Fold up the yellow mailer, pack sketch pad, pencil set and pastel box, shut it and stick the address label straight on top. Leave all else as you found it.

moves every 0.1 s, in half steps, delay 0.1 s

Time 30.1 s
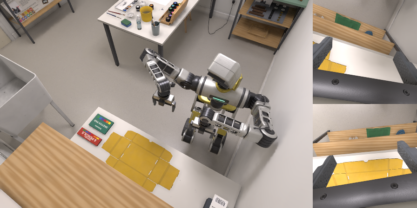C558 R504768411500600500591500459110e481726478 L556777370500600500591500458110e623732345

hold
B500500498
B500500493
B500500487
B500500480
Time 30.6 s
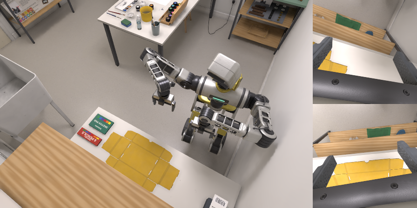C558 R503768413500600500590500457110e482726480 L554777371500600500590500457110e621732344

B500500473
R499500502 B500500466
B500500461
L499500502 B500500455
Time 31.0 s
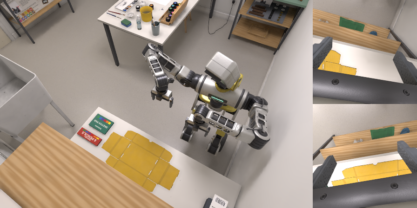C558 R500768423500600500585500448110e486726492 L547777376500600500585500448110e611732343

B500500449
B500500444
B500500440
B500500435
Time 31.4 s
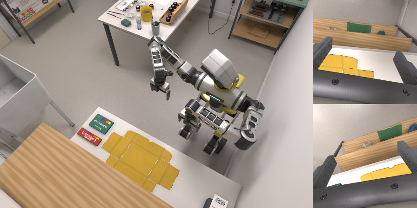C558 R498768442500600500574500432110e496726511 L535777388500600500573500432110e593731342

B500500431
B500500427
B500500424
R501500503 L499500502 B500500422
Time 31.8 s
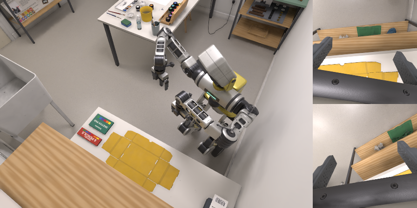C558 R500768462500600500559500419110e513726532 L525777401500600500559500419110e570731346

B500500420
R500500500 B500500418
B500500418
B500500418
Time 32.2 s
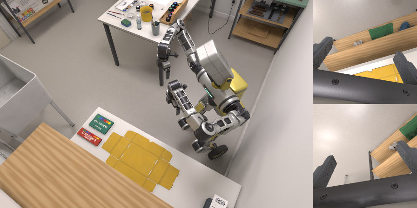C558 R509768489500600500534500406110e538727551 L516777424500600500533500406110e547731357

B500500417
B500500418
B500500419
B500500421
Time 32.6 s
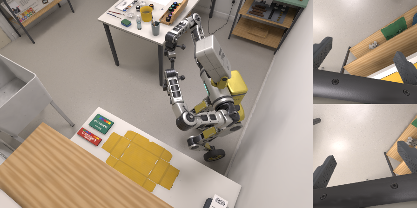C558 R523768511500600500509500400110e567727562 L514777446500600500509500400110e526731373

B500500424
B500500427
B500500430
B500500434
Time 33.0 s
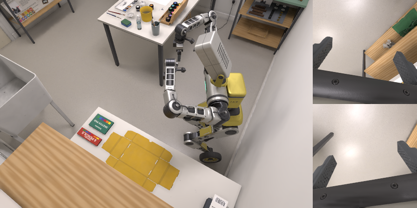C558 R538768524500600500489500401110e595727567 L516777462500600500489500401110e512731391

B500500438
L498500499 B500500443
B500500448
B500500453
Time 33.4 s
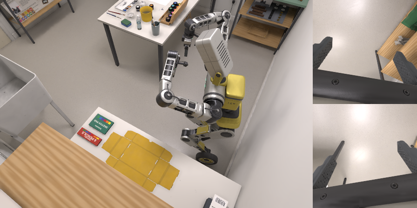C558 R553768534500600500471500404110e617727565 L520777477500600500471500404110e504732407

B500500459
R498500499 L501500498 B500500466
B500500472
B500500478
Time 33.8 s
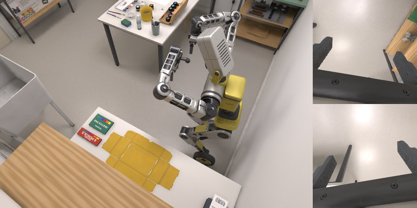C558 R564768539500600500460500408110e630726563 L525777486500600500460500408110e500732418

B500500484
R498500499 L498500499 B500500491
B502500497
B509500500
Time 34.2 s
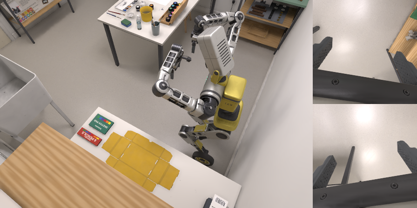C558 R566768539500600500458500409110e633726562 L525777488500600500458500409110e499732421

B520500501
B532500500
B543500500
B551500500
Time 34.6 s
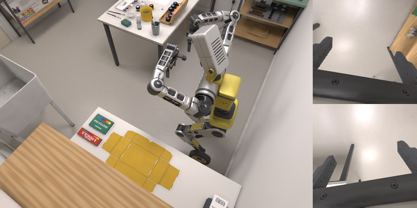C558 R554768545500600500458500409110e621726567 L514777493500600500458500409110e488732426

B557500500
B562500499
B564500500
B563500500
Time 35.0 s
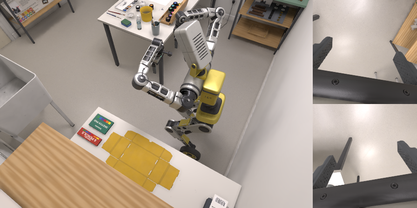C558 R530768556500600500458500409110e597726578 L489777504500600500458500409110e463732438

B559500500
B554500500
B547500500
B538500500
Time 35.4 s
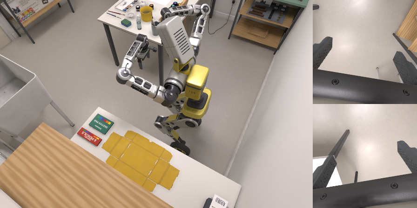C558 R505768567500600500458500409110e575726589 L465777516500600500458500409110e441732448

B528500500
B516500500
hold
B500500504
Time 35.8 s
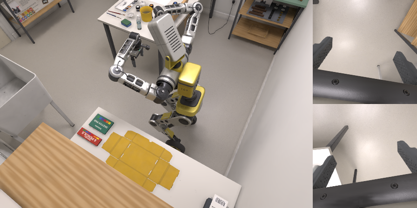C558 R500768570500600500458500409110e567726592 L459777518500600500458500409110e433732451

B499500511
B500500519
R500500500 B501500526
B501500533
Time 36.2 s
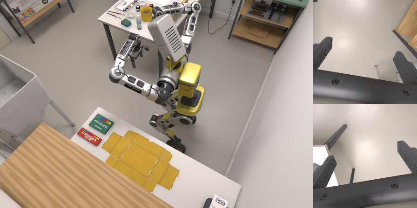C558 R494768567500600500464500407110e561726594 L457777513500600500464500407110e435732446

R498500499 B501500539
B500500545
B500500551
L501500498 B500500556
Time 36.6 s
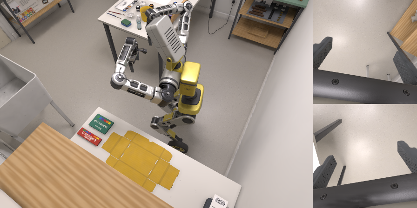C558 R481768561500600500478500402110e544726596 L452777501500600500478500402110e440732433

B500500561
B500500566
B500500570
R498500499 L498500499 B500500573
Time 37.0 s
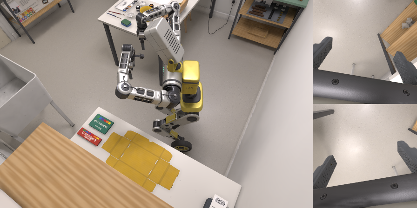C558 R466768550500600500496500400110e520726596 L449777486500600500496500400110e450732415

B500500576
B500500579
B500500581
B500500582
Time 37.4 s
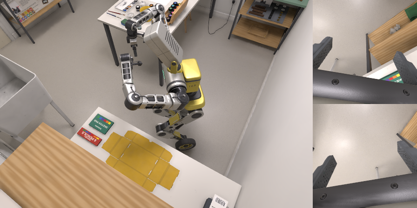C558 R448768529500600500523500403110e491725589 L448777463500600500523500403110e467732396

B500500582
B500500582
B500500581
B500500580
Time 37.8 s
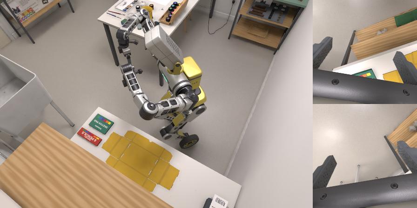C558 R438768508500600500544500410110e463725575 L453777444500600500544500410110e489732382

B500500579
B500500576
B500500573
B500500569
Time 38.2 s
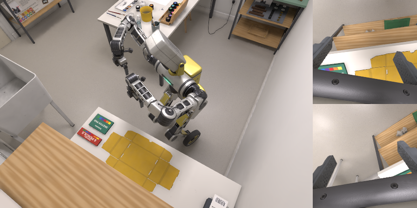C558 R432768482500600500566500425110e441725555 L464777424500600500566500425110e512732374

B500500565
B500500561
B500500556
B500500550
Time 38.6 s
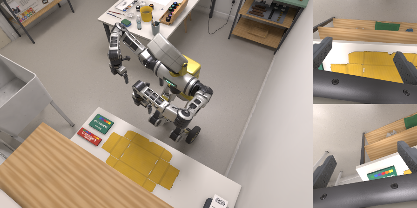C558 R433768464500600500579500438110e428725537 L474777413500600500579500438110e531732372

R499500502 B500500544
L499500502 B500500537
B500500531
B500500525
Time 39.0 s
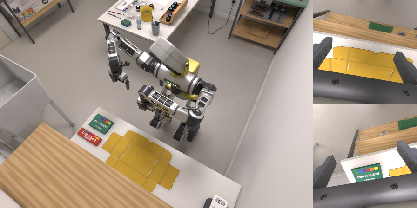C558 R434768453500600500585500447110e421726524 L481777407500600500585500447110e543732373

B500500518
R501500503 B500500510
hold
hold
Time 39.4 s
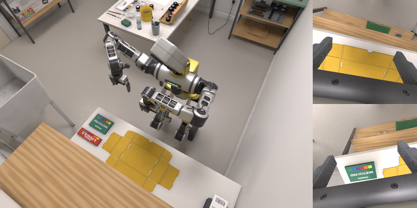C558 R435768451500600500586500450110e419726520 L483777405500600500586500450110e547732373

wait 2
R500502500 L500502500
R500512500e500512500 L500512500e500512500
R500528500e500528500 L500528500e500528500
R500540500e500540500 L500540500e500540500
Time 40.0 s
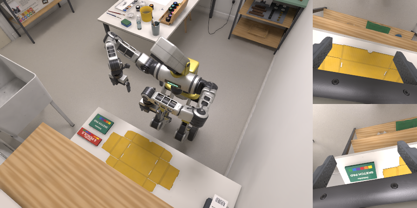C558 R435771451500600500586500450110e419729520 L483780405500600500586500450110e547735373

R500548500e498544499 L500548500e501546498
R500550500e497544501 L500550500e501546498
R500544500e500542500 L500544500e501542498
R500532500e503538499 L500532500e501536503
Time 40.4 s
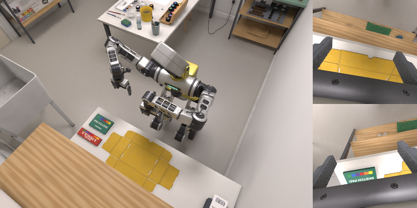C558 R435782451500600500586500450110e419739520 L483791406500600500586500450110e547745373

R500516500e503524499 L500516500e501522503
hold
hold
R500500500
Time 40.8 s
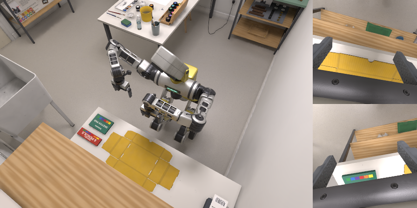C558 R435783451500600500586500450110e419742520 L483792406500600500586500450110e547747373

hold
hold
hold
R496502500498502499500
R491502500496504498500
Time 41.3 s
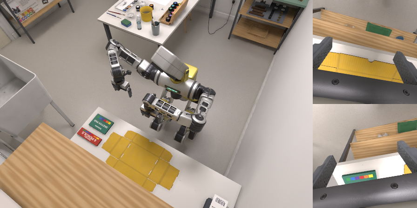C558 R435783451500600500586500450110e419742520 L483792406500600500586500450110e547747373

R487500503495508497500e500512513
R485502503494510495500e502514517
R480504503492512494500e499522520
R477504501490512493500e496528521
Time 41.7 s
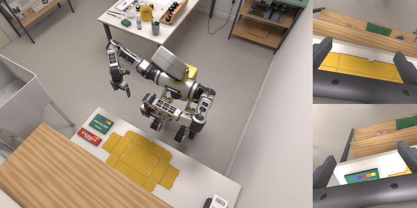C558 R431784451504600495582494443110e419746524 L483793406500600500586500450110e547747373

R474506502488514492500e495534518
R473510500489516490500e494538520
R471514499489516487500e492546516
R473518495487514486500e491550513
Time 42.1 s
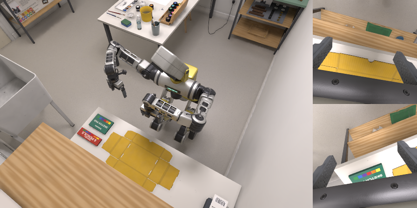C558 R425786451511598485574482435110e417755528 L483793405500600500586500450110e547747373

R475520492487512486500e489554508
R478524486488512485500e488554501
R481528479490510484500e484558492
R486528470490506484500e481556484
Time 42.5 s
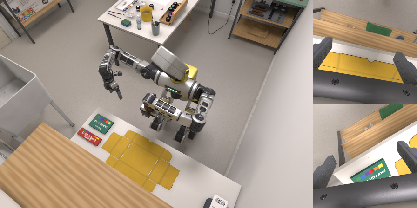C558 R421790449519595475566469432110e414768528 L483793406500600500586500450110e547747373

R492530464490504484500e483554476
R498530456491502486500e481552468 Le500502500
R503528450495498488500e477548457
R512526438494494490500e477542441
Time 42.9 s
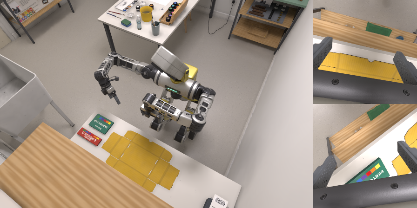C558 R420797439531590468560456433110e410779521 L483792406500600500586500450110e547747373

R518526435497492494500e479530440
R522520435499492497500e481518436
R525516434502490501500e483508433
R529514436503488504500e487502430
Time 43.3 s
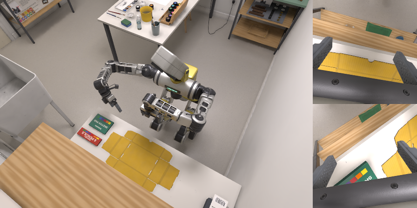C558 R424802426535588470562454437110e406784506 L483793406500600500586500450110e547748373

R529508439503488508500e489488429
R528506440504488513500e492476433
R526502446505488516500e496474433
R523500451504490518500e501466437 Le503496499
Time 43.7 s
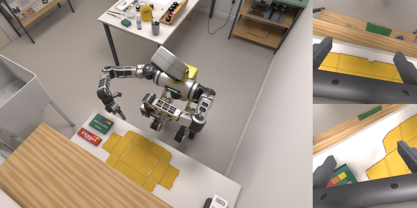C558 R431804411530593477573462443110e404780490 L483792405500600500586500450110e547747373

R518500456505492521500e503460445 Le503500499
R514498460504492522500e507458447
R508494466504494522500e510454455
R504494471503496524500e511456461
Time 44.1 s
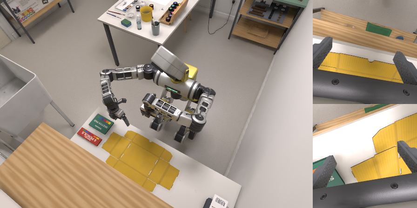C558 R434803403517597482581475446110e406770479 L483792405500600500586500450110e547747373

R499492475504498522500e512458468
R498490479502498521500e514456473
R496490482502498519500e513464480
R494492486501498516500e511472483
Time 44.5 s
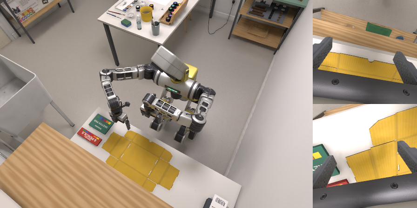C558 R434801398501599484584491447110e409761472 L483793406500600500586500450110e547747373

R494494490502500514500e509476487
R495494493502500510500e508478493
R496496495499500506500
hold
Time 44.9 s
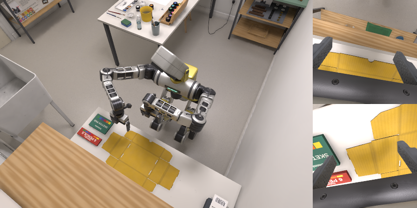C558 R432800396492599485585499447110e410757470 L483793406500600500586500450110e547747373

R500498500
hold
hold
hold
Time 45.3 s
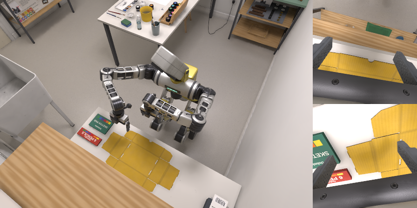C558 R432800396491598485585500447110e410757470 L483793406500600500586500450110e547747373

R500506500502500501460 L511506479499500502460
R500514500502500501460 L526514455496500503460
R503526499500500500460 L539524428495500502460
R503534499500500500460 L549530410494502503460
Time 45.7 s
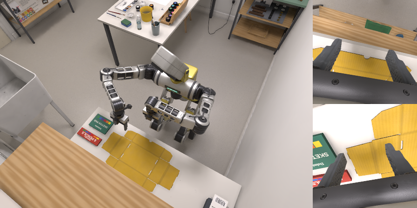C558 R432803396491598485585500447058e410758470 L488795396499600498586500450070e554750369

R504542497500500500460 L554532400494502503460
R504546497500500500469 L557532399494502503460
R503546499 L556532401492502503500e582524486
R501540498 L554532400492500503500
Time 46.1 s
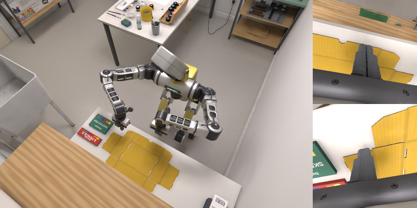C558 R433813395491599486585500447000e409762469 L500803374495600493585500448000e573757364

R503532499 L554530400493500505500
R503528499 L556530401493502505500
R502524501 L554532404492502503500
R500520500 L548536412492500503500
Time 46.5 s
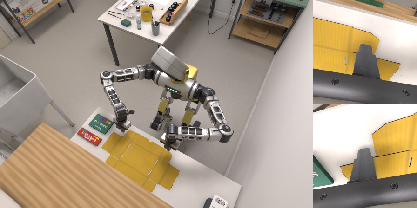C558 R433819395491599485585500447000e409765469 L512810352492599488585500447000e588764364

R498516499 L531542440
R500514500 L516546470
R500512500 L504544488
R500510500 L499536497
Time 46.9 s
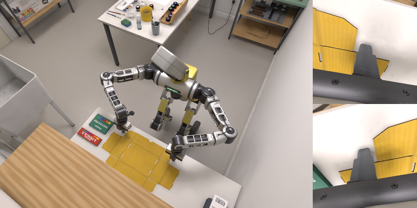C558 R433822395491598485585500447000e409766469 L517819343491599486585500447000e592769364

R500512500 L498526499
L499516502
hold
hold
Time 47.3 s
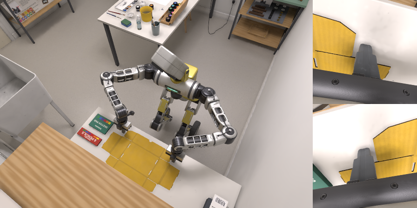C558 R433822395490598485585500447000e409766469 L517822343491598485585500447000e593770364

R505508494 L495508502
R512502490 L487502504
R514502487 L484502505e488490498
R511502492 L487502507e494492499
R512502506 L499502515
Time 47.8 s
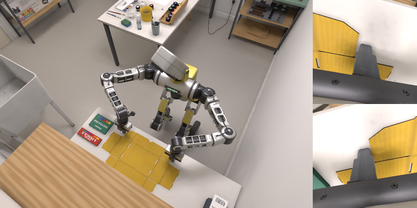C558 R435822393490598486585500447000e409766466 L515822344492599485585499447000e590769363

R519502521 L510502523
R525502535 L518502534502502501500
R528502542501502498500 L524502541
R531502545 L526502545
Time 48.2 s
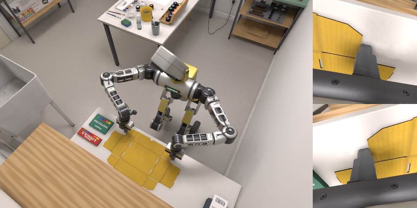C558 R439822398490598485585500447000e408766470 L517822349491598485585500447000e595769364

R533502549e495492522 L529502549
R534502551503500499500 L530502551503502499500
R535502554 L529502553
R536506552 L530506551
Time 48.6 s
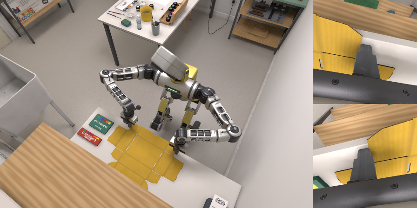C558 R446822410490598486584501446000e407764475 L525822360490598484584500446000e602769367

R533506549 L529508549
R531504545501502498500 L526506545
R529502540 L524502541
R524500533 L520500535502502501500
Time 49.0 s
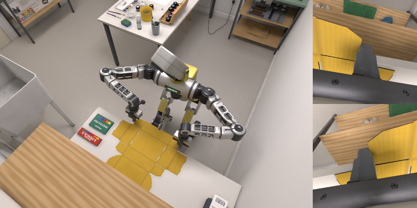C558 R452823419490599486584501445000e406765478 L530823369491598485584500446000e607770369

R518498527 L516498526
R502492519 L513494509
R486484511 L514486494500500500500
R482466495497508496500 L511474492e512486508
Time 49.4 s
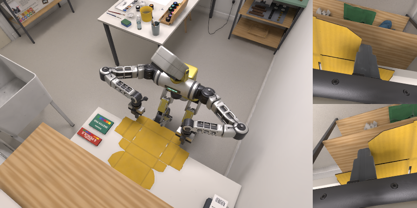C558 R454822424490599486584500445000e406765482 L534822372490598485584500445000e611770371

R483448476492520489500 L499464497e499478502
R471450456482546473500e500492536 L473464513496500503500
R455460439474570459500 L445472528493500505500
R445464431468582452500 L425484540490500506500
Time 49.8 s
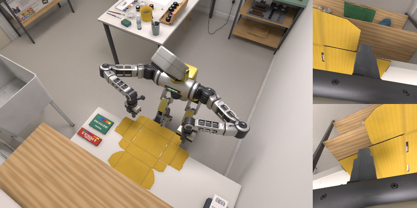C558 R447811415502597475559478422000e405764489 L529814375488598483584500445000e605765369

R443466428467586451500 L416492545487500507500
R441466427467588451500 L415496546489500508500
R440464429467586454500 L419496544489500508500
R446468438471574460500 L432498535492500507500e414476496
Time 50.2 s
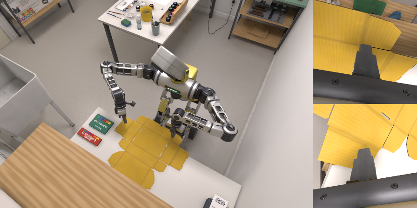C558 R434803399510584447488448415000e405768496 L510813385484595474584500446000e582761363

R457476453476558467500 L450498526494500503500e437482499
R477486475487532482500 L475498514496500503500e469494500
R493496492496510495500
hold
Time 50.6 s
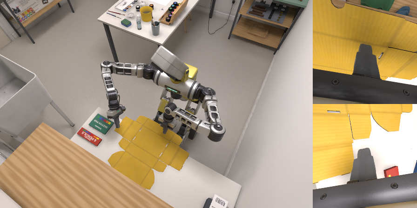C558 R428800393507577436458444429000e405769497 L503812388482594471584500446000e573758364

hold
hold
hold
R492506485499504484500 L493516505500502500540
R483510468498510465500 L486532509502502501540
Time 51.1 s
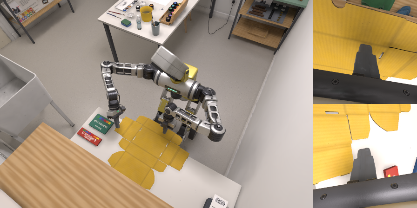C558 R427800392509576435454446430000e405770497 L503814389481594471584500445019e573759363

R472516450494514445500 L486538511503500499540
R464518434492518428500 L488538510500500500540
R456520428493520422500e500534453 L493532505500502500540
R457520426491518421500e503544443 L499524502500500500530
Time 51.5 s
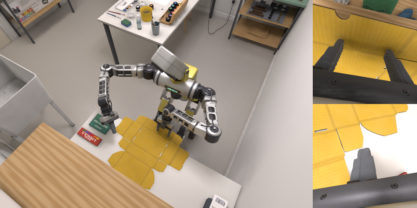C558 R419804379536562430425474439000e404776489 L500822390481594472583500445099e568763363

R466522426482506430500 L502518501500500500500
R473528430475494440500 L502518501
R485526443471486456500 L500516500
R497520458472484472500 L500510500
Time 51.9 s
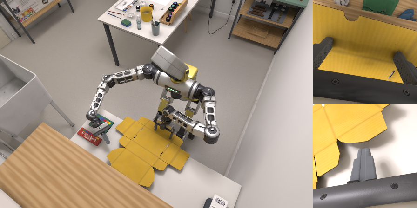C558 R414809365557532424420501440000e408791472 L501825390482594472583500445110e568765362

R512510463481490485500 L500504500
R529504461489496494500
R542498454493498496500 L500502500
R546498450496498495500
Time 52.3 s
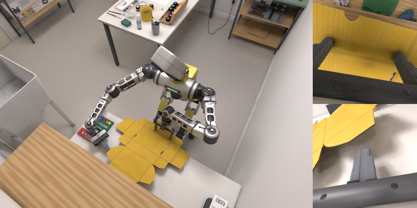C558 R418810356565515426425500434000e414796461 L501826391481594472583500445110e568765362

R544498450496500495500
R537498458496500498500 L500500500
R521500477498500499500 L500492500
R506498492 L498480499
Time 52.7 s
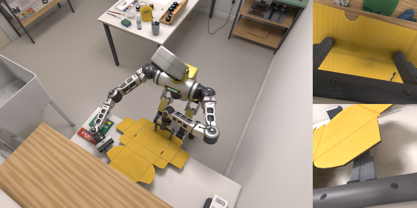C558 R427810347566511426426500433000e418797454 L501826391482594472583500445110e568765362

R500500500 L492468489495500504500
L485462477489500508500
L467466447473500518500
L448474422458500528500
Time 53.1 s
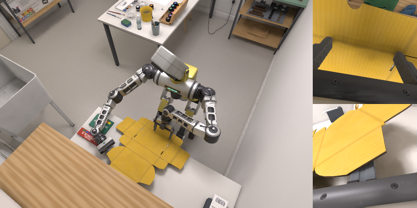C558 R427810346566511426425500434000e418797454 L498819386477591466583500445110e569761363

L449488424458500528500
L461500444468500522500
L478516468482500513500
L490528488
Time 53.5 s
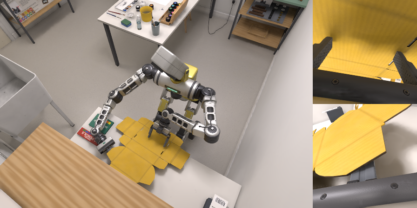C558 R427810346566511426425500434000e418797454 L488817372462574444583501445110e567764363

L497528496
R500498500 L499526497
R505482507498494499500 L498524499
R513464518499488497500
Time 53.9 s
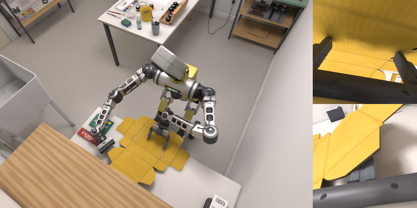C558 R428809347567511427426500432000e418797454 L488820371461571441584500445110e567765363

R525446535499482497500
R534436551500478500500
R539438560505478507500
R541448564513482514500e467452551
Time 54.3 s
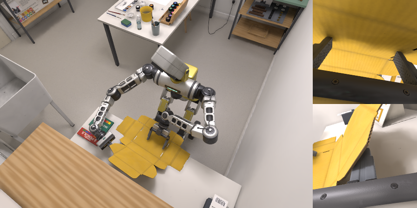C558 R435796358577513437437500422000e412792461 L488820371461571441584500445110e566765363

R546458569517486520500e468446558
R548468572518488525500e474448554 Le500502500
R549482575515490519500e480464557
R550494578508494511500e483482568
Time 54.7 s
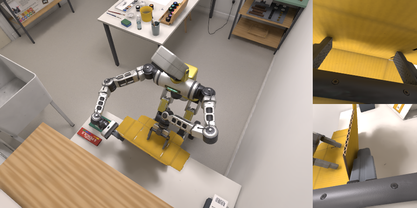C558 R444788372578531446443500418000e406781474 L488820371461571441584500445110e566764363

R550510578504496505500e487496574
R549520575e491500570
R540526561
R530522542
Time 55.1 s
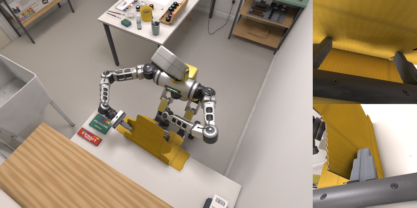C558 R455792390578535448444500417000e404781489 L488820371461571441584500445110e566764363

R516514522
hold
R500502500
hold
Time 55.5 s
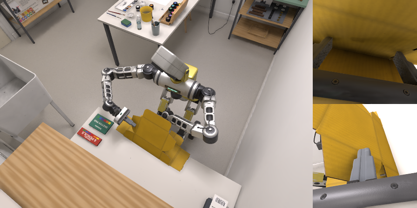C558 R458793393578535448445500417000e404782492 L488820371461571441584500445110e566764363

R496500495
R480486469500502500500
R459472436500504500500
R441478413497504496500
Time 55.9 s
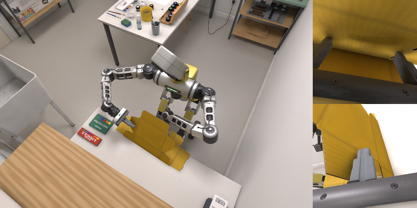C558 R453790386578535447444500417000e404781486 L488820371461571441584500445110e566764363

R427494402494506490500
R413518408486510479500
R404536424478514473500e520550443 L500518500
R402546450481516476500 L501508498513502493500
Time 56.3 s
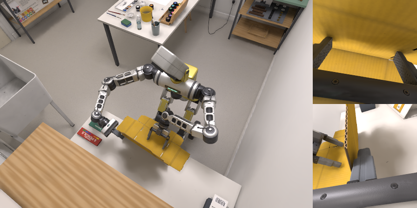C558 R432794366577515439438500422000e408788470 L488820371462572442583500445110e566764363

R411544472485514485500 L503496499523504485500
R440532498485504503500 L503490495539504473500
R472516515483494520500 L499488493556502461500
R489510521481490533500 L496492495565502457500
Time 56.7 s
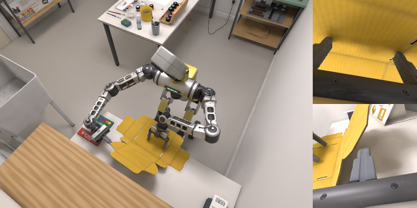C558 R421799366576512437438487423000e411793466 L488818370481594471582499443110e568761363

R495514522477488540500 L495498497564502459500
R499516524472484546500 L497510501547502470500
R501520523470482550500 L499522502524500483500
R504520522468482553500 L500528500510500494500
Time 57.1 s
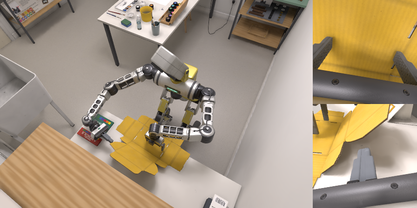C558 R421802370577525441455455423000e409791468 L487820370499600499582500443110e560765364

R505522521466482557500 L500532500
R503524520465480559500 L500530500500500500500
R504528518465480559500e490492528 L500536500
R504530513465480559500e490488533
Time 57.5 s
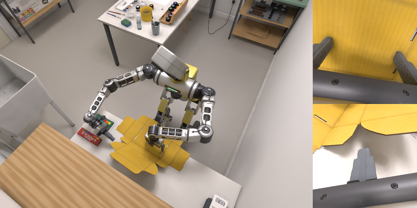C558 R423808376569544443499421438000e407790474 L487821370500600500582500443110e559766364

R505530512466480557500e492492534 L500538500
R508530506470482554500e495504531
R512530502472484551500e496506525
R520528497477486540500e498504521
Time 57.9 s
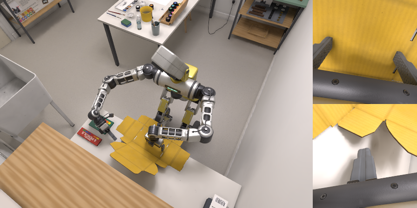C558 R425814377556556439540417461000e406790481 L487821370500600500582500443110e559766364

R524528492484490526500
R531524487494496512500
R533516488498498504500
R524500501500500500500
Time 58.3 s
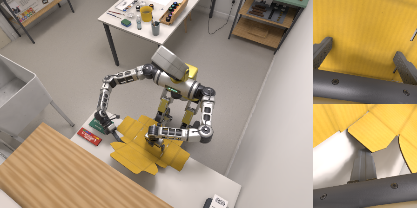C558 R431818376553558438549419467000e406791481 L487821370500600500582500443110e559766364

R515484519
R526472532
R536460539
R547458527
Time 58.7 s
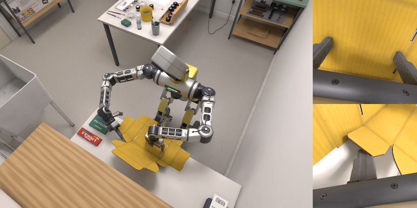C558 R437811382553558438549419466000e405788488 L487821370500600500582500443110e559766364

R560466511
R565478487
R564492468
R553508451e506498445
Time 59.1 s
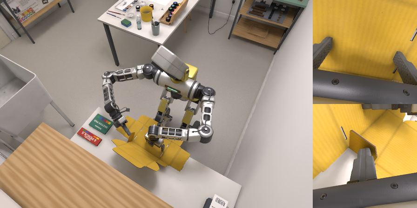C558 R451806381553558437548419466000e405786484 L487821370500600500582500443110e559766364

R539522441
R521526446
R509526457
R499518475
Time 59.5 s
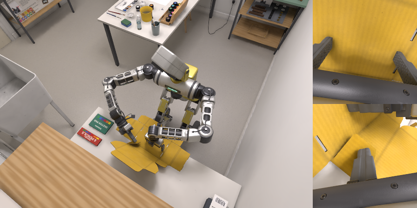C558 R457811369553558438548419466000e407787473 L487821370500600500582500443110e559766364

hold
hold
hold
hold
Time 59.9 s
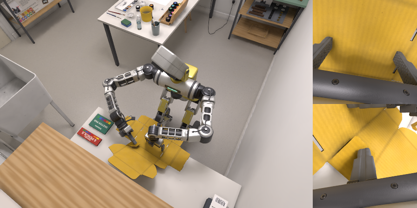C558 R457811369553557438548419466000e408788472 L487821370500600500582500443110e559766364

hold
R498506495
R497506494
hold
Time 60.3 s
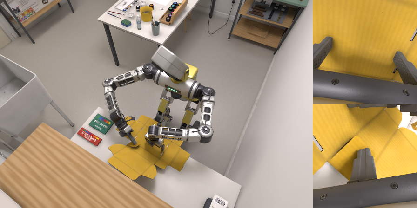C558 R457811369553557438548419466000e408788472 L487821370500600500582500443110e559766364

hold
R492482528
R482464556
R455468565
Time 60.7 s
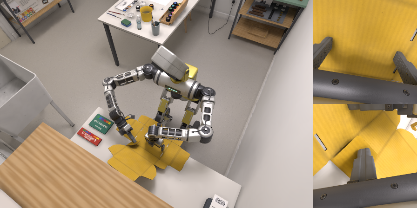C558 R455807375553558437548419466000e406786478 L487821370500600500582500443110e559766364

R440482559504500502500
R470494554512500515500
R516502551520500531500
R553510554528500546500
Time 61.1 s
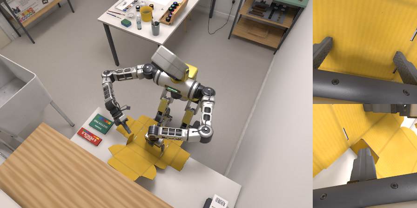C558 R451805390542572444561432458000e404781487 L487821370500600500582500443110e559766364

R568516560535502554500e506442445
R578520563538504558500
R584524564537506555500
R588528561530512542500
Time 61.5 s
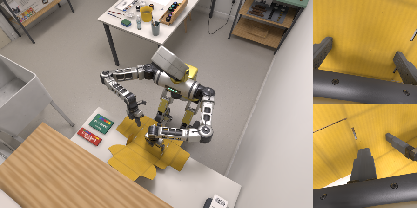C558 R470809404505594466578475443000e408768469 L487821370500600500582500443110e559766364

R590534558524516528500
R588538552521518520500
R584542546519516516500
R572548535511514514500
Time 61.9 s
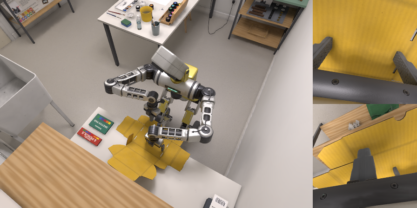C558 R489817416485597479573496432000e423762444 L487821370500600500582500443110e559766364

R555550519503512515500
R538550501496510512500
R519548485490506511500
R497536476485502515500
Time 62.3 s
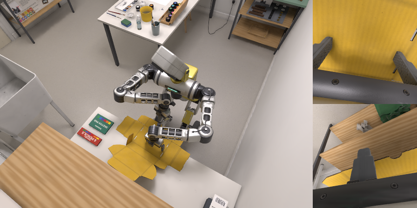C558 R496826416475594477569500427000e438763431 L487821370500600500582500443110e559766364

R482518470482500518500
R482498475483500516500e520478492
R487480482489500512500
R486460488494498508500
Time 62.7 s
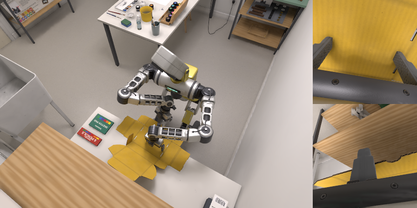C558 R492825412463587466569501427000e443760429 L487821370500600500582500443110e559766364

R479444489496494503500e481450528
R469442486500492500500e468438544
R461444484500490500500e458452550
R452454475496486503500
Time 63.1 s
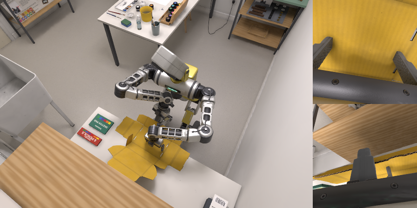C558 R486813409466586462574500433000e437749437 L487821370500600500583500444109e559766364

R446466465492482507500
R444482455491482509500
R447496450492486507500
R455514448494490503500
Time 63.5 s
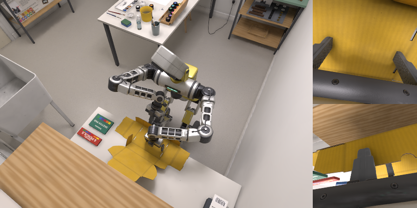C558 R477810402466582454581500441000e427749446 L487821370500600500583500444109e559765364

R460530450
R471534460
R480530474
R488520485
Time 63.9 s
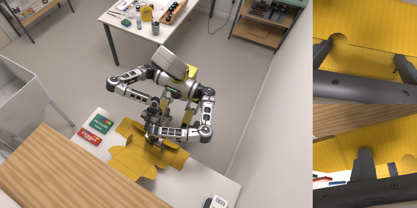C558 R471815394467581451582500443000e424753447 L487821370499600499583500444109e559766364

hold
hold
hold
hold
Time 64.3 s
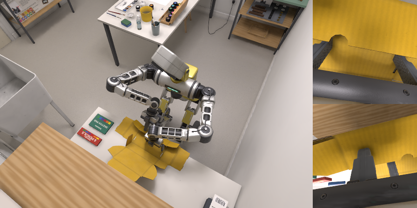C558 R471815394467581451582500443000e424753446 L487821370499600499583500444109e559766364

hold
R495492504502498501500
R502474519502496501500
R516470535
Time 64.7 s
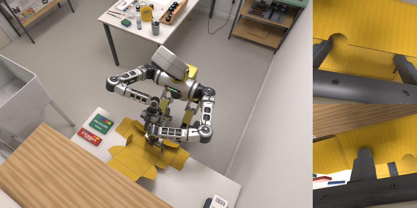C558 R472812396467581451583500445000e424752448 L487821370500600500583500444109e559765364

R530480547501502498500
R541496546507512495500
R543508543517518489500e533490472
R514516543528512481500
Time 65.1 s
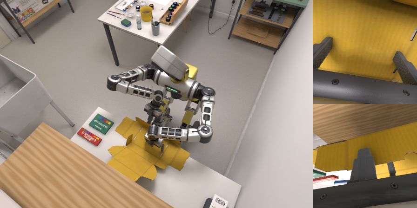C558 R480810408468586461579501438000e429748445 L487821370500600500583500444109e559766364

R475518548533500474500
R449518550535492471500
R438516547533490474500
R433510533524490483500
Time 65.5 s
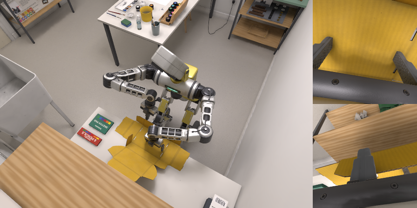C558 R471813418486597480581500442000e414756461 L487821370500600500583500444109e559766364

R437506517514492491500
R452498498
R465492477
R472484454502500501500
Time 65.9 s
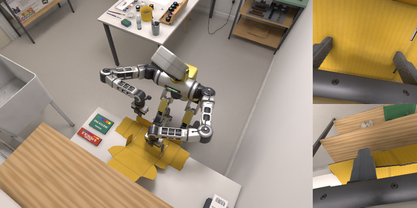C558 R459812417490599486583500445000e409760471 L487821370500600500583500444109e559766364

R476480438e510488476
R494482429e520482456
R513486428
R535492437
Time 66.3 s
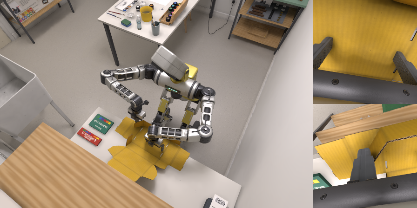C558 R459808402490599487583501445000e413758462 L487821370500600500583500444109e559766364

R553498451
R565506470
R568512490
R556514504
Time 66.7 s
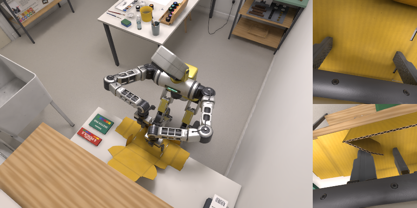C558 R472809398490599486583501445000e421756450 L487821370500600500583500444109e559766364

R532510508
R482498495
R437484488 L504534500
R415482508 L504512500
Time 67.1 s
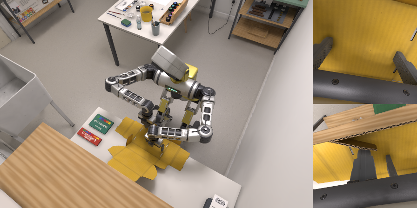C558 R467808398490599486583500444000e419756451 L487821370500600500583500444109e559766364

R420480533e457498575 L507484499
R460460525504500497500 L515448488507502508500
R503442495509500496500 L528418472513500523500
R531450444514500491500 L547426452523498534500
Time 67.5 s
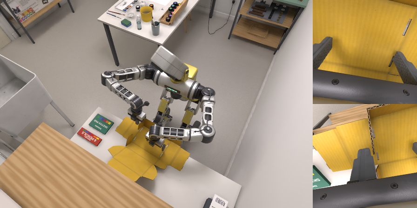C558 R460800401493599489583500445000e415754459 L490811367493600506582509443110e566763363

R543468403516500490500 L559440438532498543500
R547490400515500492500 L563460427534498547500
R544504419510500494500 L564476423532498548500
R526508455505500496500 L562494419530498547500
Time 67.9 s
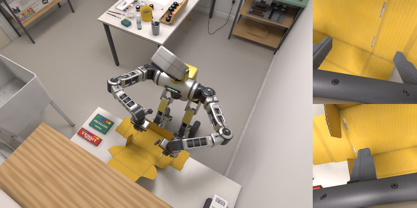C558 R470796381499600500583500445000e430753440 L504801351459587528572550452110e591771363

L559508416531500545500
L546510432524500537500
R498502499 L534508452517500524500
L517504475508500511500
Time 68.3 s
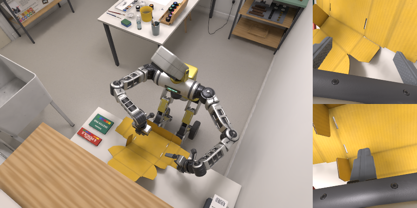C558 R471796380500600500583500445000e432753439 L515802336437564543554576465110e597780365

L504504493503500504500
hold
hold
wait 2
R502500501
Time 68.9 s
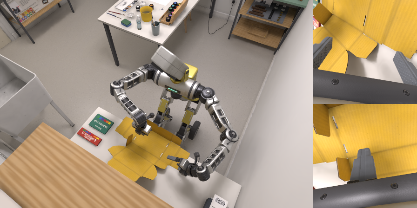C558 R471796379500600500583500445000e432753439 L515803335436564543553577465110e597781365

R501498503
hold
R500500500
L500500500
hold
R500506500500500500540 L497504494500500500460
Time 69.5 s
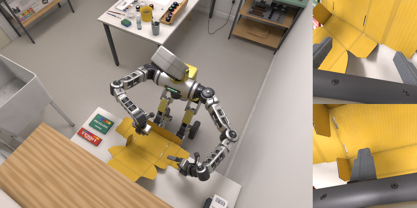C558 R471796380500600500583500445000e432753439 L515803335436564543553577465110e597780365

R503514499500500500540 L489510483501500503460
R505526496500500500540 L480518474502500505460
R505536494500498500540 L473522466503498506460
R507552495500498500540 L469524464503498506460
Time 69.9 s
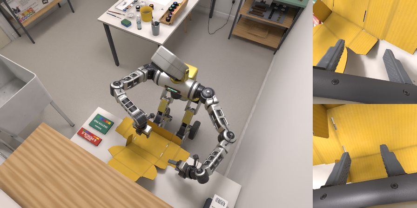C558 R472801379500600500584500445080e431756438 L511806330434561544551579467034e590782363

R504570497500500500530e496526495 L467524467501498507466e446520492
R503576499 L465528471499494506500e452534498
R503568499 L465532477495488506500e477536501
R501558498 L463532488490484506500
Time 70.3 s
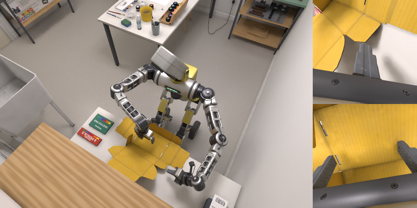C558 R472815379500600501584500445110e430762437 L505811324430558542548582468000e581788362

R500546500 L465532502490484506500
R500534500 L469528516491486504500
R499528502 L475524527492488503500
R499534502 L484516530494490503500
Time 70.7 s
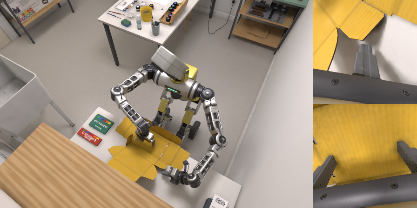C558 R473821378500600500584500445110e430765437 L497818327424558528549581467000e587793364

L505496525
L517480532
L524468541
L519460550
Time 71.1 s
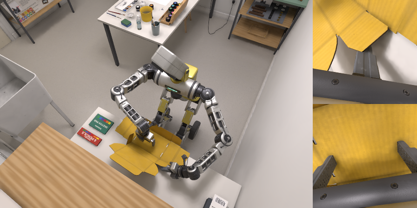C558 R473821378500600499584500445110e430765437 L499814332422557525549581468000e596793366

L504456558
L482462561
L460476556
L450490544
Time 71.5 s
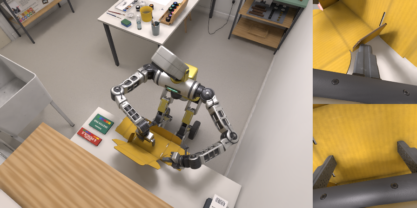C558 R473821378500600499584500445110e430765437 L498806345422558525549581467000e600791367

L451500529
L463506515
L481506506
hold
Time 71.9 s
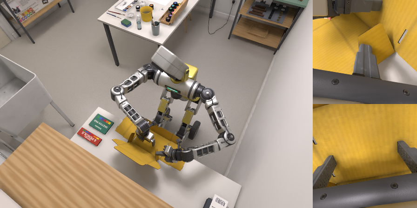C558 R473821378500600499584500445110e430765437 L489805351422557526549581467000e596791366

hold
hold
hold
L497504496
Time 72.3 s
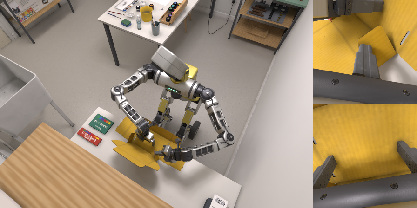C558 R473821378500600499584500445110e430765437 L489805351422557526549581467000e596791366

L497506494
hold
hold
hold
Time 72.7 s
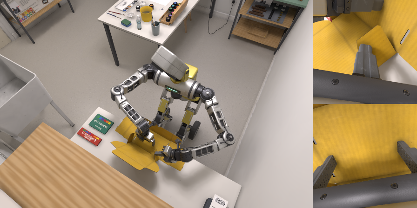C558 R473821378500600499584500445110e430765437 L489806351422557526549581467000e595791366

L522494489
L546488476
L554496456
L554506447499500497500
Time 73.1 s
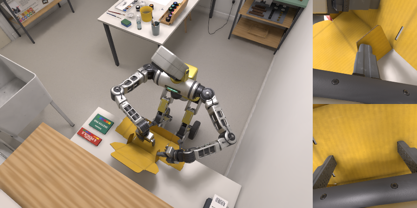C558 R473821378500600499584500445110e430765437 L496804348422557526549581467000e600791367

L558506476492500485500e529478508
L563500517484502469500e541462512
L571496550477502457500
L579498565472502450500
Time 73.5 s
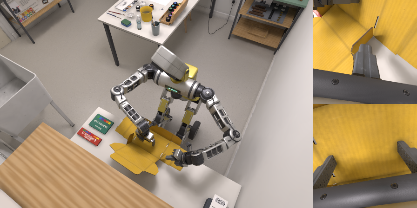C558 R473821378500600499584500445110e430764437 L512804348436574519563565458000e608784369

L583502574469502443500
L582508581468502441500
L575516581468502445500
L564522576471502451500
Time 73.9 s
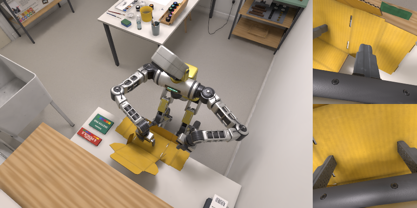C558 R473821378500600499584500445110e430764437 L528804364468595500580528447000e612777371

L540532566478500464500
L511542553487500477500e470496484
L478544534
L457538514
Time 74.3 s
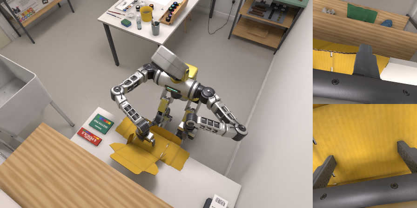C558 R473821378500600499584500445110e430765437 L533813378490598485584500445000e606776368

L462516491
L476492472501500498500
L472478458
L458474451
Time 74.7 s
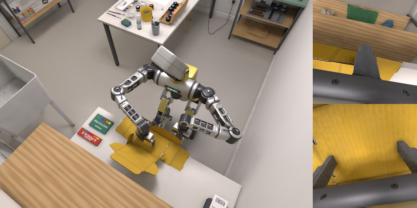C558 R473821378500600499584500445110e430765437 L527813374491599486584500445000e599776365

L441476461
L431480478
L428488501
L434494520
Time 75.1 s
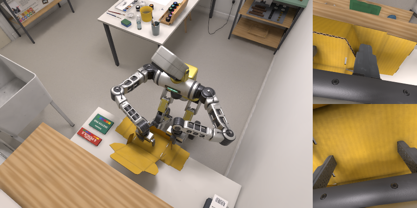C558 R473821378500600499584500445110e430765437 L512808369491599486584500445000e585774362

L450500528e448488496
L468504522e473478500
L500498496e512476502
L531492471e543486504
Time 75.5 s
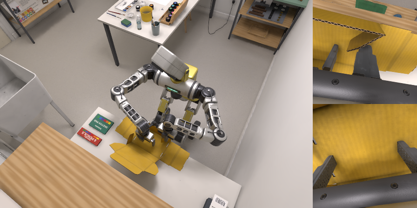C558 R473821378500600499584500445110e430765437 L505808373491599486584500445000e578770362

L559494465
L574500475504502502500
L569508484511500514500
L557514486522500527500
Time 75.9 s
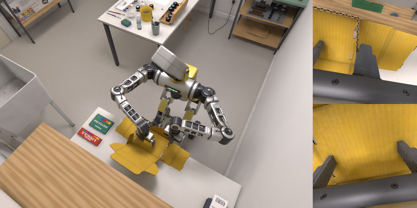C558 R473821378500600499584500445110e430765437 L520807367486598489583506445000e597772365

L558520487532502539500
L564526486535500545500
L568534486536488548500
L566540485535474550500
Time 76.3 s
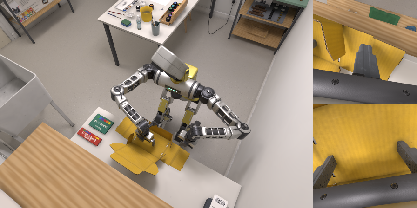C558 R473821378500600499584500445110e430765437 L534812365454588512576546454000e625779381

L558548483532462548500
L549554480528454542500
L533558479521456533500
L516558477514464525500
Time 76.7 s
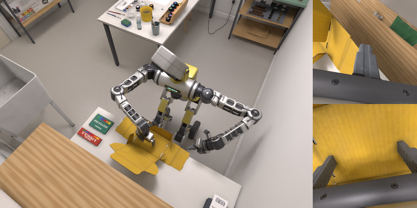C558 R473821378500600499584500445110e430765437 L545823361425566509565575489000e641774401

L503554477507476517500
L492546480503484511500
L470530489502490505500
L454512494
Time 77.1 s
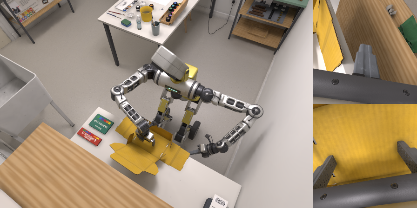C558 R473821378500600499584500445110e430765437 L543833357418558500558582501000e640776399

L463498497
L481488497
L493470496
L500452496
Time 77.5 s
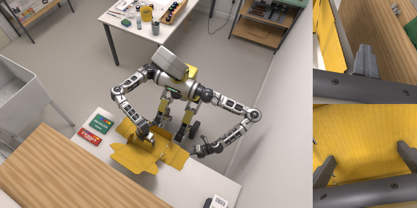C558 R473821378500600499584500445110e430765437 L538829357418558500558582501000e638777397

L499426493
L490404493
L474400502498504495500
L460408513494510490500
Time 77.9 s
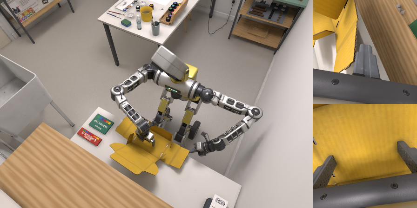C558 R473821378500600499584500445110e430765437 L536810357420559500559580499000e639775398

L445424523489522478500
L433440533482532466500e421514401
Re498512499 L423460539476538459500e389498389
L417478543473540457500
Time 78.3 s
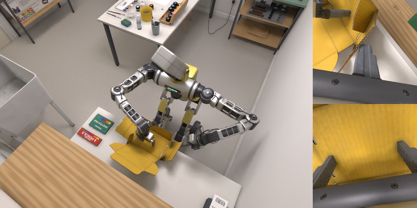C558 R473821378500600499584500445110e430764437 L524796363433574506571567479000e623777379

L413500547476538459500
L414514548480532465500
L430520540489520478500
L452516527496508491500
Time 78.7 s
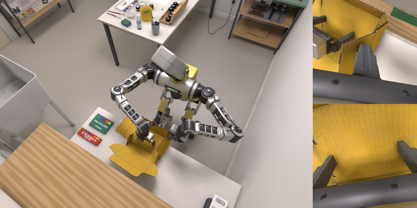C558 R473821378500600499584500445110e430764437 L507796373458591506578539451000e594773364

L499502497
L545490469504496505500
L575490451515480523500
L587496446525462542500e659530575
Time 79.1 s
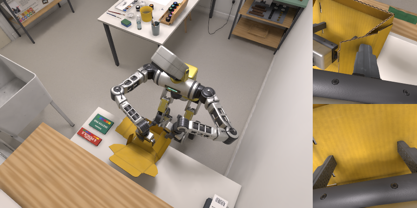C558 R473821378500600499584500445110e430764437 L512795370453588507578545456000e604775367

L589516445530454551500e668520611
L585534445530456551500
L562520440510478537500
L531488435486506518500
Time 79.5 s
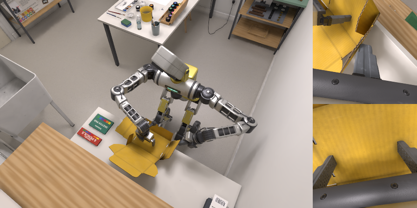C558 R473821378500600499584500445110e430765437 L530799358424565504564576486000e633777390

L512474434473520509500
L508474437472524506500
L504482457482516504500
L500494482493506501500
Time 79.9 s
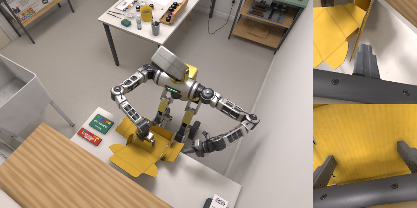C558 R473821378500600499584500445110e430764437 L532793346421561504556575465000e631778386

hold
hold
R499504502503504499500 L496502500499500497540
R499472502503508499500 L492502503498500495540
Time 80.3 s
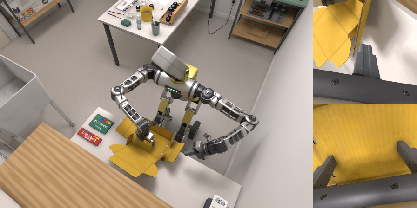C558 R473821378500600500583500445110e430764437 L532793345422562503557574463012e630778386

R497426501500514500500 L486498509497500494536
R495398502498522499500 L483496511493500492500
R485416508500544500500 L479502514494500490500
R472444515500566500500 L477510513495500493500
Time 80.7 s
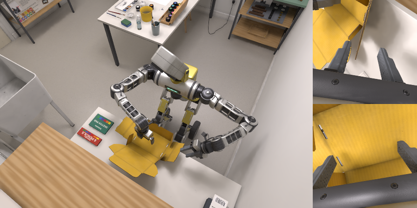C558 R471805379500600500574500433110e431756439 L529793347425566501560569461048e628778383

R465458520500578500500 L480516512497500496500
R462466521502584501500 L485518512
R462480517504584500500e488478523 L486518511
R461490514509584500500e490484520 L487518507
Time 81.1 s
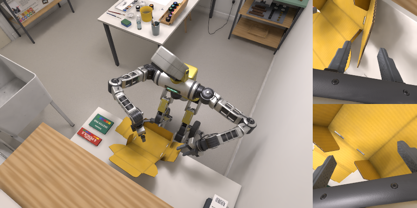C558 R463796383500600502515501401110e427751445 L525796350427568500562567460048e627779382

R462496512510584498500e491492513 L490516506
R463502510510582498500e491496513 L493512505
R469502509510570498500 L494510503
R477500506507552499500 L496506503
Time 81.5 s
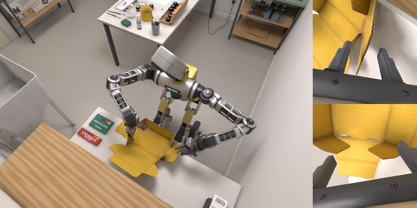C558 R455796386504600507462508408110e425749448 L523799351427568500562567460048e626779382

R487502504504528500500
hold
R500502500500502500500 L500502500
R501500498500500500500
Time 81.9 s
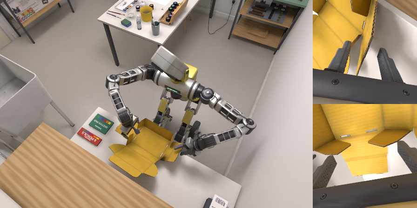C558 R453796386506599509445511417110e425750449 L523799352427568500562567460048e626779382

hold
hold
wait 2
L499498502
L501498503
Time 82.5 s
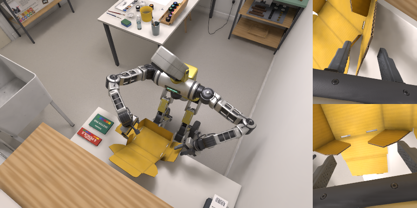C558 R453796386506599509445511417110e425750448 L523799352427568500562567460048e626779382

hold
hold
hold
R498506504498498499500 L500500500498500499460
R498514508 L500500500498500499460
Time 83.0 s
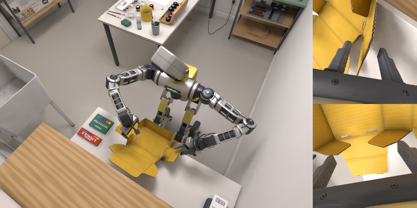C558 R453796386506599509446511417110e424750449 L523799352427568500562567459047e626779382

R497518505501498498500 L499500502500500500460
R499520502 L500500500500500500484
R500520500501500498500
R499518502 L500500500
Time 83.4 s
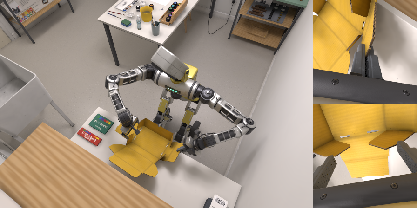C558 R453800387507599509447511416110e423752449 L523799352427568500562567459003e626779382

R505514507
R511514517503500499500
R516514526
R518516530503500499500
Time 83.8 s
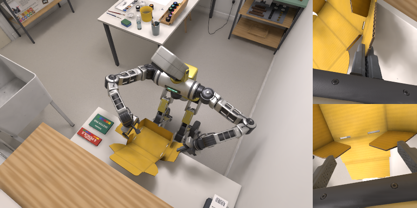C558 R455801390506600507446509416110e421752451 L523799352427568500562567459002e626779382

R514520521495500504500
R506524510486500509500
R502520505492500507500
hold
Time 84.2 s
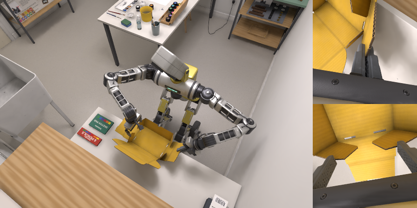C558 R456802393500600499446499416110e419751455 L523799352427568499562567459002e626779382

R502516501
hold
R502516501500500500466
R503520499 L494496503497500494500
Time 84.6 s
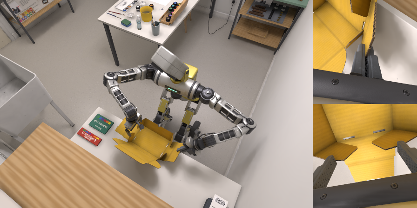C558 R456802393500600500446500416110e419751455 L523799352427568500562567459002e626779382

R504524497500502500500 L489490503492500489500
R504518497 L492492503493500492500
L496498500
L498500499500500500500
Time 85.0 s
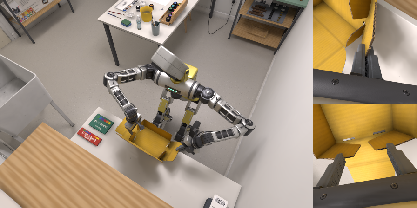C558 R457803392500600499445500416075e419751455 L521798353431572497566561457002e624779380

hold
hold
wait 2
R504522497500500500474 L488492505492500489500
R505528496499500502500 L481486510486500479500
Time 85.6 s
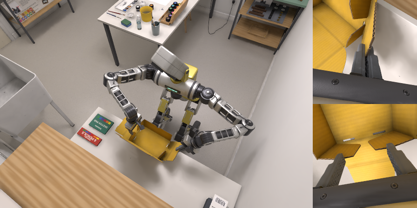C558 R457804392500600499445499416057e420751454 L521797353433574495568558455002e622778378

R504524497 L485490508489500486500
L495498502
L499500497500500500500
hold
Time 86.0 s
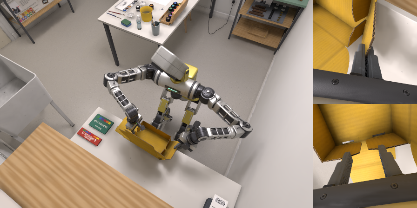C558 R457805391499600498445498416048e420752454 L519796355439579492572551453002e618777375

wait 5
L499502497
hold
hold
R499526497496500503479 L487494504492500489500
R499534493493500505500 L478488511488500480500
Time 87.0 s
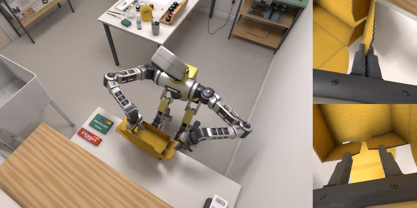C558 R458806391498600495445495416026e420752454 L517795355443581489574546451002e616777374

L482490509489500486500
R499522497
L498502499500500500500
hold
hold
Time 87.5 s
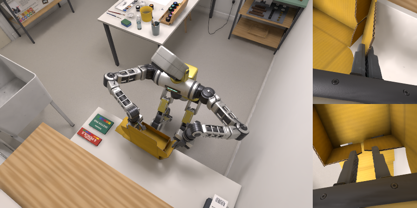C558 R458806391497600494445493417026e419752454 L516794356447584487576541450002e612775371

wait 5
L505498494504500505540
L515492488503498506540
L526480475487496495540
L534470464467496481540
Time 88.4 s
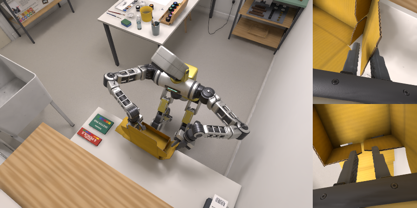C558 R458806391497600494445493417026e419752454 L519792354446583483577540450044e614775372

L542466454457494474500
L548474446461494475500
L551508436484496496500
L552546430507498517500
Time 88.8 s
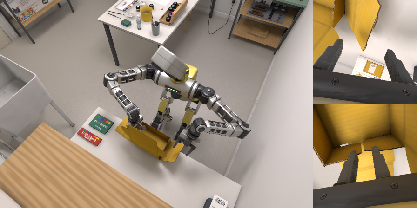C558 R458806391497600494445493417026e419752454 L528786344459583461582515445075e617773375

L541572433518498527500
L520582447516500526500
L486572475510500516500
L458552499
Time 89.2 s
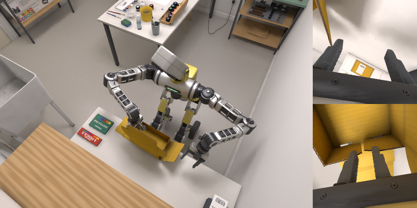C558 R458806391497600494445493417026e419752454 L534803332444577470578536449075e626779381

L454518510497500496500e474496476
L469490513493500487500e472490476
L474468516489500483500
L468462517488500480500
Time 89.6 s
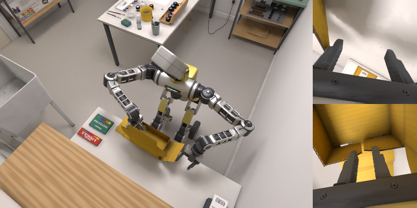C558 R458806391497600494445493417026e419752454 L527804334449579467580530448075e619778376

L465462520488500480500
L462464521488500480500
L461468523488500480500
L459474524488500480500
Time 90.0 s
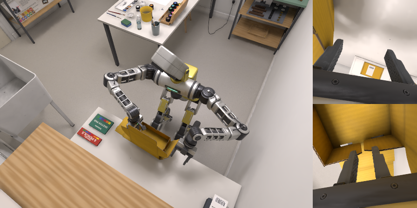C558 R457806391496600494445493417026e419752454 L519793339463582457584510446073e607773369

L447490533492502485500
L440502539496502491500
L440504537497502494500
L442506538
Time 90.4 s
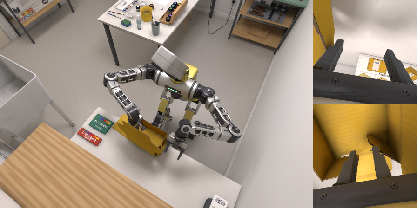C558 R457807390496600494445492417027e419752454 L510792345469583454584502446074e593770364

L449514534
L456524529
L465540525
L473552518
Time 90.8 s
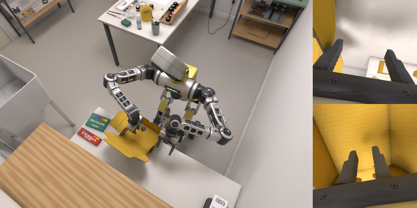C558 R457809391497600494445494417027e419753454 L499795352469583453584500445075e583770362

L487556507
L500562500
L508572497
L512562495496502495500
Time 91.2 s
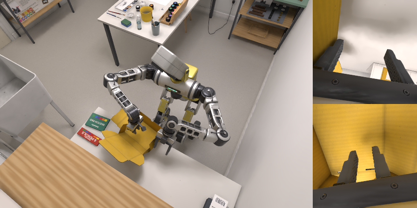C558 R457809390497600495445494417027e419753454 L497808354469584455584502445075e583776362

L510534494494500495500
L504526497494500495500
L499526497495502493500
L501524498497502494500
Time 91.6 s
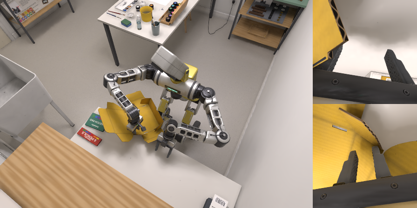C558 R457809390497600494445494417027e419753454 L498815353472583452583497445075e583778362

L501514498497500496500
L500504500
hold
hold
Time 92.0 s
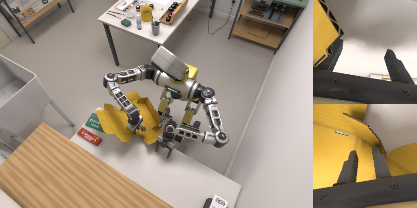C558 R457809390497600494445494417027e419753454 L499817353473583451583495445075e583779362

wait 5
L500502500500500500460
R500498500 L500502500500500500460
R500482500 L500502500500500500460
R498464499e507478504 L500502500498498499467
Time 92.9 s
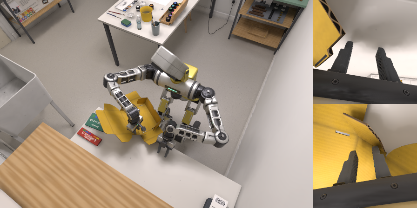C558 R457806391497600495445494417026e419752454 L499817353473583451583495445019e583779362

R500458500
R500464500 L500500500500500500500
R500478500
hold
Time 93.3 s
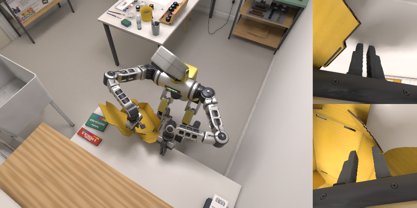C558 R457800391497600494445494417026e421748455 L499817353473583451584495445008e583779362

hold
hold
R488494523502486492500 L502510501
R477488544502474483500 L501522503
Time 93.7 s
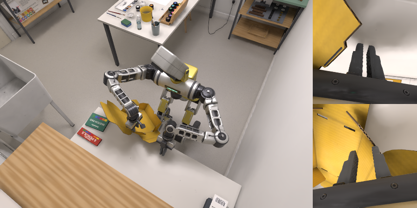C558 R456799394502600495451497413026e419749457 L499818353473583451584495445008e583779362

R483490534500482487500 L501526503
L501524503
L502514501
hold
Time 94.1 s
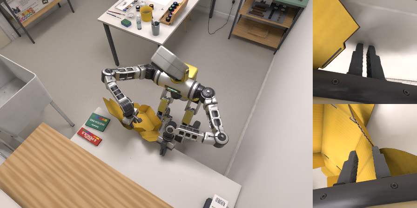C558 R454798397506600495456498410026e416751462 L499821353473582450584495445008e583781362

R498502499
hold
L503514499502500496504
L503516499
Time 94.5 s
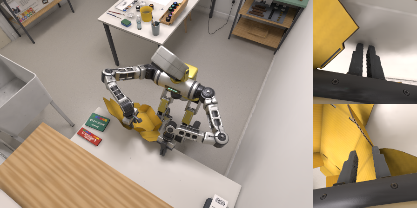C558 R454798397506600495456498410026e416751462 L499821353473582450584495446012e583781362

hold
L499518502
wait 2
L500496500502502496505
L499476497
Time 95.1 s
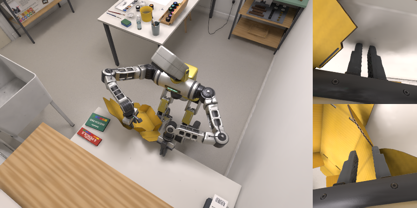C558 R454798397506600495455499410026e416751462 L499820353474583451583494445012e583781362

L497472496
hold
hold
hold
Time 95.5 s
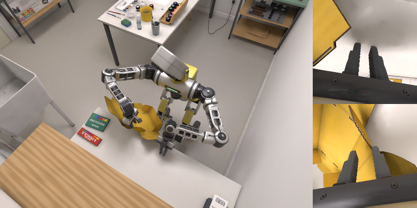C558 R454798397506600495455498410026e416751462 L499817353474583451583494445016e583779362

hold
hold
L500500500498500499492
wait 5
L500508500
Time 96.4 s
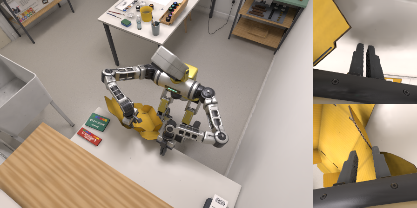C558 R454798397506600495455498410026e416751462 L499817353474583450583493445007e582779362

L502514501
L502520501
L502522501
L501520503
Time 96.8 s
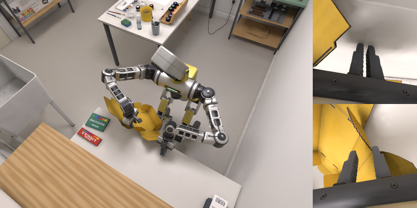C558 R454798397506600495455498410026e416751462 L499821353474582450583493445007e583781362

L501518503
hold
L502518501504500497500
hold
hold
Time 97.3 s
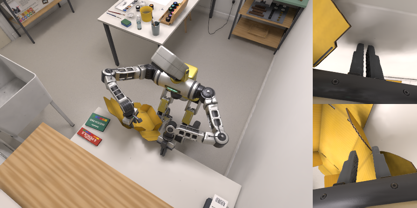C558 R454798397506600495455498410026e416751462 L499821353473582449583493445006e583781362

L501520503504500497506
hold
L498522504
hold
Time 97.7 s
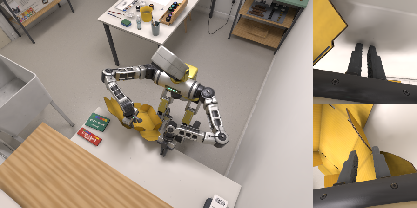C558 R454798397506600495455498410026e416751462 L500820352473582449584493446011e584781362

hold
L494498503504500500505
L492476503506500501500
L493472501
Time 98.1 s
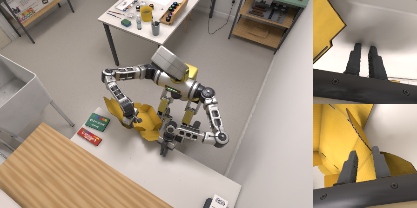C558 R454798397506600495455499411026e416751462 L499818353473583451584495446016e583780362

L500488500502502501500
hold
hold
L500500500500500500493
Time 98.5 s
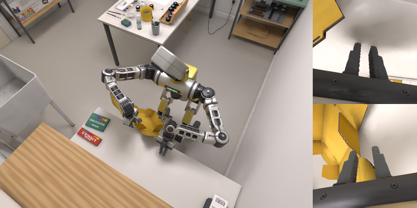C558 R454798397506600495455498410027e416751462 L499817353473583452583495445016e583779362

hold
hold
hold
hold
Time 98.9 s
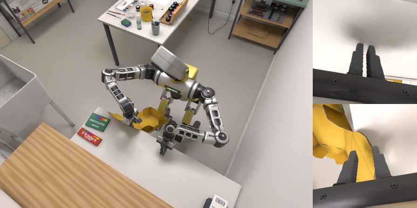C558 R454798397506600495455498410027e416751462 L499817353473583452583495445008e583779362

hold
L500506500
L500514500
L501522503
L501524503
L502522501
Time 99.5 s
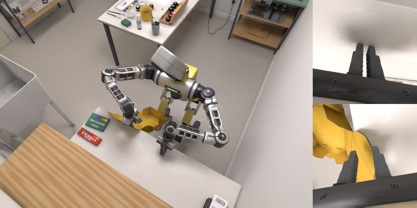C558 R454798397506600495455498410027e416751462 L499820353473583452583495445008e583781362

L502520501
L502522501
hold
hold
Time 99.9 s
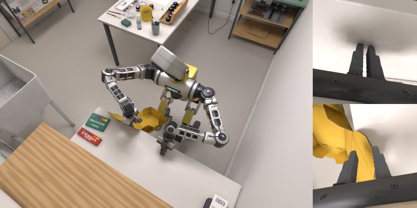C558 R454798397506600495455498410027e416751462 L499821353471582450583496445008e584781362

L502524501504500497504
hold
L499526502
L499526502505500496500
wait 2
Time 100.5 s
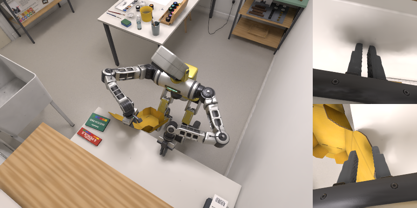C558 R454798397506600495455498410027e416751462 L499821353471582450584496445011e584781362

L498500499503500495505
L498476499
L496472498
hold
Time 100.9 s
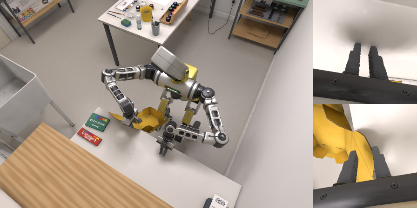C558 R454798397506600495455498411027e416751462 L499817353473583451584495445016e583779362

hold
hold
hold
hold
L500500500500500500492
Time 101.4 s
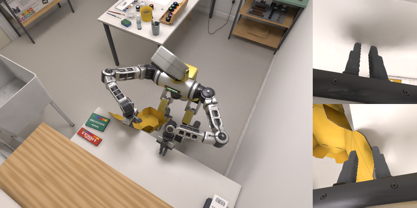C558 R454798397506600495455498410027e416751462 L499817353473583451584495445011e583779362

hold
hold
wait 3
L502508501
L502516501
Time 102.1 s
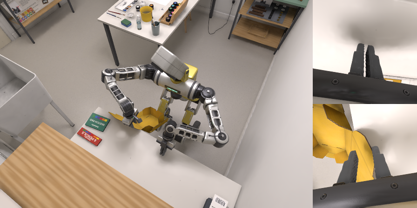C558 R454798397506600495455498410027e416751462 L499817353473583451584495445005e583779362

L502520501
L501522503
L501522503
L502520501
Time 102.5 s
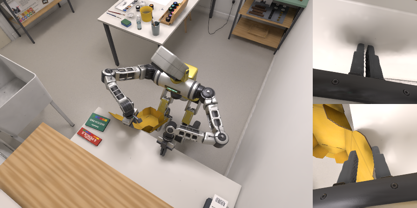C558 R454798397506600495455498410027e416751462 L499821353473582450584495446005e583781362

L502522501
hold
hold
L502524501505500496507
hold
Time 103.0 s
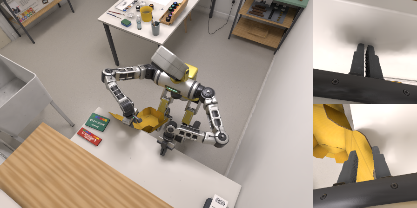C558 R454798397506600495455498410027e416751462 L499821353472582450584495446005e584781362

L501526503
hold
hold
L494500503505502498506
L492476503508502502500
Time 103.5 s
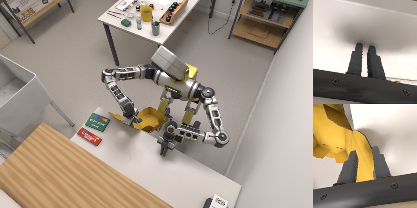C558 R454798397506600495455498410027e416751462 L500820353473583451584495446016e584781362

L491472500
hold
hold
hold
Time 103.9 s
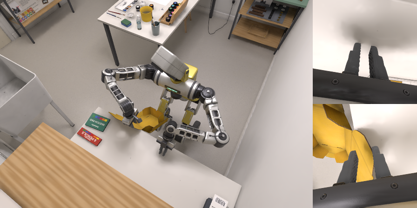C558 R454798397506600495455498410027e416751462 L498817353471583453584498445016e584779362

L500500500500500500493
hold
hold
hold
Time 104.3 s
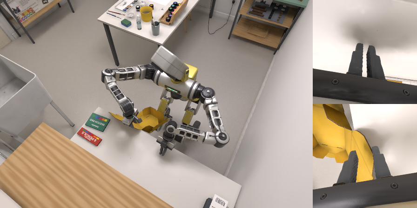C558 R454798397506600495455498410027e416751462 L498817353471583453584498445009e584779362

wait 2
L500508500
L501516503
L501520503
L502522501
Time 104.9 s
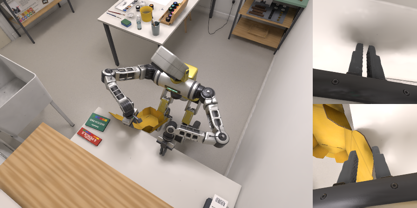C558 R454798397506600495455498410027e416751462 L498820353472583453584497445009e584781362

L502522501
L501520503
L501522503
hold
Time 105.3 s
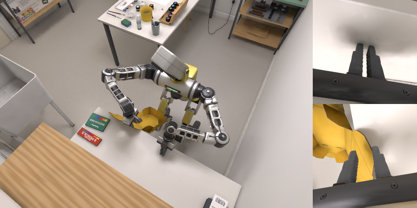C558 R454798397506600495455498410027e416751462 L498821353470582451584498446008e584782362

hold
L502524501504500497504
hold
hold
L500526504
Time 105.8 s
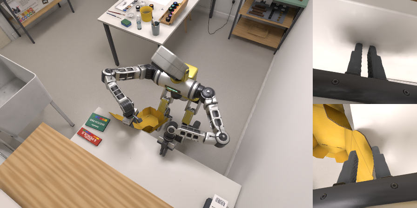C558 R454798397506600495455498410027e416751462 L499821353470582451584498446011e585782362

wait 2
L502514505505502496539
L503502506
L506490510e500486500
L501476512e501480498
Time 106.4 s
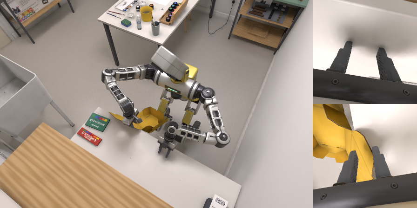C558 R454798397506600495455498410027e416751462 L500819354471583452583498445050e585781362

L506462514507506499500
L511450522517512498500
L517426532526516498500
L521412547534522500500
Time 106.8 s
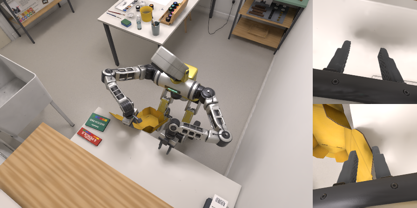C558 R454798397506600495455498410027e416751462 L502808359468588465579504439050e588775362

L515422571536524500500
L506442593537524499500
L499460610535524498500
L496474617534524500500
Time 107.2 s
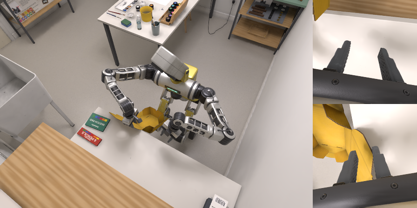C558 R454798397506600495455498410027e416751462 L504794378465594495567521429050e588770363

L489494613530520499500
L480512600523516499500
L475528570514510498500e464506495
L476538542e472508497
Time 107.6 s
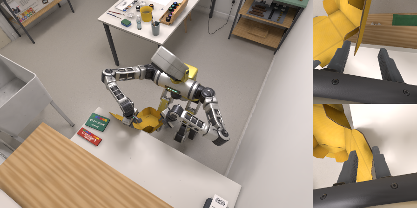C558 R454798397506600495455498410027e416751462 L500796399466593515558533426050e580771362

L480538521
L484536510
L486540506
L485546508
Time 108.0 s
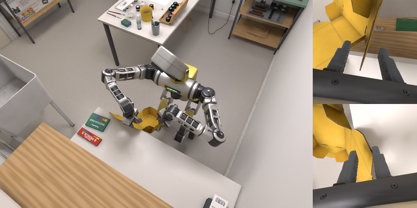C558 R454798397506600495455498410027e416751462 L496804402467593516558534426050e576774361

L485542508
L487534507
L494518503
hold
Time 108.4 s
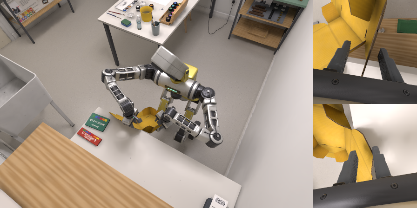C558 R454798397506600495455498410027e416751462 L494812404466593516558534426050e574778361

hold
L501500498
hold
L500500500500500500460
L500500500500500500460
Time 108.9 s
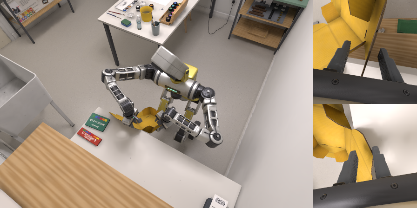C558 R454798397506600495455498410027e416751462 L494812404466593516558534426033e574778361

L500500500500500500467
hold
hold
hold
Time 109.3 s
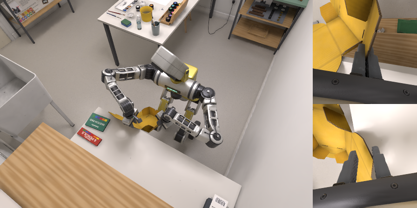C558 R454798397506600495455498410027e416751462 L494812404466593516558534426002e574778361

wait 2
R500486500
R496468503501498498500
R487452511502494501500
R472444524501488503500
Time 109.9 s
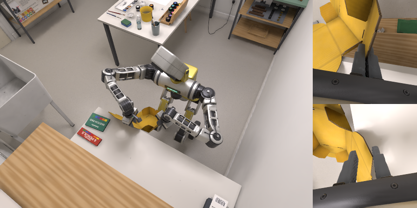C558 R453793397506600496457499410027e416749463 L494812404466593516558534426002e574778361

R449446546501476503500
R430456565502464505500e478498565
R419462573503460506500e477502571 L503496499504500502500
R418466577503458506500e482502574 L508490497504500505500
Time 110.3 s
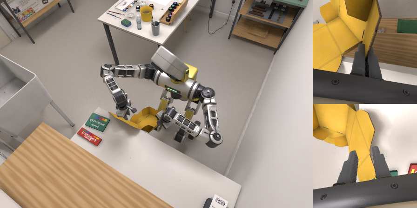C558 R441782409504600497477498403027e412748476 L494811404466593516558534426002e575778361

R414476575502454505500e486504580 L517482498510500507500
R411488576502452505500e489508582 L524474497513500509500
R412498574503452504500e489520578 L529466492516500513500
R411506573502450501500e489534569 L531458489518500514500
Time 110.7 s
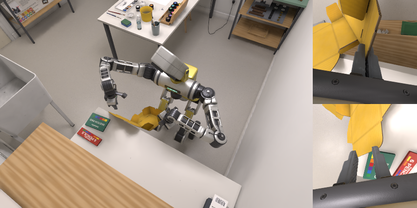C558 R420778427501600499516499401027e409751493 L499806402459588525555545430002e585780362

R409508572500448500500e492540563 L530452486516500513500
R411508571499450502500e498530560 L530450486516500513500
R429508558501462503500e504514549 L528450485516500513500
R451506538502474501500e506504532 L528448485514500512500
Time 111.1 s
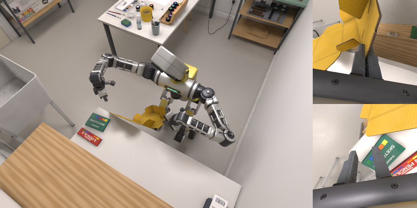C558 R402780442501600499549499413027e408757507 L506795399450580535550559437002e597780365

R475504518502486501500e503500515 L527448482515502510500
L527450482515502510500
R500500500 L527450482515500510500
R500500500 L525450482513500509500
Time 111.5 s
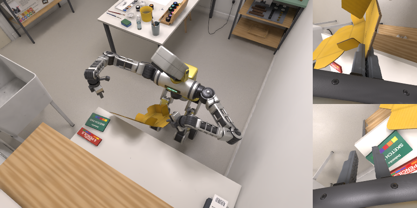C558 R398780445501600500555499416027e409757509 L511785396445572542545568442002e605779368

L523448478512500508500
L523448478511498510500
L523448478511498510500
L523450478511498510500
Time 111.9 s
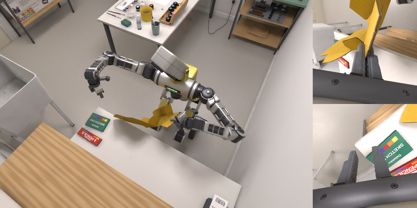C558 R398780445501600500554500416027e409757508 L517772391440564549540576450002e609779369

L520456479509498509500
L518462482508498506500
L511474488506498505500
L505484494
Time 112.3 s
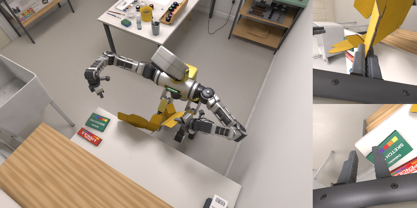C558 R398780445501600500554500416027e409757508 L521764387437558551537581455002e610778370

hold
L500498500502500501500
hold
hold
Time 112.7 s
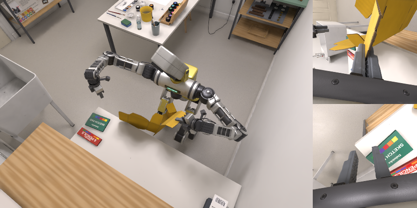C558 R398780445501600500554500416027e409757508 L521763386436557552537582456002e610778370

L501494498503500504500
L502486496504500505500e506494501
L504472497510498507500
L506460497512498511500
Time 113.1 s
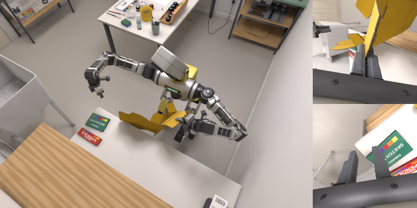C558 R398780445501600500554500416027e409757508 L522761386435554553535584458002e611777371

L510452494515498515500
L509448491517496515500
L507448490517494515500
L506452489516494517500
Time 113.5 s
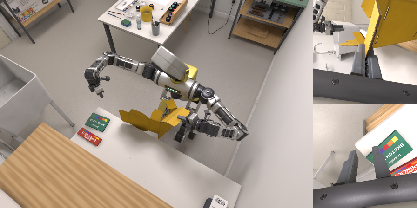C558 R398780445501600500554500416027e409757508 L524748384428539558526592470002e612777371

L504458488516492517500
L502464488517490515500
L502466488517490515500
L502466488514490516500
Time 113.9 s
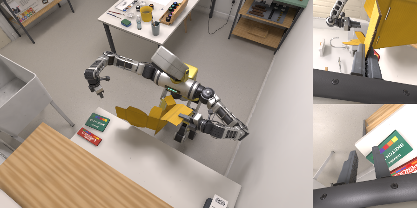C558 R398780445501600500554500416027e409757508 L524740382421523556517597483002e614778373

L502470488513492514500
L501474489512492511500
L500482491509494509500e511496506
L500490496505498507500
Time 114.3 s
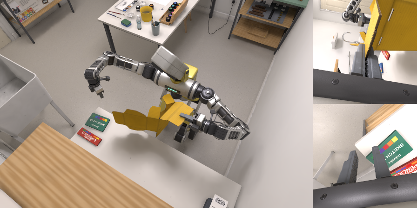C558 R398780445501600500554500416027e409757508 L525735379416513553510599492002e617778374

L501494498
L500498500
hold
hold
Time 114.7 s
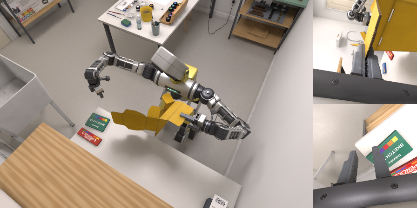C558 R398780445500600500554500416027e409758508 L525734379416510553508599493002e617779374

L496492503500498500500
L491482504498498499500
L485468508497500496500
L478454511497498496500
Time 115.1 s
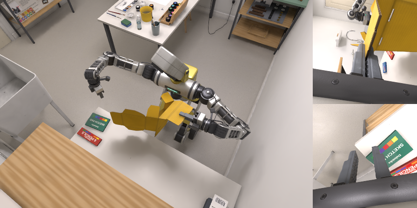C558 R398780445500600500554500416027e409758508 L523730380416512552510599492002e613776372

L472440515496496495500
L464430517494496495500
L453432516494496495500
L444440516494496495500
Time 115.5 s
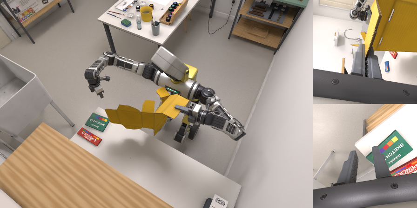C558 R398780445500600500554500416027e409758508 L515716383415519549515598488002e601765367

L436452514496494495500
L428462512497492496500
L420472511498492499500e446454499
L414480510498494499500
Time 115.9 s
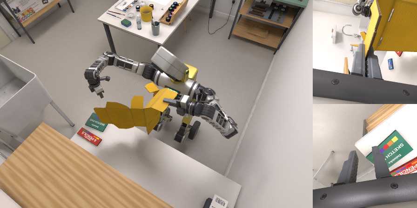C558 R398780445500600500554500416027e409757508 L499707386414524544520597486002e587753366

L415488508498494499500
L418492507500494500500
L423494505
L426498504499496502500
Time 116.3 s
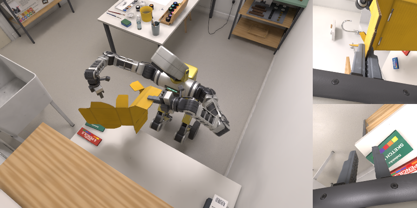C558 R398780445500600500554500416027e409757508 L481705388413526541521597485002e574747367

L426500504
L429502506502496501500
L434502506502496501500
L441502506
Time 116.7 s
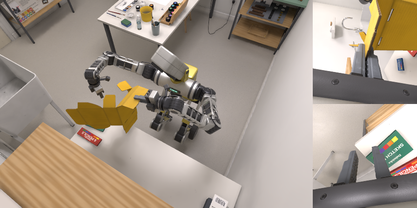C558 R398780445500600500554500416027e409757508 L463706389411526539522597486002e563744370

L446504508501498503500
L453506507
L465506507500498500500
L476506508
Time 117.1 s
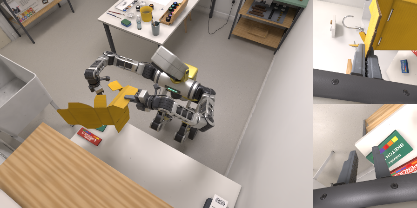C558 R398780445500600500554500416027e409757508 L454707391411526538522597486002e555743372

L484502505
L489502503
hold
hold
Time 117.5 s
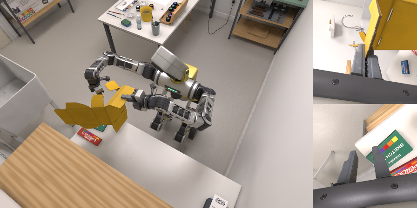C558 R398780445501600500554500416027e409757508 L452708392411526537522597486002e553743373

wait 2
L501502498
L504508497
L507514495500500500500
L511518492499500497500e517504493
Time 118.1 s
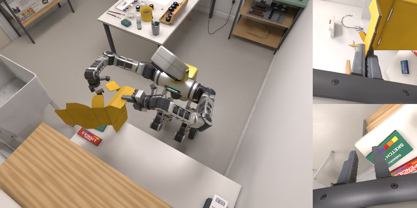C558 R398780445501600500554500416027e409757508 L453710391411526537523596486002e555744372

L517520489497502496500
L526516484496502495500
L535516480494502495500
L540514475495500493500
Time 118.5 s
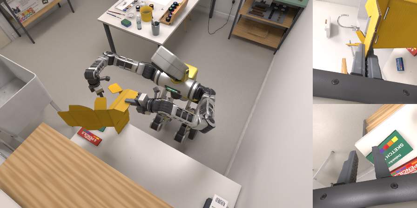C558 R398780445501600500554500416027e409757508 L458713388412530538526595483002e560745370

L542512472495500493500
L543514473494500490500
L549520471492500489500
L553524467491500486500
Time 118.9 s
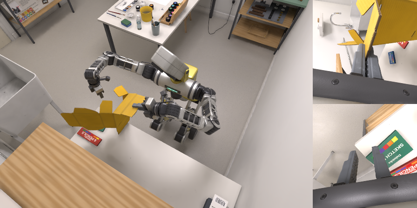C558 R398780445501600500554500416027e409757508 L468717382415538536532592479002e566747368

L558528462490500484500
L562532462489500483500
L565540461487500482500
L564546459489500483500
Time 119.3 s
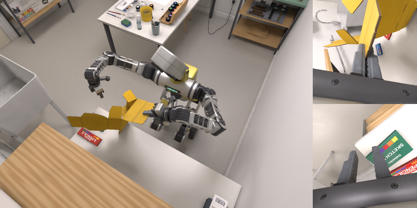C558 R398780445501600500554500416027e409757508 L482724373420551533543586472002e574748367

L562552458488500485500e545512496
L563554461489500486500
L562556462491500486500
L560562463492500489500
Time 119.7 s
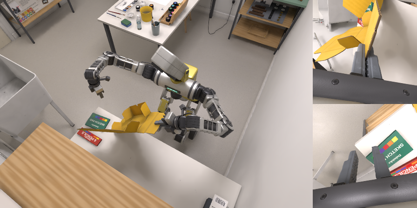C558 R398780445501600500554500416027e409757508 L498738363427563528553577465002e585753366

L556564466494500490500
L552564468496500491500
L546566472495500493500
L542566475496500495500
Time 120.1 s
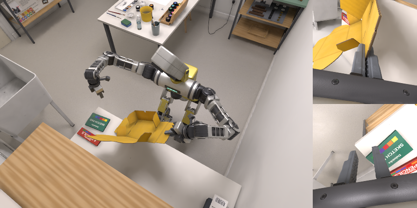C558 R398780445501600500554500416027e409757508 L508751357431567526557573463002e595761366

L539564477497500496500
L536562478497502496500e542528510
L531560480e540520514
L527558482499500497500e536522514
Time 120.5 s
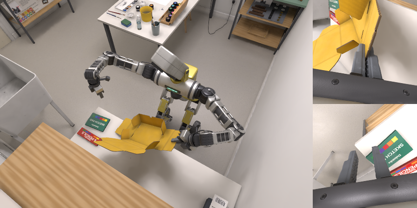C558 R398780445501600500554500416027e409757508 L515765352432569525558571461002e605767368

L523556485e528528510
L521554486
L520554488
L519552490
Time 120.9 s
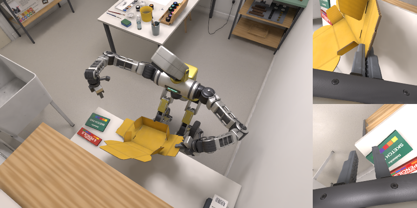C558 R398780445500600500554500416027e409757508 L520777349433570525559571461002e611773370

L515548492
L512544495
L506540497
L504536497
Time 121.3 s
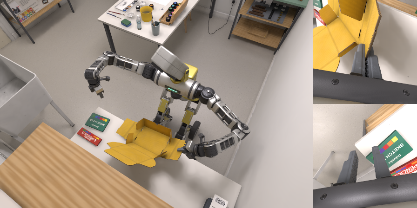C558 R398780445501600500554500416027e409757508 L523787348433570524559571461002e614777373

L504534497
L504536497
L503536499
L503536499
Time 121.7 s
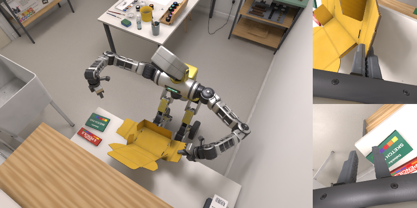C558 R398780445501600500554500416027e409757508 L524796348433570525559571461002e616779374

L504534497
L504532497
L503524499
L500516500
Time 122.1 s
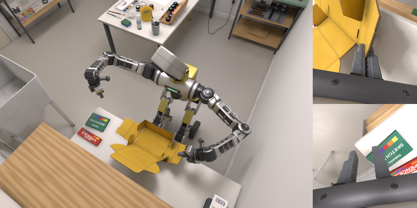C558 R398780445501600500554500416027e409757508 L524802347433570525559571461002e618781375

L500506500
hold
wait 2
R515504479500510500540 L501502498501500503500
R536508456502524501540 L503506499503500506500
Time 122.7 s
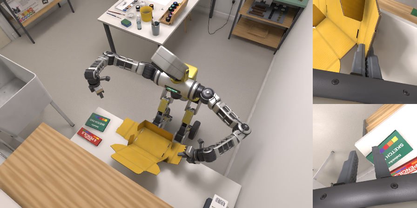C558 R400780443501600500552500414044e409756507 L524803347432569525559571461002e618781375

R556510430504540500540 L503512499506500510500
R571514415503550499540 L503514499507500513500
R578516405503554499539e511456422 L504514497508500515500
R579516404503556499500e520454413 L505514496508500515500
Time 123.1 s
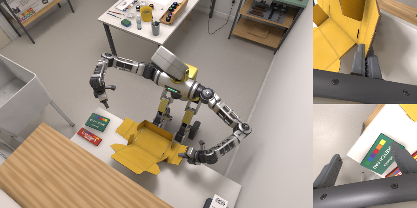C558 R414783425501600503519502402110e410749493 L525806347426561529552578465002e620783377

R579516404503556499500e524462409 L505514496509500514500e508504506
R580518406503554499500e529470405 L504514497509500514500
R583522413503550499500e534476407 L503510499506500510500
R590530418505546498500e541482408 L503508499503500506500
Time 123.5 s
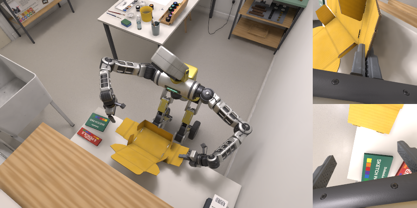C558 R432788405502600505478506403110e416741472 L526809346421552532544585471002e621784378

R591534423505544498500
R591532428504540500500
R575528442503532499500
R552520460503522499500 L500500500
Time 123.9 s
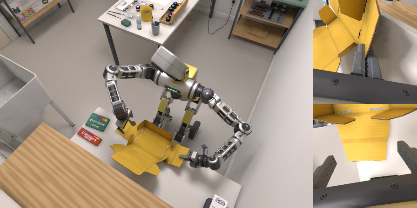C558 R450794391505600509453510412110e426740454 L526809346420551533543586471002e622785378

R527510478500512500500
hold
hold
hold
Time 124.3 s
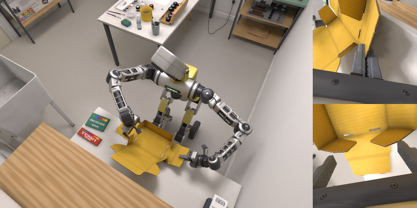C558 R455796387505599509446510416110e428741450 L526809346420551533543586471002e622785378

hold
hold
R529494479495500502460
R558492458491500504460e542486467
R575520460489500508460
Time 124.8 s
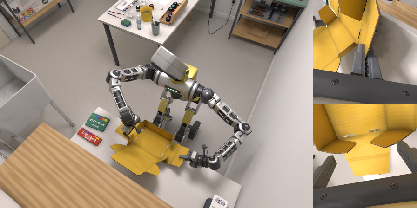C558 R461795382504600505446507416074e433739447 L526809346420551533543586471002e622785378

R571556471489500508461
R544592484
R516610495
R502592501498500499500
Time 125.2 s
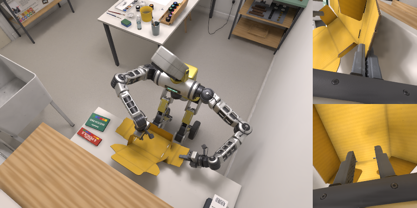C558 R471810378500600501446501416035e436745440 L526809346420551533543586471002e622785378

R499560502
R500538500e498510495
R500528500 L497498501
R499518502 L494490503493500492500
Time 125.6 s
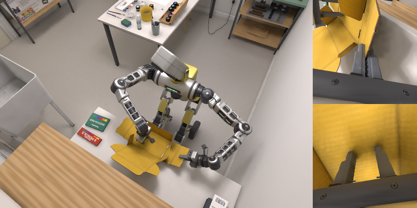C558 R471821378500600499446500416035e436747438 L526809346421551533543585471002e621784378

L487480507487500482500
L480472512480500474500
L474468516476502467500
L470468518474502464500
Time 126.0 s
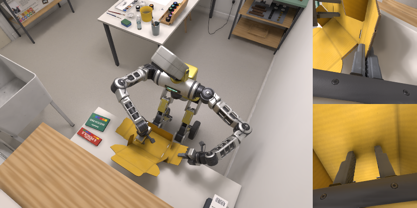C558 R471821378500600500446500416035e435747438 L522803349433570525559571461002e617781375

L470472518474502464500
L467476521474500464500
L463476524474500464500
L458480525476502467500
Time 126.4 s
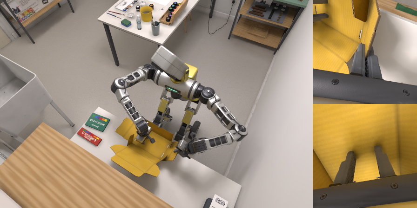C558 R471821378500600500446500416035e435747438 L517798352453588511575546452002e604773367

L455484526477502470500
L454490528481502472500e422460482
L453494530482502477500e425464488
L459500526488502485500e437470495
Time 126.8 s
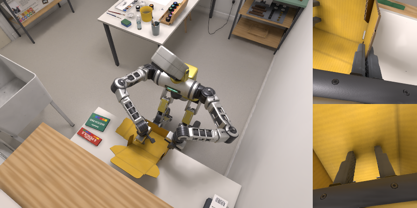C558 R471821378500600500446500416035e435748438 L508794358475597497583520447002e587765363

L467502521492504489500e452482498
L479502514496504495500e471492499
L493502505
L513500493505502512500
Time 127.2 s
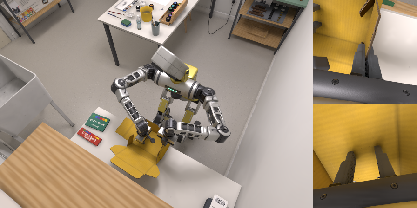C558 R471821378500600500446500416035e435748439 L503795361484598491584509446002e580762363

L531500480511502522500
L547506470517502529500
L554514465522502536500
L554526465525502542500
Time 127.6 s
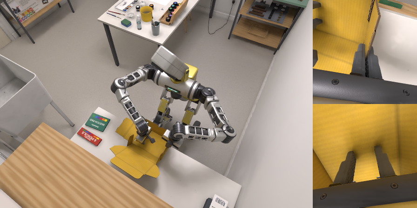C558 R471821378500600500446500416035e435748439 L512795355464593504579533449002e598770365

R497512501 L548532468528502546500
R498480499 L538532475525502540500
R498442499 L526528480519502532500
R497414501 L514514489510500519500
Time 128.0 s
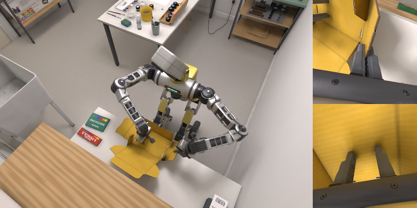C558 R471818378500600500446500416035e436745440 L520800350441578519566561456002e614779373

R499416502 L506504497
R500450500
R502484501
hold
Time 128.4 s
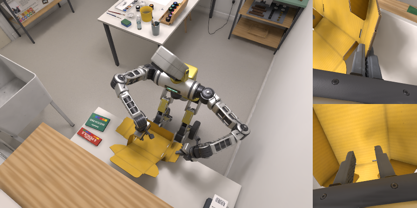C558 R471804378500600500446500416035e437741442 L521801349437574521563566458002e616780373

hold
R493488501501500498540 L501500498500500500500
R484476505504500497540
R472464510504500497540
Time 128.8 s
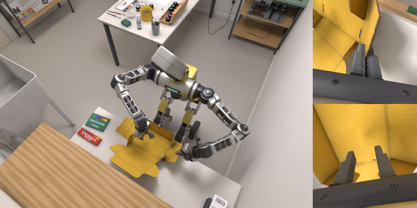C558 R469801379501600501446502416075e436741443 L521801349437574522563566458002e615780373

R460460517506500497535e486486522
R445474523509502496500
R440492525509500496500
R449502521507500495500
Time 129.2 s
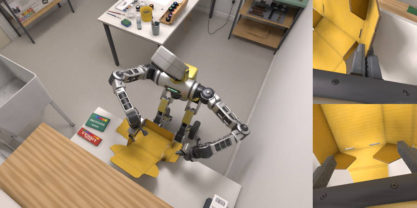C558 R460796383504600506446507416110e431740448 L521801349437574521563566458002e615780373

R465502516505500496500
R482500509503500499500
hold
hold
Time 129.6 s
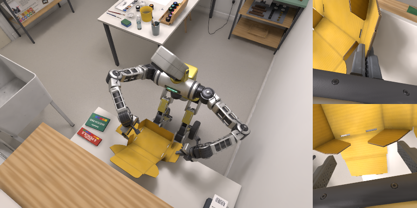C558 R453796386506599509446511416110e428741450 L521801349437574521563566458002e615780373

hold
R502508501
R504514502
R504518502503500499500
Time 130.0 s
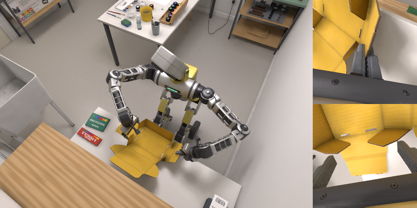C558 R454797386506599509446511416110e428741450 L521801349437574521563566458002e615780373

R502520501
R500522500503500499500
R499520502
R504514509
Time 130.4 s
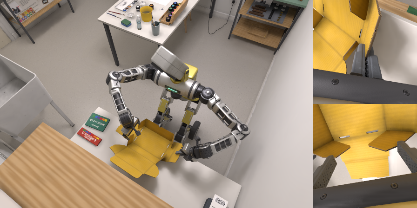C558 R454801386507599510446512417110e428743449 L521801349437574522563566458002e615780373

R511512517
R518512527
R521514533503500499500
R515520523494500503500e493488521
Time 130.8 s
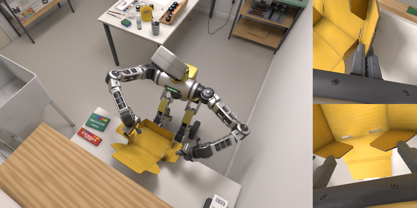C558 R456801390505600508446510417110e426741453 L521801349437574522563566458002e615780373

R506524510485500508500e495486522
R503520504490500506500e494498511
Re498504499
hold
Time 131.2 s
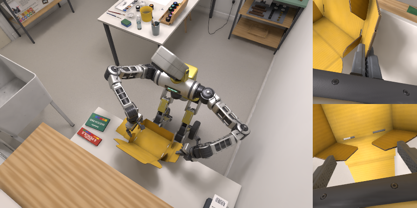C558 R458802391500600499445499416109e425739456 L521801349437574521563566458002e615780373

hold
R503518499502500501467 L493494505494502495500
R504522497 L486488509492502489500
L488492505493502492500
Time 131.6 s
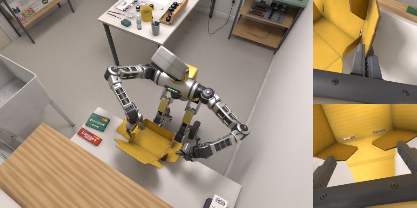C558 R458803391500600500446500416079e426739455 L520800350440578519566562456002e613779372

hold
hold
hold
hold
R505522498500500500473 L490494506492500489500
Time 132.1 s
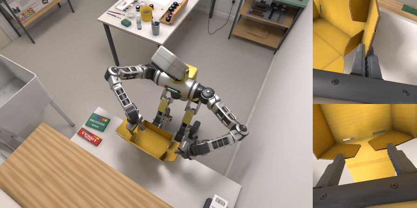C558 R458803391500600500446500416076e426739455 L520800350441579519566560456002e613779372

R507528495 L481488510485500481500e468476483
R504524497500500500500 L484492510489500486500e477480488
hold
hold
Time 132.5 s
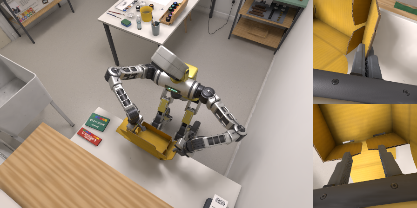C558 R459805390499600499445498416047e426739454 L517798352449585513572550453002e608775369

L498502499
hold
hold
R501526498496500503479 L488496505492502489500
R501532494493500505500 L481492510486502479500
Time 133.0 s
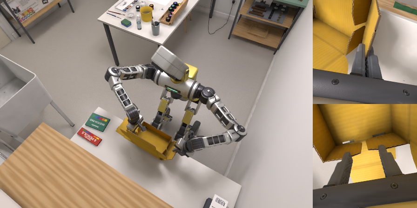C558 R459805390498600497445496416045e426739455 L517797352452587512574547451002e606774368

R499532497496500503500 L484494510488502485500
hold
hold
R498520499
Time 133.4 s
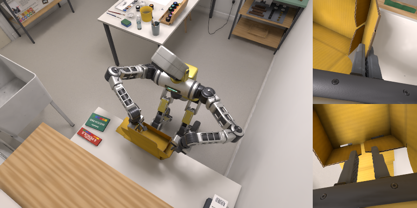C558 R459806390496600494446493416024e426739455 L515796354458591507577539449002e603772367

hold
hold
L498502499500500500540
L498502499500500500540
L497500496499502502540
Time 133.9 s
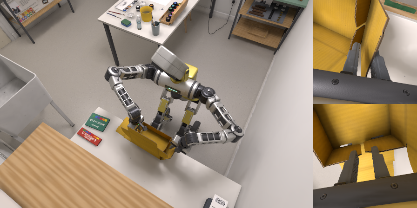C558 R459806390496600494445493416024e426739455 L515796354459591507577539449042e602772367

L499500497499502502533
L499502497500500500500
hold
hold
hold
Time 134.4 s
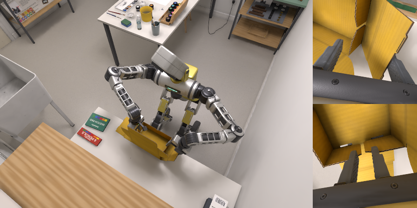C558 R459806390496600494445493416024e426739455 L515796354458591507576539449075e603772367

hold
hold
hold
L497502496
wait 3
L517484489480496499500
L537466476459490497500
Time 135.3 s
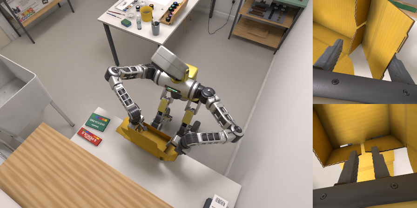C558 R459806390496600494445493416024e426739455 L516795352458591501577536447075e604772367

L552454468444486496500
L560452461441486497500
L561476451461490505500
L557510442486494513500
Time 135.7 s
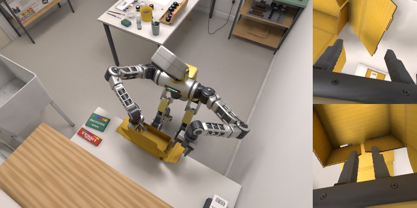C558 R459806390496600494445493416025e426739455 L529786344460584463582515445075e616770374

L547542439505496521500
L539558441512498524500
L531562449513500523500
L522556462513500518500
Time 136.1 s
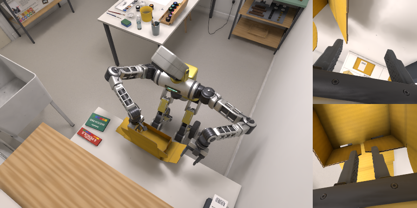C558 R459806390496600494445493416025e426739455 L538797332447578468579532448075e627776383

L511534479
L502512492
L498502499500500500500
hold
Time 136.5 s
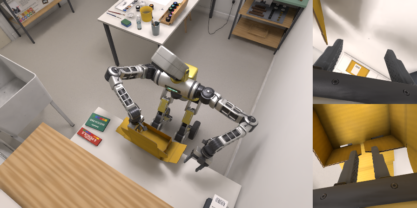C558 R459806390496600494445493416025e426739455 L539801329444577470578537449075e628777384

L498506499
L491522500503500504500
L481540502505500507500
L468540506
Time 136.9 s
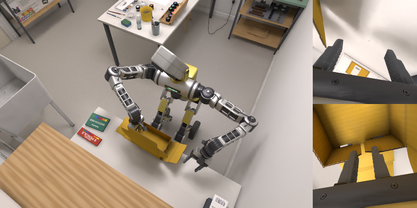C558 R459806390496600494445493416025e426739455 L537807330441576472577541450075e629777384

L459528510
L465504511497500494500
L477484510492500489500
Re498510495 L476468512489500486500e473484477
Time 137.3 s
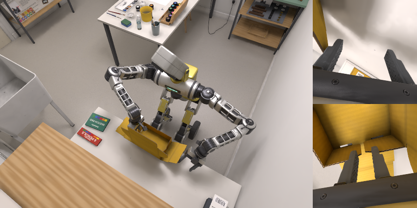C558 R459806390496600494445493416025e426739455 L531807332444577470578536449075e624778380

L472460515490500481500
L468458517489500478500
L468462519486500479500
L465464520486500479500
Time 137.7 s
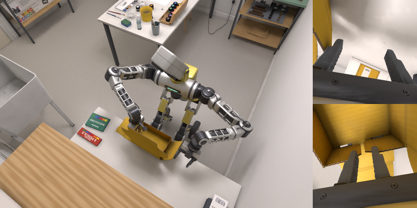C558 R459806390496600494445493416025e426739455 L523797337458582461582517446075e615774373

L462468521488500480500
L459476524490500484500
L455484526491500486500
L451492529494500490500
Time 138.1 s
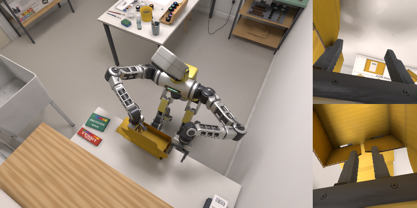C558 R459806390496600494445493416024e426739455 L515792342467583455584504445075e602768367

L451498529497500494500
L458500525
L468500519
L481500510
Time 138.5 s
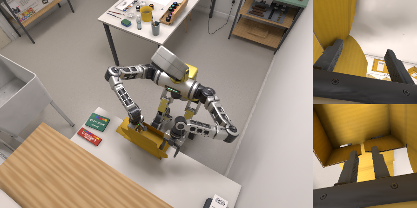C558 R459806390496600494445493417024e426739455 L506791348470583453584500446075e592766364

hold
hold
L498502499
L496504500
L483510507501502498500
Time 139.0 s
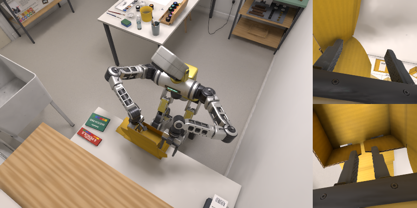C558 R459806390496600494445493417024e426739455 L506791348469583454584500445075e591766364

L469520516
L465534520
L467550521
L477562515e487516495
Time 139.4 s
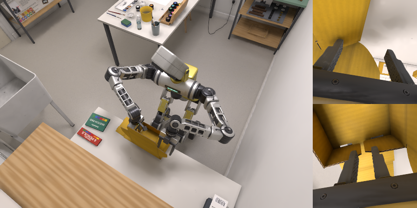C558 R459806390496600494445493417024e426739455 L500797352470583453584500445075e585768362

L490566506e499522497
L504558497
L511548492
L508538493499500497500
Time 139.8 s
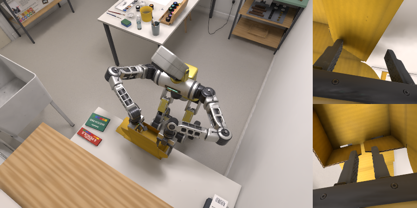C558 R459806390496600494446493416024e426739455 L499809353469583454583500445076e586772362

L504534493497500494500
L500530496496500491500
L500526496497500494500
L502518496497500496500
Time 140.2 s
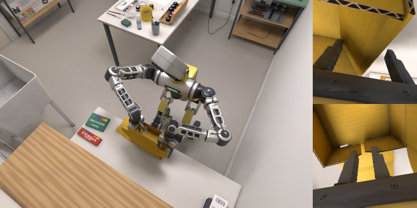C558 R459806390496600494446493416024e426739455 L500816352472583452583495445076e585775362

L501508498499500497500
hold
hold
L499502497500500500460
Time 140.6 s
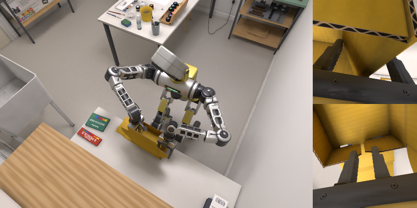C558 R459806390496600494446493416024e426739455 L500817352473583451583495445076e585775362

L499502497500500500460
L499502497501500498460
R497518501 L502502496499498497471
R497502501
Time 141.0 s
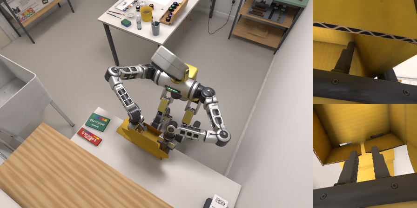C558 R459806389496600494445493417025e426739455 L500816352473583452583495445024e585775362

R499482502
R500468500
R500464500 L501502498497500496500
R498478499
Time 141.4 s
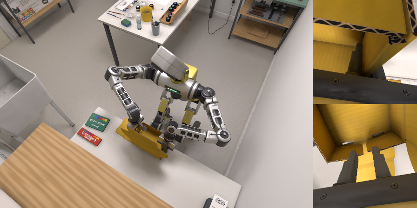C558 R459801390497600495445494416027e427738456 L500817352473583452583496445010e585775362

L501502498499500497497
L500502500499500497506
hold
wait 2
R490494524501486489500 L500514500
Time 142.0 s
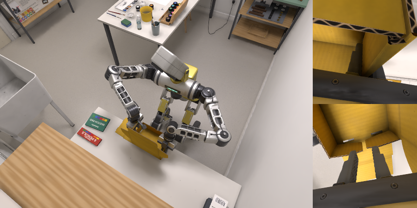C558 R459800390497600495445494416027e427737456 L500817352472583452583496445010e585775362

R479486545502476483500 L502524501
R483490534502482488500 L502532501
L504538502
L504538502
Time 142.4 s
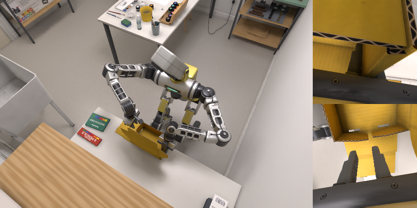C558 R456798396506600496456499410027e421740463 L500818352472583452583497445011e585776362

hold
hold
hold
hold
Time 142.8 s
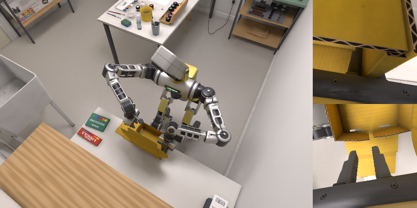C558 R456798396506600496456499410027e421740463 L500819352472584453583496445010e585776362

R497500496
hold
hold
R499502497
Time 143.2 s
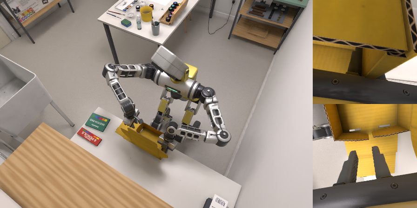C558 R456798396506600496456499410027e421740463 L500819352472584453583496445010e585776362

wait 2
R485510517495486493540 L501526503498496504504
R470518541488472489540 L500522504501494507500
R458526559480462487540e448542597 L500522504500496504500
R454532568473458491500 L500522504498498504500
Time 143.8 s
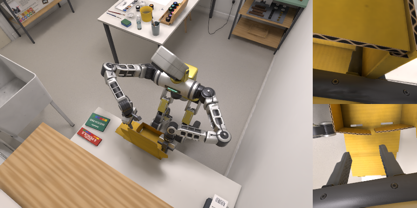C558 R450801404514598489473493404075e413746476 L500819352471584454584499446009e586776362

R453538570462458499500e458568638
R456540567453462505500e476578656
R462544566446464508500
R465548563446464508500
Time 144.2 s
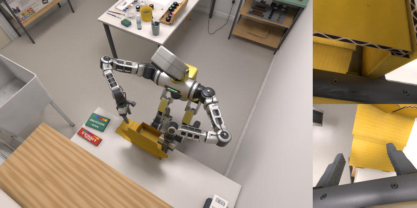C558 R440810419519590460503459409075e407765509 L500819352471584454585500447009e586776362

R467552560448464509500
R469560556453470505500
R473570549460478499500
R484576530468486497500
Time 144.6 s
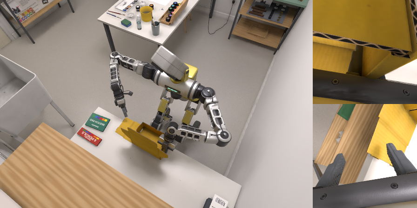C558 R435821430527573438522432430075e422786539 L500819352471584454585500447009e586776362

R495578509475490496500e523504525
R506574488479492496500e488478489
R512562472486494497500e464472461
R517538459e452470444
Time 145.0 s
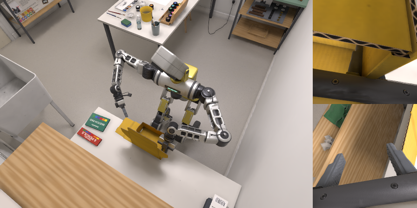C558 R435839430535558427524419447075e421784538 L500819352471584454585500447009e586776362

R521514455497500501500e455474443
R515496467
R504480484
R497446494
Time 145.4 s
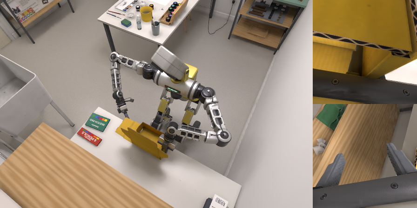C558 R438840423535558426524418448075e415780530 L500819352471584454585500447009e586776362

R494418499
R498406495
R508406488502498501500
R519414481506494505500
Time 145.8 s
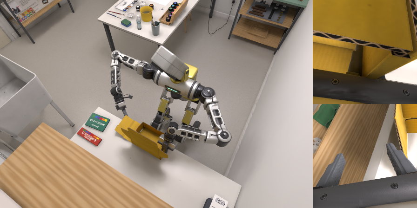C558 R438819422534558426525419447075e417780534 L500819352471584454585500447009e586776362

R524422474512490515500
R527434474524480528500
R525444473534474538500
R529454470538472544500
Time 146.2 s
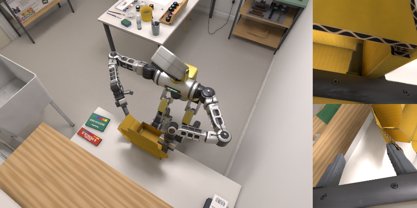C558 R443804417530576443547436439075e409773517 L500819353472584454585500447009e586776362

R528462472535474541500
R518480482521484524500
R506496492
hold
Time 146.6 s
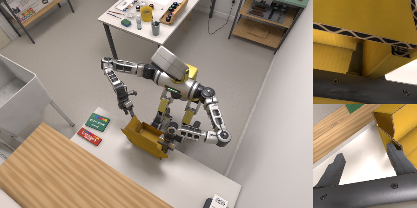C558 R447799413519589460565458437075e406763499 L500819353472584454585500447009e586776362

hold
R496498482499498511500
R493494465498496521500
R492488451495494531500e507462447
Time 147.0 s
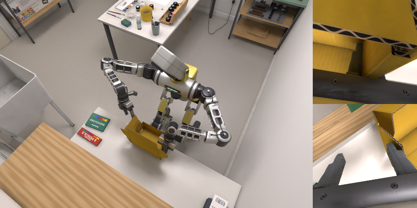C558 R447798410513590459570462439075e406760495 L500819353472584454585500447009e586776362

R491486444494494537500
R491484439495494540500
R489484438495492540500
R489482438495492540500
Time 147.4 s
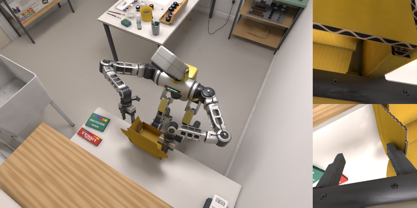C558 R445795399492589456580480443075e410752480 L500819353472584454585500447009e586776362

R493484440496494538500
R510490449497496528500
R528498458497498514500
R539510464497498505500
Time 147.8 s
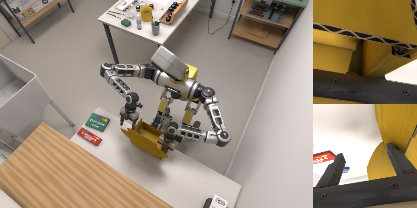C558 R447792386472584453585499448074e416746467 L500819353472584454585500447009e586776362

R541524469499500502500
R535540475e521500459
R528550481
R516558490
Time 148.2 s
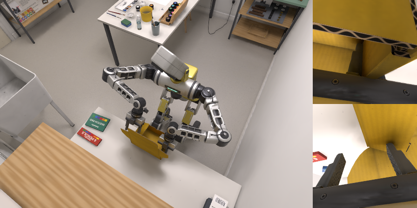C558 R454799380471583452585500447074e420746458 L500819353472584454585500447009e586776362

R503560499
R493552505
R487542507
R491534504503500504500
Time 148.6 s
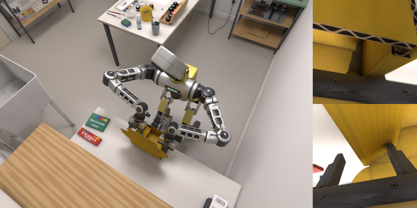C558 R454809381471583452585499448075e418751457 L500819353472584454585500447009e586776362

R495530502503500506500
R496530500505500507500
R496526500506500505500
R498516499
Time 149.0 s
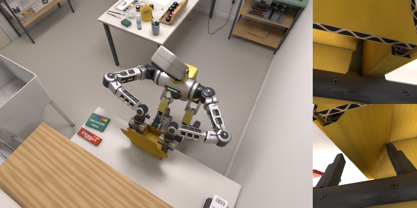C558 R453815381468583454585504448075e419753454 L500819353472584454585500447009e586776362

hold
hold
R498502499
R498502499501500503460 L501518503496500503510
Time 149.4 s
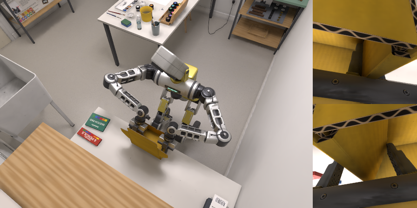C558 R453816381468583455585504448075e419753454 L500819353472584454585500447009e586776362

R498502499501500503460 L499506502496500503507
R498502499500500500460 L498494499
R496502500500502500471 L500494496
hold
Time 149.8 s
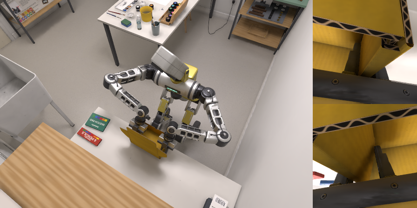C558 R453816381468583454585504448022e419753454 L500818353471584454585500447017e585776362

L501498498
hold
L500500500500500500500
R500502500503500504497
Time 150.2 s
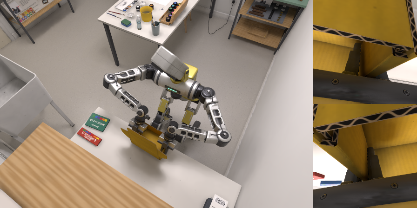C558 R453816381468583454585504448011e419754454 L500818353471583453585500447016e586776362

R500502500503500504506
hold
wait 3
L502500501
hold
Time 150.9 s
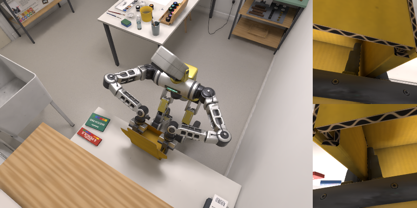C558 R453816381468583454585504448010e419753454 L500818353471583453585500447016e586776362

hold
hold
R500514500
R499524502
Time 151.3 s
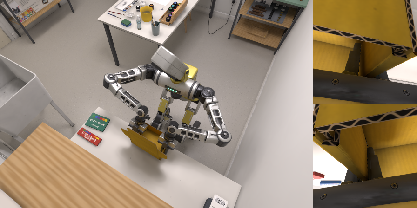C558 R453817381468582453585504448011e419754454 L500817353471583453585500447016e586776362

R501532503
R501536503
R500534504
hold
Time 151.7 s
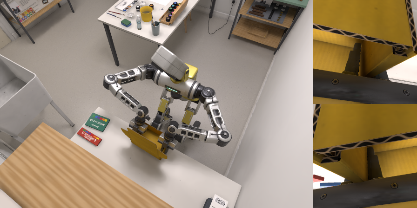C558 R453818381469583454585503448010e418755454 L500817353471583453585500447016e586776362

L498502499
hold
R497528501500500504504 L497502496500500500491
R496526495 L495502488
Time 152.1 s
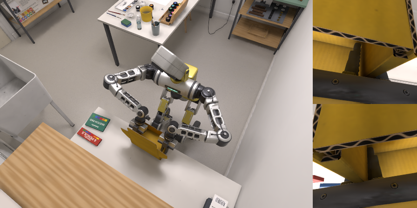C558 R453819381469584455585503448010e419755454 L500817353471583453585500447016e586776362

R492524489 L490504481
R489520478498500504500 L483506468499500497500
R485514472497498501500 L479508462
R485508468 L483510464499496497497
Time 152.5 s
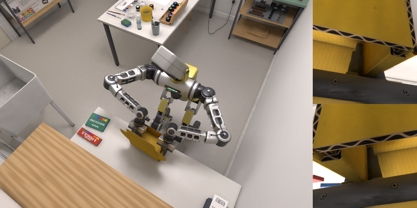C558 R451819377469584455584503446010e419756452 L497817347470583453584499445010e585776362

R487504469496496500500 L486510470499496497500
R490500475 L492510480
R496498482
R499498488
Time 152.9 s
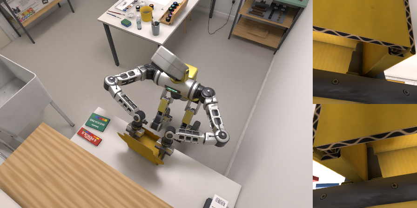C558 R449819373470584455585502447009e419757451 L495817344470583453584499446009e583776362

hold
hold
hold
B504500500
B516500500
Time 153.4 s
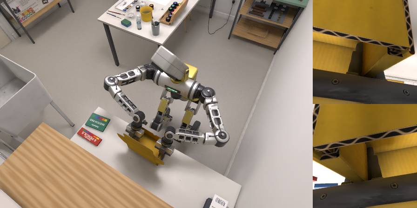C558 R449818372470584455585502447009e419757451 L495817344471583453584499446009e583776361

B532500500
R500500496497500501500 B545500500
B549500500
B544500500
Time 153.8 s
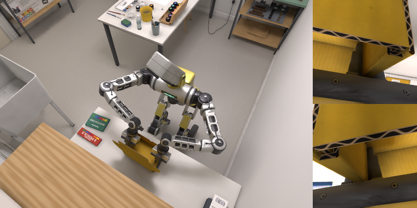C558 R440818357470584455585501447009e410757436 L486817329471583453584499446009e574776346

B532500500
B516500500
hold
hold
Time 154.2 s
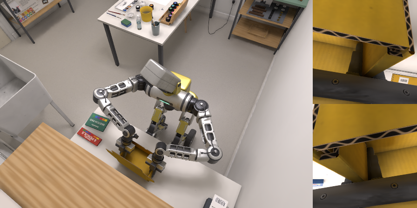C558 R435818349470584455585501447009e406757428 L482817321471583453584499446009e569776338

hold
hold
hold
R500500500500500500500 L500500500500500500500
hold
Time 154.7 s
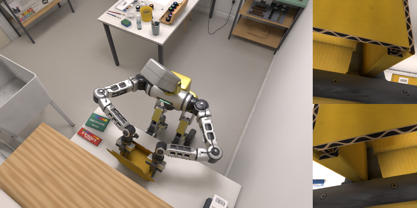C558 R435818350470584455585501447009e406757428 L482817321470583453584499446009e570776339

hold
hold
hold
R500500500500500500540 L500500500500500500523
R500500500500500500540
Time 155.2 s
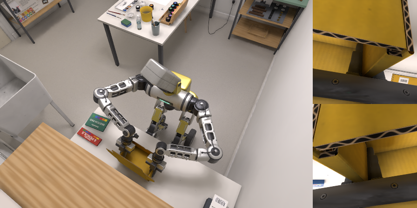C558 R435818350470584455585501447010e406757428 L482817321470583453584499446009e570776339

R500502500499500502540
R498502499499500502540
R500502500500500500540
R500502500500500500540
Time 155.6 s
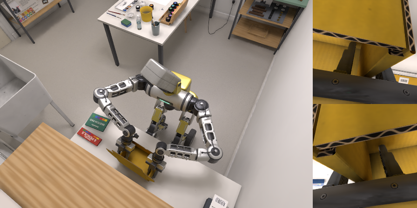C558 R435818350470584455585501447058e406756428 L482817321470583453584499446032e570776339

R500502500500500500540
R500502500500500500522
hold
hold
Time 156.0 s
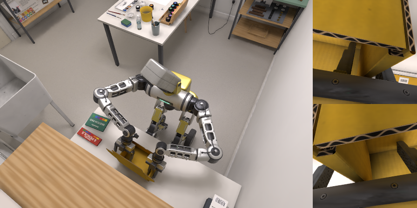C558 R435818350471584455585501447110e406757428 L482817321470583453584499446032e570776339

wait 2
R503492504 L504490505
R511472514 L510472516
R517452524 L516454526
R520442531 L519442532
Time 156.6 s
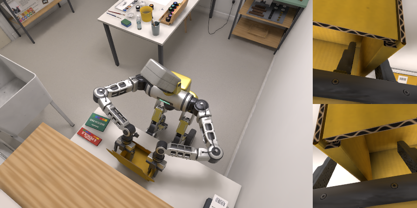C558 R437814352470584455585501447110e406754430 L483813323470583453584499446032e571774339

R520442531 L521442533
R518448527 L518450530
R510460525502510496500 L519460516504492497500
R494476524503526490500 L525466499509482496500
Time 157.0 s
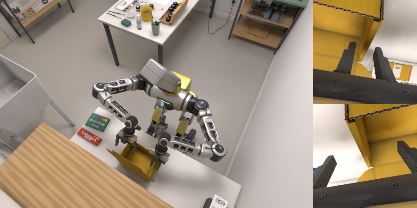C558 R441801359470585456583501444110e406748434 L488800330472584453585499448032e573768340

R479484532503546481500 L536464483517468493500
R471480543506568471500 L550452472527454491500
R464478553508580468500e491490527 L551446468532446494500e496458507
R457480557508578468500e485492537 L539450464537444499500e496444512
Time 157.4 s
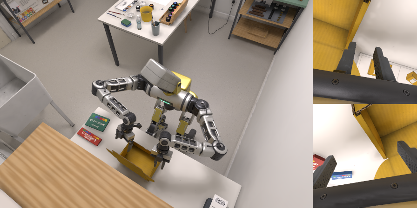C558 R436798367470591471554491417110e405746438 L497792326487591461596502472032e572761341

R445492564506566471500 L526454462537446503500e491446513
R427508572507550477500 L517454459537446506500e485456512
R416520580507540481500 L512454459538446509500e477460510
R410524582505536482500 L510454458538446509500e469462511
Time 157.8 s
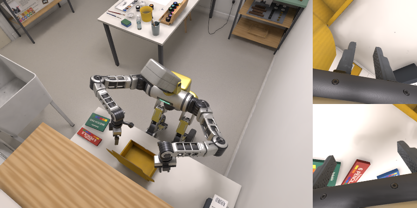C558 R419798384480597489505490401110e397750454 L502780316496599490598506520032e569751343

R410524582504534484500 L502458461534444508500e458464512
R410524582506534485500 L485464463529442508500e444472512
R410524582506534483500 L461472471523440507500e428486508
R410524582506534483500 L434482479513436505500
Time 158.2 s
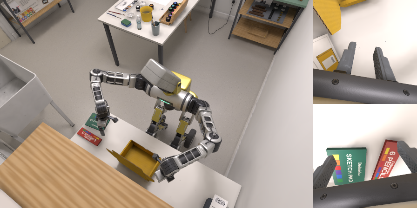C558 R400803402492600496478494403110e393760475 L499772308489599511579502562032e556745346

R420520571506530485500 L426492487508442502500
R441514553503524490500 L440496489504456502500
R466508532503514495500 L465500493502474501500
R486502513 L486500497500490500500
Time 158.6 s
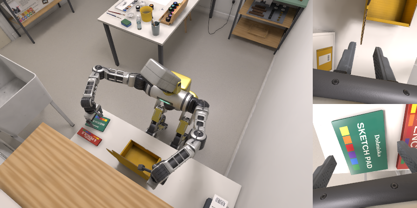C558 R387806414500600499461499408110e393766485 L487770306484598511555500584032e541745349

R497500501
hold
hold
hold
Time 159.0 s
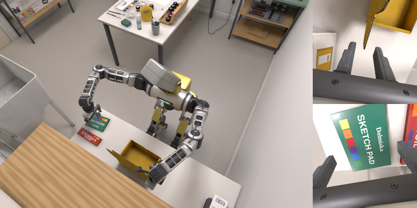C558 R386806415500600500460500408110e393766485 L486770306484598510553500585032e540745349

hold
R501500503 L501498498
hold
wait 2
R499516502494500503500
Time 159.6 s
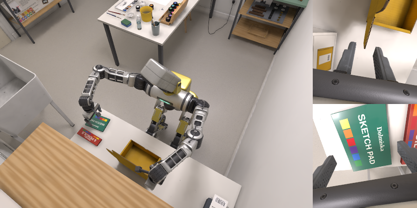C558 R386806415500600500460500408110e393766486 L486770306484598510553500585032e540744349

R498534504486498506500
R499544506486498506500
R500542504488500505500
R500538500492500503500
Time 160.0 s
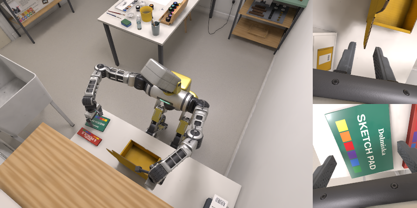C558 R386816416495599489461489409110e395771493 L486770306484598510553500585032e540744349

R501532498
R498522495500500500500
R496510491503500499500
R497506494508500497500
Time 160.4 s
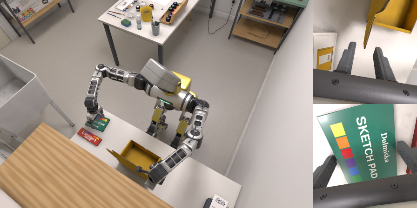C558 R385820415496599489461489409110e395772492 L486770306484598510553500585032e540744349

R499506497514500494500
R500506500514500494500
R501506503511500497500
R501504503506500497500
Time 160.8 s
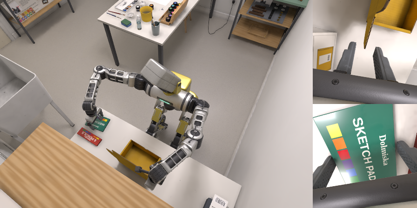C558 R385821415499600499461499408110e393770487 L486770306484598510553500585032e540744349

R500500500
hold
hold
R500500500499500502460
R500500500499500502460
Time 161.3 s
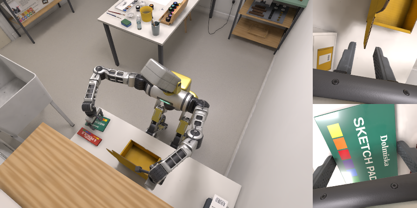C558 R385821415500600500461500408105e393770487 L486770306484598510553500585032e540744349

R500498500500500500460
R500498500500500500490
R501500498500500500490
R500500500500500500490
hold
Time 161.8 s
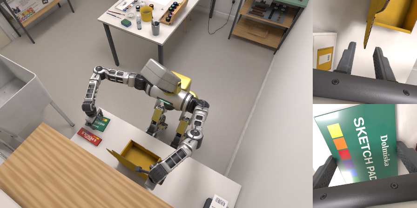C558 R385821415500600500461500408104e393770487 L486770306484598510553500585032e540744349

R500498500
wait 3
R500480500
R504460497
R519448481500502500500e499474484
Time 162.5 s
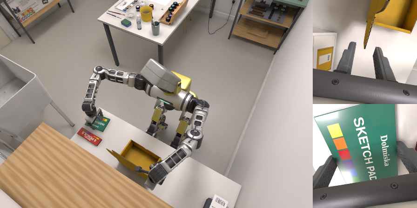C558 R386817415500600500461500408104e393769486 L486770306484598510553500585032e540744349

R538442461500504500500
R565448435500508500500
R585458413500510500500
R594464405500510500500
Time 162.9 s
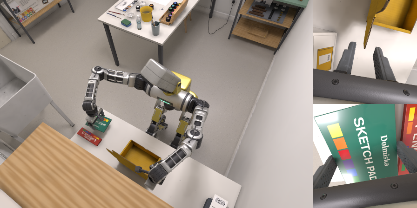C558 R399806401500600500456500410104e393761472 L486770306484598510553500585032e540745349

R595464403498512499500e517452396
R597466404498512499500e528452393
R598468406498510499500e537460393
R604478412498506499500e545470395
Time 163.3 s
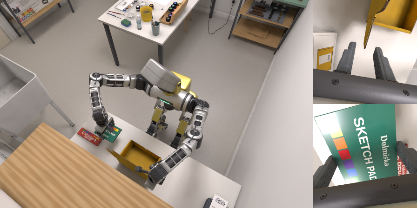C558 R418799382500600500449500414104e398751448 L486770306484598510553500585032e540744349

R608486416e554474400
R614492419e564478402
R616496420e572486404
R612502418e583492405
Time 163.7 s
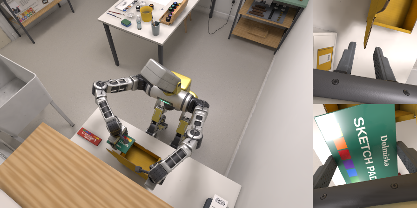C558 R446797362500600500448500415104e413746426 L486770306484598510553500585032e540745349

R604508416
R582508428
R557506446
R528502472
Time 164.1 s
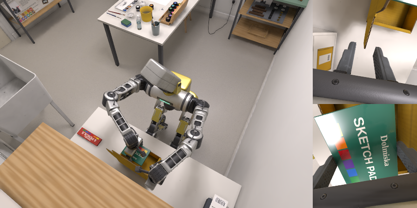C558 R463798348500600500448500415104e430747410 L486770306484598510553500585032e540745349

R507500490
hold
hold
hold
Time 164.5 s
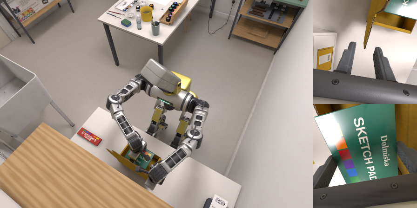C558 R466798345500600499448500415104e431748409 L486770306484598510553500585032e540745349

hold
R497500501
hold
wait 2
R497510494
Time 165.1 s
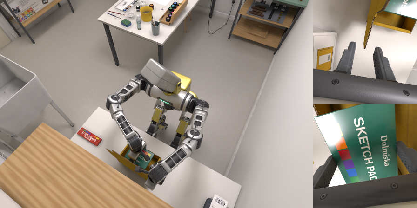C558 R465799345500600499448500415104e431748409 L486770306484598510553500585032e540745349

R492522489
R494542490
R497556494
R498564499
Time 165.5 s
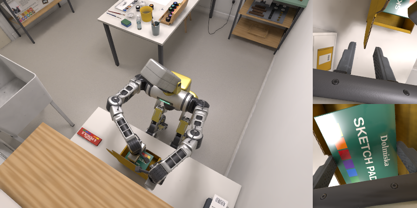C558 R464807343500600500448500415104e430752408 L486770306484598510553500585032e540745349

R500560500
R500548500
R500536500
R500522500
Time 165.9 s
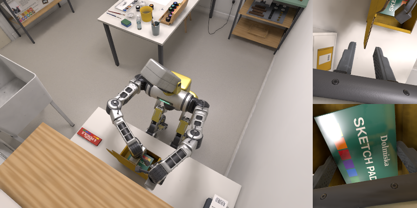C558 R464818343500600499448500415104e429757407 L486770306484598510553500585032e540745349

R500514500
hold
hold
hold
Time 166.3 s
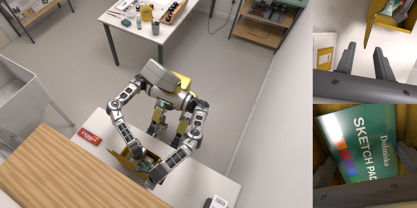C558 R464820343500600499448500415104e429758406 L486770306484598510553500585032e540745349

hold
R500500500500502500510
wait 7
R502500501
hold
hold
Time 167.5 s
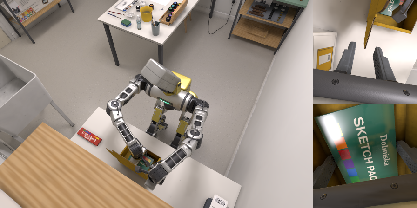C558 R464820343500600499447500415110e429758406 L486770306484598510553500585032e540745349

hold
R500462500
R500424500
R501410498
R498418504
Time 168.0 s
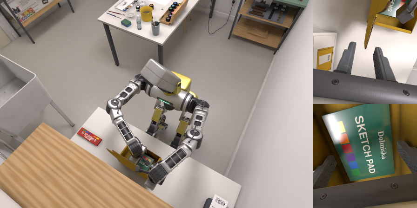C558 R464807343500600499447500415110e430753408 L486770306484598510553500585032e540745349

R488436523
R473456544
R445470566e438472560
R421476583502500501500e423476580
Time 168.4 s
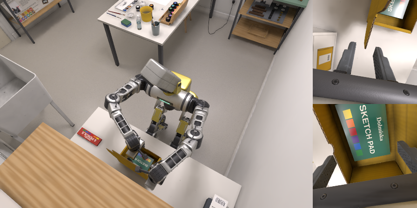C558 R460797350500600499447499415110e422746416 L486770306484598510553500585032e540745349

R403486587
R393496582
R386506572 L500500500
R380512562
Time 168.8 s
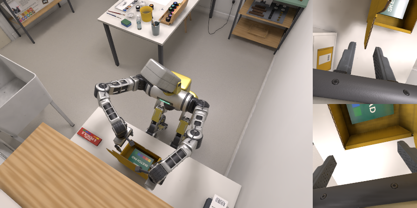C558 R435795370500600499447499415110e405747436 L486770306484598510553500585032e540745349

R375520550e455524574
R372526540e467522564
R371526532
R371528532
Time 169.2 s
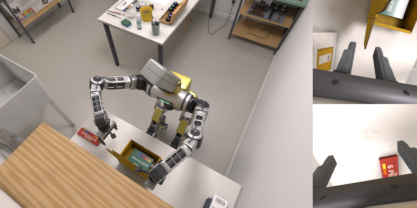C558 R410799379500600499447500415110e397753451 L486770306484598510553500585032e540745349

R372528535502502501500
R374526534
R399520526
R427514519
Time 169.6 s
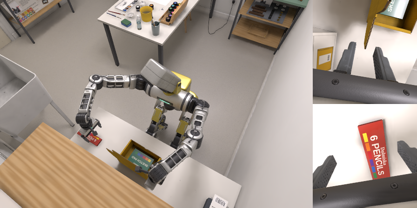C558 R381805387501600500446501416110e394759457 L486770306484598510553500585032e540745349

R461506509
hold
R501500498
hold
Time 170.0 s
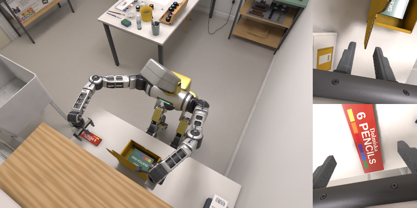C558 R376806388500600500446500416110e394759457 L486770306484598510553500585032e540745349

hold
hold
R499516497500498500470
R497532496
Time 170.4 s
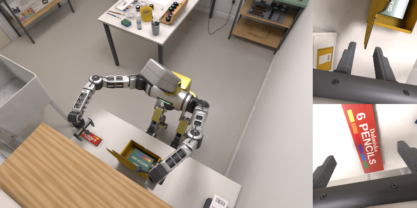C558 R376808388500600500447500415080e394760457 L486770306484598510553500585032e540745349

R497546496500498500500
R497550496
R498544499e497512501
R500534500e499504502
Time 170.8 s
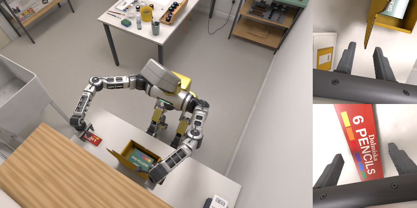C558 R375818387500600500448500415080e393763457 L486770306484598510553500585032e540744349

R500524500
R500516500
hold
hold
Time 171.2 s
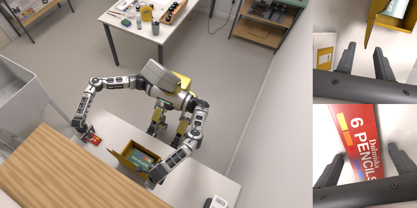C558 R375821387500600500448500415080e393764457 L486770306484598510553500585032e540745349

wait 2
R498500499500498500460
R497500501498498499460
R499500502498500499460
R500500500500500500460
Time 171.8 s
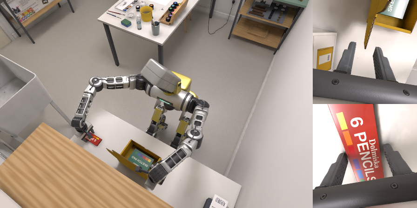C558 R375821387500600499448500414054e393764458 L486770306484598510553500585032e540745349

R501500498500500500490
R500500500500500500490
R500500500500500500490
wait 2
R500482500
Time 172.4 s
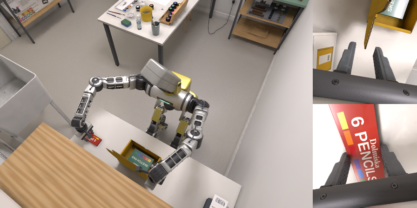C558 R375821387500600500448500414054e393764457 L486770306484598510553500585032e540745349

R504464500
R522448496
R548442491
R583446482
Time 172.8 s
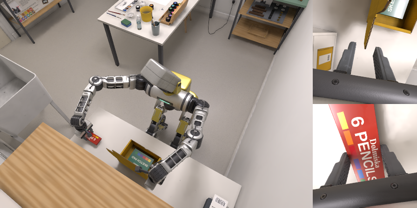C558 R380811386500600499448500414054e393760457 L486770306484598510553500585032e540745349

R612456475
R625462472e515468472
R627462471501502498500
R628464469
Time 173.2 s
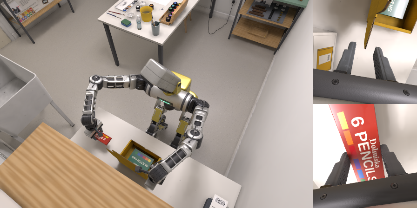C558 R406802380500600500448500415054e396754452 L486770306484598510553500585032e540745349

R627468464
R622478451e539468428
R617490439e549472417
R613496430e559482411
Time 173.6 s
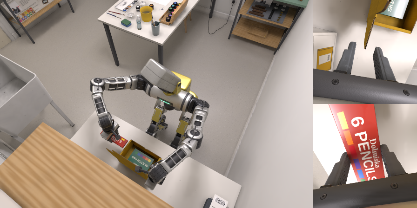C558 R430797372500600500448500415054e405747436 L486770306484598510553500585032e540744349

R613498425e570490408
R609502419e581496409
R601508417e587504414
R580508431e577508434
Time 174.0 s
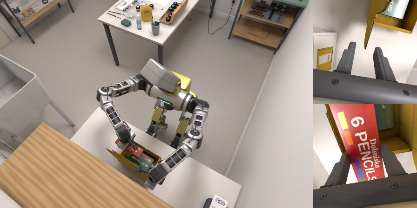C558 R458797352500600501448501415054e423746415 L486770306484598510553500585032e540745349

R555506450
R527504474
R507502490
hold
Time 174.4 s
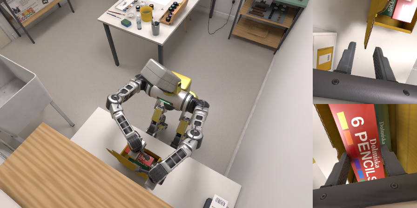C558 R466798346500600500448500415054e431748409 L486770306484598510553500585032e540745349

hold
hold
hold
R497514494500502500500
R496532487
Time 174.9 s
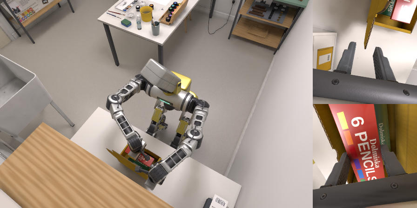C558 R465799345501600500447500415054e431748409 L486770306484598510553500585032e540745349

R497554489
R498566495
R498562499
R500550500
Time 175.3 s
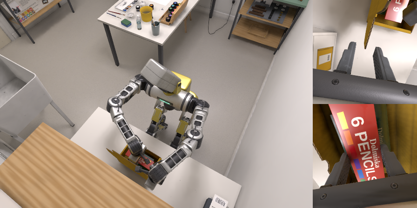C558 R465812343501600500447500415054e430755407 L486770306484598510553500585032e540745349

R500534500
R500520500
hold
R500502500
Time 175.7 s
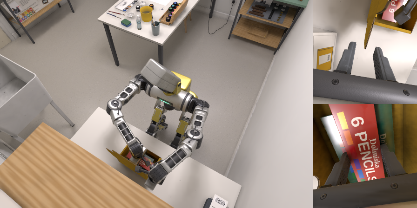C558 R465817343500600500447500415054e429757406 L486770306484598510553500585032e540745349

hold
hold
R500502500500500500526
hold
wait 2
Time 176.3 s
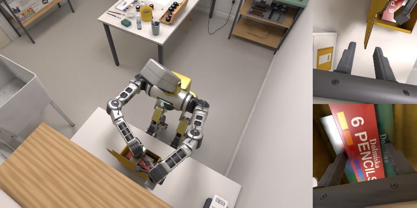C558 R465818343500600500447500415080e429757406 L486770306484598510553500585032e540745349

hold
hold
R500466500
R500434500
R502422501
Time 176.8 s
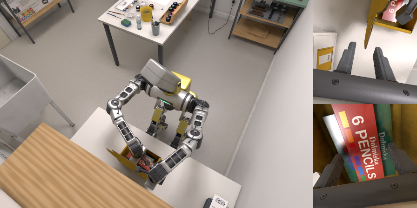C558 R465808344500600500447500415080e430754407 L486770306484598510553500585032e540745349

R500428504
R488444523
R474460545500506500500
R447470567494526499500e430466570
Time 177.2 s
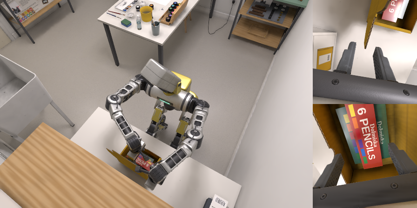C558 R461797350500600499443499418080e427747412 L486770306484598510553500585032e540745349

R425476580486546497500e407466603
R409486586479568493500
R397496582474584493500
R392502575472590492500
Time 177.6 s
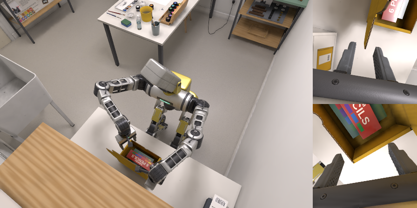C558 R443794367499599483412491452080e406743438 L486770306484598510553500585032e540744349

R389504567472592492500
R383508557472594492500
R381510547472594492500e475528602
R382512529476588494500e485524573
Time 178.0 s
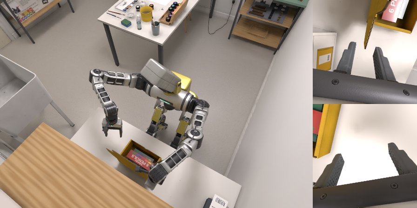C558 R417796379486593466403494523080e396748465 L486770306484598510553500585032e540745349

R384512507479580496500e491520536
R388516469489566499500e498506481
R392520435497552501500e505496433
R395520416501546503500e513492405
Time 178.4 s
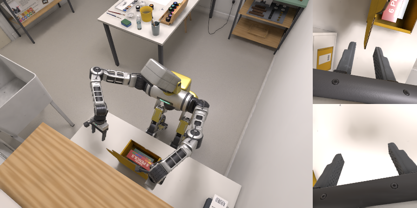C558 R389800372469590470430500572080e396751463 L486770306484598510553500585032e540745349

R398518414501544503500e520498396
R410518422499540502500e525506398
R420516429499534502500
R429512436499530502500
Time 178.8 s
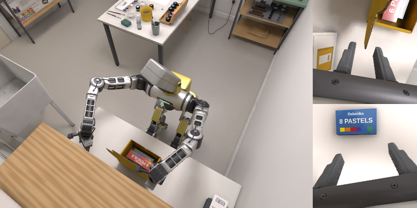C558 R371803358462590479452500588080e401752441 L486770306484598510553500585032e540745349

R442512443499526502500
R457510457499518502500
R481504476500508500500
hold
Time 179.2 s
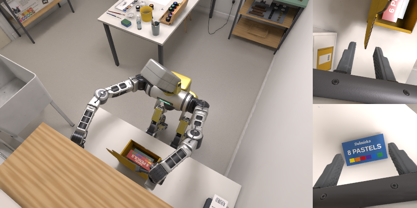C558 R361805349459590485465500594080e408757426 L486770306484598510553500585032e540745349

hold
hold
hold
R501516498499498502530
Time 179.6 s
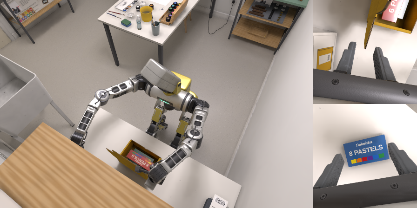C558 R362805349459590485465500594080e408757425 L486770306484598510553500585032e540745349

R503534499
R500548500500498500500
R499550502
R500544500
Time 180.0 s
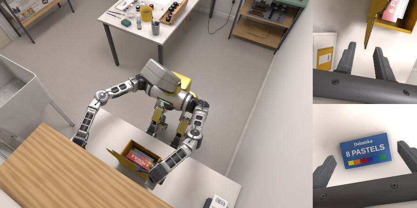C558 R362815349459590484464500593110e406761427 L486770306484598510553500585032e540745349

R500532500
R500522500
R500516500
R500508500
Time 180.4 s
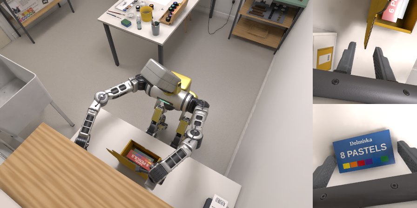C558 R362820349459590484464500593110e405763426 L486770306484598510553500585032e540745349

hold
hold
R500500500500500500460
R500500500500500500460
R500500500500500500460
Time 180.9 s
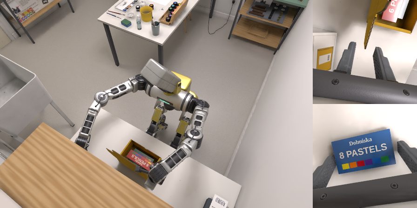C558 R362820349459590484464500593099e405763426 L486770306484598510553500585032e540745349

R500500500500500500490
R500500500500500500490
R500500500500500500490
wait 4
R500482500
R504464502500498500500
R518448514500492500500
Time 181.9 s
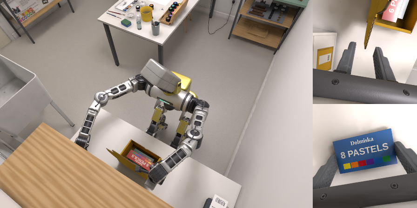C558 R362816349459590484463500593099e405762427 L486770306484598510553500585032e540745349

R534444531500486500500
R553452550500476500500
R571468564501468498500e468462596
R581472573501464498500
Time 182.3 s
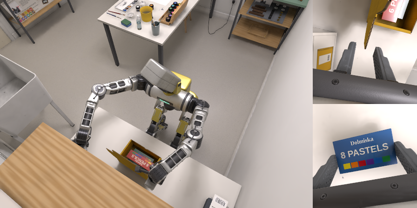C558 R371807357461589478450500587099e399753444 L486770306484598510553500585032e540745349

R591470581501462498500
R597468586501458498500
R598468589501456498500
R603474571503462499500
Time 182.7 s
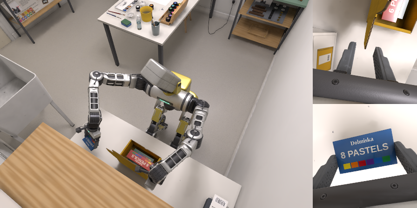C558 R391800375470589467427500568099e395752467 L486770306484598510553500585032e540745349

R610480536503474499500e505484521
R617488500503484499500e514464473
R622494468e523452429
R622498446e535448401
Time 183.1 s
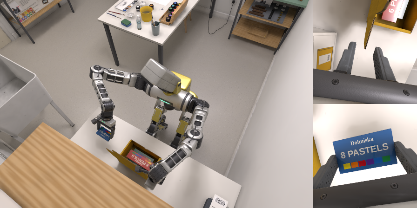C558 R416796381476590463416499554099e398746463 L486770306484598510553500585032e540745349

R620500434e549452388
R615498426e559460386
R612498423e569470389
R607500418e576482393
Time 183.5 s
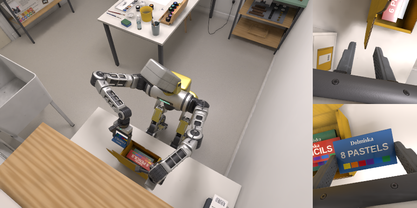C558 R445796363476590464416499554099e411736438 L486770306484598510553500585032e540744349

R600506412e582496398
R583508417e578506414
R563506434
R538502457
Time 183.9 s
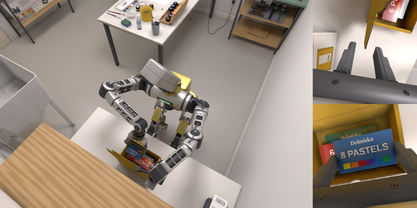C558 R464797346476590464416499554099e428737418 L486770306484598510553500585032e540745349

R513502480
hold
hold
hold
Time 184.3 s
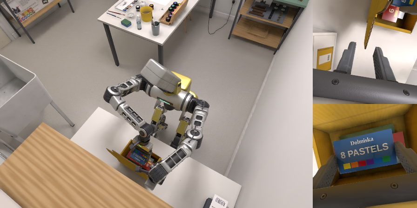C558 R465798344476590463416500554099e430738417 L486770306484598510553500585032e540745349

hold
hold
R498498499
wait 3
R495512497
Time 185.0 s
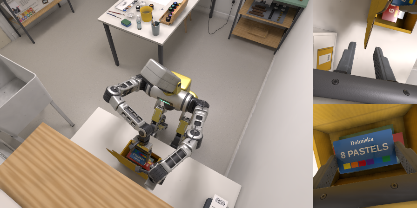C558 R465797344476590463416500554099e430738417 L486770306484598510553500585032e540745349

R488526492
R490544493
R494556495
R498552499
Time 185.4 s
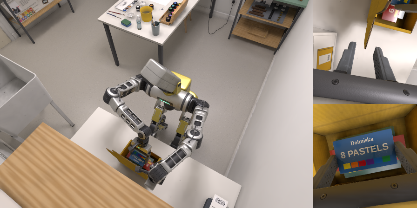C558 R463805342476590463416500554099e428742415 L486770306484598510553500585032e540745349

R500538500
R500524500
R500516500
R500508500
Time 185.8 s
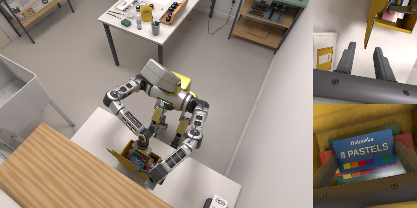C558 R463813342476590463416500554099e428744413 L486770306484598510553500585032e540745349

hold
hold
R502502501500500500511
hold
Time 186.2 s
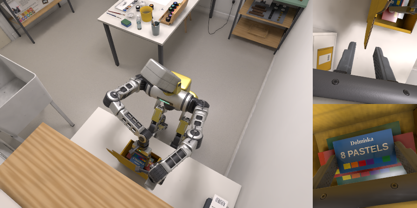C558 R463813342476590463416500554110e428744413 L486770306484598510553500585032e540745349

hold
hold
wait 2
R500476500
R500450500
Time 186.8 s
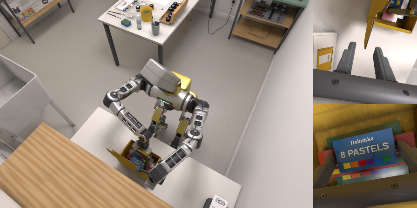C558 R463810342476590463416500554110e428744413 L486770306484598510553500585032e540745349

R498440499
R496446503
R489458517
R478466534
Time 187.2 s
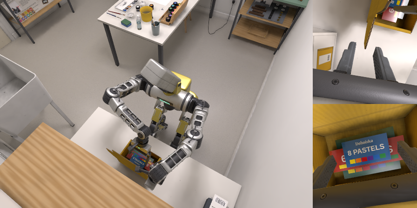C558 R461799345476590463416500554110e427739417 L486770306484598510553500585032e540745349

R466466548e466474548
R460462556502498501500
R455458558508482502500
R449456555517460506500
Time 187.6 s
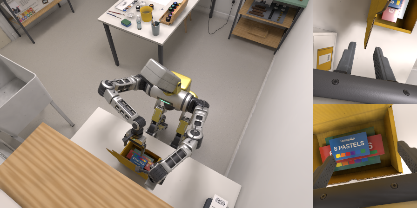C558 R454791356478590464413498549110e418735429 L486770306484598510553500585032e540745349

R444454548526438511500
R441454540532422512500
R441458523534414513500
R440460507534412513500
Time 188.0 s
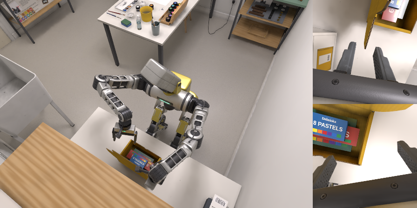C558 R439780364488596476402484485110e409738439 L486770306484598510553500585032e540745349

R441462488527416505500
R444466469515424492500
R447472455507432486500
R453474447506438485500
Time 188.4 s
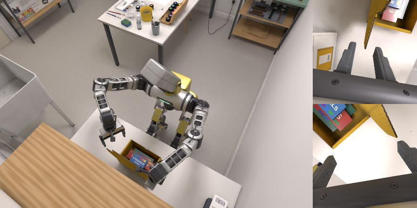C558 R428773358503599484422493438110e410742433 L486770306484598510553500585032e540744349

R462480447505446487500
R470486453501456489500
R482492470499472493500
hold
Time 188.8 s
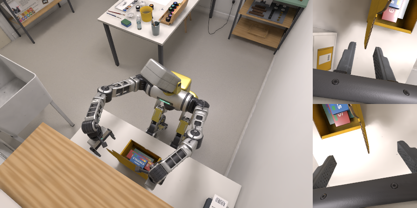C558 R422770349517598490446501416110e418745421 L486770306484598510553500585032e540744349

hold
hold
hold
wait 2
R503500499
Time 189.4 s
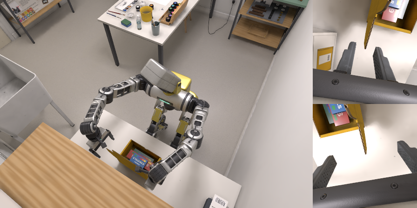C558 R422770349516598490446500416110e418745421 L486770306484598510553500585032e540744349

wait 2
R500500500
hold
R500504500500500500460 L499504502
R503512499500500500460 L497512505
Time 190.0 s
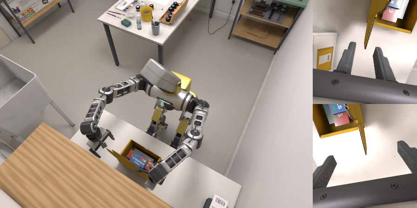C558 R422770349516598489446500416095e418745421 L486770306484598510553500585032e540745349

R506524497500502500460 L495524506502502501500
R509538496500502500462 L495538506502504501500
R507544495 L492544507
R506534497 L495536506
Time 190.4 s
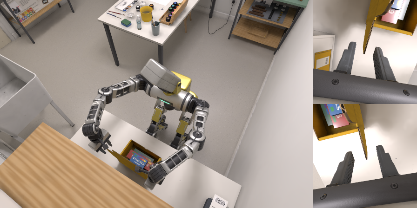C558 R423777348516598489445500416032e415748422 L485777308484598511555499584032e545748346

R504522497 L495520504
L499508502499500502500
R500502500
hold
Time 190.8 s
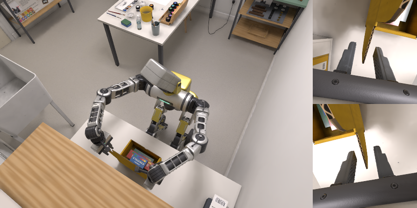C558 R424781347516598489445500416032e414749422 L484781308483598511555500584032e547749345

L500500500
R500500500500500500468 L500500500500500500468
hold
hold
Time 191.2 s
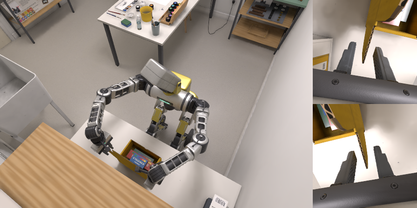C558 R424780347516598489445500416006e414749422 L484781308483598511555500584006e547749345

hold
hold
hold
R503500506499516502500e493490514 L504502505501484498500
R510502512499534502500 L508502511501466498500
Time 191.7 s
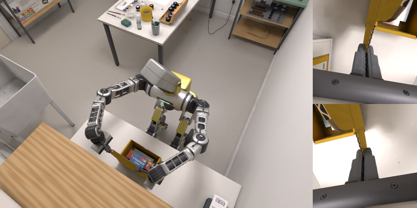C558 R424780348516598489441500419002e414749423 L484781309483598510551500586002e549749345

R514502516500548500500 L509502518501452498500
R517502515502556501500 L508502520501442498500
R520502513502560501500 L504502522501440498500
R521502511500562500500 L504504522501438498500e529482506
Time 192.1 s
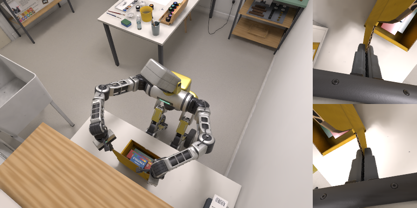C558 R427780351511598484417500444002e410746429 L486781312480598503518501598002e558747344

R524504510499560502500 L501504523500438500500e525478508
R525504508499560502500 L499504524500438500500
R525504504497560501500 L497504523500438500500
R526504502496560503500 L494504524499440502500
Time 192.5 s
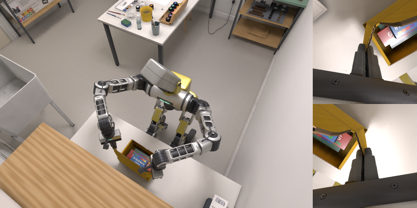C558 R432781353501598479401499488002e410742432 L486781318480598492472502596002e563743346

R527506500495560502500e518472500 L493506523498440504500
R527506500493560501500 L491506522497440505500
R527508500489558503500 L491508522495440509500
R529512501484554505500 L492512525491444513500
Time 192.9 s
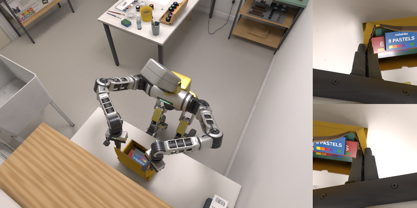C558 R438781354489596475406498534002e414736433 L484782323482596480432502573002e564739349

R529520508472544510500 L500518527482454522500
R528528516462532517500 L507526530470468527500
R524536524456516524500 L514536530461484532500
R518542525456504529500 L518540527458494530500e545500510
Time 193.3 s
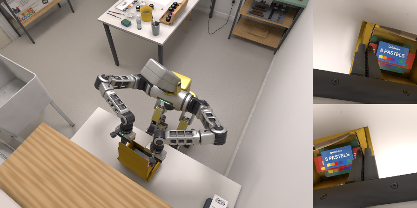C558 R444785357470585457420502560002e416731437 L485786329473585455413498550002e574737351

R515540523462498525500 L517538524461500523500e528504503
R510532519472496519500 L511530517468504517500e513508497
R506520510486498511500 L504516509484502510500
hold
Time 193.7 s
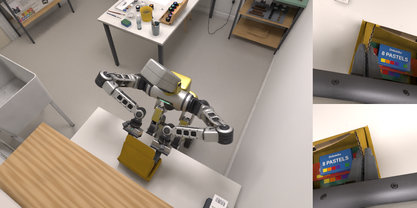C558 R446793361456562435419503558002e418729437 L488793334458563435414496552002e578738351

L500500500501500498500
hold
R500500500500500500500
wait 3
R500500500
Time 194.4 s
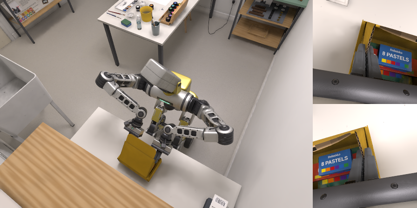C558 R446793361456562435419503558002e418729437 L488793334458563435415496552002e578738351

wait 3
R500500500500500500540
R500500500500500500540
R500500500500500500540
R499498497500500500540
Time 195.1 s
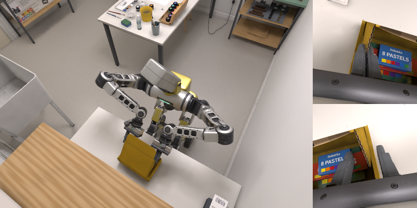C558 R446793362456562435419503558053e418729437 L488793334458563435414496552002e578738351

R499498497500500500533
hold
R500500500
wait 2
R505494507
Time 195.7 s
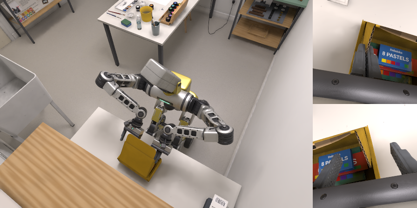C558 R446793361456562435419503558086e418729437 L488793334458563435414496552002e578738351

R513484518501500498500
R518478525
R518474527
R505480525500500487500
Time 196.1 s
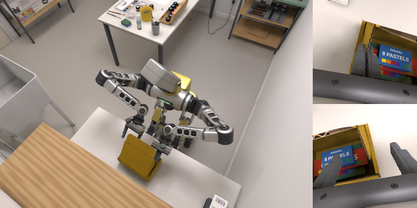C558 R450787367457563436419504558086e419726440 L488793334458563435415496552002e578738351

R486490522500502466500
R470498523501504446500e427546581
R466500523503506434500
R468500519501506424500
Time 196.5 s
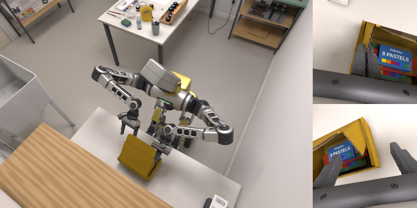C558 R445787372481575437427532561086e404736456 L488793334458563435414496552002e578738351

R471502512501506415500
R478504504501508411500
R485504494501508406500 L498502499
R494504486501508406500
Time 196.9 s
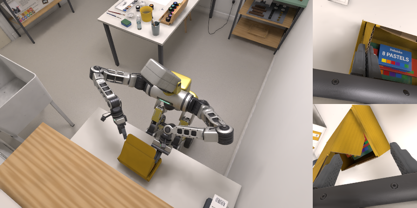C558 R440787373529572437467569564086e394756472 L488793334458563435414496552002e578738351

R497504480500508408500
R499502477501506415500
R501502476500506421500
R506504476500506430500
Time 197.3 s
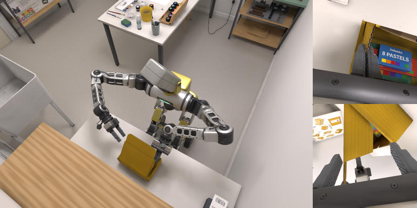C558 R440788367566536434525572565086e391770474 L488793334458563435414496552002e578738351

R504504479501506442500
R514504478500504462500e499526479
R528508472e500508466
R538510466e500500457
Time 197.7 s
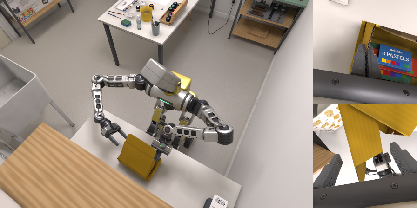C558 R443789362571520433542564564086e391776470 L488793334458563435414496552002e578738351

R538510466e501500454
R528510476e501502467
R512504490e501500489
R501500498e500498500
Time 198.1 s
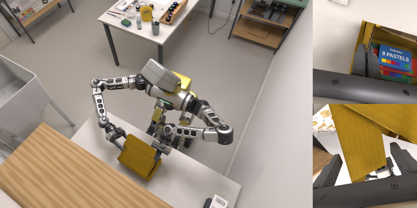C558 R449791357571520433542565564086e391776464 L488793334458563435414496552002e578738351

R500500500
R500500500501500498470
hold
hold
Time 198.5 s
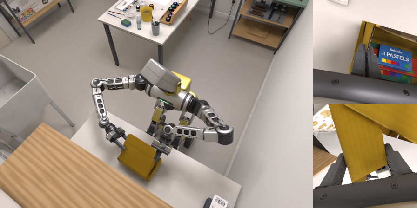C558 R449791357571520433542564564063e391776464 L488793334458563435414496552002e578738351

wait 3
R500500500500498500490 L500502500500500500540
L500502500500500500540
L500502500500500500540
L500502500500500500540
L500502500500500500540
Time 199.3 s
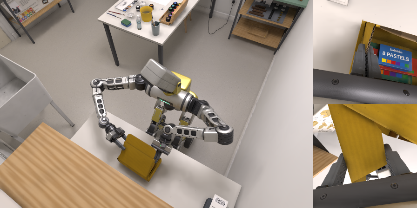C558 R449791357572520433542564564062e391776464 L488793334458563435415497552002e578738351

L498502499500500500540
L498500499500500500540
R500500500499500502500 L500498500500500500514
hold
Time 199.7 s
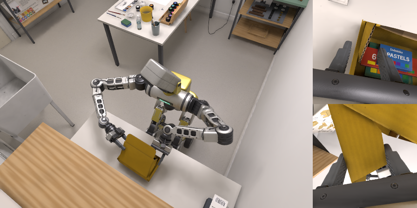C558 R449791357572520433543564564062e391776464 L488793334458563435415497552056e577738351

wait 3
L502498501
L510488512
L515476523
L516472526
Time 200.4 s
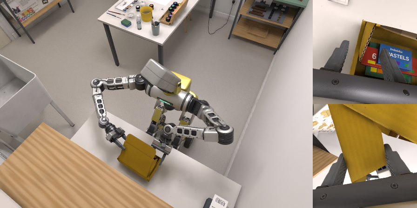C558 R449791357572520433543564564062e391776464 L490791337458563435415497552056e579737353

L518472523502502496500
L523470507505510487500
L529466492509518473500
L532456485512528463500
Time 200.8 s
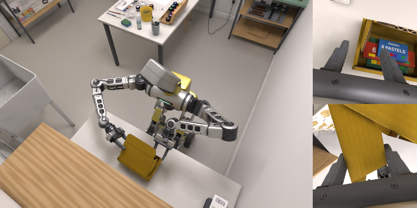C558 R449791357572519433542564564062e391776464 L494785339460568439417502556056e586736356

L531448487515538458500
L523446490517550455500
L513446493519560451500
L498446499521570446500e443474493
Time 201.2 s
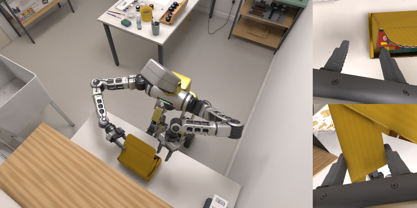C558 R449791357572519433543564564062e391776464 L500773336468586459443517580056e588735357

L481448506524576445500e405464492
L458454512519574454500
L441464514515566467500
L425478515511558479500
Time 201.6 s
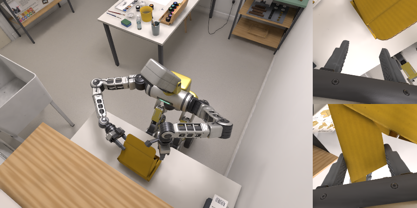C558 R449791357572520433543564564062e391776464 L492761338490599489506512599056e565729356

L414492519510552485500
L411506519508548488500
L413514520506542492500
L423518519505536494500
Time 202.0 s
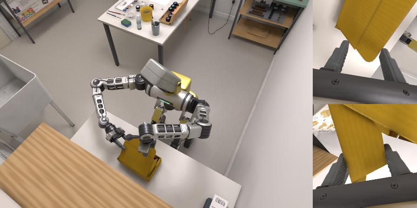C558 R449791357572520433543564564062e391776464 L473762343498600498543503590056e540731358

L437520517503530495500
L465514511501518498500
L488506505
hold
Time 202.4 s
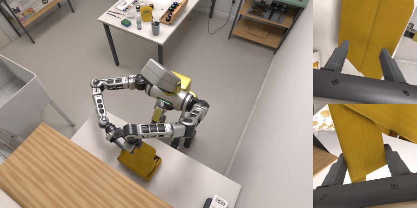C558 R449791357572520433543564564062e391776464 L464765346500600500555500583056e530734360

hold
L505508507
L511518517500498500500
L516532522e531498487
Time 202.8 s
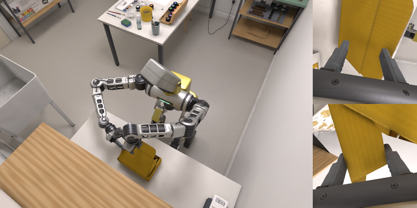C558 R449791357572520433543564564062e391776464 L465766347500600500555500583056e533734359

L516544522
L511554514
L503560504
L494560490
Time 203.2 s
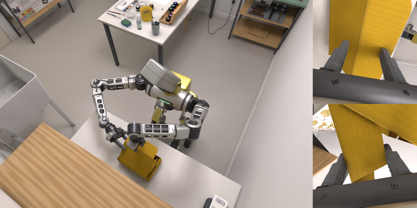C558 R449791357571519433542565564062e391777464 L467777351500600501555499584056e538736355

L487556477
L484546474
L485532477
L490520484
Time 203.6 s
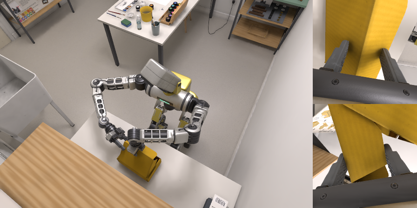C558 R448791357571520432543565563062e391776464 L465785347500600501555499584056e536740353

hold
hold
R504500502502498501516 L500508496496500503500
L500512496494500503500
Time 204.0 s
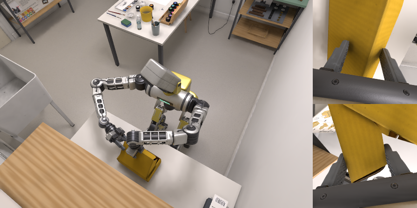C558 R449791357571520432542564564074e391776464 L464786347500600500555500584056e536740353

R502500501500498500500 L500512496494500503500
R494500503 L500510496495500502500
R473494522 L500508496495500502500
R451488542 L501510498494500503500
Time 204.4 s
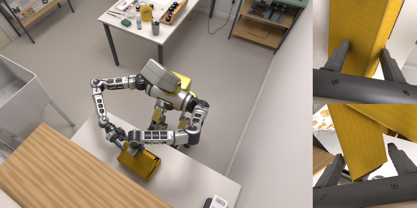C558 R446790359571520433542564564078e391776466 L465787347497600497555504583056e538740353

R443484554 L504520502486500509500
R447486551 L507528508477500515500
R468492531 L509532509474500516500
R489498508 L507530508477500515500e529484501
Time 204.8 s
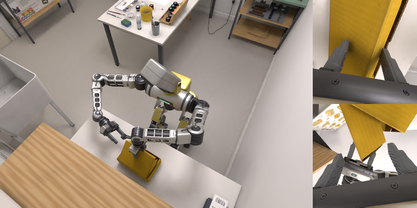C558 R436787369571520433542565564078e391776478 L466791348489598484554519582056e544738351

R498500499 L505528507479500514500
L504526505483500511500
L503524504486500509500
L504522502487500507500
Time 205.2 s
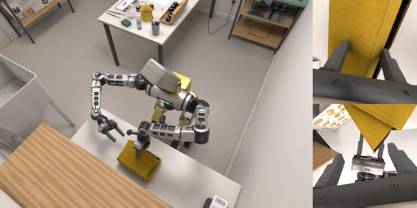C558 R436787369572520433542564564078e391776478 L467796350479593470551537577057e548736352

L502518501
L500512500497498501500
hold
L499504497
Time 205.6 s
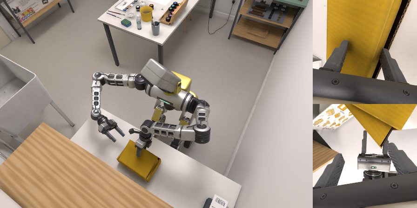C558 R436787369572520433542564564078e391776478 L467799351476590464550543576057e549735352

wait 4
R499502497
hold
hold
hold
L503504504517500489511
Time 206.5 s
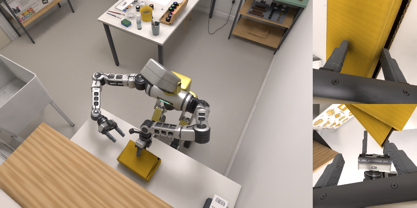C558 R436787369572520433542564564078e391776478 L467799351476590464550543576057e549735352

L508506511532500478500
L508508511533500479500
L504508509530500482500
L503512506527500482500
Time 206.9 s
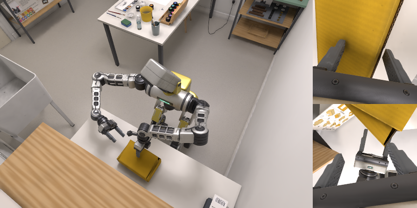C558 R436787369572520433542564564078e391776478 L468800352488598483554521582068e545740350

L503514506524500483500
L503514504523502485500
L501514503521502486500
L500518500517500489500
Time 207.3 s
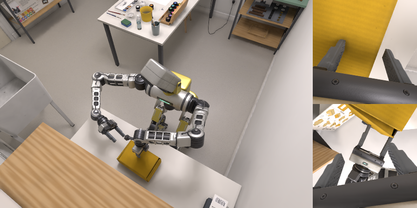C558 R436787369572520433542564564078e391776478 L469802353500600500555500583068e541744349

L500518500514500491500
L500514500
L500514500504500497500
hold
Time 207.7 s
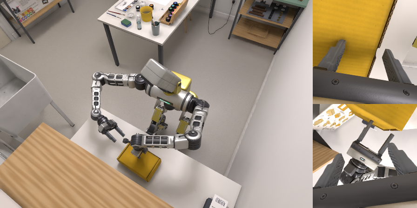C558 R436787369572520433542565564078e391776478 L469804353504600507555492583067e539746349

hold
R497500496491488513460 L507486499504500497493
R497498494484476528460 L515464497
R497496492476470537467 L529462488496500503500e533476501
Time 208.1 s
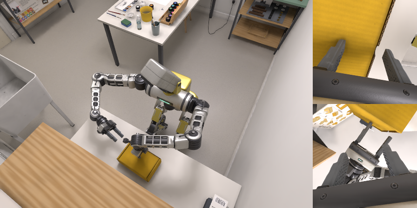C558 R435787368576525440525575562028e391776475 L471799352504600507555491583060e540745349

R496496491471466543500 L542478479490502506500e554478496
R496498491468460549500 L557488469486500509500e574486491
R496498491466456552500 L569488462486500511500e590490492
R497498489462454557500 L581484456483502511500
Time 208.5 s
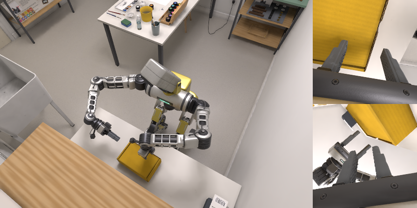C558 R434787366580539454483588545028e391773463 L483796346498600498555503583060e556741347

R495498488460452560500 L590484452480502512500
R493500487459450562500 L596484448477500513500
R493500487458448564500e512468455 L600486446477500515500
R495502488457446566500e513464466 L602486442476502517500
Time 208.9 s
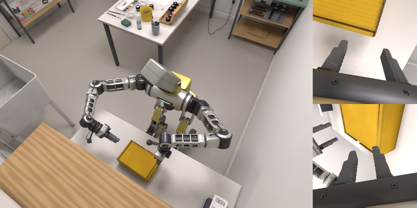C558 R433786363568566469429570494028e393768452 L506792333485597479554526580060e583745349

R496502487457446566500 L605486441476502517500
R494502486463446564500 L607488441474500516500
R495504488473446560500 L607490441474500516500
R495506488493448557500 L607492441477498515500
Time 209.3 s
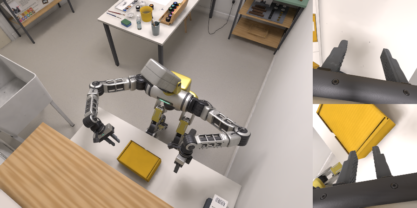C558 R432787361547584472417530452028e396761445 L527790322474589463551545573060e609759359

R495508488512450556500 L606494438477496513500
R497508489518454552500 L604498439477496513500
R497508489518460548500 L601500440479496514500
R496508491515466541500 L596502441480496512500
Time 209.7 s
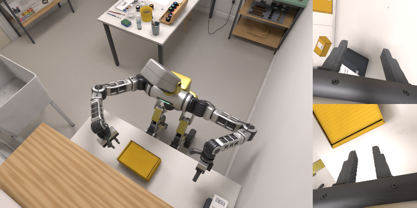C558 R430789358512599496435505424028e406753430 L553789306465577447542564564060e624776373

R498506495511470535500 L590504443480496512500e527560552
R499502497506482519500 L582506446481496510500e517554540
R499502497503496506500e509490496 L574508448483498511500e511542535
R498500499 L564512454484498510500e508530529
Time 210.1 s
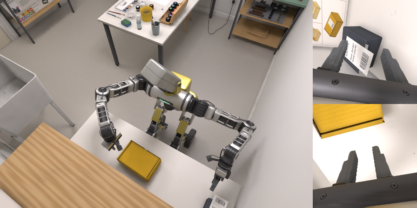C558 R430789358500600501443501418028e411750425 L570791295459565436535576555060e629787382

L554514460487496507500e505522521
L539514468494498503500
L526512475
L514506487
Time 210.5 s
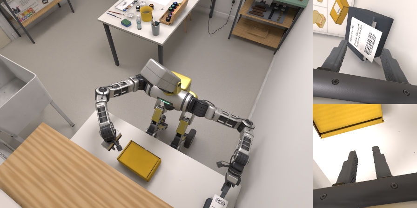C558 R430789358500600501443501418028e411750425 L578793289458561433532579552060e629790385

hold
hold
L500500500
L501502498
L498506495
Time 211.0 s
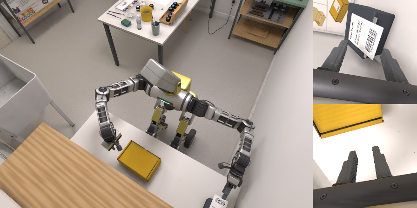C558 R430789358500600501442501418028e411750425 L579794288459561433532579552060e629790385

L495514488
L490520479500498500500
L486524475
L487520477
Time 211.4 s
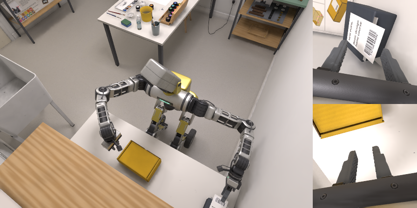C558 R430789358500600501442501418028e411750425 L576798284459561433532579553060e629787382

L492516485
L495508493
hold
hold
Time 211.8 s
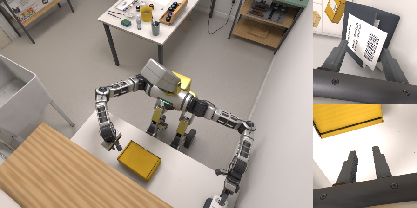C558 R430789358500600501442501418028e411750425 L575800282459561433532579553060e628786381

L502500501500500500460
L500500500500500500460
L500500500500500500460
L495498493497500501477
R500502500 L499502497500500500500
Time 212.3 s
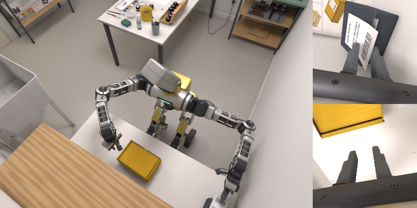C558 R430789358500600501442501418028e411750425 L575800282459561433532579553001e628786381

hold
hold
hold
L503490504
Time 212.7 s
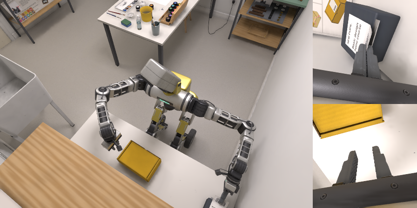C558 R430790358500600501442501418028e411750425 L575800282459561433532579552000e628786381

L506478510
L508464515
L510454519
L514440525e498508499
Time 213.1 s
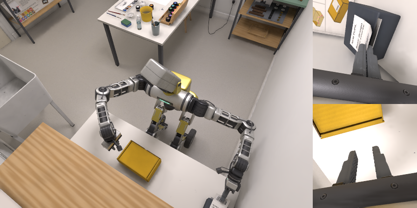C558 R430790358500600501442501418028e411750425 L577793285459561433532579553000e629786382

L513434531
L488444537
L456460542
L420478546500502500500
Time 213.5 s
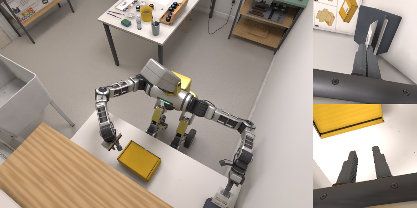C558 R430789358500600501442501418028e411750425 L576781292459561432532579552000e628786381

L395492551500504500500
L382500554
L379500555500502500500
L381498556500504500500
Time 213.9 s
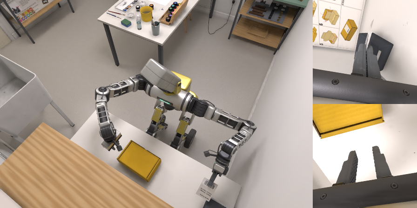C558 R430790358500600501442501418028e411750425 L553780303458562433533579552000e626779376

L382498554
L382500554e455432443
L382500554502504501500e442420443
L384496555e427414445
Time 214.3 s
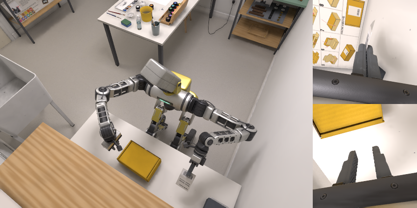C558 R430790358500600501442501418028e411750425 L526779315457562434534579551000e616764364

L381500556e414414444
L381500556499502502500e395418450
L382500554499504502500e383426460
L382504554e372434470
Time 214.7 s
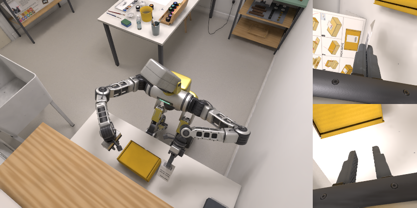C558 R430789358500600501442501418028e411750425 L497779329455562435535579551000e593746353

L382506554e363444481
L382508554e360458493
L388508552e366470503
L407506544e392482509
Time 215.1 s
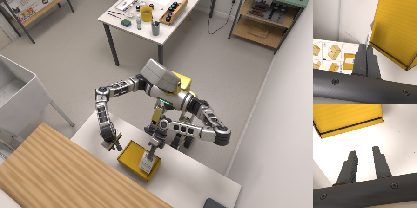C558 R430790358500600501442501418028e411750425 L474781339455562435535579551000e562736351

L433504533e424490512
L465502516
hold
L500498500
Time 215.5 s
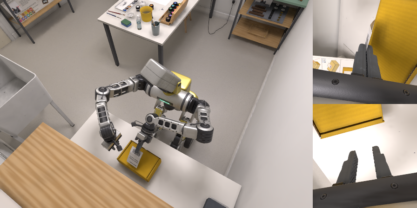C558 R430790358500600501442501418028e411750425 L462782345455562435535579551000e552734352

hold
L500500500
L499510502500498500500
L500520504
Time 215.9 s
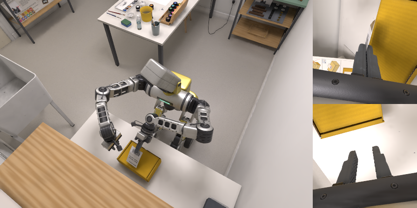C558 R430789358500600501442501418028e411750425 L462782346455561435535579551000e551734352

L505530512500498500500
R504500497 L510536516
R517504489500498500500 L512538520
R534510477 L514538521
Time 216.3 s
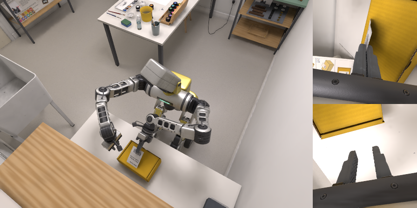C558 R432790357500600501443501418028e412750424 L464790349456561435534579551000e549736351

R558514462 L512540520
R579518451 L510540516
R587520444500498500500 L508534511
R584520447 L505524507
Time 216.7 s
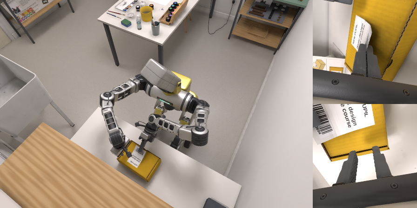C558 R450794345500600501444501417028e423751413 L466799353456561435534579551000e546739350

R567516458 L503514504
R546512472497498501500
R523506487 L500500500
hold
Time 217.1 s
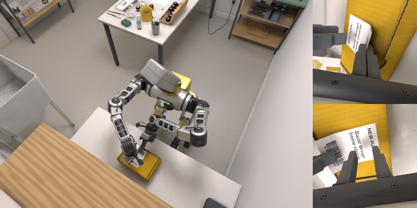C558 R458796340499600501445500417028e433753406 L466800353456561435534579551000e545740350

hold
hold
hold
R500518500
R500536500
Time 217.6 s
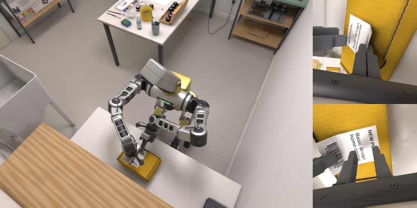C558 R458798340500600500445500417028e432753406 L466800353456561435534579551000e546740350

R498538499
R500528500
R500522500
R500522500
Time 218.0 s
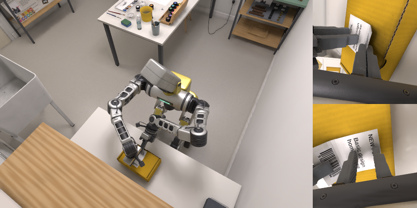C558 R458804340500600500445500417028e431756406 L466800353456562435534579551000e546740350

R500520500
hold
hold
L500500500500500500500
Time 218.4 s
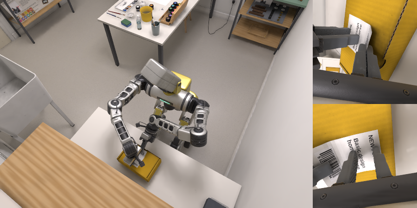C558 R458804340500600500445500417028e431756406 L466800353456562435534579551000e545740350

hold
hold
hold
L500498500500500500514
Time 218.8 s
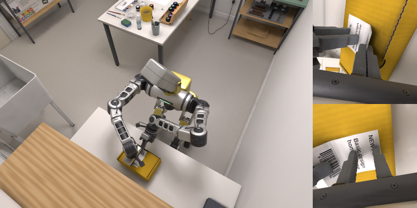C558 R458804340500600500445500417028e430756406 L466800353456562435535579551000e545740350

L500496500
R498520499 L502496501500500500500
hold
L500500500
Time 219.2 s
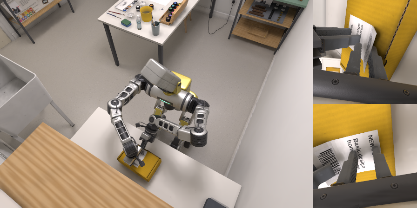C558 R458804340499600499445499417027e430756406 L466799353456561435534579551014e546740350

hold
L502500501
L507492508
L518482514501500498500
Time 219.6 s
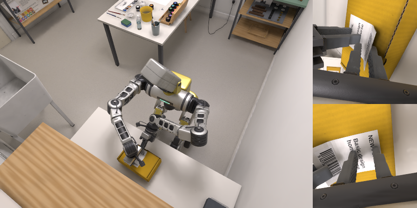C558 R458804340499600499445499417027e430756406 L467798354456562435534579551014e546739350

L537472515503502495500
R500514500 L563466505507504490500
R499498502 L591462489511508483500
R503484506 L614460476514510478500
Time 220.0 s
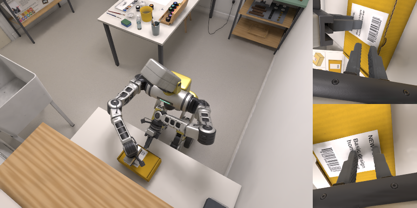C558 R458803340499600500445500417028e430756406 L484790354459569441544572554014e562736350

R512470520 L623458471517510475500e657520514
R522472532 L615462474516510477500e638530524
R523492534 L591470480512510481500e601532523
R518512530 L562480485509506487500
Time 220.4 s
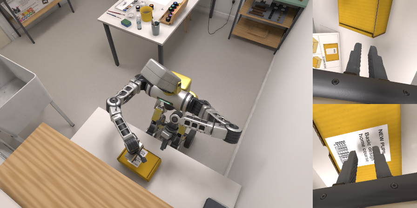C558 R462799346499600500445500417028e428753409 L505783350466580450557560557014e592742354

R510524516 L529492492
R503530504 L508500497502500496500
R500528500
R500520500 L500500500
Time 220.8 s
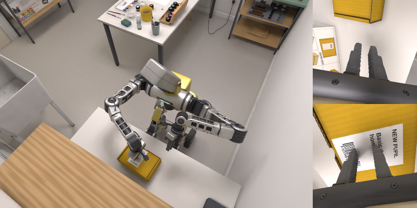C558 R464804348500600499445499417028e426755409 L509781349468582452559557557014e595744355

R500516500
R500512500503500499500
R500498500
R499482502
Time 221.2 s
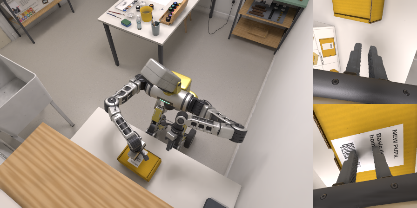C558 R464804348500600500444500417028e426755409 L509782349468582452559556557014e595744355

R501464503
R503462504
R502480501
hold
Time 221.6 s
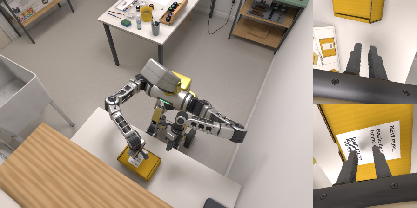C558 R464798348500600500445500417028e427752410 L509782349468582452559556557014e595744355

R500500500
hold
R496492507500498500540 L504498497503502495540
R484472526500494500540 L511494492510510480540
R470452550500486500540 L521490486521520464540
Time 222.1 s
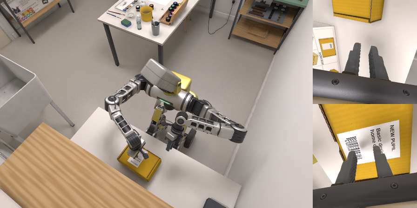C558 R462795351500600500446500416068e425751412 L510781348472586456565550557054e595743355

R455440574501476498522 L531486480531528449536
R446436591501464498500 L534482477534532443500
R438442603500452500500e434472592 L529484479527528451500
R441454602500448500500e445470598 L521488486519518467500
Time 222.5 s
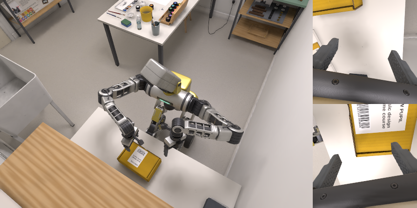C558 R453783367500600500465500406090e412745428 L516778344498598479586513549090e586741352

R452466583503456499500e460476585 L512494495508508484500
R468478558503470499500e477486558
R485490528502486501500
R496498507
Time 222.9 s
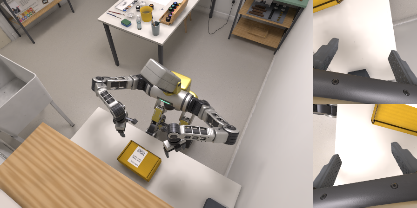C558 R444776383501600499493500400090e406742441 L518777342507599485590500544090e584740352

hold
hold
hold
hold
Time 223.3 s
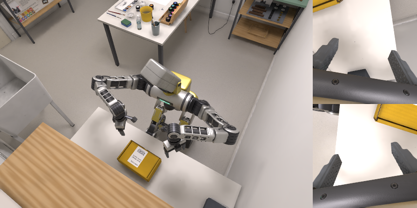C558 R443776383500600500493500400090e406742441 L518777342507598484590500544090e584740352

hold
hold
hold
hold
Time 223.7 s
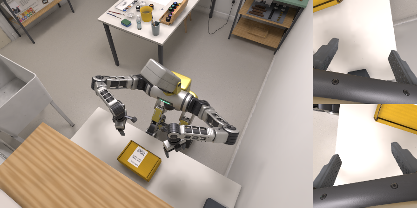C558 R443776383500600500493500400090e406742441 L518777342507598484590501544090e584740352

hold
hold
hold
hold
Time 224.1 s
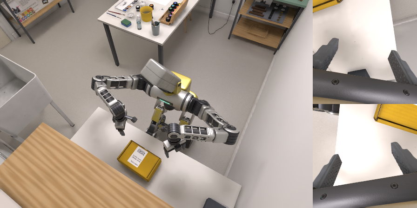C558 R443776383500600500493500400090e406742441 L518777342507598484590501544090e584740352

done
